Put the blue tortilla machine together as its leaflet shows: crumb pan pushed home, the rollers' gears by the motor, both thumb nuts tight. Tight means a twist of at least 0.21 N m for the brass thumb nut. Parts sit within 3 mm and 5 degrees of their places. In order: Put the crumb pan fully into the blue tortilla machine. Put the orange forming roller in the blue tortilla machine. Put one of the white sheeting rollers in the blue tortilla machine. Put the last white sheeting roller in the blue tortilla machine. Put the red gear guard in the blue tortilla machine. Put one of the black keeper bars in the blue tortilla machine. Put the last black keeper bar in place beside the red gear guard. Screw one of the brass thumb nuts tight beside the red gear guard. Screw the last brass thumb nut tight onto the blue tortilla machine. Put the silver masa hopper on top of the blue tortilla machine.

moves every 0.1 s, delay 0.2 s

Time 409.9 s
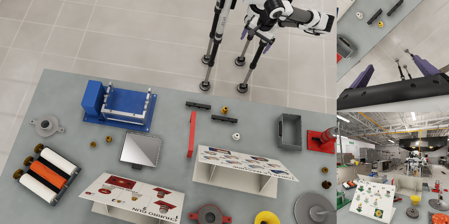C567 R595776457492600497421495561110e673765480

hold
R500498500
R500492500e500492500
R500484500e500484500
R500477500e500477500
R500473500e499475500
R500472500e499474500
R500474500e499475500
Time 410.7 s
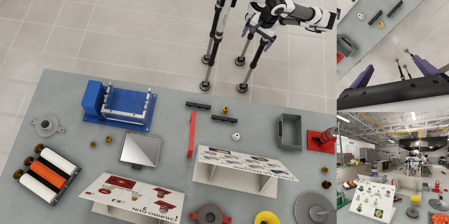C567 R595771457492600497421495561110e673760480

R500476500e500476500
R500476500e500476500
R500477500e500476500
R500476500e500476500
R500477500e500477500
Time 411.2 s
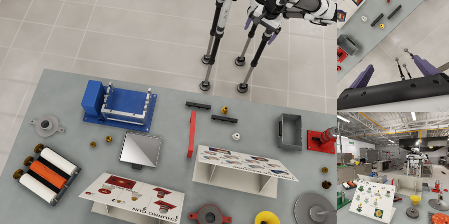C567 R595757457492600498421495561110e672747480

R500480500e501479500
R500488500e502484500
R500495500
hold
hold
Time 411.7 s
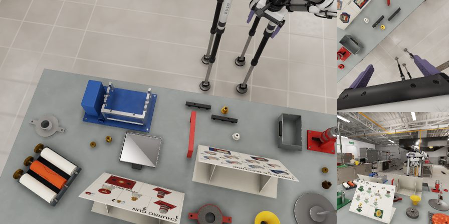C567 R595747457492600497421495561110e673736480

hold
hold
B501499499
R500500500 B506496492
B515491482
B525484471
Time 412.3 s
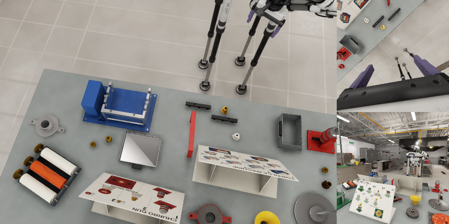C567 R595747457492600497421495561110e673736480

B534478461
B542472451
B548468443
B553464437
B557461432
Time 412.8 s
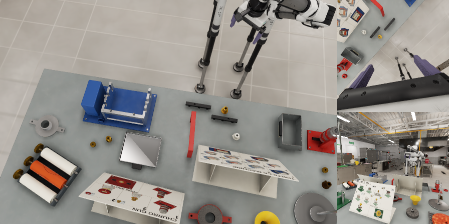C567 R572747449492600498428495569110e651736463

B559458429
B560458427
B560458428
B558460429
B555462434
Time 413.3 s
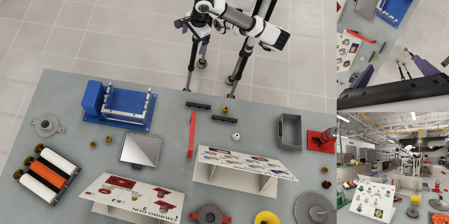C567 R517747438492600500446495584110e598736434

B550465439
B545469447
B538475455
B530481465
B521487475
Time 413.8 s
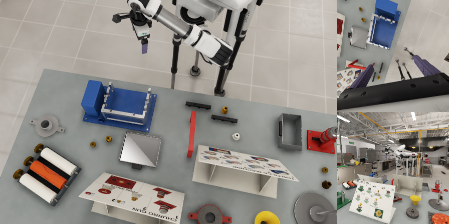C567 R464747441492600502467495594110e542736419

B511493486
hold
hold
hold
hold
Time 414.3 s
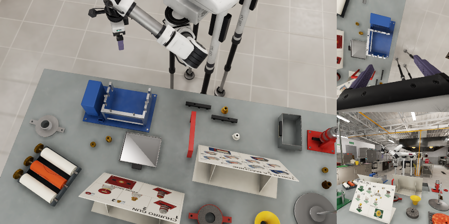C567 R446747445492600503474495596110e522736417

hold
hold
hold
R501508491500500500462
R501517481499499501500
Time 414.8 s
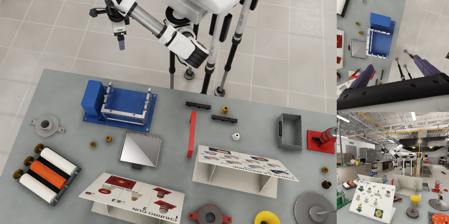C567 R447747445492600503474495596110e522736417

R502527468497497502500
R503533459495495502500
R503537454493491504500
R503538452491488505500
R503537453490486507500
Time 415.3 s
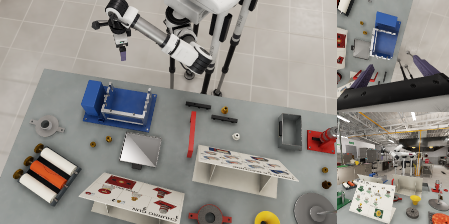C567 R447757434490600499471498596100e528743413

R503535454489485507500
R503535455489484507500
R504535454490483507500
R504536453493482507500e520524499
R505537451495482507500
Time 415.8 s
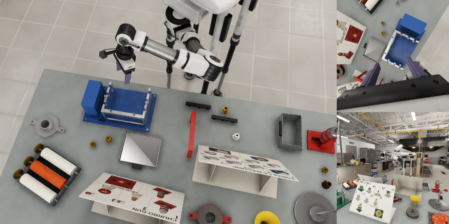C567 R449775411482596480449509585072e541754412

R505539451497482506500
R506539452499482505500
R506538453501482504500
R506538453503482503500
R507539453505482502500
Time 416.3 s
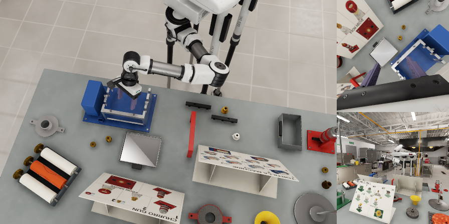C567 R451794387481593467424508565072e548766411

R507539454506482501500
R507539454507482500500
R506539455508482500500
R507540455508484499500
R507539455506487498500
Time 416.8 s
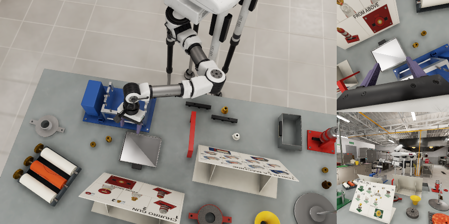C567 R454813365488595471408501539072e545775408

R506538457504491498500
R505536460502493499500
R504530469501496499500
R502521478
R500511489
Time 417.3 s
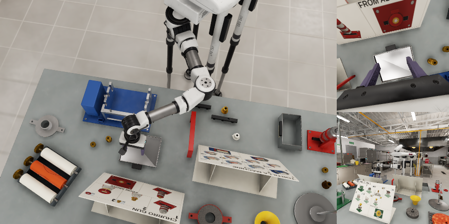C567 R457833343496598480402500520072e536783403

hold
hold
hold
hold
R499511499
R499522498500499500500
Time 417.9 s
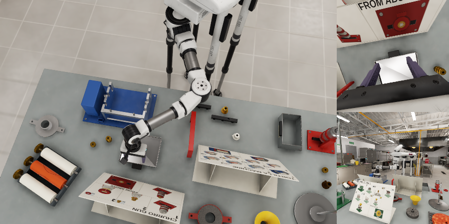C567 R458839337496598480402500518072e533786403

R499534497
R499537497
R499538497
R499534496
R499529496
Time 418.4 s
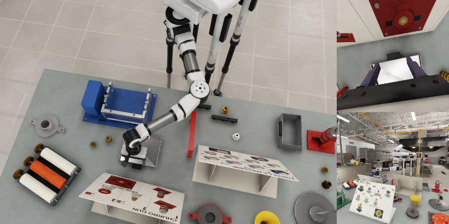C567 R457850337497598480402500517072e532791402

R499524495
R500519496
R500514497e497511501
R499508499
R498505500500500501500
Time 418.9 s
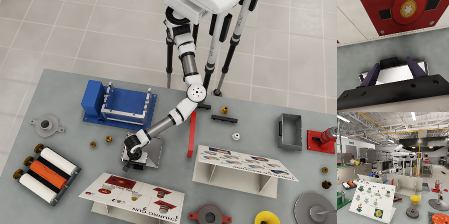C567 R457864334497598480402500517072e529798402

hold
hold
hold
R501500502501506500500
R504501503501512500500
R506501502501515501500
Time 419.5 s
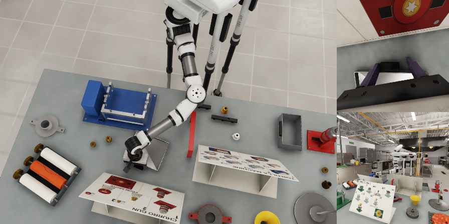C567 R457866334496598479402500517073e529800403

R505501502501514501500
R502500501500509500500
R501500501500504500500
hold
hold
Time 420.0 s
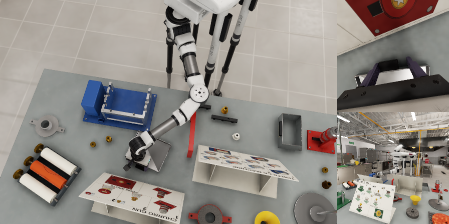C567 R459867335492598481407499537072e532801404

hold
hold
hold
R501500500
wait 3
R500500500500500500460
R500500500500500500460
R500500500500500500460
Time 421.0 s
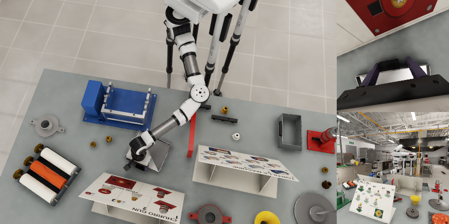C567 R459867335491598481408499538072e533801404

R500500500500500500460
R500500500500500500460
R500500500500500500490
R500495500500500500490
R499485500500500500490
R498471497
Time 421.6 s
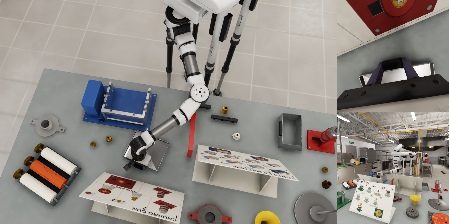C567 R459867335491598481408499538050e533801404

R496457492500501500500
R491446486501505500500
R486440481501511499500
R482437488500518499500
R481438503500525500500
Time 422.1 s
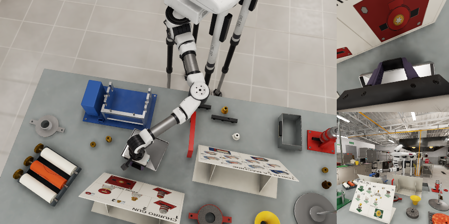C567 R458851332491598481409499540050e531793402

R483443520500531500500
R487453534501534500500
R490464542501536499500
R493471547501536499500
R494475550501537499500
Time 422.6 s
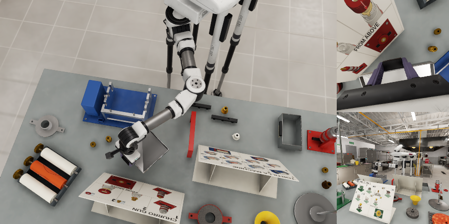C567 R450823335484598487435500576050e526779401

R496479552501537500500e516501504
R497482553501537499500
R498484553501537499500
R498485554501537499500
R499486555501537499500
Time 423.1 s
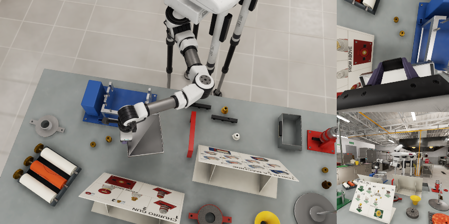C567 R447810360479598498494501600050e535777404

R500488555501536499500e506493503
R500490555501537499500e504488503
R501492556501537499500e504483504
R501492556501537499500e503482504
R502494556500536499500e499487502
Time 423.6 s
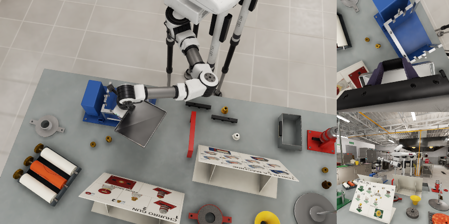C567 R446803387482598511555501584050e538775405

R502496555500537499500e499483503
R501500557500537499500e495487501
R502502559501536499500
R502507562501534500500
R502513564500530500500
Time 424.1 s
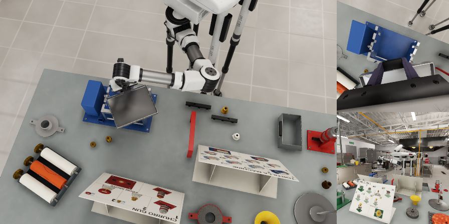C567 R447801414493598519594500534050e538767407

R502523560500524500500
R501532550500516500500
R501535534500509500500
R501531518500504500500
R500521507
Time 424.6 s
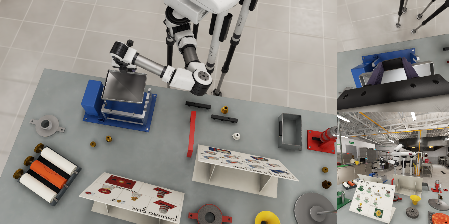C567 R448810444503598521599500487050e530772403

hold
hold
R500499500
hold
hold
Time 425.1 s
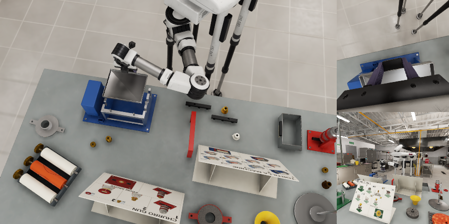C567 R448819448504598521599500483050e528776402

R500499500499500500500
R500501500
R501509500
R502518501
R503523502500501500500
R503524502
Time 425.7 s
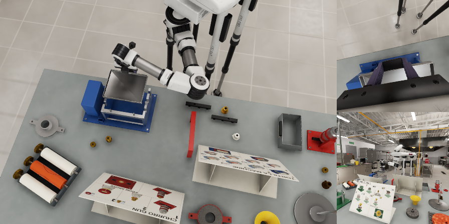C567 R449821449504598521599500483050e528777402

R503523502
R502522501
R501519500
R500519500
R500524500
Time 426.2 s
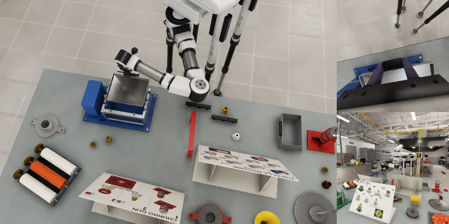C567 R450833450504598521598500482050e530783402

R501532499
R501539499
R501543499
R500545498
R500542494
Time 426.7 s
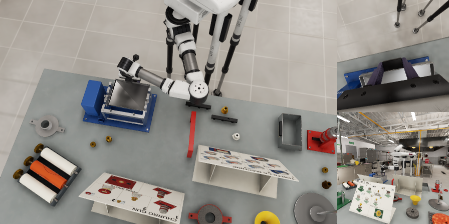C567 R450848450504598522598500482050e531790402

R498530484
R496515474
R495505474
R497502480
R498501486
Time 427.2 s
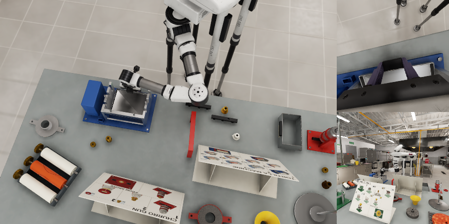C567 R449864443503598522598500482050e532798403

R499501490
R499501494
hold
hold
hold
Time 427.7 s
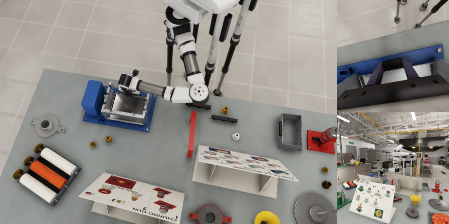C567 R448864438503598522599501483050e533797403

R500502497499501499515
R500502496499501499508
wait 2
R500502497
hold
R500497496
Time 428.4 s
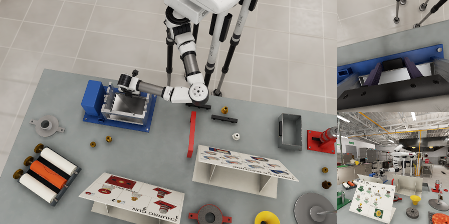C567 R448864438504598522598500483058e532797403

R499489494
R498476492
R497463488499500501500
R494454485497499503500
R490448483493498505500
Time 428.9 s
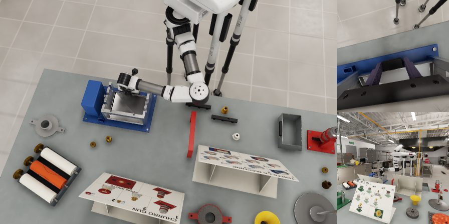C567 R448858438504597522598500482058e532795403

R485448481489497508500
R482453485486495510500
R479460487485493511500
R478467487485492512500
R476471485486492512500
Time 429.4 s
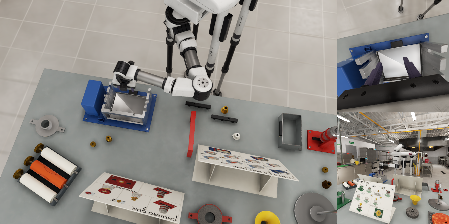C567 R442834430492599507599509488058e533781403

R473471483487491512500
R468470482489489511500
R464469481491488510500e477485498
R466472482495489509500
R473479486498492506500
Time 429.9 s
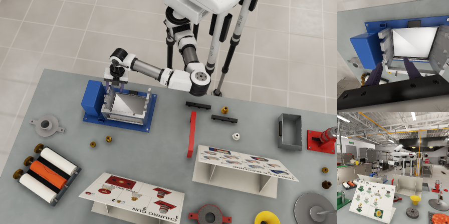C567 R428819421475595483597526501058e529771403

R483487492499495503500
R492494497
R498499499500499501500
hold
hold
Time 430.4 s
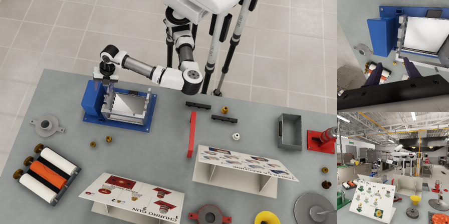C567 R418811417470593476594533509058e521767403

hold
B501498502
B503494504
B505490508
B508485511
B510481514
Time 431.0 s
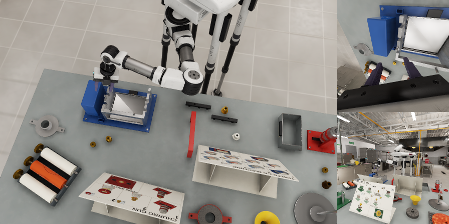C567 R418812416470592477594533510058e521767403

R500500500 B512477517
B514473520
B517469523
B519466526
B520464528
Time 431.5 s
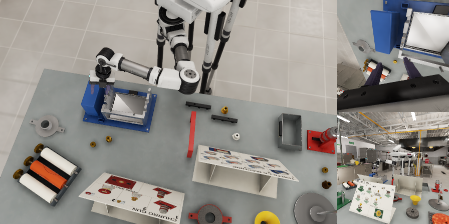C567 R414812412471592475593533515058e517767404

B521461530
B523459532
B524456533
B525455534
B526454535
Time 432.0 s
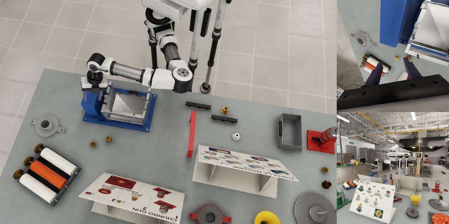C567 R406812403474592472591533524058e509767405

B526453536
B526453536
B526453536
B526454536
B526454535
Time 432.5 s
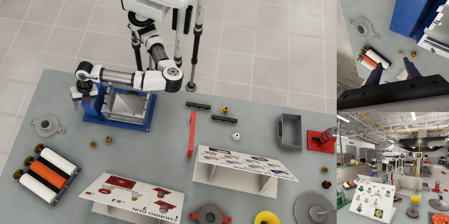C567 R397812391477592469587533535058e500767406

B525455534
B524457532
B522460531
B521462529
B519465527
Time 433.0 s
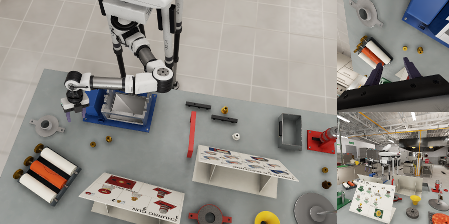C567 R390812378481592467583533546058e490767405

B517468524
B515472521
B513475519
B511479516
B509483513
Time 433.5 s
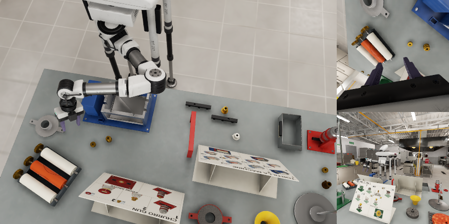C567 R385812368484592465578533553058e483767404

B507487509
B504492506
hold
hold
hold
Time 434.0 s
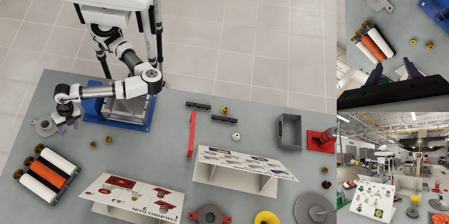C567 R384812363486592465576533556058e480767403

hold
hold
R495503493
R490507485501499501500
R482512474502498504500
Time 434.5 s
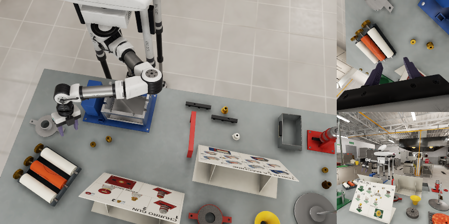C567 R384812363486592465576533556058e480767403

R477516467503496506500
R474519463504493508500
R473521462505491509500
R472524462506491509500
R472526464508491510500
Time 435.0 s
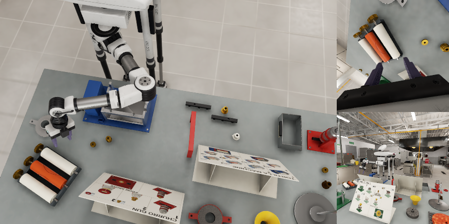C567 R375818350481593468570536562058e471772396

R474527469510492510500
R477527473511493511500
R478527477511495510500
R479526478510497508500
R482522484507498505500
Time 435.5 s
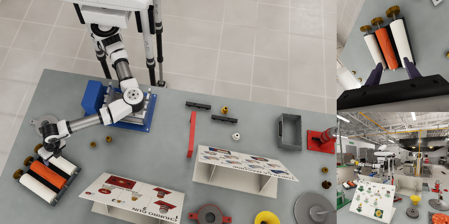C567 R362830334470593479554535576058e458784389

R488517489503499503500
R494509495
hold
R500500500500500500500
hold
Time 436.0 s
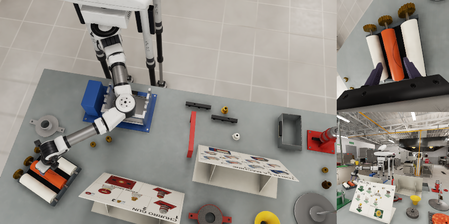C567 R355840326463592488549531582058e450792386

hold
R496511499
R492521498
R488530497
R488530496
R489528497
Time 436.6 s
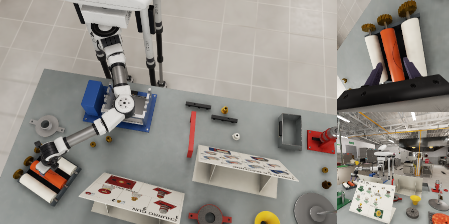C567 R353844326463592488549531582058e448794385

R491524496
R493518497
R494514498
R497507499
R499503500
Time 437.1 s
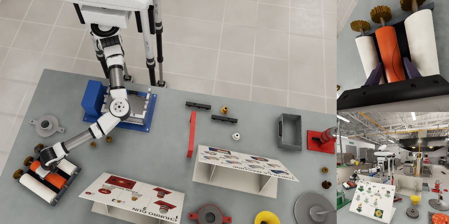C567 R348857324462592488549531582058e442800385

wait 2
R500500500500500500460
R500500500500500500460
R500500500500500500460
R500500500500500500460
R500500500500500500490
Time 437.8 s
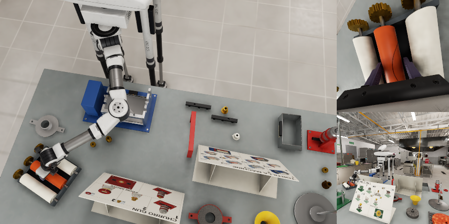C567 R347859324462592488549531582053e441801385

R500500500500500500490
R500496500500500500490
R500488500
R499476500
R499462500
R503451503
R508444508498499500500e514476501
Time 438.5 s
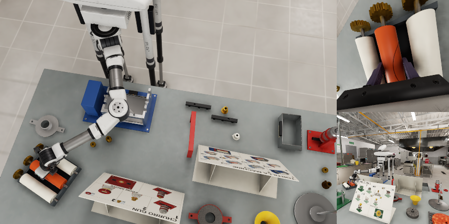C567 R347856324463592488549530582051e441799385

R515443515495499498500
R521445521491499495500
R527449525488499493500
R529452527486499491500
R530455528487499490500
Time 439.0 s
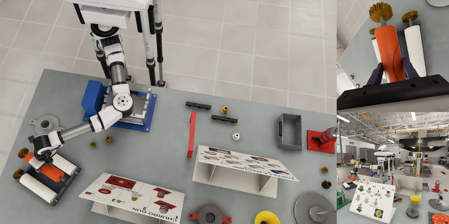C567 R352831329466592482549534580051e449786385

R529457529489500491500
R526462526493501494500
R520471521496501496500
R512482513
R505491506
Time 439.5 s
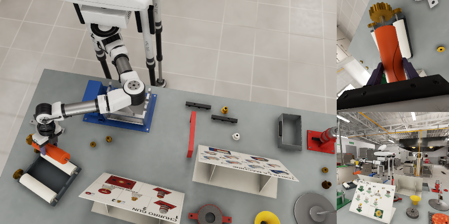C567 R366810343480591463554542573051e463769393

hold
hold
hold
B497497506
B492490516
B486482529
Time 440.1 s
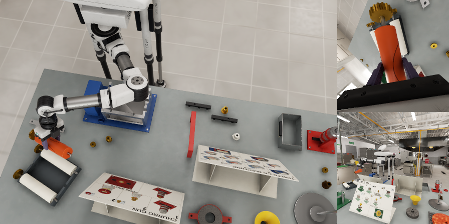C567 R369806346481591462555541572051e465766394

B480474540
B475468550
B472462558
R500497501 B470458564
B468455568
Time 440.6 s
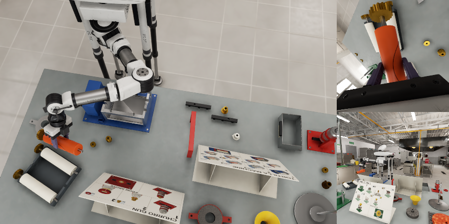C567 R381806348485591461547541578051e471766407

B467454570
B467455570
B469457567
B471460562
B475465554
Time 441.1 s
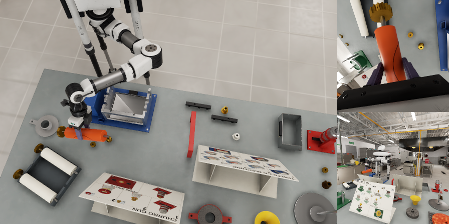C567 R405806359495591458528541587051e479766437

B479471545
B483479534
B489486523
B495494511
hold
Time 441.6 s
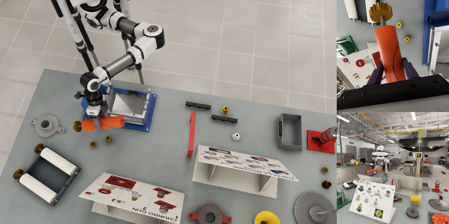C567 R422806371503591458512541590051e481766461

hold
hold
hold
hold
hold
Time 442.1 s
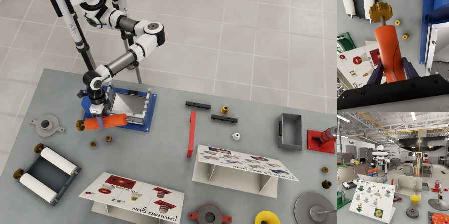C567 R424806372503591458510541590051e481766463

R502495512
R504491525500500500500
R508487540502501501500
R511486549503502501500
R514487556504503500500
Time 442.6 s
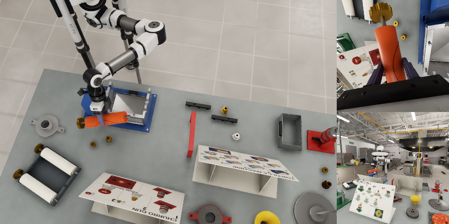C567 R424805376503591458510541590051e483765466

R515489559504504499500
R519494559504504499500
R522502557504504500500
R525511554504504503500
R524519550504505507500
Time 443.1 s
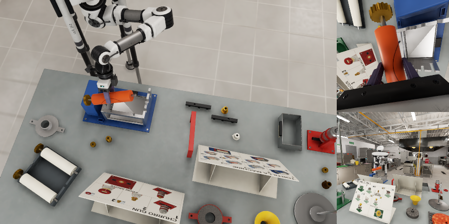C567 R431801403501593463516536592051e491765488

R520526543503505512500
R515531535502505516500
R510538525500505517500
R507541518500504516500
R504536512500502511500
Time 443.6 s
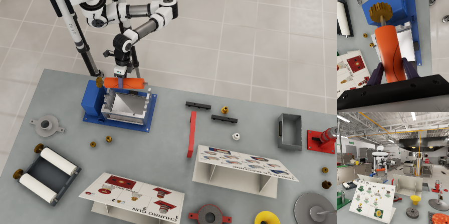C567 R441811426485594468518534592051e497784516

R502526506
R500513503
hold
R500498501499500501500
R501497500
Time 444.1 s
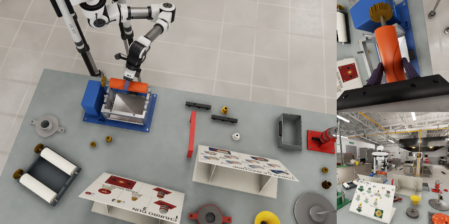C567 R443827431469590469516537591051e494803528

hold
R500497500500500500500
hold
R499501500
R499508499
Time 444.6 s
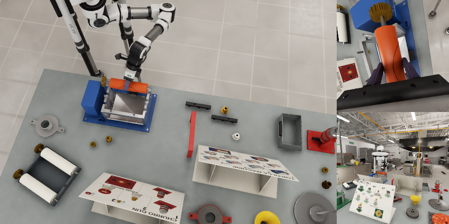C567 R443827431468589469516538591051e494804528

R498513499
R498513500e497511500
R499511500
R500511501
R500512501
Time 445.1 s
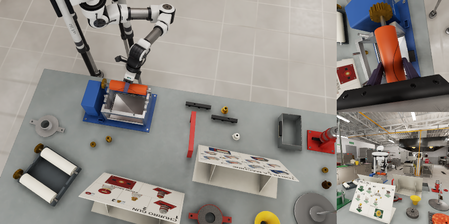C567 R442832430468589469516538591051e493807528

R500515501
R500517501
R500518501
R500517501
R501516501
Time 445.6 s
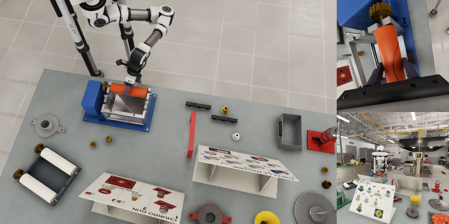C567 R442840430468589469516538591051e491812530

R501513501
R500509501
R500504501
R500501501
R500501501501500500500
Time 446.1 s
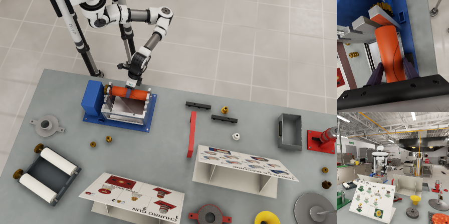C567 R442848430468589468516538591051e490816532

hold
hold
R500503501501500500515
R500503501501500500507
hold
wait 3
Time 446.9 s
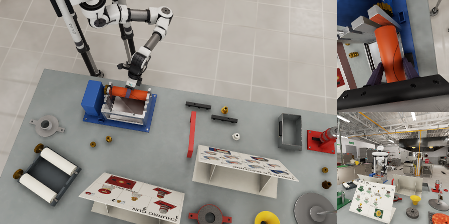C567 R442848430468589468516538591051e490816532

R501496501
R503490503
R506482506
R509475508
R509467508
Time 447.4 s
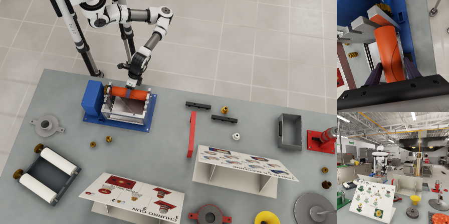C567 R442847431468590469516537591058e490815532

R506458506
R496454498501500498500
R484455486502500496500
R472462475502500492500
R467469468502499489500
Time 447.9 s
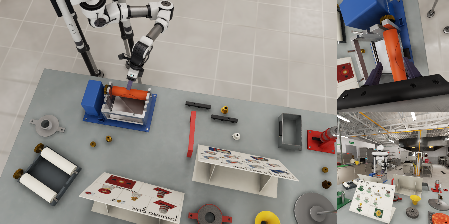C567 R445830434469590469516537592058e493805532

R464476464499499486500
R463483462496499484500
R462490460494500485500
R461496459494502487500e481469430
R461502458494503491500
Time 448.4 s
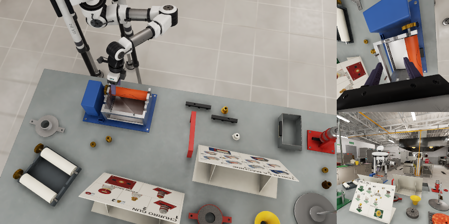C567 R430816419489595470522532592058e496780501

R461507458495505494500
R461509458495506497500
R460511459496506500500
R460513459498506503500
R460515460499507504500
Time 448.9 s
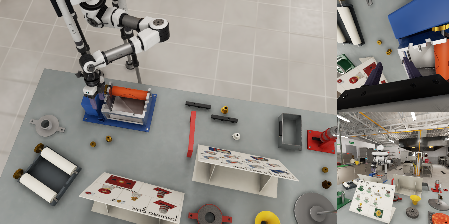C567 R411817398501593462532536588058e485769469

R460516460500508505500
R460517460500508505500
R461518460500507506500
R461519460500507505500
R462520461500507505500e466522469
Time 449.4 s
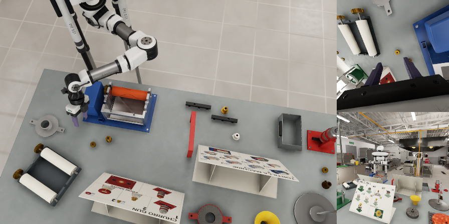C567 R390823378491592462540539583058e472774448

R462520461500506503500
R464521462500505503500
R466521463499504502500
R473520468
R480517476
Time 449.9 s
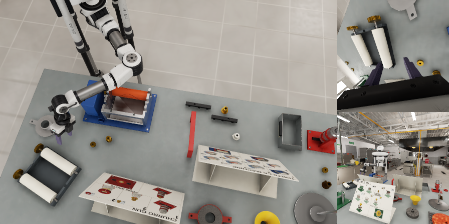C567 R370832358481591464546541579058e454783433

R490512486500500501500
R497507494
hold
hold
hold
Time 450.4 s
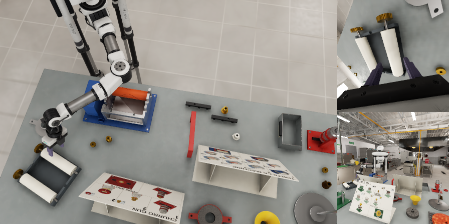C567 R361839348478591464546542578058e443787427

hold
R500500500
hold
R499500499
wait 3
R499508497
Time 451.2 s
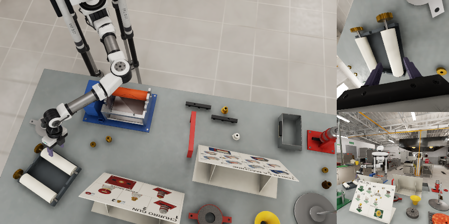C567 R361839348478591464546542578058e443787427

R497516494
R494525492
R493527490
R494528490
R495524491
R495519493
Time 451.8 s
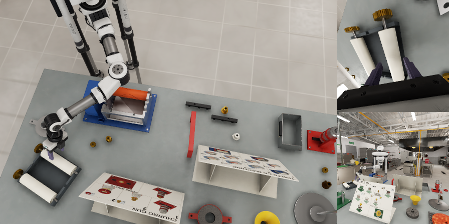C567 R359848345478591464546542578058e439791426

R496516494
R497513495499501500500
R498511496
R499506497
hold
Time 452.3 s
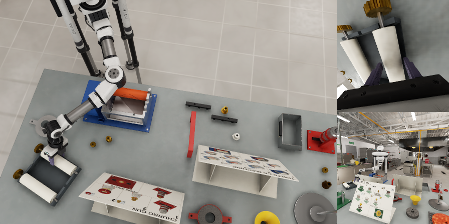C567 R357858341478591464547542578058e435796424

hold
hold
R500500500500500500460
R500500500500500500460
R500500500500500500460
R500500500500500499460
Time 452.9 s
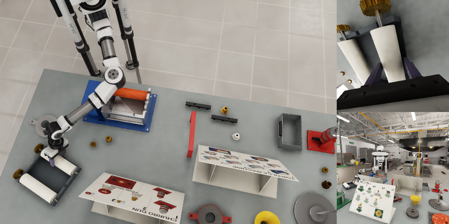C567 R357859340478590464547543577058e434797424

R500501501500500499490
R500501501500500500490
R500496501500500500490
R500488501
R499476500
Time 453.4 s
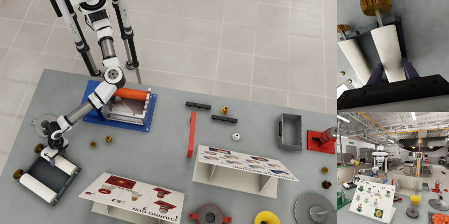C567 R357859340478590463547543577052e434797424

R499462500
R505453505
R515450512499500500500
R526452519498499499500e534479513
R535457525497497498500e539480517
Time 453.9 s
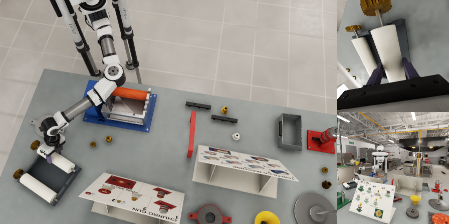C567 R358845341479591464547542578052e435791424

R539461528496496498500
R542464530496494497500
R543465531497493496500
R544467533498492495500
R544469533500492495500
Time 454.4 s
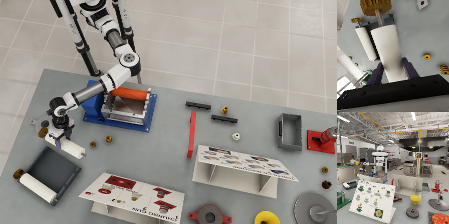C567 R376826354485589458543544578052e454780433

R545471534501492496500
R545474535501492498500
R546478537501492499500
R547483538501492501500
R547489538500493503500e537504548
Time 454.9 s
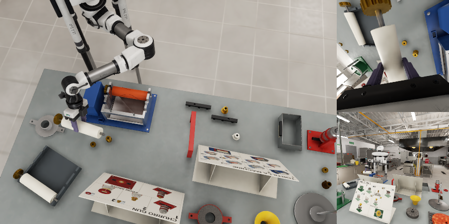C567 R397813371496590457535542584052e470769448

R547495539498494506500e539516555
R546500539494495509500
R545506538492495510500
R544512537490495509500
R541519534490496506500
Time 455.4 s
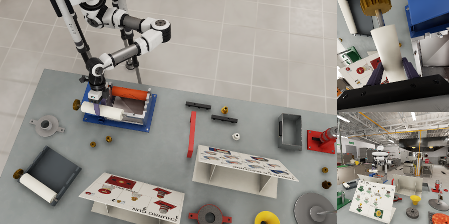C567 R420810390493588452523548585052e488773474

R536527529491497503500
R526530522494498501500
R514528513
R505519506499500500500
R501508502
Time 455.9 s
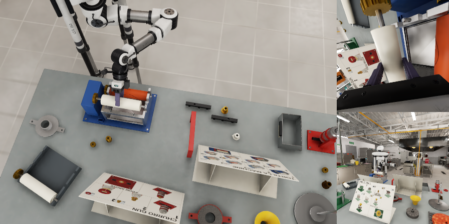C567 R437822404489579440514561578052e497792508

hold
hold
R500497501499500500500
hold
R500502501499499500500
R501510502
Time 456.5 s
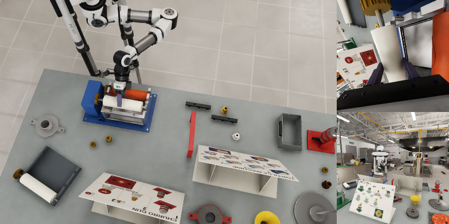C567 R438826405489579440514561578052e497796511

R501515503499498499500
R501514503
R500512502
R501512501499500500500
R501514501
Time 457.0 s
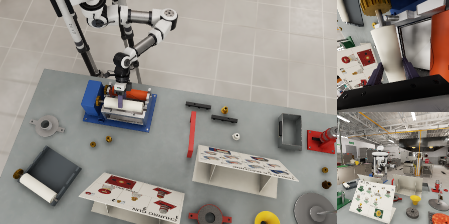C567 R438831405492579439513562578052e496799513

R500516501
R500515502
R500511501
R500506501
R500501501
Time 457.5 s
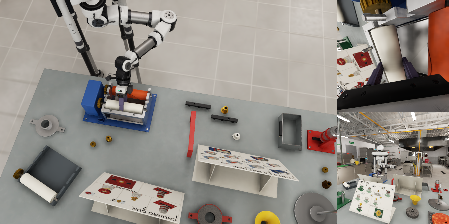C567 R438839405491578438513562577052e495804514

hold
hold
R500502501501500500514
R500502501501500500504
hold
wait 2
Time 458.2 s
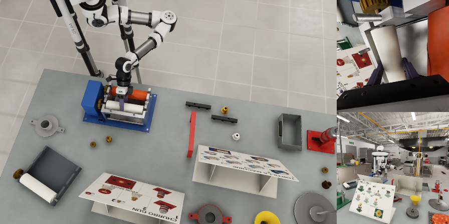C567 R438841405492578438513563577052e495805515

hold
R500497503
R501491507e500498506
R501481512
R501472514
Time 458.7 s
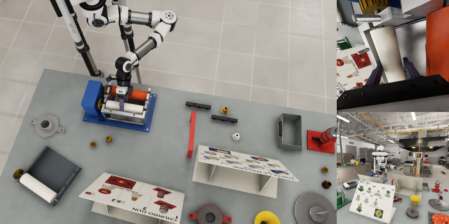C567 R438841406492578438513562577056e495805515

R499467503502499500500
R495467482504499500500
R491470463507499499500
R489474455509498497500
R489476454510496495500
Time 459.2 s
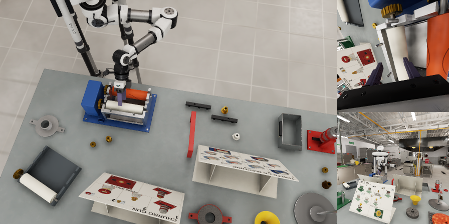C567 R437827406492580441512559580056e497796513

R489477454510495494500
R489478453508495494500
R489479452505496495500
R490479453502496496500
R490480455500497498500
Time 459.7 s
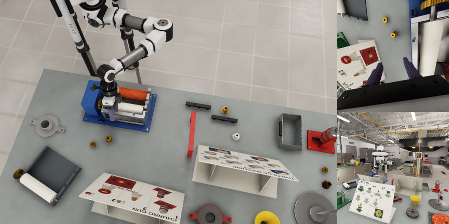C567 R432815382503589455511544589056e491777478

R491484462499497500500
R494489471
R497493483498499500500
R499496492
hold
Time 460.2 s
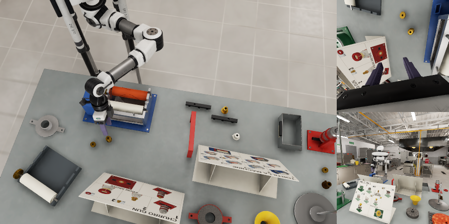C567 R428808363506590457508543590056e480770459

hold
hold
B502502497
B506507489
B511514478
B518521465
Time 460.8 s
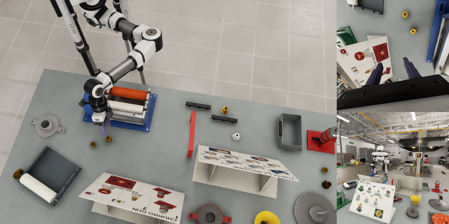C567 R427807362506589456508544589056e479770458

B524527454
B529532445
B533537438
B536540433
B538541430
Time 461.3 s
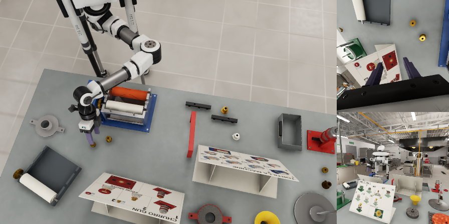C567 R413807352500589455521544587056e478770442

B538541429
B537540431
B534537435
B531533442
B526529450
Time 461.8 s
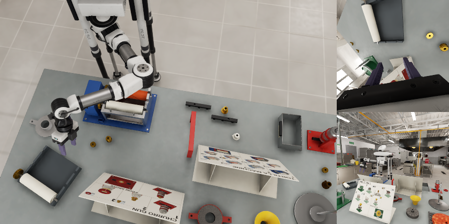C567 R386807340489589456541544580056e470770412

B520523461
B514517472
B508509485
hold
hold
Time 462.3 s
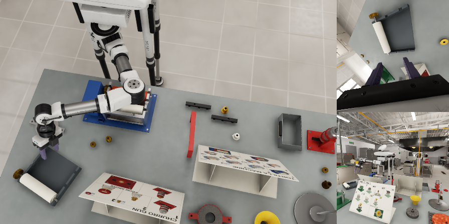C567 R368807336483589459552544573056e461770393

hold
hold
hold
hold
hold
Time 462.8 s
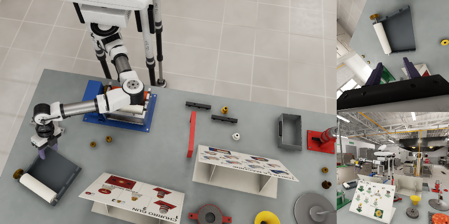C567 R368807336483589458553544573056e460770392

R493507495
R484515488501500501500
R473525481501499502500
R467531476502498503500
R465537474502498503500
R465540473502498503500
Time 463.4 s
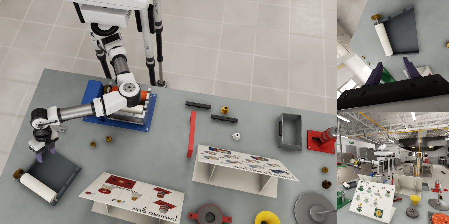C567 R362812332482590459552544574056e455772389

R468541474502498503500
R471539476503498503500
R479532481
R487524487
R495513493
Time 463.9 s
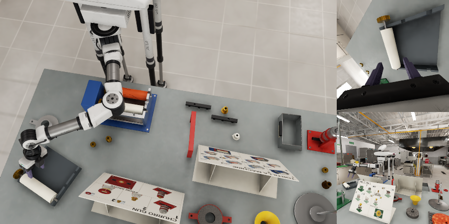C567 R345831319479591463547542578056e437783384

hold
hold
hold
R498508497
R496517494
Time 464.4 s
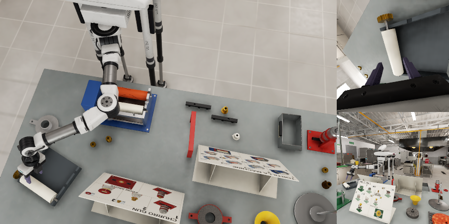C567 R342838316478591464546542578056e432787383

R495526492
R495528490
R494527490500501500500
R495524491
R495520493
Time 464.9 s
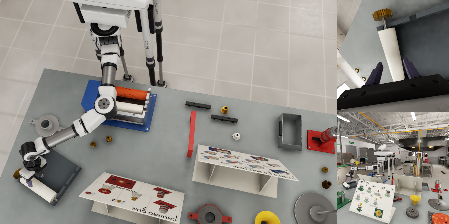C567 R340848312478591464546542578056e428791383

R496516494
R497513495
R498510496
R499506498
R499502498
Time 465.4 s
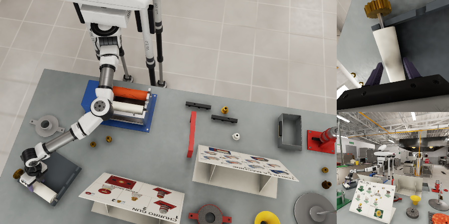C567 R338857309478591464547542578056e423796383

hold
R500500500
hold
R500500500500500500460
R500500500500500500460
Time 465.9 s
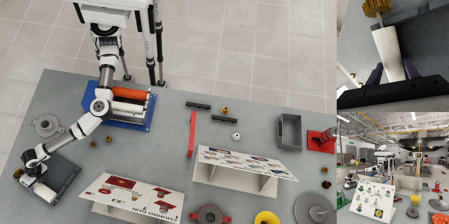C567 R338858308478591464547542578056e422797383

R500500500500500500460
hold
R500500500500500500490
R500500500500500500490
R500496500500500500490
R500489500
R500479500
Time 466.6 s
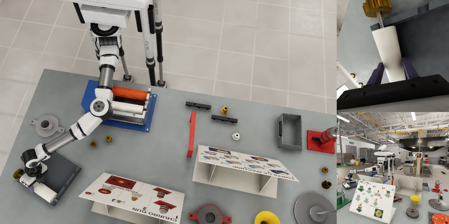C567 R338858308478591464547542578051e422797383

R499467500
R502457503
R505450506
R511449513500498500500
R517452521500497500500e527480501
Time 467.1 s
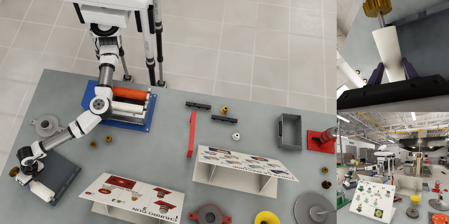C567 R338846309478591464547542578051e423791383

R523457528500495500500e535481503
R527462533500494501500
R529464535500492502500
R531468537500491503500
R531469538500491503500
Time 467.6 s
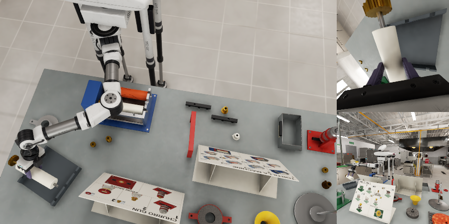C567 R348825321481591463541542581051e437781384

R531471538500491503500
R530472538501492503500
R529474537501492503500
R525477531501493503500
R519483524501495502500
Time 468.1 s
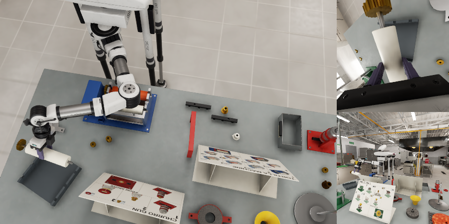C567 R363811339482590461526543587051e456773390

R512489514501497501500
R505494507
R502496502500499500500
hold
R500497500
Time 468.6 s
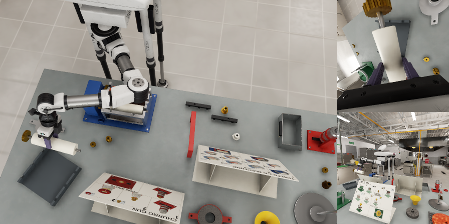C567 R370805348483590461519542589051e465769394

hold
B496503500
B488508500
B479515500
B470521500
B462527500
B455531500
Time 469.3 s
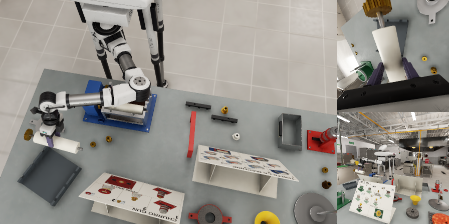C567 R373806351483591461519542589051e468769398

B450536500
B446539500
B442541500
B440542500
B439543500
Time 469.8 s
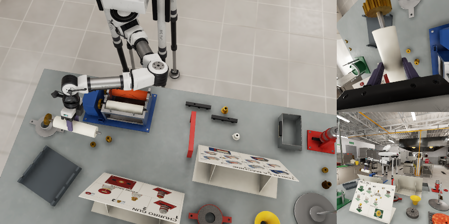C567 R393805370483591461519542589051e488769417

B441543499
B443541499
B447538500
B451534500
B457530500
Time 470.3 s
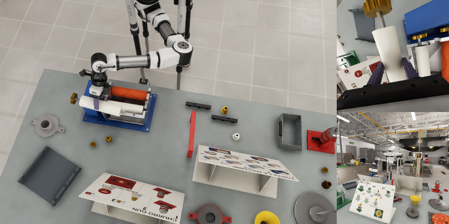C567 R419805396483590461519542589051e514769443

B464525500
B473520500
B481514500
B490507500
hold
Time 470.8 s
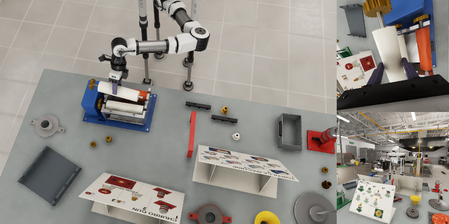C567 R437805414483590461519542589051e532769460

hold
hold
hold
hold
hold
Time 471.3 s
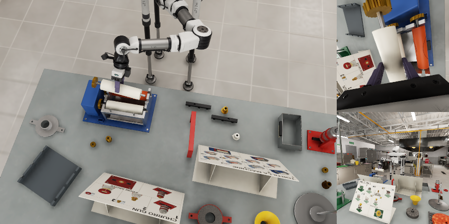C567 R439805416483591461519542589051e534769462

hold
R502508504501499499500
R503520508503498498500
R504535511507496495500
R504540510509495493500
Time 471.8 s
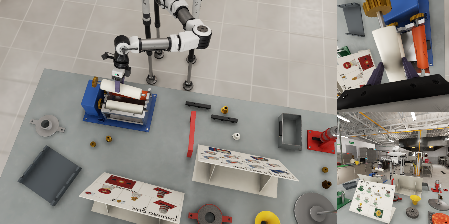C567 R439806416484591461519541589051e534769462

R503536507508496493500
R502525504505498495500
R501512502
hold
hold
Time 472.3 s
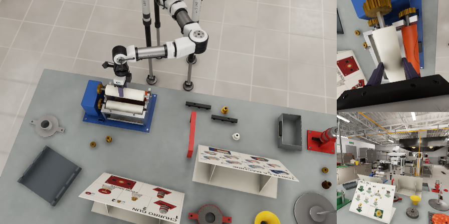C567 R440824420495596472517528594051e530774460

hold
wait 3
R500496501
hold
hold
hold
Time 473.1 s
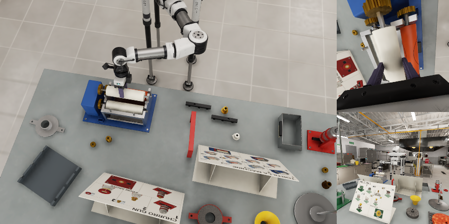C567 R441825420495596473517528595051e530775460

R501505500501500500500
R502512499
R502516499
R502514500500500500500
R501511501
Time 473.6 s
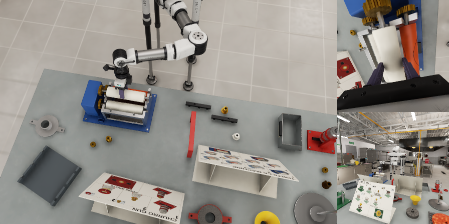C567 R441829420495596474517527595051e530776459

R501510501
R500512500
R500514500
R500512500
R501508501
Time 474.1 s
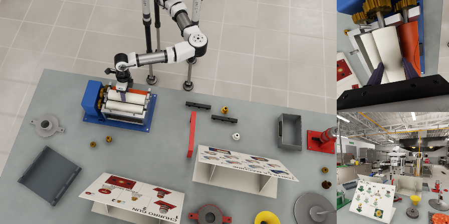C567 R441836420495596474517526595051e531780459

hold
R500500500
hold
hold
R500499500500500500514
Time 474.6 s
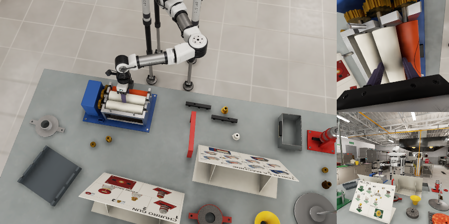C567 R441840420495596474517527595051e531782459

R500501500501500500504
hold
hold
hold
hold
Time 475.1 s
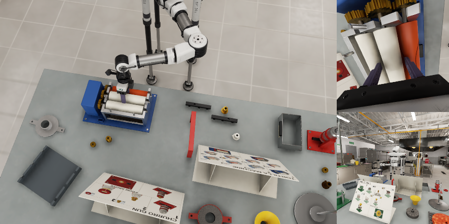C567 R441839420495596474516527595056e531781459

hold
R500496501
R500487504
R503471506e505489503
R509456506499502500500
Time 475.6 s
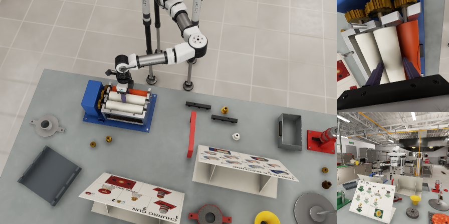C567 R441838420495597474516526595055e531781459

R520449501497507499500
R534450495495514498500
R547459487493522495500
R555470481490528492500
R558483477489531488500e540500530
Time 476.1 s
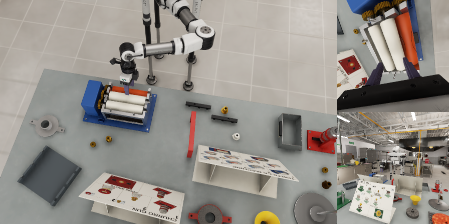C567 R451817420493595470529531591055e538772464

R559492475490532484500e536503529
R560498475493532481500
R561500475496532480500
R561501475499532481500
R562502475502532482500
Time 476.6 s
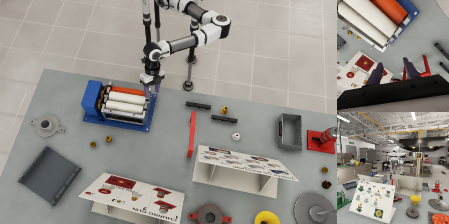C567 R480810409495591459578529556055e557771479

R562504475503532484500
R561505475504532487500e512509513
R559506476504528491500e509511509
R556507477503520494500e506511505
R546507480501512496500
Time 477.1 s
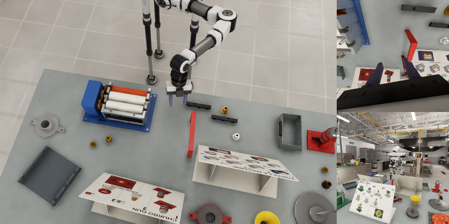C567 R511812396497593464600505505055e565772488

R532508485500506497500
R517506490
R507503495
hold
hold
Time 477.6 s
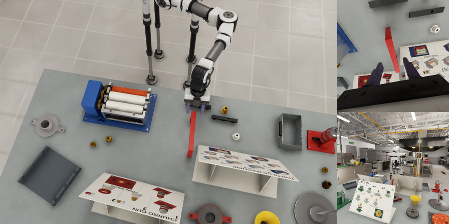C567 R528815388496594466599500490055e567776489

hold
hold
hold
R499500500
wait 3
R499510496500500500485
R498521492
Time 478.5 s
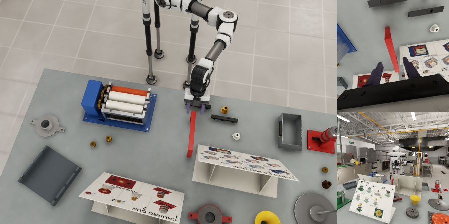C567 R528815388496594466599500490055e567776489

R497529489
R497530489
R498527490
R499523492
R499518493
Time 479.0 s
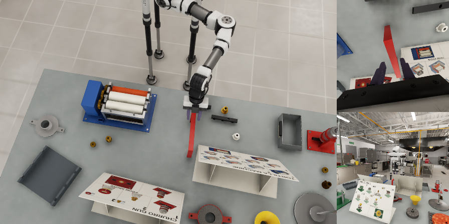C567 R527827384496594466599500490040e565781486

R499514495
R500508497
hold
hold
hold
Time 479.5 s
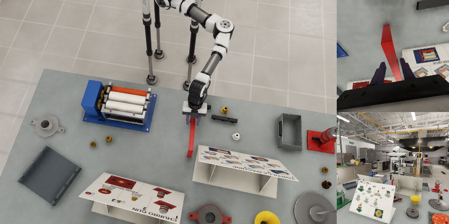C567 R526834381496594466599500490040e564785484

R500500500500500500460
hold
hold
hold
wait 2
R500494500
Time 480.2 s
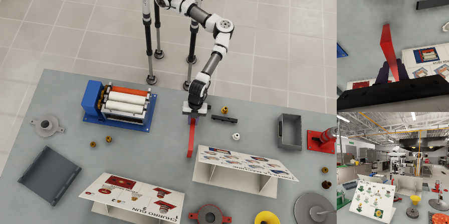C567 R526834381496594466599500490022e564785484

R500485500
R496471501
R489459504
R479453507
R468453510499500500500
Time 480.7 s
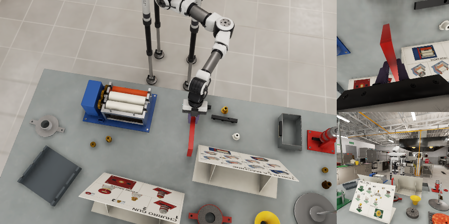C567 R526826382496594466599500490022e564782484

R461456513498500500500e491479494
R458458514497500499500
R457459514497501498500
R456460515496501498500
R455461516496501499500
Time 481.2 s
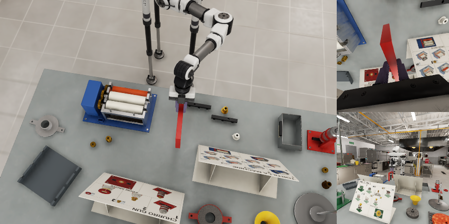C567 R509804387498593463599499490022e560770482

R454462516495501501500
R453464516496501502500
R452466517497502503500
R450469518499502503500
R448473521500502504500
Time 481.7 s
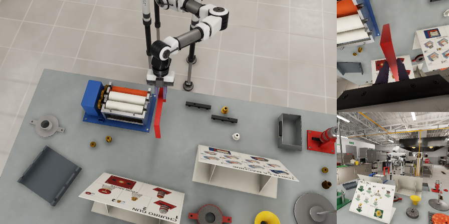C567 R486785395497590457599498489022e553758479

R446479523501502504500e476490487
R446487525501503504500e475503481
R445495526502503504500e473507479
R445502527503502503500e472503482
R446507528504501502500
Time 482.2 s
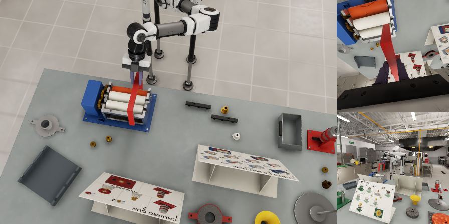C567 R460775406490590458599504485022e541752473

R447512529504501500500
R448516528504501498500
R450520527503501497500
R452525525502501496500
R455530524
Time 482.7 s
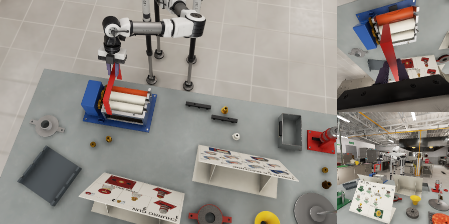C567 R434780420490593465599504483022e525751464

R460535521500500498500
R467541517500500499500
R476540511
R487533505
R495521502
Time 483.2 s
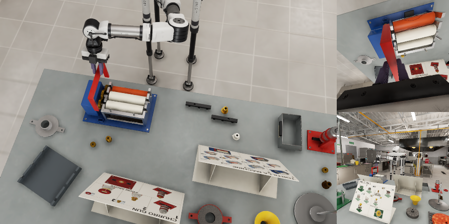C567 R414797431494594466599500483022e507753459

R500510500500500500500
R500502500
hold
hold
R502507499
R503515498
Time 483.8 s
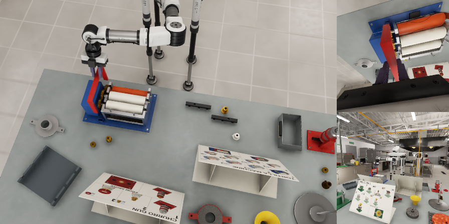C567 R411805431494594466599500483022e504757457

R502525497
R501530498
R501533499
R501532499
R500527500
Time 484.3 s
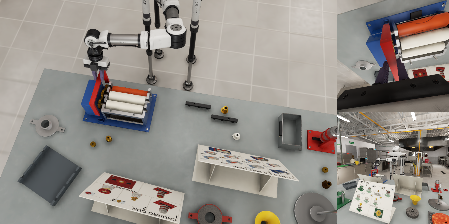C567 R412814430494594466599500483022e505761456

R499520500
R500511500
hold
hold
hold
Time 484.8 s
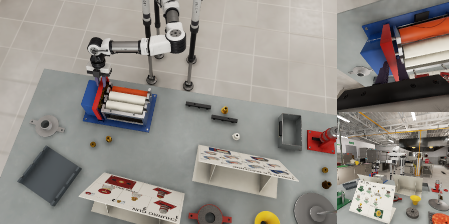C567 R412826430494594466599500483022e505766454

R499504499e497507498
R499509499500500499500e498507498
R499512499
R500510499
R500508500
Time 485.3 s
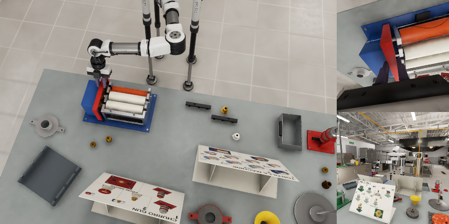C567 R412828430495594467599500483022e505768454

R500507500
hold
hold
hold
hold
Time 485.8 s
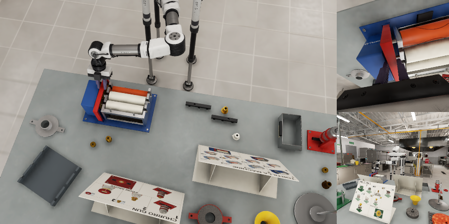C567 R412832430495594467599500483022e505770454

R500501500500500500514
hold
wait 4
R500500501
R500492503
R503483506
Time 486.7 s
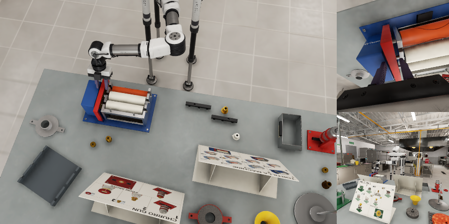C567 R412832430494594467599500483036e505770454

R516476504
R531477500499498499500
R546484494499496499500
R553491491500493500500
R557496489500490502500e551501516
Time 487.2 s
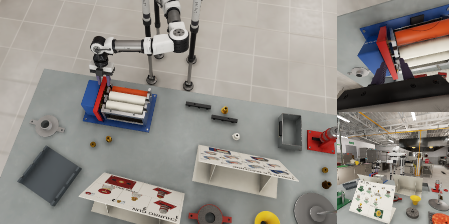C567 R418824431495594466599499484036e511765456

R556497488500488504500e551506518
R555499488499486506500
R553500488499484507500
R552500488499483508500
R551500488499482508500
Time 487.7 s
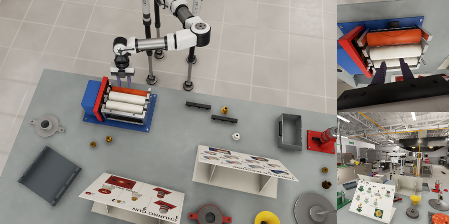C567 R445821426496593464600504501036e535765464

R551500488499482508500
R551501489499482507500
R552501489499482507500
R553502488499481506500
R554502488499481505500e525509528
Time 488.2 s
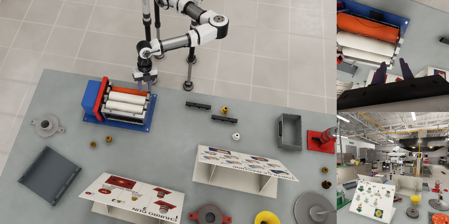C567 R470821420495592461593518531036e556769478

R554502488499481503500e521509525
R554502489500480502500
R553502489500480501500
R553503489501480500500
R552503490502481498500
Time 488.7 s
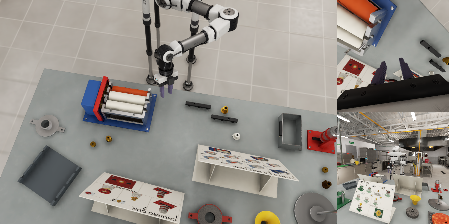C567 R497822415501591459577526559036e569773492

R551504491503481497500
R549504491503481496500
R548505492504481495500
R547507492505482494500
R547511492505483493500e496500493
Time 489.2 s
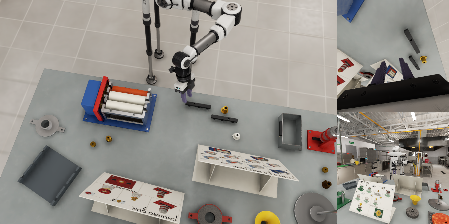C567 R523824410516592465553521582036e572772498

R549515491506483492500
R551521490506485493500
R550524489506487494500
R546529490505491495500
R540530490504494496500
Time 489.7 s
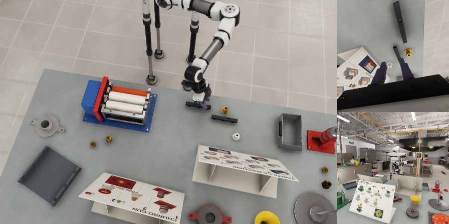C567 R547830405535592482528508596036e570772494

R529527492502497497500
R518520495501499498500
R508511498
hold
hold
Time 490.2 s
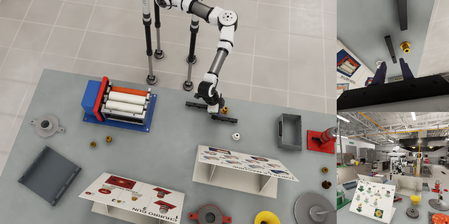C567 R564843401541591492518500598036e568778490

hold
R503509498
R506519497
R509527496
R510527497
R510524498
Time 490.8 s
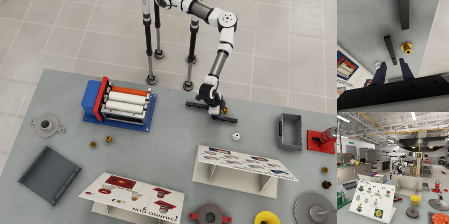C567 R566848401542591492519500598036e568780490

R509520498
R507516498e500513499
R506512499
R504507500
hold
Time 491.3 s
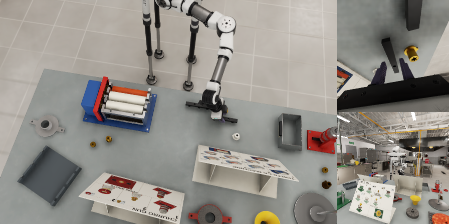C567 R570859399541591492519500598036e568786489

hold
hold
R500500500500500500464
hold
hold
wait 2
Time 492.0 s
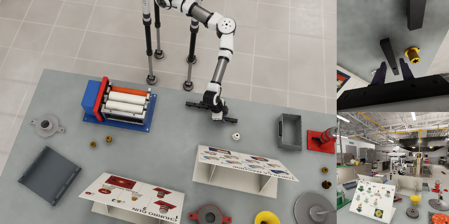C567 R571861399542591492519500598036e568788489

hold
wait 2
R500495500
R500486500
R498474500
R495463500
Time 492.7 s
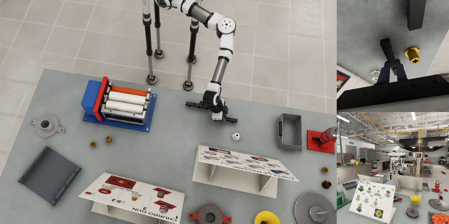C567 R571861399542591492519500598017e568788489

R485454500498503502500
R470450500496508504500
R458450500493514506500
R452453500492521507500
R449455500492526507500e510489520
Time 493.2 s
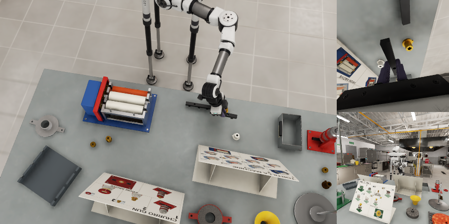C567 R566842399539591488523503597017e569778492

R446457501492530506500
R444459502494532503500
R443461504497532500500
R440466507500532497500
R438472509501531494500
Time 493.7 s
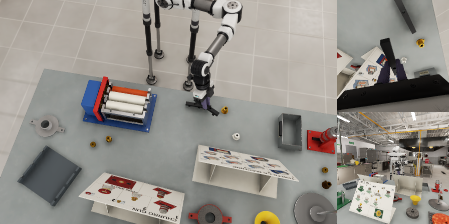C567 R540820400519591462561519577017e573771500

R436479511503530492500
R435485513504529491500
R434490514503529491500
R434495514502529492500e479495474
R434502514501528493500
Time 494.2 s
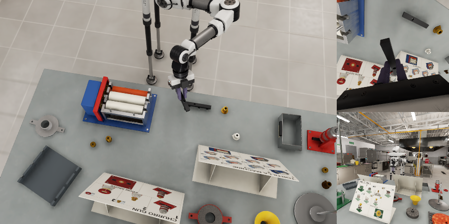C567 R510806404506591458593509535017e567762494

R435511514500525496500
R442521513500520499500
R454531510500514501500
R470534507499508501500
R484530504499504501500
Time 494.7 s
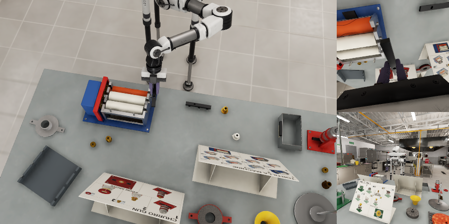C567 R478809412497591458600499491017e557762482

R494520501
hold
R501502500
hold
hold
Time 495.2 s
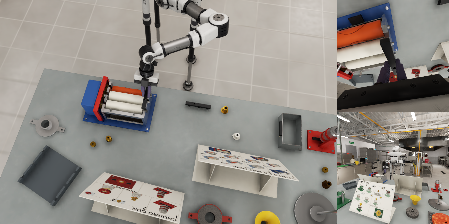C567 R469821413492591458599500483017e555767477

R500500500
hold
R500501500
R499505500
R499511500
R499514499
R500514499
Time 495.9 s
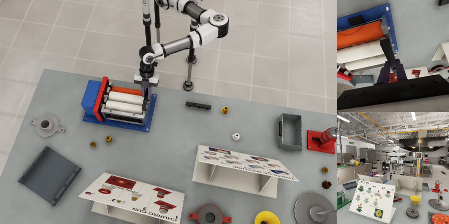C567 R469823413492591458599500483017e555768477

R500516500
R500518501
R500515500
R500511500
R500505500
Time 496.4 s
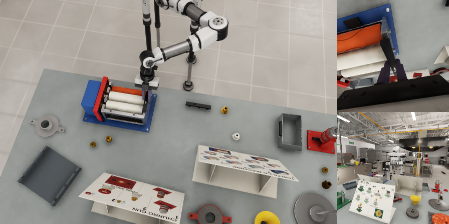C567 R469831413492591458599500483017e555771476

hold
hold
R500501500500500500517
hold
hold
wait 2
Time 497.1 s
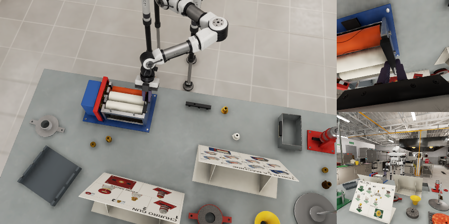C567 R469833413492590458599500483019e555773476

R500500500
R500499501
R501492504
R502483507
R506470510501499500500
R513462512501497500500e510485514
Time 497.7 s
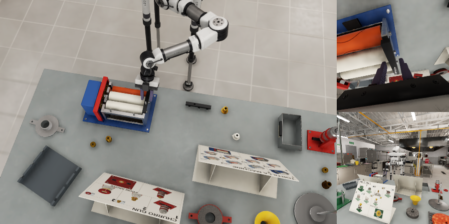C567 R469831414492590458599500483034e555772476

R527458510503491502500e516486521
R542462507506483505500e520487527
R551471504506475507500
R553482502504470508500
R553495500501468508500
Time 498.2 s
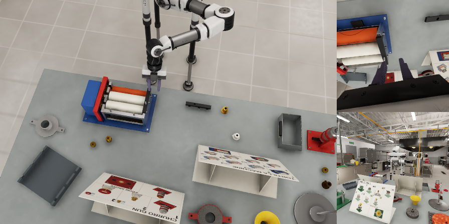C567 R482813419495592462600505499034e561765485

R553505498499467508500
R551515497499467508500
R549522497500467509500
R546526498504468511500
R542528499507469512500
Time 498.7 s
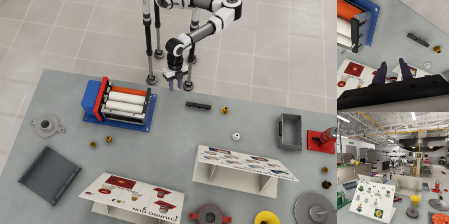C567 R508814418503593462583519552034e571765500

R537527500512472513500
R533527501516474514500
R531527502519476515500
R530528502520478515500
R530530502518483514500
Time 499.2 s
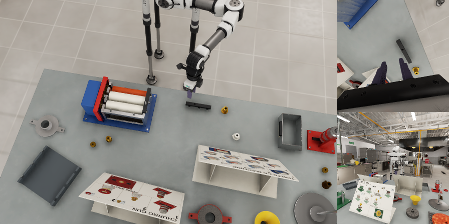C567 R527827418497598481542518589034e576774506

R530531501514487511500
R524528500509492506500
R516521500504496503500
R507511500
R503504500
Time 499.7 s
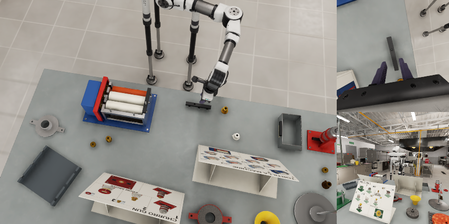C567 R540841419480598504518500598034e576784504

hold
hold
R497509499
R494519499500500499500
R492526500
R492527500
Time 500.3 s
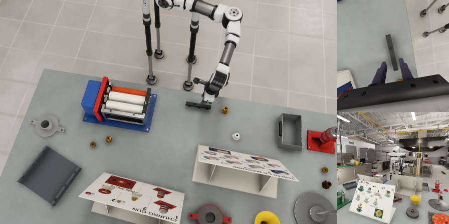C567 R541844419479598503517500598034e576786504

R494525501
R495522501
R496517501
R497513500
hold
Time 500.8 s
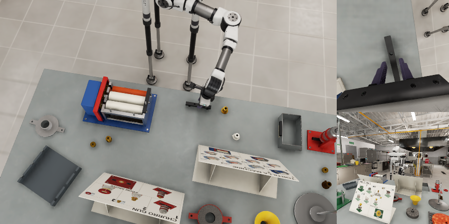C567 R538856419480598503517500598034e576792503

hold
R500500500
hold
hold
R500500500501500500466
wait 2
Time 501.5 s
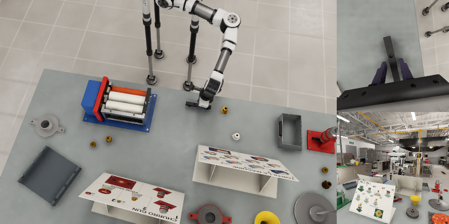C567 R537860419480598503517500598034e575794502

hold
hold
hold
R500495500
R500486500
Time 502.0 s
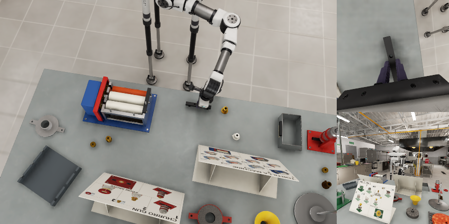C567 R537860419480598504517499598017e575794502

R499473500
R498461500
R492450500498499498500
R483444499496495496500
R471444498492490493500e497467498
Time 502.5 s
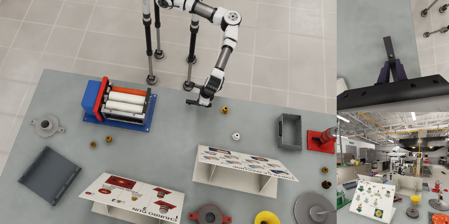C567 R537851419480598504517499598017e576789502

R461448496489485491500e495466497
R453455496485480491500
R448461496482476494500
R443467496481473499500
R439471497483472505500
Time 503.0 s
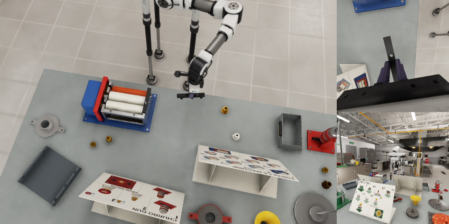C567 R522825418494599487498513599017e574772501

R436476498488472511500
R434482500493473515500
R433488502497474516500
R432495504501474516500
R431500505505474516500
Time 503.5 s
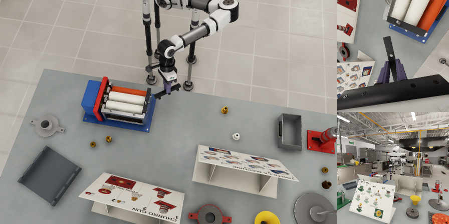C567 R492811416499593463452532581017e565761492

R432504505509473515500
R432506506511473512500
R433508507511473508500
R434510507509475505500
R435511507507478503500
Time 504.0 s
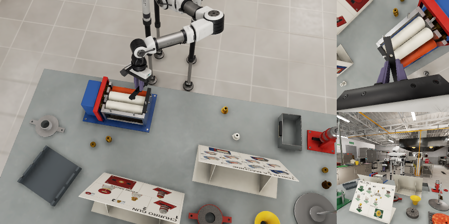C567 R458811419492595470415509552017e545758473

R437511506504483502500
R441512505502488501500
R452512504501493501500
R466512503500496502500
R482508501
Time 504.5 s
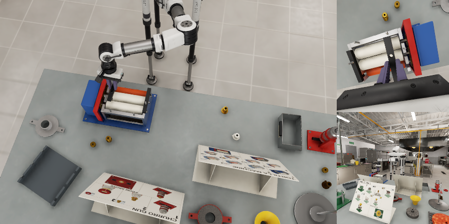C567 R426817422497598479402501520017e515758459

R493504500500500501500
hold
hold
hold
R502505499
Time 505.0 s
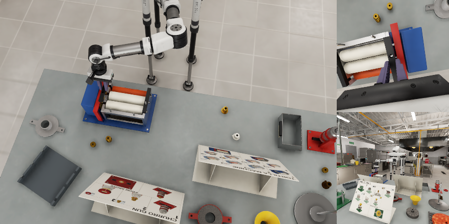C567 R417821422496598480401500517017e506760456

R503511499501500499500
R503514499
R501512499
R500511500
R500512500
R500512500
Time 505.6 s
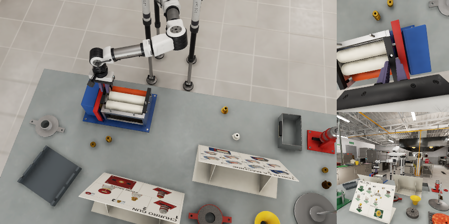C567 R418825422497598481401501517017e506762456

R500509500
R500504500
R500501500
hold
hold
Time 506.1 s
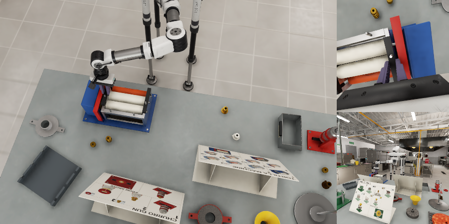C567 R418830422497598481401501517017e506764455

R500500500500500500517
hold
hold
hold
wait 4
R500497501
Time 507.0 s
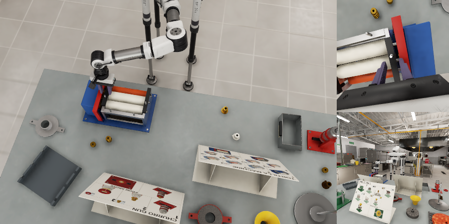C567 R418830422497598480401500517034e506764455

R500489502
R500480503500500501500
R500473504498500503500
R499472503496500506500
R498475501492500509500e519493506
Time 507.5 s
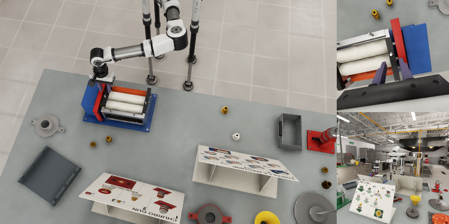C567 R418825423496598480401500517034e507762456

R498480500492500510500
R498483500493500509500
R498487500496499506500
R499493500
hold
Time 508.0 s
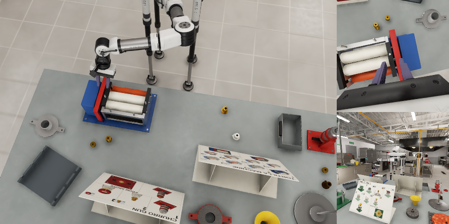C567 R417813424482593469402488518034e515758458

hold
hold
hold
hold
B506502500
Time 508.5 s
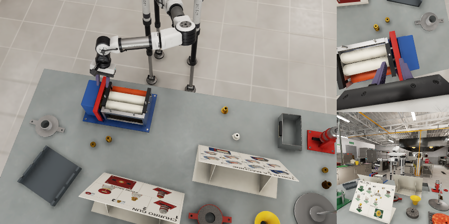C567 R417813423482593468402486517034e516758459

B516507500
B529514501
B541520501
B551524501
B557527501
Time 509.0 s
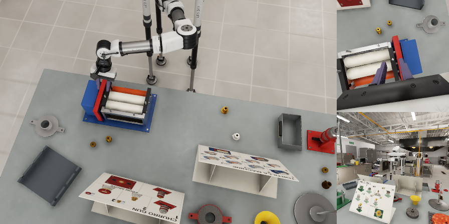C567 R419812416482593468402487517034e517758453

B561529501
B561529501
R500500500 B558527501
B552525501
B544521501
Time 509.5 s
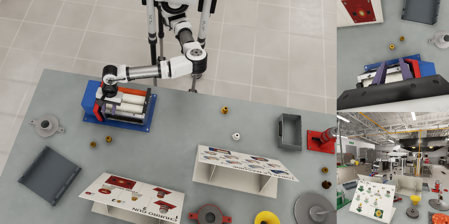C567 R428813384482593469402486516034e526758423

B534516501
B521510501
B509504500
hold
hold
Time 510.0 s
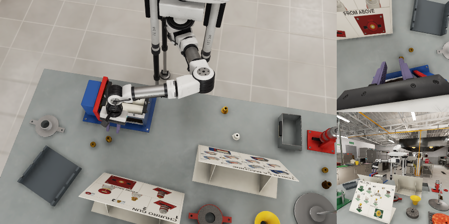C567 R434813364482593469402486516034e533758401

hold
hold
hold
hold
R490506500501500500500
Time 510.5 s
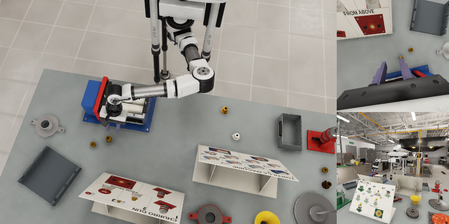C567 R434813365482593468402486516034e533758401

R479514499502498501500
R466523498505495502500
R458529497508491502500
R455535497510489501500
R456539498511487500500
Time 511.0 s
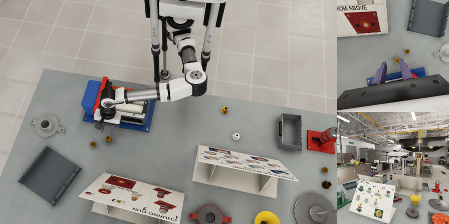C567 R424819364482594472402484511034e526761398

R462539499512487497500
R468538500513487494500
R473536500513489492500
R476535500512492491500
R482530500508495493500
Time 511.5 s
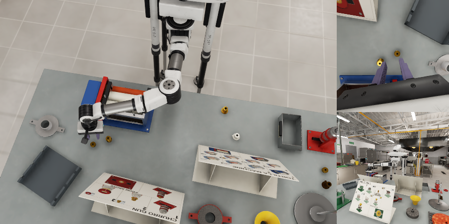C567 R405838363492599490401490487034e499773395

R488524500504497496500
R495514500
hold
hold
hold
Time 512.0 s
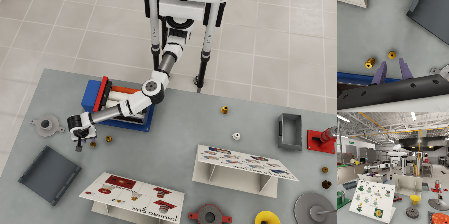C567 R398850364500600500402500480034e481782398

R500504499500495501508
R501510499500489501500
R502516500500485501500
R501518501500485500500
R501520500500487500500
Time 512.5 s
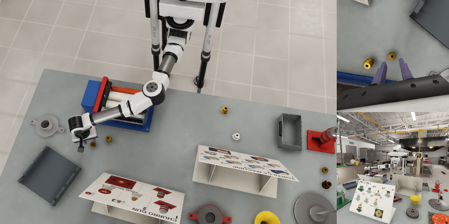C567 R398852363500600500404500471038e481783398

R500521500500491500500
R501521500
R500519500
R500515500
R500511500
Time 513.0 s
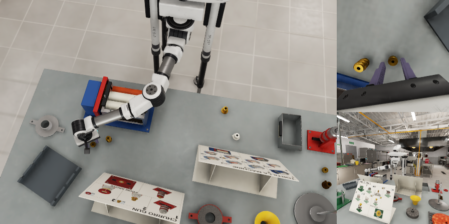C567 R399862364500600500410500455042e481788398

R500506500
R500502500
hold
R500500500
hold
R500500500500500500460
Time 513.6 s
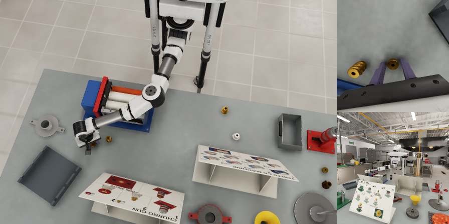C567 R399866364500600500410500456042e481790398

R500500500500500500460
R500500500500500500460
hold
R500500500500500500472
hold
R500495500
R500486500
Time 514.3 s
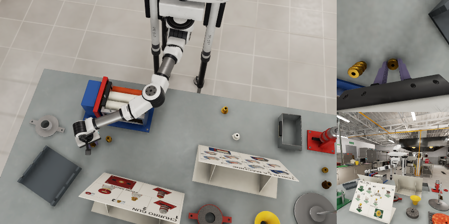C567 R399866364500600500410500456027e481790398

R500474501500499501500
R501462504
R503454509497499503500
R504451516494498506500
R506453520491497509500
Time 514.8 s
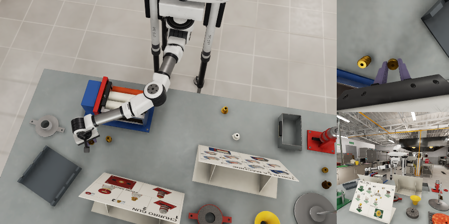C567 R399855364499600499411499455027e483786398

R506457521490496511500
R506459523490495512500
R507458526492494512500
R509457532496494509500
R511459536501494504500
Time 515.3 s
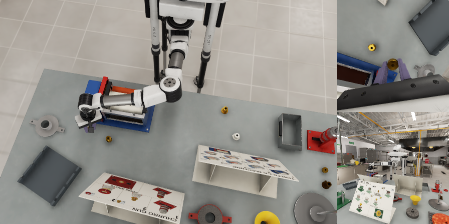C567 R402832375482597482416476451027e500770395

R512464540505494499500
R514469543509493494500
R516476546512493491500e495487505
R516485549513494488500e490493503
R516498548512496488500e487510497
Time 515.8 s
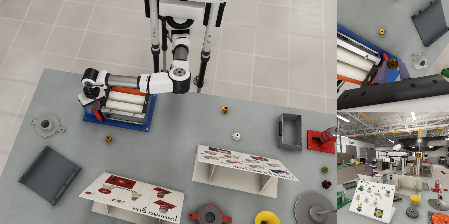C567 R408814394483597484423477441027e508757398

R514510547510497490500e488516495
R512518538507498493500e493516495
R507519525504499496500e495508498
R504515513e497507498
R501508505501500499500e498503499
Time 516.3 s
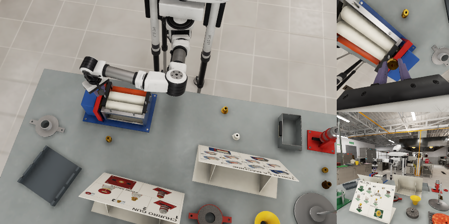C567 R415816415499600499425498434027e504759398

hold
hold
hold
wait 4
R502508500
R504515499
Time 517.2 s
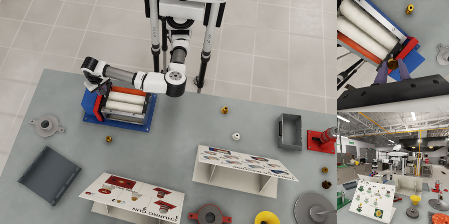C567 R416818417500600500425500434027e504761397

R504518499
R503515499
R501513500
R500510499
R500509500
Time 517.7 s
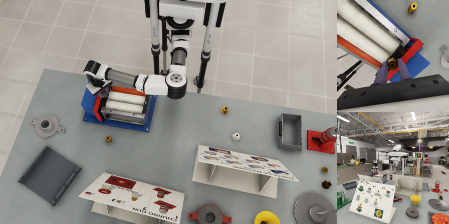C567 R417825417500600500425500434027e505763396

R500508500
hold
R501502500
R501502500501500500500
hold
hold
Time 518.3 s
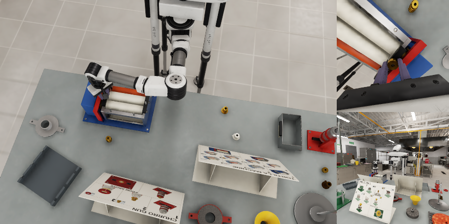C567 R417828417500600500425500434027e505765396

R501502500500522500500
R501502500500545499500
R501502500500558499500e499515497
R501502500500559499500
R501502500500559499500
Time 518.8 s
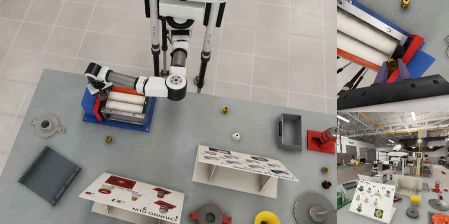C567 R417828417500600501410500457027e505767396

R501502500500559499500
R501502500500559499500
R501502500500559499500
R501502501500559499500e499512498
R501502501499559499500
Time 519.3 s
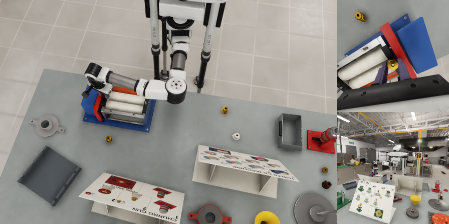C567 R417828417500600501416499554027e505772395

R501502501499559499500
R501502501500559499500
R501502500500559499500
R501502500500559500500e499512499
R501502500500559500500
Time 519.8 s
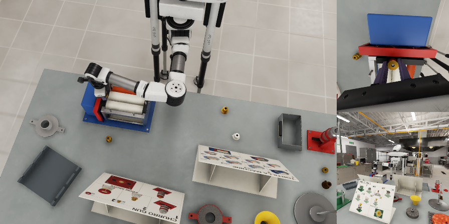C567 R417829417500600501500499600027e504777394

R501502501500559499500
R501502501499559499500
R501502501499559500500
R501502500500559500500
R501502500500559499500e498508500
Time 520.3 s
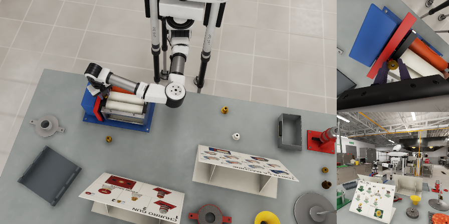C567 R417829417500600501584500554027e503780394

R501502500500559499500
R501502500500559499500
R501503500500559500500
R501503500500559499500
R501503500500559499500
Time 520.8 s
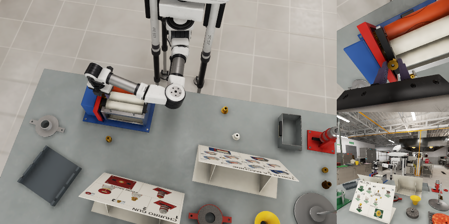C567 R417829417500600501590500457027e503783394

R501503501500555499500
R501503500500537499500
hold
hold
hold
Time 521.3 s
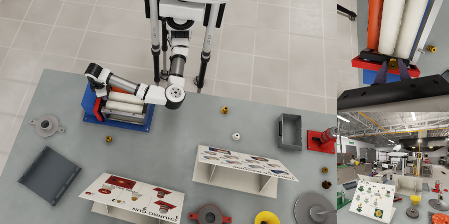C567 R417829417500600501523501403027e503785393

R501503501500500500515
R501503501500500500509
hold
hold
hold
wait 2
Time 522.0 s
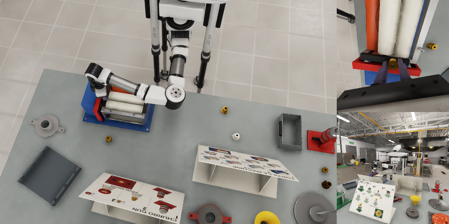C567 R417829417499600501520501402027e503785393

hold
R500499499500488500500e502489500
R500499499500467500500e502479501
R500499499500450500500
R500500500500443500500
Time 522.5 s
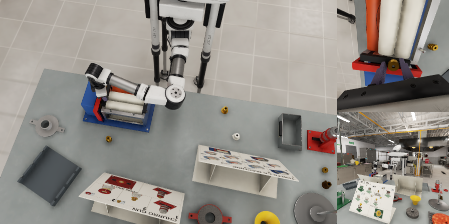C567 R417829417500600501525501403036e503784393

R500499500500442500500
R500500500500442500500
R500500500500442500500
R500500500500441501500
R500499500500441501500
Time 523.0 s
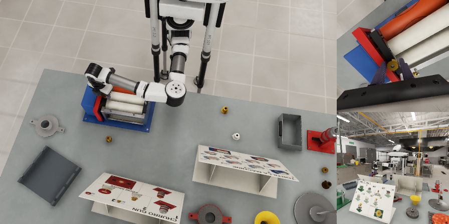C567 R417829417500600500593500462036e504777394

R500500500501442501500
R500499500501442500500
R500500500500442500500e500494501
R499499500500442500500
R500500500500442500500
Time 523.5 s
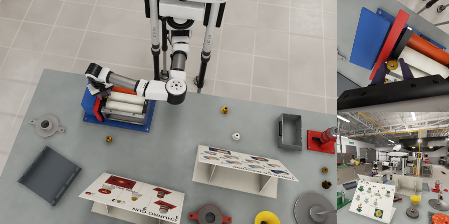C567 R417829417500600501581499558036e505772395

R500499500500442500500
R500500500500442501500e501494501
R500500500500442501500
R500500500500441500500e500495501
R500500500500441500500
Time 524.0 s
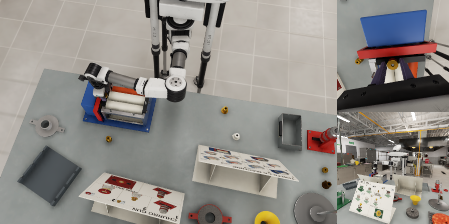C567 R417829417500600501494499600036e505768395

R500500500500442500500
R500499500500442501500
R500499500500442501500
R500499500500442501500
R500500499500442500500
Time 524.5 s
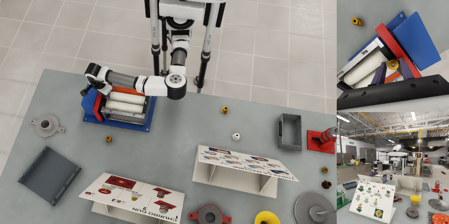C567 R417829417500600501412500548036e505764396

R500500499501442500500e499489504
R500500500501442500500e500494502
R500500500500454500500
R500499500500475500500
hold
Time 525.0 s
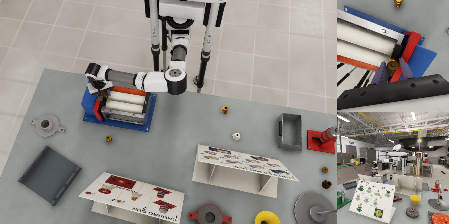C567 R417829417500600501412501452036e505758398

R500500500
hold
R500500500500500500464
hold
hold
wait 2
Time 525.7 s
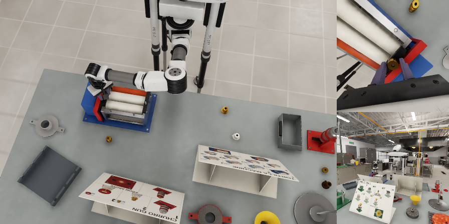C567 R417829417500600501425501434036e505757399

hold
R500500500500504500500
R500500500500523500500
R500500501500543500500e501515495
R500501501500555500500
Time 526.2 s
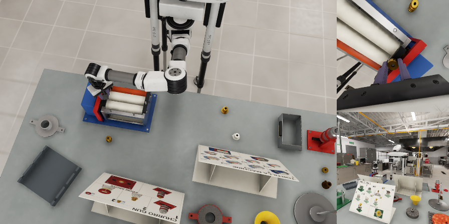C567 R417829417500600501422501437027e505757399

R500501501500558500500
R500501501500558500500
R501501501499558500500
R501501501499558500500
R501501501500559499500
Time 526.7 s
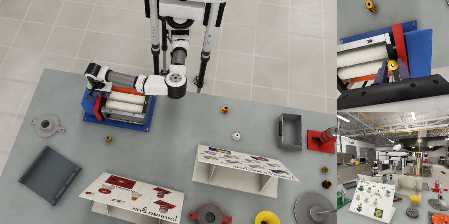C567 R417829417500600501403500526027e505764396

R501501501500559499500
R502501501500558499500e499515497
R502501501500558499500
R502501501500558499500
R502501501499559499500
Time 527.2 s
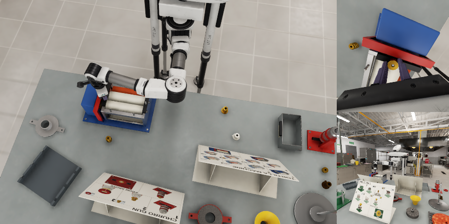C567 R417829417500600501470499595027e505770395

R502501500499559499500
R502501500499558499500
R502501500499558499500
R502501500499558499500
R502501500500558499500e498510499
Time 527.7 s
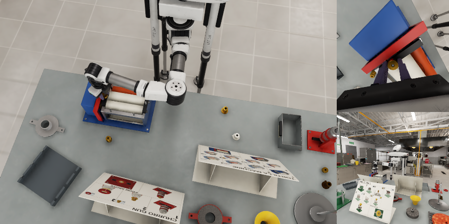C567 R417829417500600501565499576027e504775394

R502501500500558499500
R502501499499559500500
R501501499499559500500
R501501499499558499500
R501501499500558499500
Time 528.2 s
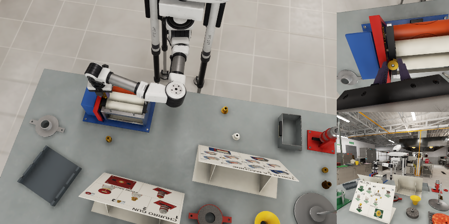C567 R417829417500600501599501485027e504779394

R501501500500558499500e500509499
R501501500499558500500
R500501500499555500500
R500501500499536499500
R500501500500515499500
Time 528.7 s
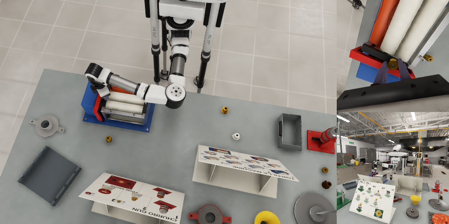C567 R417829417499600501541501409027e504782393

hold
hold
R500501500500500500514
R500501500500500500509
hold
hold
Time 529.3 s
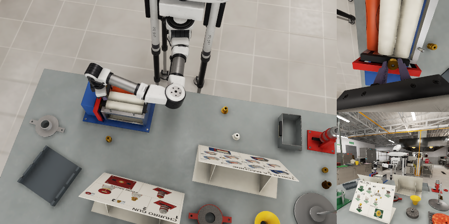C567 R417829417500600501520501402027e503783393

hold
hold
R500500500500496500500
R500500500500478500500
R500500500500457500500
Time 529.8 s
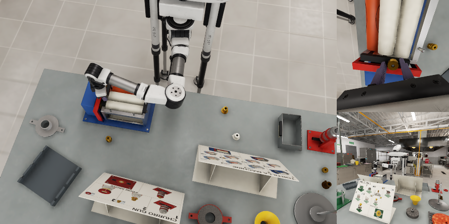C567 R417829417500600501520501402036e503783393

R500500500500445500500
R500500500500442500500
R500500500500442500500e501497500
R500500500500441500500
R500500500500442500500
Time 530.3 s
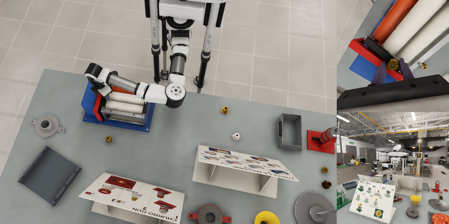C567 R417829417500600501577500436036e504780394

R500500500500442500500
R500500500500442501500
R500500500500441501500
R500500500500442500500
R500500500500442500500
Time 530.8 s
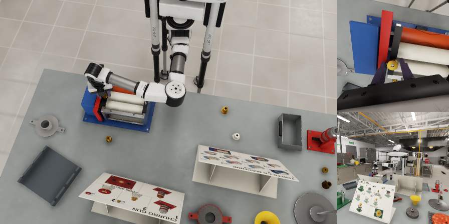C567 R417829417500600501595500531036e504778394

R500500500500442500500
R500500500500442501500
R500499500500442501500
R500499500500442501500e501494501
R500500500501441500500
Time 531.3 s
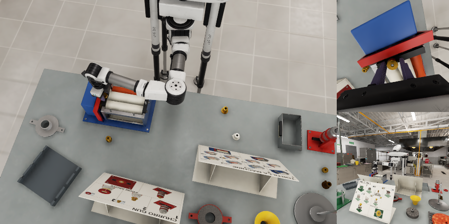C567 R417829417500600501524499597036e504773394

R500500500501441500500
R500500499500442500500
R500500500500442500500
R500500500500442500500
R500500500500442500500
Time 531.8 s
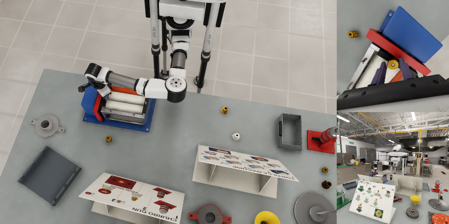C567 R417829417500600501431499572036e505769395

R500500500500442500500
R500499500500442501500
R500499500500442500500
R500500500500445500500
R500500500500464500500
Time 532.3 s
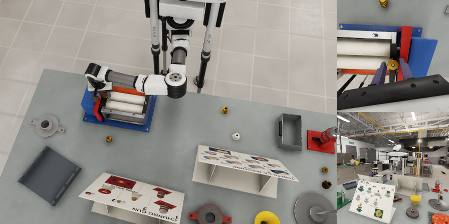C567 R417829417500600501402500480036e505762397

R500500500500485500500
hold
hold
R500500500500500500464
hold
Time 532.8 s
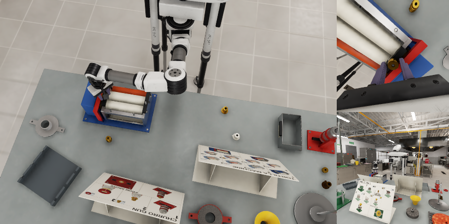C567 R417829417500600501425501434036e504757398

hold
hold
R500500500500504500500
R500500500500523500500e501510497
R500501500500543500500
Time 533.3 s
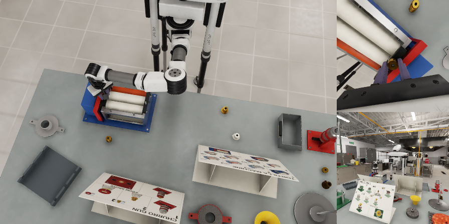C567 R417829417500600501425501434027e504757398

R500501500500555500500
R500501500500558500500
R501501501500559500500
R501501501500559500500
R501501501500558499500
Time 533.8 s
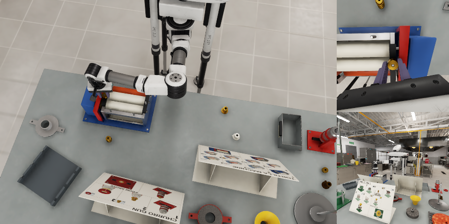C567 R417829417500600501400500506027e505763397

R501501501500558499500
R501501501500558500500e499514497
R501501501500559500500
R501501501499559500500
R501501501499558500500
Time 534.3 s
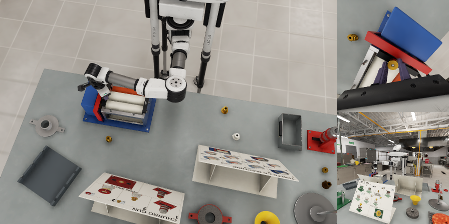C567 R417829417500600501452499588027e505769395

R502501500499558499500
R502501500500558499500e500513498
R502501500499559499500
R502501500499558499500
R501501500500558499500
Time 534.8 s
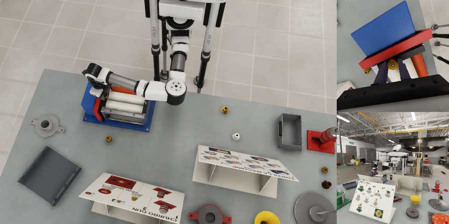C567 R417829417500600501548499587027e504774394

R501501500500558499500
R501501500499559500500
R501501500499559500500
R501501500499558499500
R501501500500558499500e500509499
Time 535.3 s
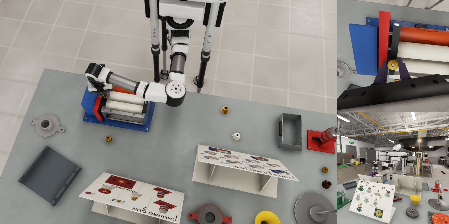C567 R417829417500600501600500505027e504778394

R501501500500558499500
R501501500500558499500
R501501500500558499500
R501501500499555499500
R501501500499536499500
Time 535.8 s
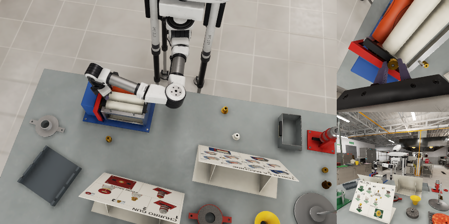C567 R417829417500600501558501419027e504782394

R501501500500516500500
R500501500500503500500
hold
hold
R501501500500499500514
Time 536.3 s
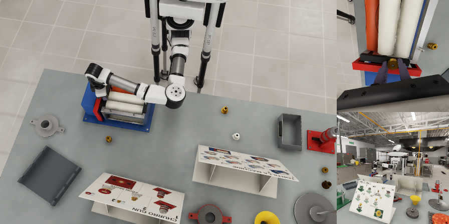C567 R417829417500600501519501402027e504783393

R501501500500499500509
hold
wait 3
R499500500500488500500
R499500500500467500500e499499500
R500500500500449500500
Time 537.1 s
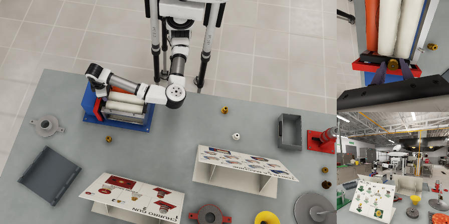C567 R418829417500600501520501402036e504783393

R500500500500443500500
R500500500500442500500
R500500500500442500500
R500500500500441500500
R500500500500441500500
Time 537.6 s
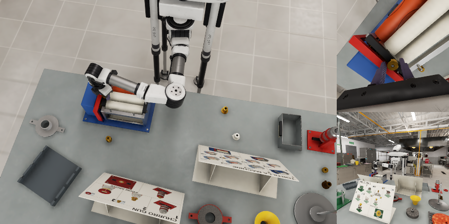C567 R417829417500600501583500444036e504781394

R500500500500442500500e502496500
R500500500500442501500
R500500500500442501500
R500500500500442501500
R500500500501442500500
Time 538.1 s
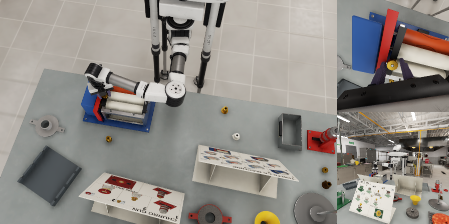C567 R417829417500600500591499541036e504778394

R500499500501442500500
R500500500500442500500
R500500500500442500500
R500500500500441501500
R500499500500441501500e502493501
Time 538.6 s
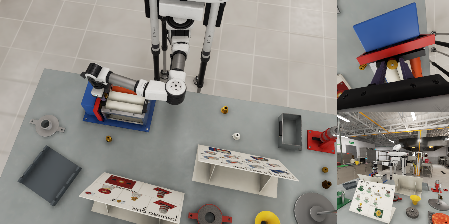C567 R417829417500600501514499599036e504773394

R500500500500442500500
R499500500500442500500
R499500499500442500500
R500499500500442500500
R501500500500442500500
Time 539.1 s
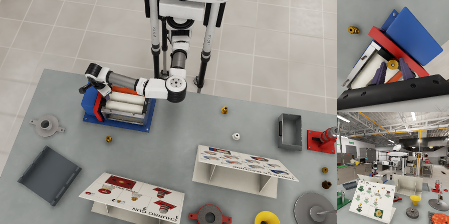C567 R417829417500600501424500565036e505769395

R501500500500442500500
R500500500500442501500
R500500500500442501500
R500500500500454500500
R500499500500475500500
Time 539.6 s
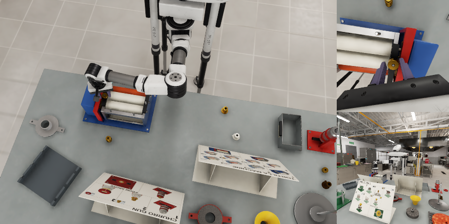C567 R417829417500600501404500470036e505762397

R500500499500492500500
R500500500
hold
R500500500500501500464
hold
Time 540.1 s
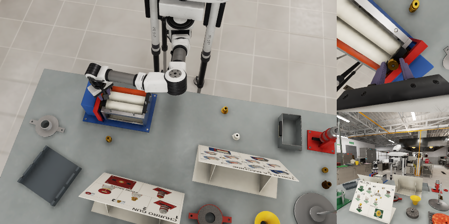C567 R417829417500600501425500434036e505758398

R500500500500500500500
hold
hold
hold
R500500500500504500500
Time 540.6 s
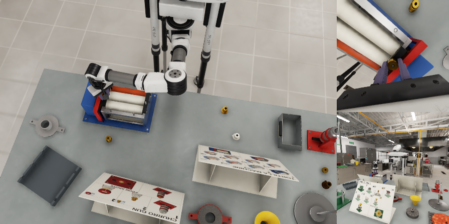C567 R417829417500600501425500434028e505758398

R500500500500522500500e500510497
R500500500500543500500
R500500501500555500500
R500500501500558499500
R501500501500558499500
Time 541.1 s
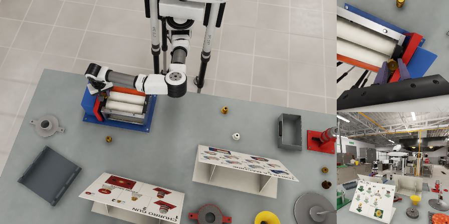C567 R417829417500600501406500467027e505761397

R501500501500559499500
R501500501500559499500
R501500501500559499500
R501500501500558499500e499514497
R501500501500558499500
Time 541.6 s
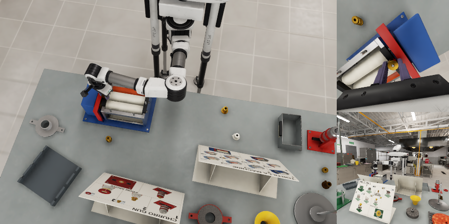C567 R417829417500600501422499562027e505767396

R502501501499558499500
R502501501499558500500
R502501501499558499500
R502501500500559499500
R502501500500559499500e498510499
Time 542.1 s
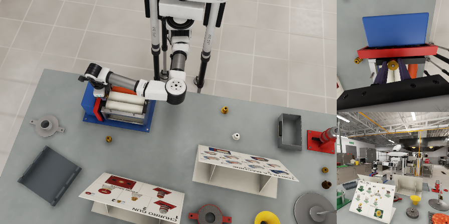C567 R417829417499600501510499599027e505773394

R502501500500558499500
R502501500499558499500
R502501500499558499500
R502501500499558499500
R501501500500558499500e499510499
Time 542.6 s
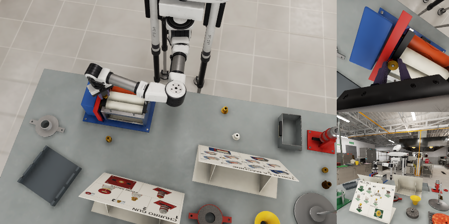C567 R417829417500600501590500544027e504777394

R501501500500559499500
R501501500500559499500
R501501500499558499500
R501501500499558500500
R501501500500558500500
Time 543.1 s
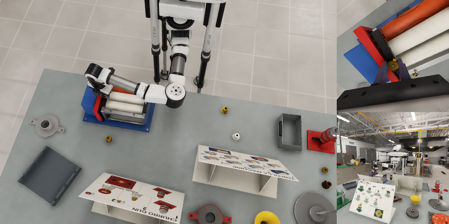C567 R417829417500600501585501448027e504781394

R501501500500555499500
R500501500500536499500
R500501500500515499500
hold
hold
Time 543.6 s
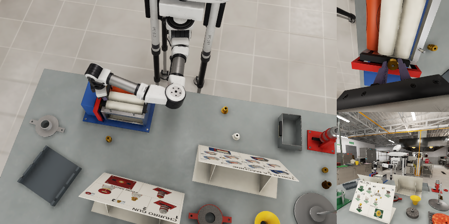C567 R417829417500600501520501402027e504783393

R500501500500500500514
R500501500500500500509
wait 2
R500500500500496500500
R500500500500478500500e500500500
R500500500500457500500
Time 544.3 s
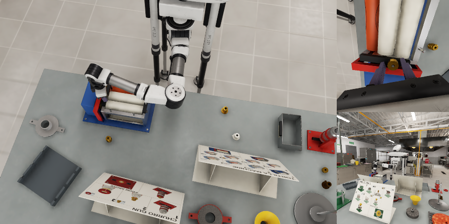C567 R417830417500600501520501402039e503783393

R500500500500445500500
R500499500500442500500
R500499500500442500500e501496500
R500500500500441500500
R500500500500441500500
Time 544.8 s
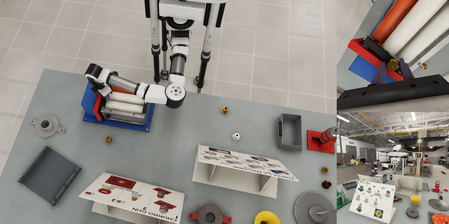C567 R417830417500600501577500436036e504781394

R500500500500442500500
R500500500500442500500
R500500500500442501500
R500500500500442501500
R500500500500442500500e502495500
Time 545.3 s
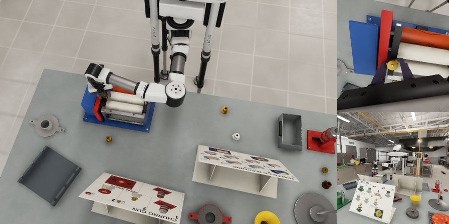C567 R417830417501600501595499531036e504778394

R500500500500442500500
R499500500500442500500
R500500500500442500500
R500500500500441501500
R500500500500441501500
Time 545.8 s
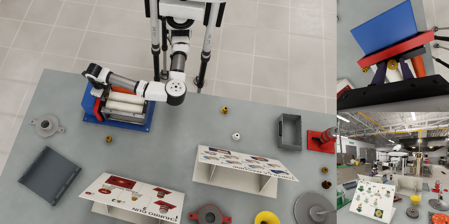C567 R417830417500600501524499597036e504775394

R500500500500442501500
R500500500500442500500
R500499500500442500500
R500499500500442500500
R500500499500442501500
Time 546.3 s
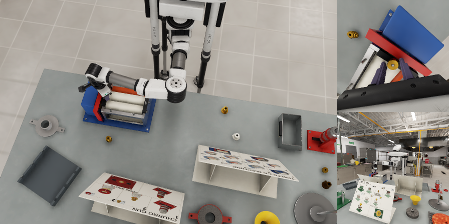C567 R417830417500600500431500572036e505769395

R500500500501442501500e502493502
R500500500501442500500
R500500500500442500500
R500499500500445500500
R500499500500464500500
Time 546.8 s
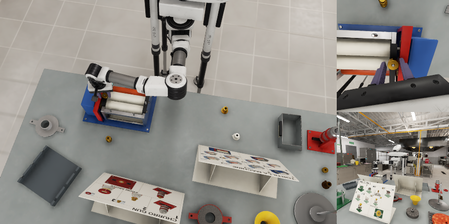C567 R417830417500600501402500480036e505764396

R500500500500485500500
hold
R500501500500500500500
hold
R500500500500500500464
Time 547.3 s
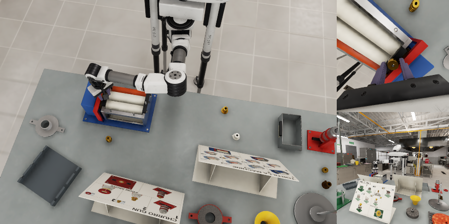C567 R417830417500600501425501434036e505760398

hold
hold
hold
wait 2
R500500500500512500500
R500500500500532500500
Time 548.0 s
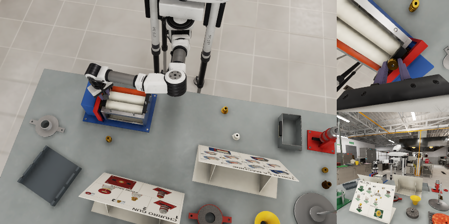C567 R417830417500600501425500434027e504760398

R500500500500549500500
R501500500500555500500
R501500500500556499500
R501500500500556499500e499516496
R501500501500557499500
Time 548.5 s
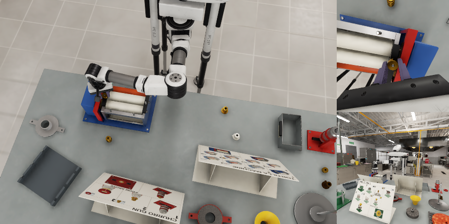C567 R417830417500600501401500484027e505764396

R501500501500557499500
R501500501500557499500
R501500501500556499500
R501500501499556499500
R501500501499556500500
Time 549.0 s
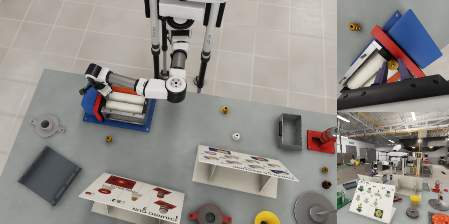C567 R417830417500600501432499573027e505770395

R501500500499557500500
R501501500500557499500e500512498
R501501500499556499500
R501501500499556499500
R501501500499556499500
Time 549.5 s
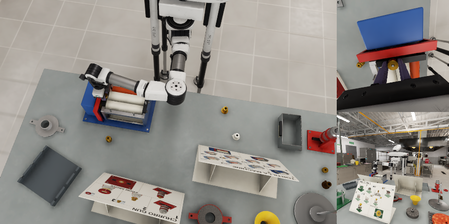C567 R417830417500600501522499597027e504775394

R501501500500557499500
R501501500500557500500
R501501500500556500500
R501501500499556500500e500510499
R501501500499556500500
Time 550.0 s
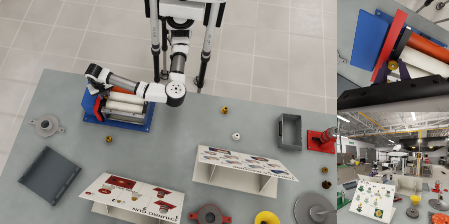C567 R417830417500600501593500536027e504778394

R501501500500557500500
R501501500500557499500
R501501500500545499500
R501501500500524500500
R501501500500508500500
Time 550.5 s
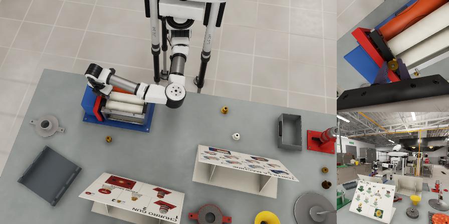C567 R417830417500600501583501444027e504782394

hold
hold
R500501500500501500515
hold
hold
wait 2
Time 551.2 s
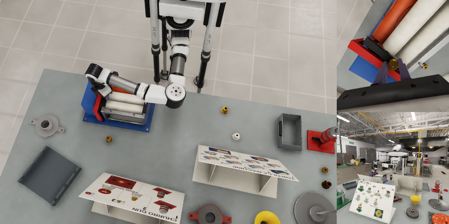C567 R417830417500600501569501428027e504782393

hold
R500494500
R500485500
R501471499
R503459498499499500500e503466504
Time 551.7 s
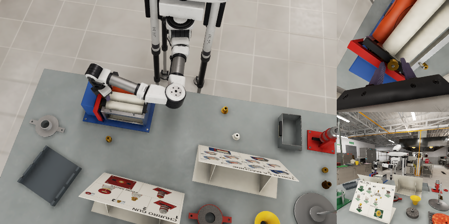C567 R417829417500600501569501428042e504782394

R509451496498497502500e512458506
R517449492497493503500e522463506
R524452489497489505500e531476505
R527458486496486507500
R528466485495484507500
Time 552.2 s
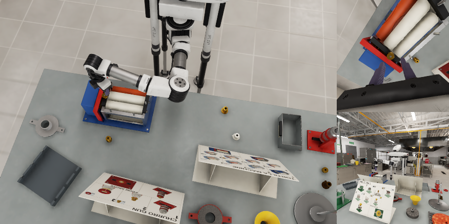C567 R421810415498600498572500431042e508767395

R527471485494484507500
R525476486495483507500
R524479487495483508500
R523481488496483507500
R523482488497482506500
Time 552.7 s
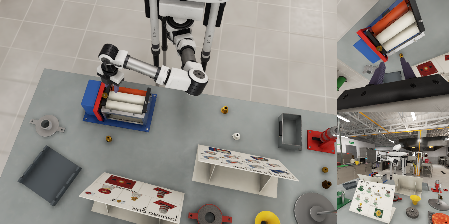C567 R434793408487598487588505452042e526760399

R522483489498482506500
R523484489498482506500
R523484489499482506500
R524484488499481505500
R524484488500481505500
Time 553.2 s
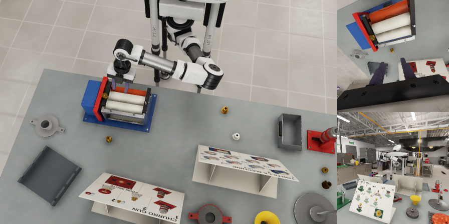C567 R446784402481596477597514480042e541756404

R525484488500481504500
R524485489501482504500
R521487491501484503500
R514491494501489502500
R507496497
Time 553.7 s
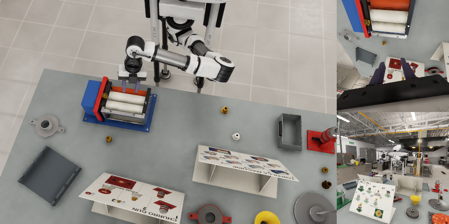C567 R458776397482594471597522512042e552753411

hold
hold
hold
B500501501
B501504504
B502509509
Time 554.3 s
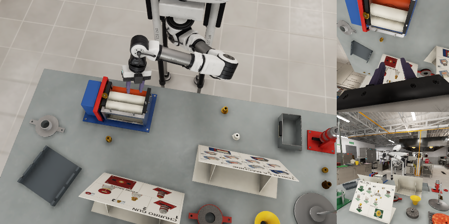C567 R462773395483594470595524522042e554752413

B504515514
B505521519
B507526523
B508530527
B509534531
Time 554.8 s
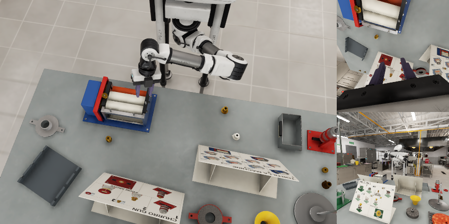C567 R474773390485594469594524526042e564752412

B509537534
B510541537
B510543540
B511545542
B511546543
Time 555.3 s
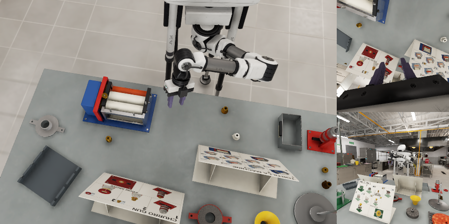C567 R509773379488594468590524537042e594752410

B511548543
B511548543
B511547542
B511545542
B511543540
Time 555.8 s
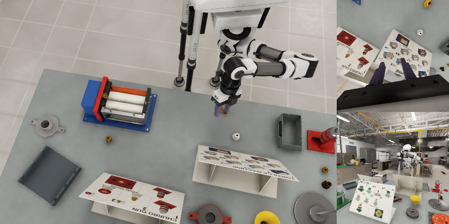C567 R557773370493594466584524550042e636752414

B510541538
B509538535
B509535532
B508531528
B507526524
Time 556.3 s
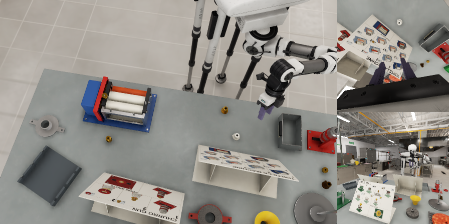C567 R599773369498594466576524560042e673752423

B505521519
B504516515
B503511510
hold
hold
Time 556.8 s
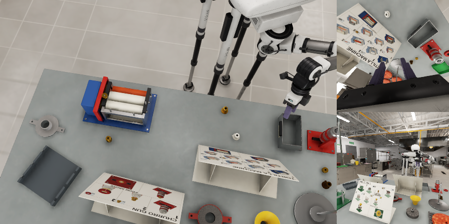C567 R622773370500594466572524566042e693752431

hold
hold
hold
R503507492
R504514483500498500500
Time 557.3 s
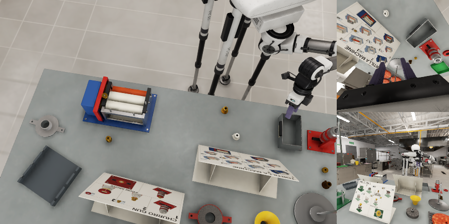C567 R623773370501594466571524566042e695752431

R509525472501494501500
R514532465501488503500
R521538462500480506500
R526540463499474508500
R530538469497469509500
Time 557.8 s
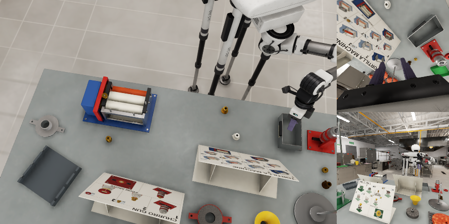C567 R628784358502594467563524574042e695756428

R533536475496467509500
R537534480495466509500
R539533482495467509500
R540533485496467509500
R540533486496467510500e510522510
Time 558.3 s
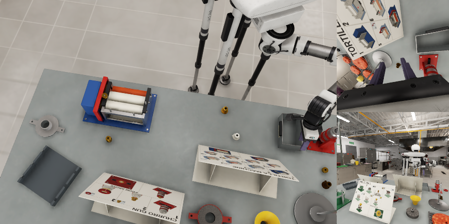C567 R644802345506593465511535593042e699765430

R540533487498467510500e508523507
R540533488500467510500e506523504
R539532490503467510500
R538532491505467511500
R536531492508468511500
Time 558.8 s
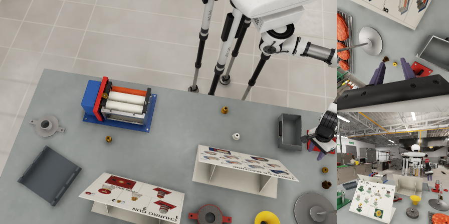C567 R663819338510594467453534582042e704776434

R536532493511469510500
R537533493513471510500
R539536493513473509500
R540536492511479507500
R537534492508486504500
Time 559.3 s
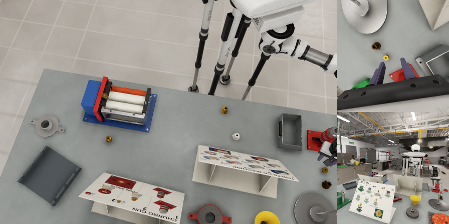C567 R682835334504599489413509548042e702783428

R527527494504493502500
R517520496502497500500
R509510498
hold
hold
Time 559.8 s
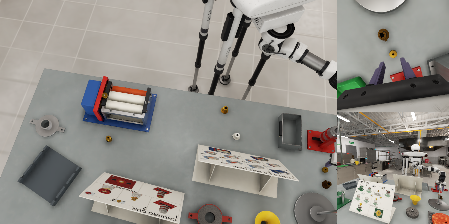C567 R696849331500600501405499532042e698790421

hold
hold
R498507499500506500500
R496516499500512500500
R496524500500514500500
R497525500500512500500
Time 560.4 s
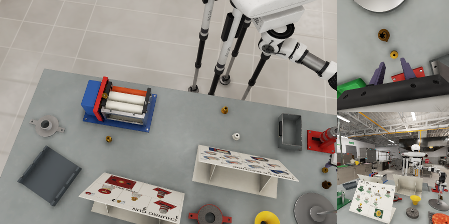C567 R696851331500600500407500537042e697791421

R498525500500508500500
R499522500
R500518500
R500514500
R500508500
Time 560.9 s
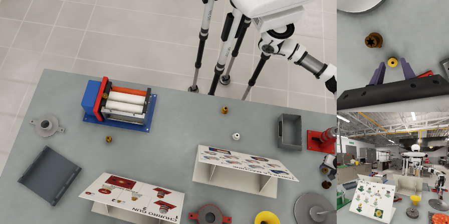C567 R694863331500600500413500550042e697796421

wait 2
R500500500500500500460
R500500500500500500460
R500500500500500500460
hold
R500500500500500500464
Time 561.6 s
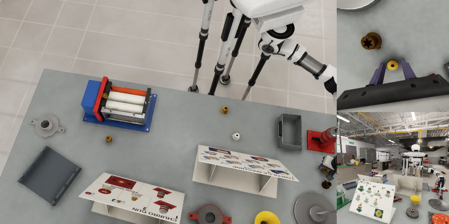C567 R694866331500600500413500550042e696798421

hold
R500498500
R500491500
R500480500
R497466500499499500500
R492455499499497500500
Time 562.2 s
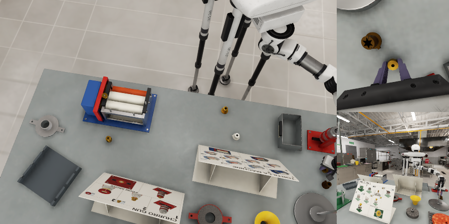C567 R694865331500600500413500550027e696798421

R479449497498493500500e501479499
R467449496497488499500
R458452495495481499500
R456455495493475499500
R456460495491470501500
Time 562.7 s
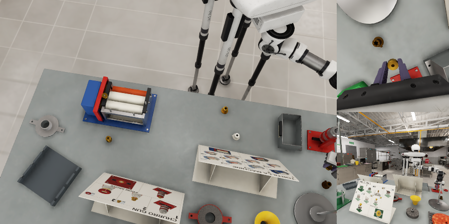C567 R687844330501600497409502541027e698788421

R457464494489468502500
R459467493487468504500
R459468494487468505500
R459468494486468507500
R458468494487468508500
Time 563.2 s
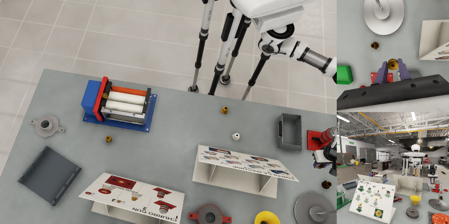C567 R666824327505598483400504492027e696779420

R457469494488469511500e492492491
R456469494489469513500e489494487
R456469494490469514500
R455469495492470515500
R456470495494471516500
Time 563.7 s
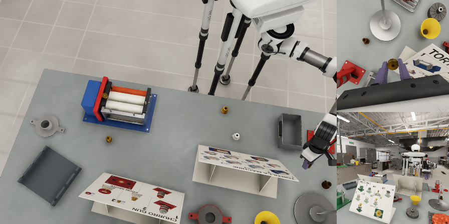C567 R645808324505594465420483443027e693774416

R459473496496473516500
R468478497498478513500
R477484498499484509500
R488491499499492505500
hold
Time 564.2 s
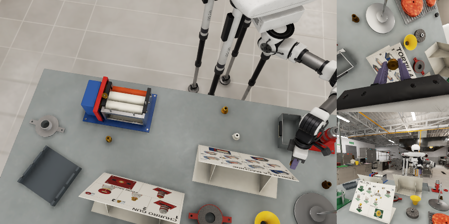C567 R625794322501591458462462416027e684768408

R500500500500500501500
hold
hold
hold
B499499499
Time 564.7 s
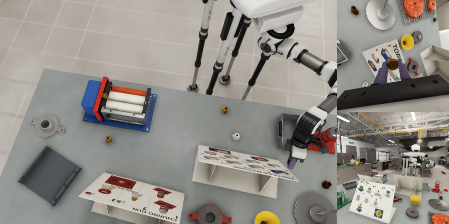C567 R622792322499591458470460414027e682767407

B494499493
B484497480
B472496465
B460495451
B450495440
B443494431
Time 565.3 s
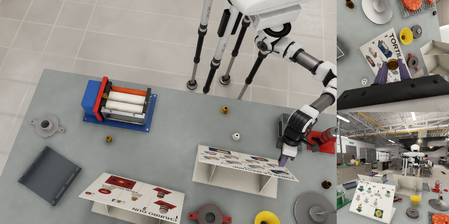C567 R609792326497591458466460415027e674768408

B439494425
R500499501 B437494422
B437494423
B441494427
B447494434
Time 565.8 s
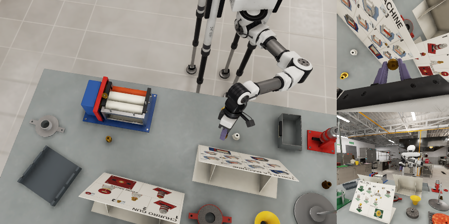C567 R550792356488591460446460426027e632767420

B455495444
B465496456
B476497470
B488498485
hold
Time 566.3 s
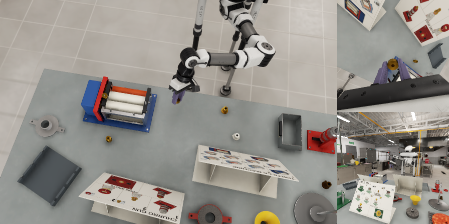C567 R504792395479591463432460439027e598767439

hold
hold
hold
hold
hold
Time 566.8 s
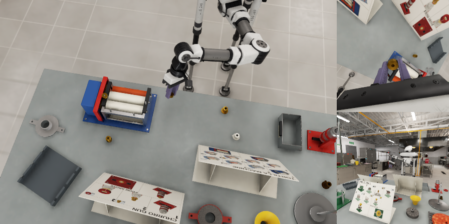C567 R500792399478591464430460441027e595768442

hold
R490504502502499501500
R479508505504497501500
R470513507507493501500
R467514508510488501500
R468515508511485502500
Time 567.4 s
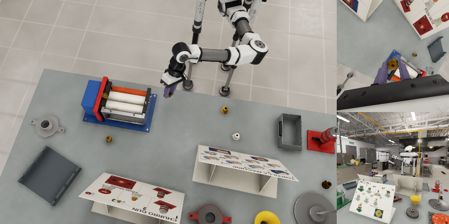C567 R496794401478591466432461438027e591768441

R470516508511484501500
R472517507511484500500
R473518507511484498500
R476519507511484497500
R480520507511484495500
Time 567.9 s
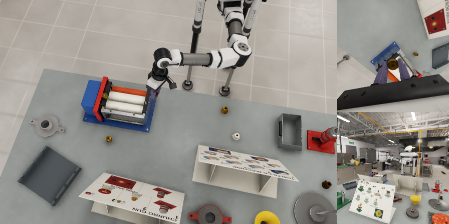C567 R480801404484596479450474418027e573770440

R483523507512485494500
R484526507511487493500
R488526505508492494500
R492522503504496496500
R497513501
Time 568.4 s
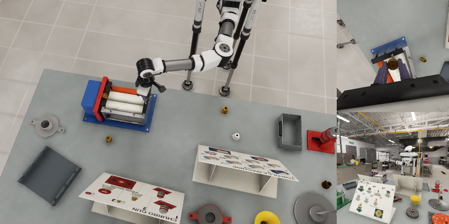C567 R470813408496600496472495404027e554773441

R500505500500499500500
hold
hold
hold
hold
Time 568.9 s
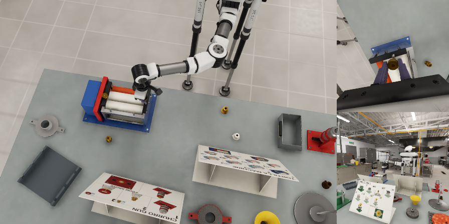C567 R468819408500600500476500403027e550776442

hold
R500499499
hold
R500500499
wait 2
R501506500501500500500
R501512499
R502516499501500500500
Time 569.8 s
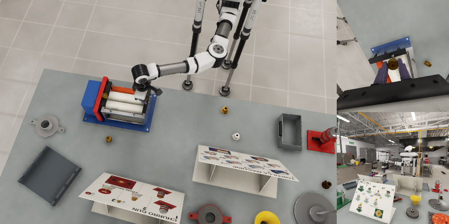C567 R468819408500600500476500403027e550776442

R501515499501500500500
R501513500
R500510500
R500508500
R500507499
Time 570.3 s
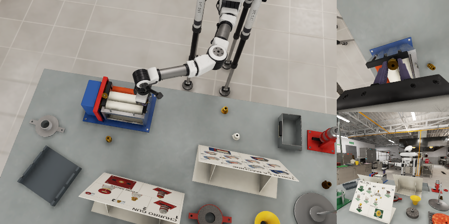C567 R469826408500600502476502403027e551779442

R500507499
R500507500
hold
hold
R500502500500522500500
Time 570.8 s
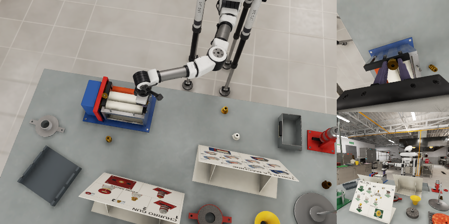C567 R469829408500600502476501403027e551781441

R500502499500545500500
R500502499500558500500
R500502499500559500500
R500502500500559500500
R500502500500559500500e500504500
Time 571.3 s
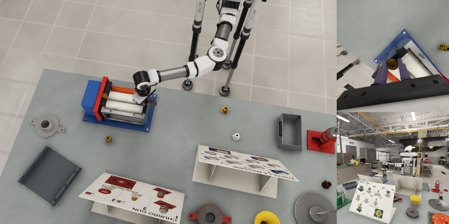C567 R469829408500600502426501432027e551781441

R499502500500559500500
R499502500500559500500
R500502500500559500500
R500502500500559500500
R500502500500559500500
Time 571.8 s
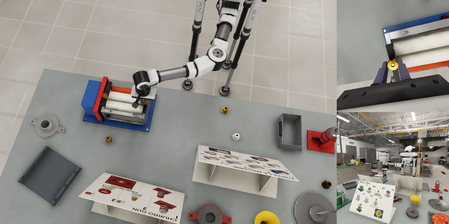C567 R469829408500600502403500526027e551782441

R500502500500559500500
R500502500500559500500
R500502500500559500500
R500502500500559500500
R500502500500559500500
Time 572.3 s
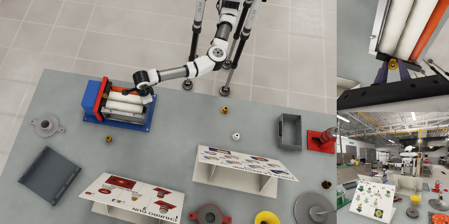C567 R469829408500600501470499595027e551781441

R500502500500559500500
R500502500500559500500
R500502500500559500500
R500502500501559500500e500505500
R500502500500559500500
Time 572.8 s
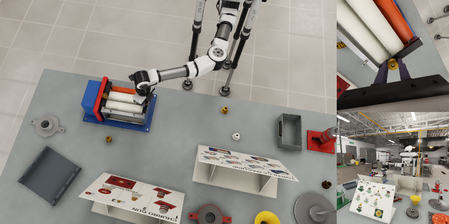C567 R469829408500600501565499576027e551781441

R500502500500559500500
R500502500500559500500
R500502500500559500500
R500502500500559500500
R500502500500556500500
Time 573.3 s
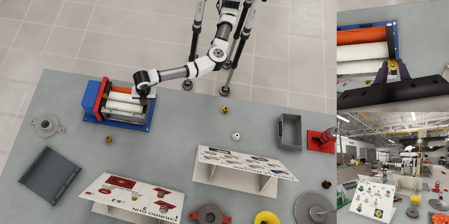C567 R469829408500600501599500486027e551781441

R500502500500537500500
R500502500500516500500
hold
hold
R500502500500500500515
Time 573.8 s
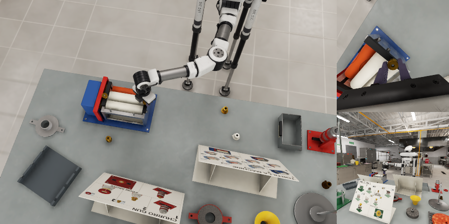C567 R469829408500600501572501431027e552781441

R500502500500500500509
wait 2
R500501500500497500500
R500500500500478500500
R500500500500457500500
R500499500500445500500
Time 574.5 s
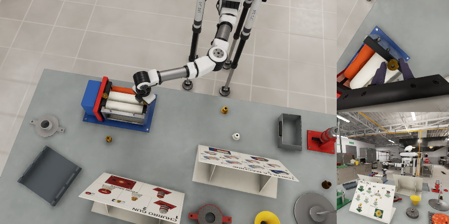C567 R469830408500600502573501432036e552781441

R500499500500442500500e500502500
R500499500500442500500
R499500501500442500500
R499500500500442500500
R500500500500441500500
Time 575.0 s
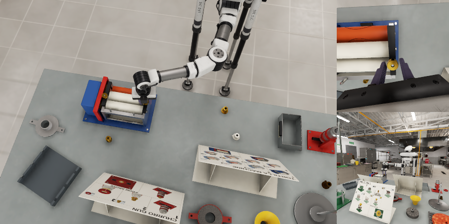C567 R469830408500600501599500512036e552782441

R500500500500441500500
R500500500500442500500
R500500500500442500500
R500500499500442500500
R500500499500442500500
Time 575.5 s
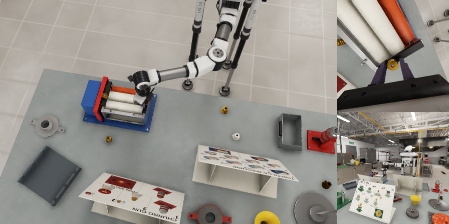C567 R469830408500600501543499590036e551781441

R500500500500442500500e500503500
R500499500500441500500
R500500500500441500500
R500500500500442500500
R500500500500442500500
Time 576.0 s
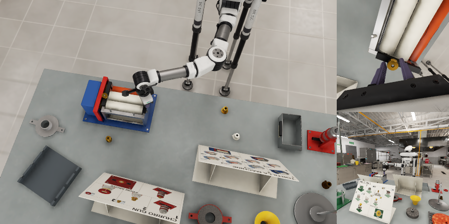C567 R469829408500600502447499585036e551782441

R500499499500442500500
R500499499500442500500
R500500500500442500500
R501500500500442500500
R501500500500442499500
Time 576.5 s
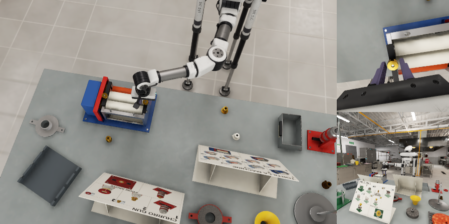C567 R469829408500600502400500500036e551781441

R500500500500442499500e500503501
R500500501500441500500
R500500501500445500500
R500499500500464500500
R500500500500485500500
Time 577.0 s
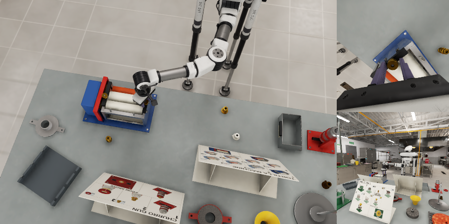C567 R469829408500600502446501416036e551782441

hold
hold
hold
R499500500500500500464
hold
hold
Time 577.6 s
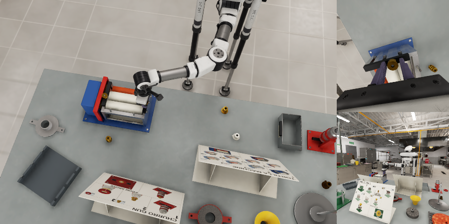C567 R469829408500600502476501403036e552782441

hold
hold
hold
hold
hold
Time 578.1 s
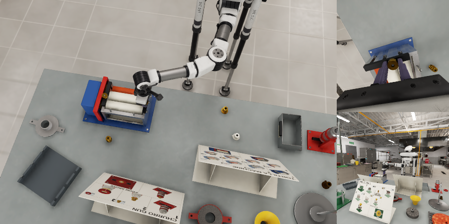C567 R469829408500600502476502403028e551782441

R500500500500512500500
R500500499500534500500
R500500499500551500500
R500500499500557500500
R500500499500558500500
R500500499500559500500
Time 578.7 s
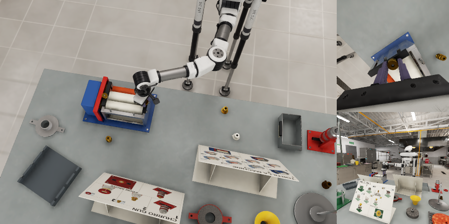C567 R469829408500600502441502419027e551781441

R500500499500559500500
R500500499500558500500
R500500499500558500500
R499500500500559501500
R499500500500559501500e499503499
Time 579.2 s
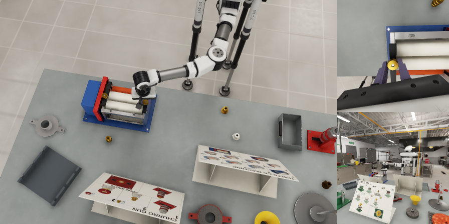C567 R469829408500600502400500506027e551781441

R499500500500558500500
R499500500500558500500
R499500500500559501500
R500500500500559500500
R500500500500558500500
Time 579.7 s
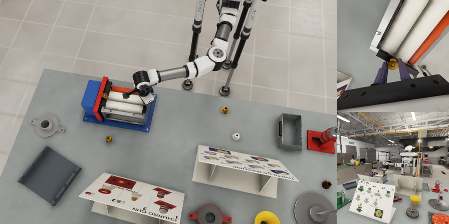C567 R469829408500600501452499588027e551781441

R500500500500558500500
R500500500500558500500
R500500500500559500500e500503500
R500500500500559500500
R500500500500558500500
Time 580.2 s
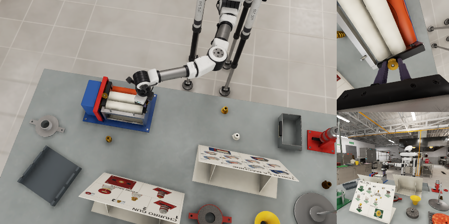C567 R469829408500600501549499587027e551781441

R500500500500558500500
R500500500500558500500
R500500500500558500500
R500500500500558500500
R500500500500559500500
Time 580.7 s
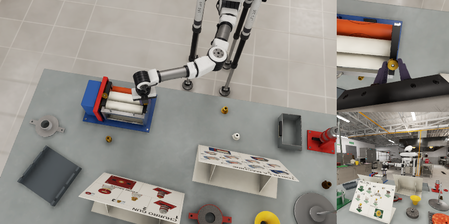C567 R469829408500600501600500505027e552781441

R500500500500547500500
R500500500500525500500
hold
hold
hold
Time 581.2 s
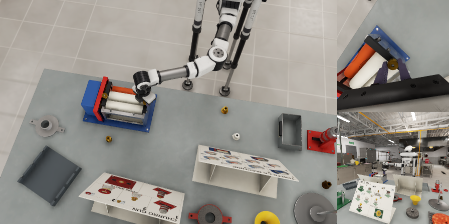C567 R469830408500600502572501431027e552781441

R500500500500500500515
R500500500500500500509
hold
hold
hold
hold
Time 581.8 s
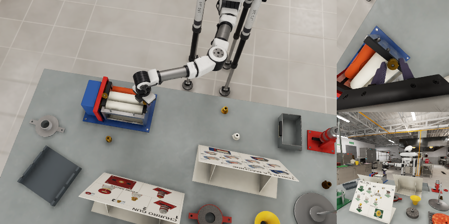C567 R469830408500600501572501430036e552781441

R500500500500488500500
R500500500500467500500
R500500500500449500500e500503500
R500500500500443500500
R500500501500442500500
R500500500500442500500
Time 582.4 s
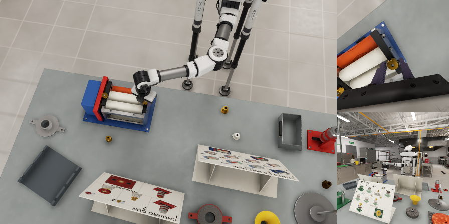C567 R469829408500600501593501462036e552781441

R500500500500441500500
R500500500500441500500
R499500500500442500500
R500500500500442500500
R500500500500442500500
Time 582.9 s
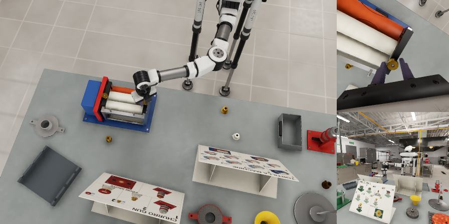C567 R469830408500600501581499558036e551781441

R500500500500442500500
R500500500500442500500e500503500
R500500500500442500500
R500500499500442500500
R500500499500441500500
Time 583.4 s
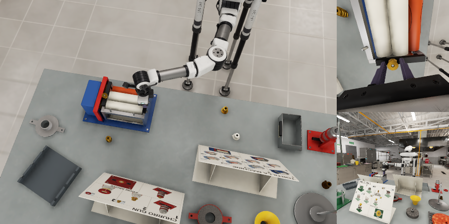C567 R469829408500600501494499600036e551781441

R500500499500441500500
R500500500500442500500
R500500500500442500500
R500500500499442500500
R501500500500442500500
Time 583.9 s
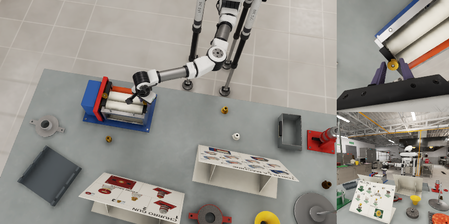C567 R469830408500600502413499548036e551781441

R501500500500442500500
R500500500500442500500e500503500
R500500500500442500500
R500500500500441500500
R500499500500441500500
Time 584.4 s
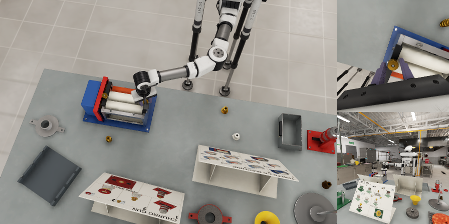C567 R469829408500600501412501452036e551781441

R500500501500454500500
R500500500500476500500
hold
R500500500
R500500501500500500500
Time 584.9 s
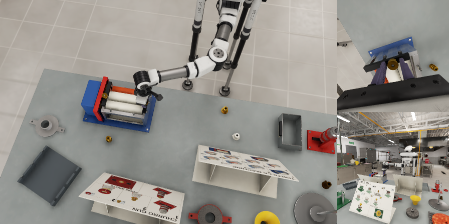C567 R469829408500600501475501403036e552782441

hold
hold
R500500500500500500464
hold
hold
hold
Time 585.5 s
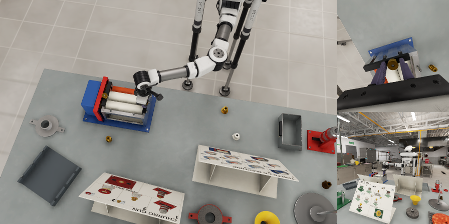C567 R469829408500600501476501403036e552782441

hold
hold
R500500500500504500500
R500500500500522500500
R500500500500543500500
R500500500500556500500
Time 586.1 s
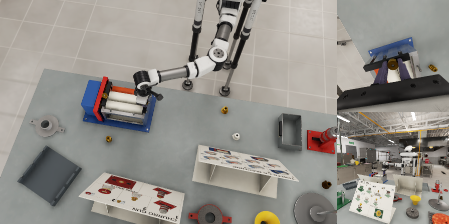C567 R469829408500600501474501403027e552782441

R500500500500558500500
R500500500500558500500
R499500500500558500500
R499500500500558500500
R499500500500558500500e497503500
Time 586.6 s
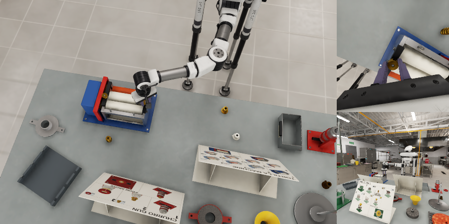C567 R469829408500600502409500458027e552781441

R500500500500559500500
R500500500500559500500
R500500500500558500500
R500500500500558500500
R500500500500558500500
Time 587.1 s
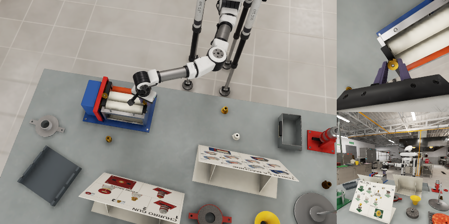C567 R469829408500600502416499554027e551782441

R500500500500559500500
R500500500500559500500
R500500500500558500500
R500500500500558500500
R500500500500558500500e500504500
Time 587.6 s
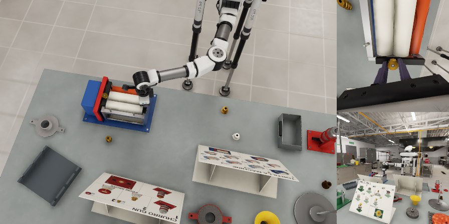C567 R469830408500600502501498600027e551781441

R500500500500558500500
R500500500500558500500
R500501500500559501500
R500501500500559500500
R500501500500558500500
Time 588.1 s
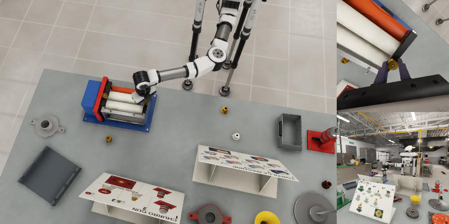C567 R469830408500600501585499553027e551782441

R500501500500558500500
R500501500500558500500
R500501500500555500500
R500501500500536500500
R500500500500515500500
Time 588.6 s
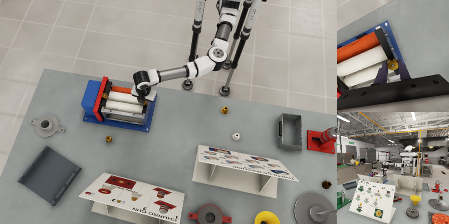C567 R469830408500600501590501457027e551781441

R500500500500503500500
hold
hold
R500500500500500500514
R500500500500500500509
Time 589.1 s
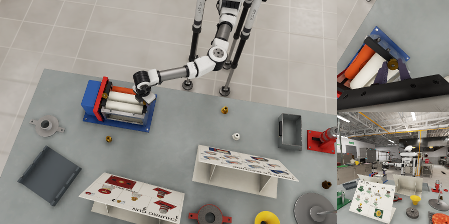C567 R469830408500600501572501430027e552781441

hold
hold
hold
hold
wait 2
R500500500500488500500
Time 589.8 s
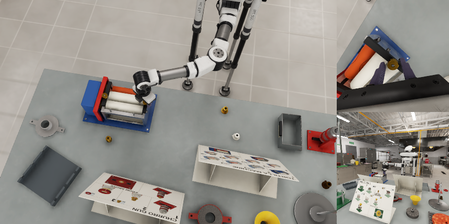C567 R469830408500600501572501430040e552781441

R500500500500466500500
R500500500500449500500
R500500500500443500500e499504500
R500500500500442500500
R499501500500442500500
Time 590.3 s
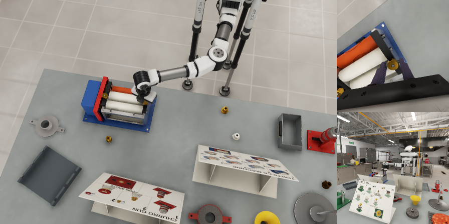C567 R469830408500600501593500463036e552781441

R499500500500442500500
R500500500500442500500
R500500500500441500500
R500500499500441500500
R500500500500442500500
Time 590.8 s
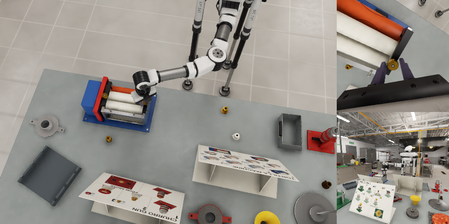C567 R469830408500600501582499558036e551782441

R500500500500442500500
R500500500500442500500
R500500499500442500500
R500500500500442500500
R500500500500442500500
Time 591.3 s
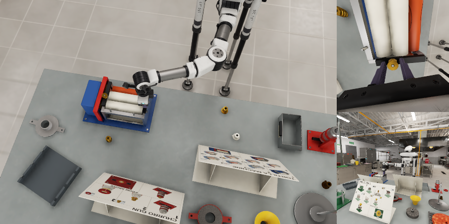C567 R469830408500600502494498600036e551781441

R500500500500442500500e501503500
R500500499500441500500
R500500500500441500500
R500500500500442500500
R501500500500442499500
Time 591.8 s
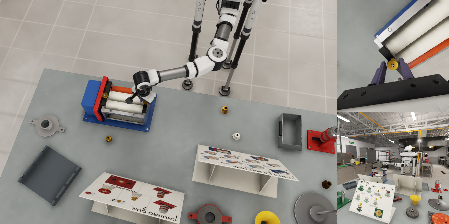C567 R469830408500600502413499549036e551782441

R501500500500442499500
R500500500500442500500
R500500500500442500500
R500500500500442500500e501503500
R500500501500442500500
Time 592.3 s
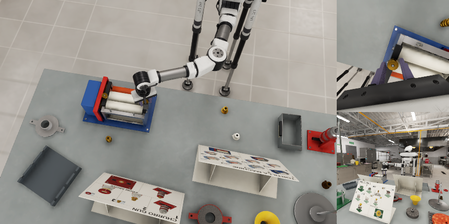C567 R469830408500600502412501452036e551781441

R500501500500453500500
R500500500500475500500
hold
hold
R500500500500500499500
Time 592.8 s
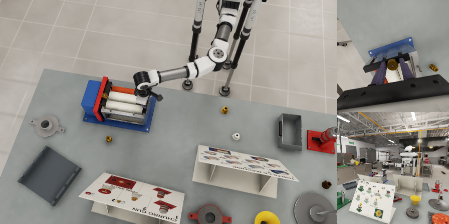C567 R469830408500600502475501403036e552782441

hold
R500500500500500500500
hold
hold
R500500500500500500464
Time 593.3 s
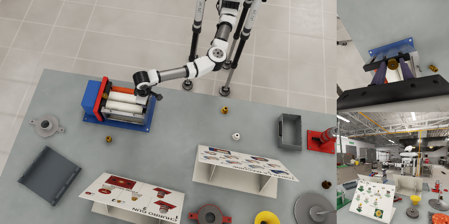C567 R469830408500600502476502403036e551782441

hold
hold
hold
hold
hold
R500500500500504500500
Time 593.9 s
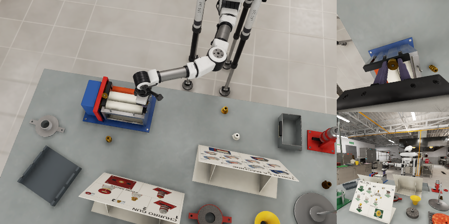C567 R469830408500600502476502403027e551782441

R500500500500522500500
R500500499500543500500
R500500499500555500500
R500500499500558500500
R500500500500558500500
R500500500500559500500
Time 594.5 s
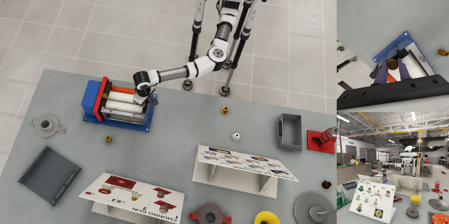C567 R469830408500600502433501426027e551782441

R500500500500559500500
R499500500500558500500
R499500500500558500500
R500500500500558500500
R500500500500558500500e501504500
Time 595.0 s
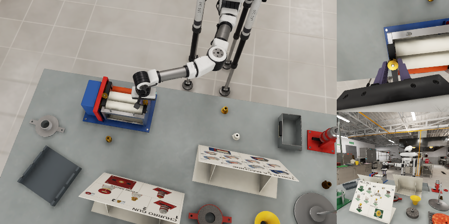C567 R469830408500600502401500517027e551781441

R500500500500558500500
R500500500500559500500
R500500500500559500500
R500500500500558500500
R500500500500558500500
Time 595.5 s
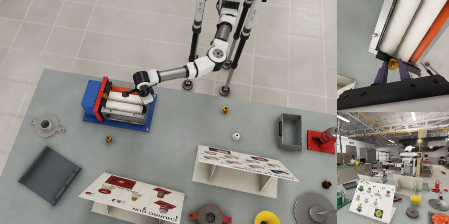C567 R469830408500600501461499592027e551782441

R500500500500558500500
R500500500500559500500
R500500500500559500500
R500500500500558500500
R500500500500558500500
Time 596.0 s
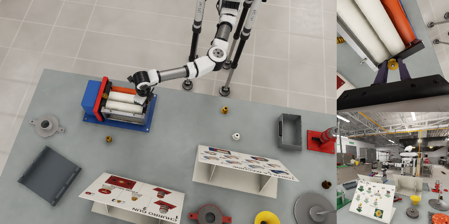C567 R469830408500600501557499582027e551782441

R500500500500558500500
R500500500500558500500
R500500500500558500500
R500500500500559500500
R500500500500555500500
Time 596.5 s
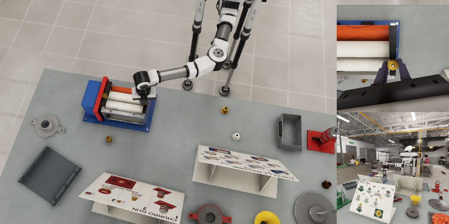C567 R469830408500600501600500496027e552781441

R500500500500536500500e500504500
R500500500500515500500
hold
hold
R500500500500500500515
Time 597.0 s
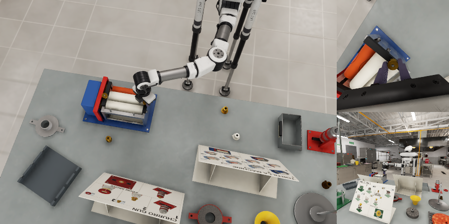C567 R469830408500600502572501431027e552782441

R500500500500500500509
hold
hold
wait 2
R500500500500496500500
R500500500500478500500
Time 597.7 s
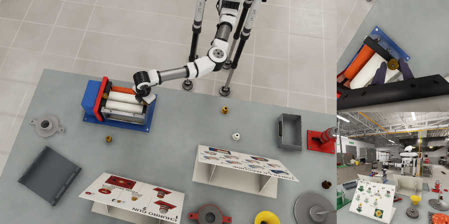C567 R469830408500600502572501430036e552782441

R500500500500457500500
R500500500500445500500
R500500500500442500500
R500500500500442500500
R500500500500442500500
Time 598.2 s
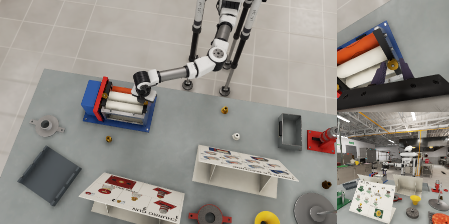C567 R469830408500600501596501472036e552782441

R500500500500442500500
R499500500500441500500
R499500500500441500500
R500500500500442500500
R500500500500442500500e500504500
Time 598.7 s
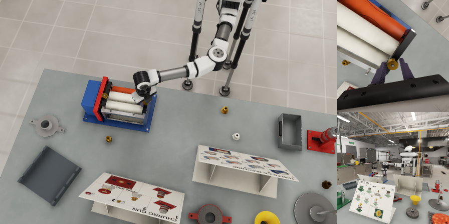C567 R469830408500600501575499566036e551781441

R500500500500442500500
R500501500500442500500
R500501499500442500500
R500500499500441500500
R500499500500441500500
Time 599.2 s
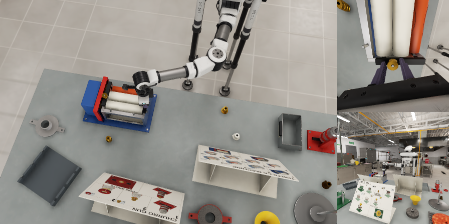C567 R469830408500600502485499599036e551782441

R500500500500442500500
R500500500499442500500
R501500499500442500500
R501500500500442500500
R501500500500442500500
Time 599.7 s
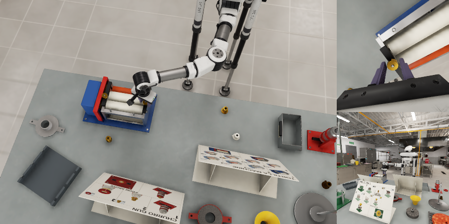C567 R469830408500600502408499539036e551782441

R500500500500442500500
R500500500500442500500e500504500
R500500500500441500500
R500500501500441499500
R500499500500445500500
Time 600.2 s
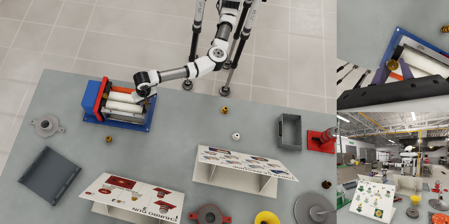C567 R469830408500600502417501444036e552782441

R500500500500465500500
R500501500500485500500
hold
hold
hold
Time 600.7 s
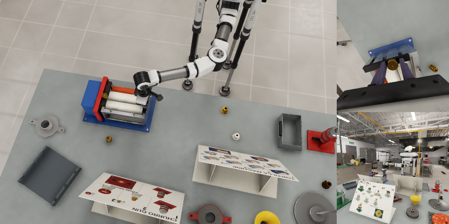C567 R469830408500600501476501403036e551782441

R500500500500500500464
hold
hold
hold
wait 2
R500500500500512500500
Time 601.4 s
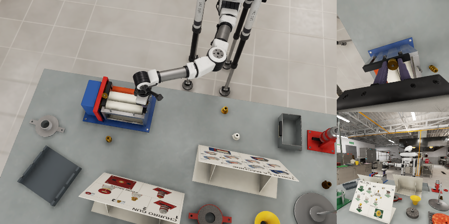C567 R469830408500600501476501403028e551782441

R500500499500533500500
R500500499500549500500
R500500499500555500500
R500500499500556500500
R500500499500557500500
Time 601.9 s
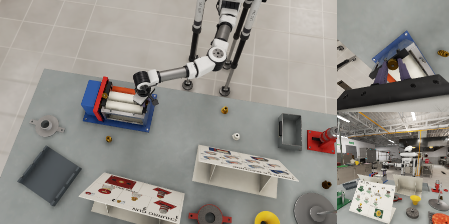C567 R469830408500600501434501424027e551782441

R500500499500557500500
R500500500500556500500
R500500500500556500500
R499500500500556500500
R499500500500557500500
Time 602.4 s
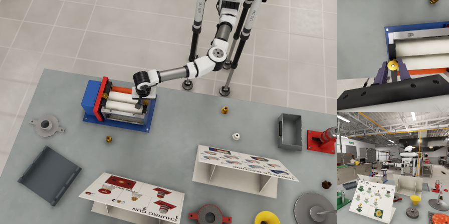C567 R469830408500600501401500512027e551782441

R499500500500557500500
R500500500500556500500
R500500500500556500500
R500500500500556500500
R499500500500557500500
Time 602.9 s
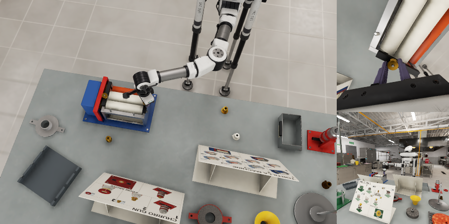C567 R469830408500600502454499589027e551781441

R499500500500557500500
R500500500500557500500e501504500
R500500500500556500500
R500500500500556500500
R500500500500556500500
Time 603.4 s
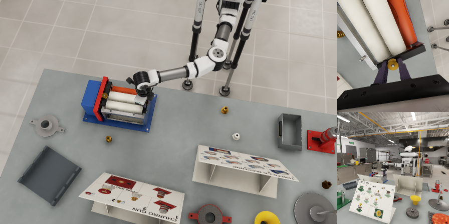C567 R469830408500600502548499588027e551782441

R500500500500557500500
R500500500500557500500
R500500500500556500500
R500500500500545500500
R500500500500525500500
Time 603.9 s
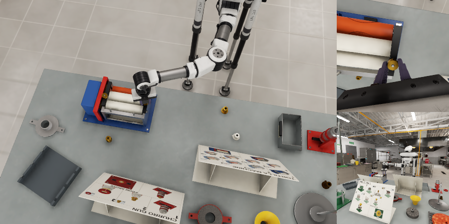C567 R469830408500600501600500510027e551782441

hold
hold
hold
R500500501500501500515
hold
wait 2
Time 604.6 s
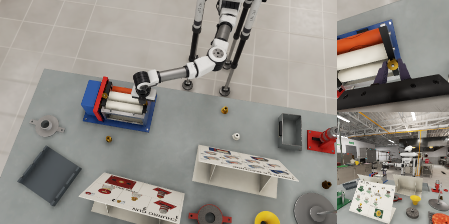C567 R469830408500600501598500480027e551782441

hold
hold
R500495500
R500485500
R508474499
R522469498500498501500
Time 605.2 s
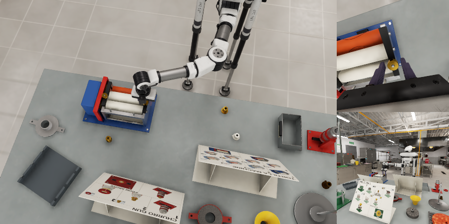C567 R469830408500600501598500479042e551782441

R539470496498495502500
R553476494496490504500e560494491
R560481493494484505500e569497494
R563485493493478507500e574502499
R561486493492473509500e572501505
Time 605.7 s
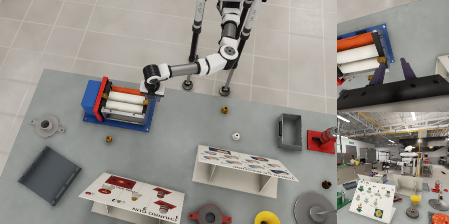C567 R482817407497600498599502486042e566776439

R557488493491470510500
R553490493491468511500
R551491493492467511500
R551492493494467510500
R552492494495467510500
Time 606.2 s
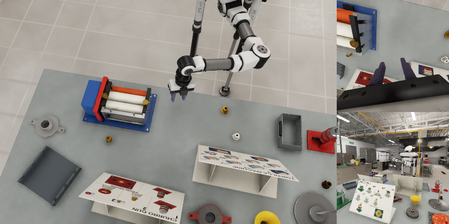C567 R511810403487597479594519530042e601776442

R553492494496466510500
R554493494497466510500e538505522
R554494494498466509500e535508522
R555496495500466509500
R556497496501465510500
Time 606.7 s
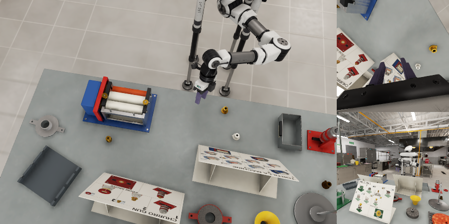C567 R537806400488592463557537573042e625778453

R556498496501465510500
R556501496502466510500
R555505496502467510500
R555508495503467511500
R554511496503466511500e520518522
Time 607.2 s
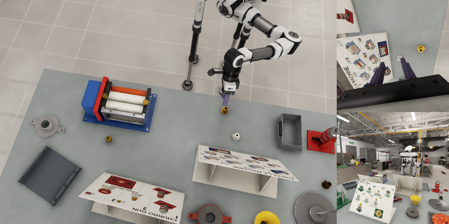C567 R565804398496591459500541591042e640781465

R553513496503466512500
R551516496503467513500
R551517495502468513500
R550518495502468514500
R551519495502469514500
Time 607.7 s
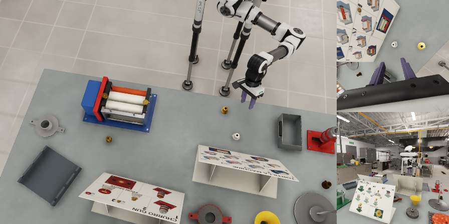C567 R592810396500593463442530575042e650790477

R555522495501469514500
R558524494500472513500
R560526493499476510500e507525522
R557527493499482507500
R553527493499488504500
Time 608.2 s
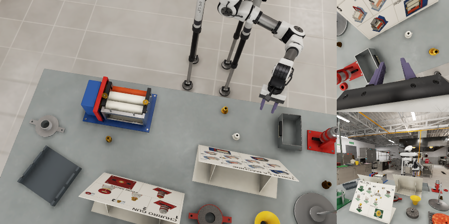C567 R618820393496593464406509534042e656801489

R542523494499493501500
R530519495499496500500
R516513496
hold
R501501500500500499500
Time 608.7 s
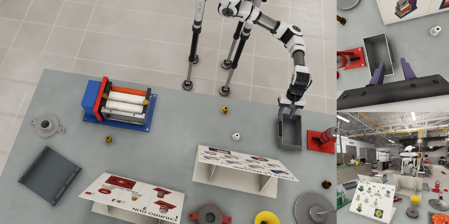C567 R642832390497593463401502514042e657808496

hold
hold
R499507497500500500494
R498516493
R497524490500501500500
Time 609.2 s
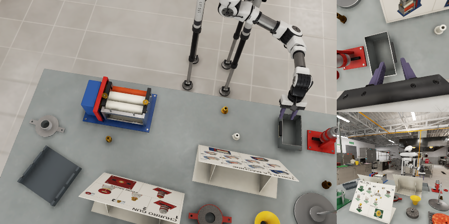C567 R643834390498593463401503514042e657809496

R497527489
R498526490
R499523491
R499519492
R499516493
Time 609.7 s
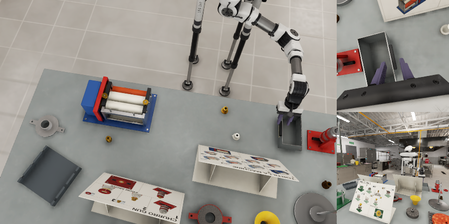C567 R642844385497593463401503515036e655813493

R499513495
R499510496
R500506498
hold
hold
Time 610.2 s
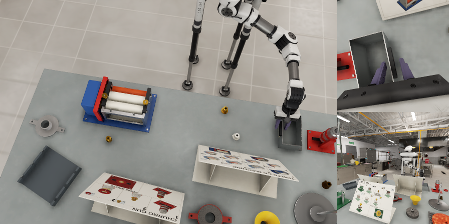C567 R642852382497593463401503515036e653816492

hold
R500500500500500500464
hold
hold
hold
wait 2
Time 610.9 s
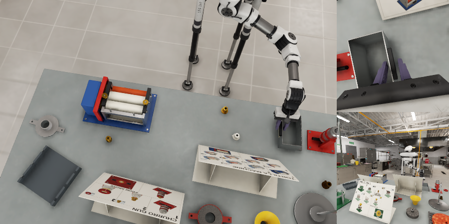C567 R642853382497593463401503514021e653816492

R500495500
R500486500
R498472500
R495458501
R485450503499501499500e502480492
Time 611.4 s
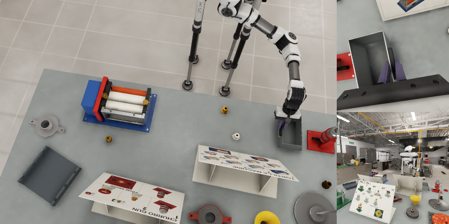C567 R642850382496593463401502514014e653815491

R470452506500503499500
R457459508499505499500
R450464509499506498500
R448468510499507497500
R446470510499509496500
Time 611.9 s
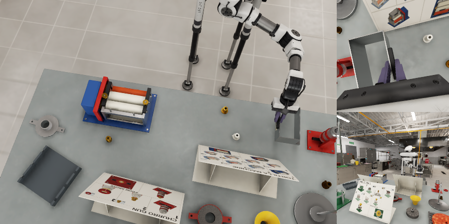C567 R629829385496593463402503519014e654807488

R446473510499511495500
R445474511498513494500
R444475511498514493500
R444476511498515492500
R443477510498516492500e483482474
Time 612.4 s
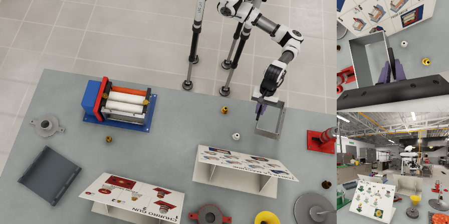C567 R602815390496592462407510535014e651798481

R444478511497516493500
R443479511497516494500
R443479511497516494500e482467480
R441482512498517495500e479464480
R442483512498516496500e475473478
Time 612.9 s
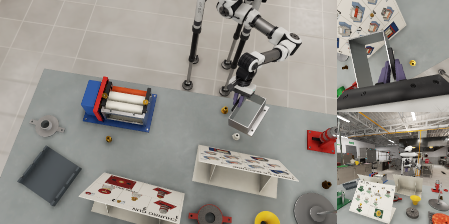C567 R574805395496592460422522558014e643789468

R441485512498516497500e471483476
R440487512498517498500
R439489512499517498500
R439490513500517499500
R439492513500517500500
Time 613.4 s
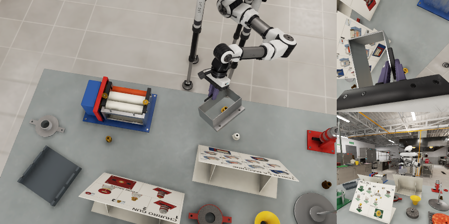C567 R544798401489591460443527578014e630777457

R439494514501517501500
R439495513501517501500e459498481
R439496514502518502500e456501482
R439498515504518502500
R439499515505518502500
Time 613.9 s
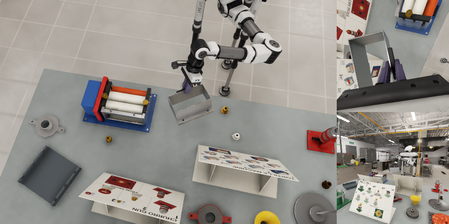C567 R514795407477592468469524592014e611773446

R439499515505518503500
R439501515506517503500
R440502515506515503500
R440504515506513502500
R441506515505511502500
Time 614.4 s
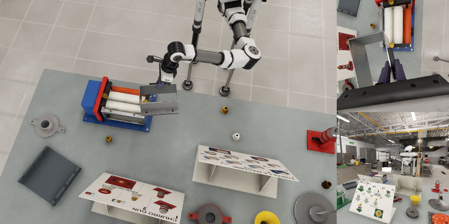C567 R483795415466593488498512599014e587774439

R441510515505509502500e446507503
R445515513504507501500e449509506
R449521511503505501500
R461523508502503501500
R476523505
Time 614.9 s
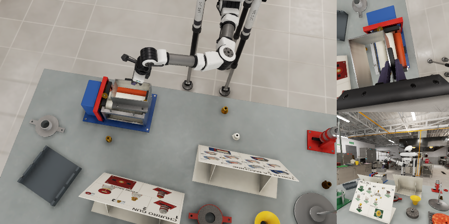C567 R454801422464593505516501599014e559777440

R490517501499500500500
R498508499499500500500
R500500500
hold
hold
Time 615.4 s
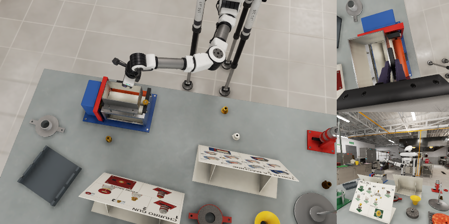C567 R445810424464593507518499598014e549781442

hold
R501505498498499501500
R501511497
R502514497
R501512499
R500512500
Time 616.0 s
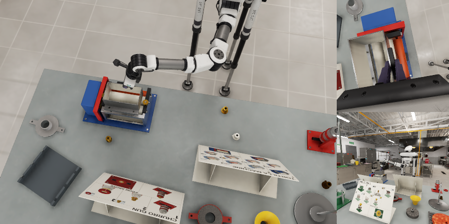C567 R445813423463593506517500599014e550782442

R500514499
R501512499
R501509499
R500504500
hold
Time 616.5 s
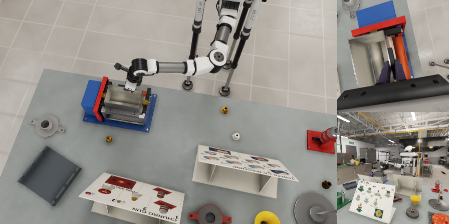C567 R445820423463593507517500599014e551786441

hold
hold
R500501499500500500516
hold
hold
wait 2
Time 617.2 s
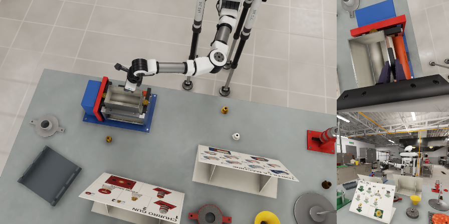C567 R445820423463593506517500598014e552787441

R500500500
R501496500
R504490500
R508481499
R511474499
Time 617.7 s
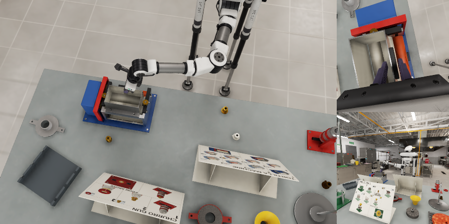C567 R445820423463593506517500599030e552787441

R514469501498499500500
R517467506494499499500
R521470513489498497500
R524478519486497496500
R527487525485497496500e523484498
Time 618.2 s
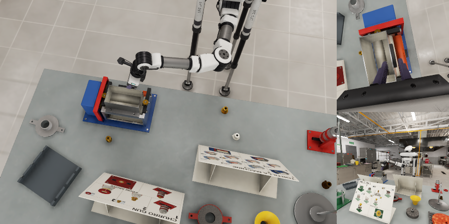C567 R451807424463593502516504599030e557780440

R528492527485498495500
R525494525489498496500
R519495520494499498500
R511496513498499499500
hold
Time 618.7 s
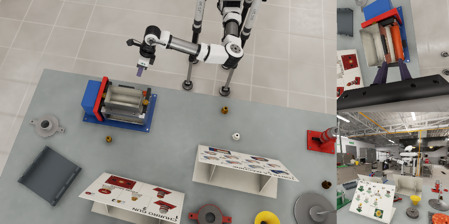C567 R464800435470593478513527595030e567771440

R501500501
hold
hold
hold
hold
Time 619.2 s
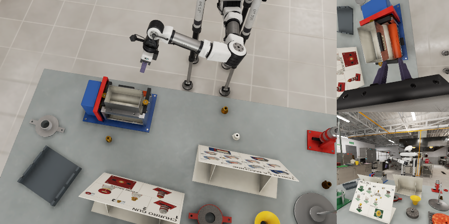C567 R467799438471593476512529595030e569769440

hold
hold
hold
hold
hold
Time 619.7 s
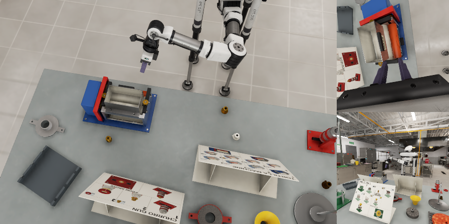C567 R467799438471593476512529595030e569769440

hold
hold
hold
hold
hold
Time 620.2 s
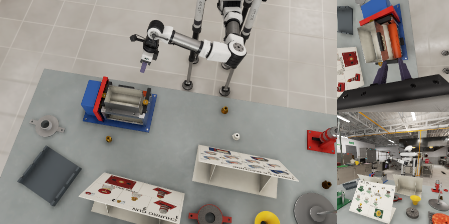C567 R467799438471593476512529595030e569769440

done
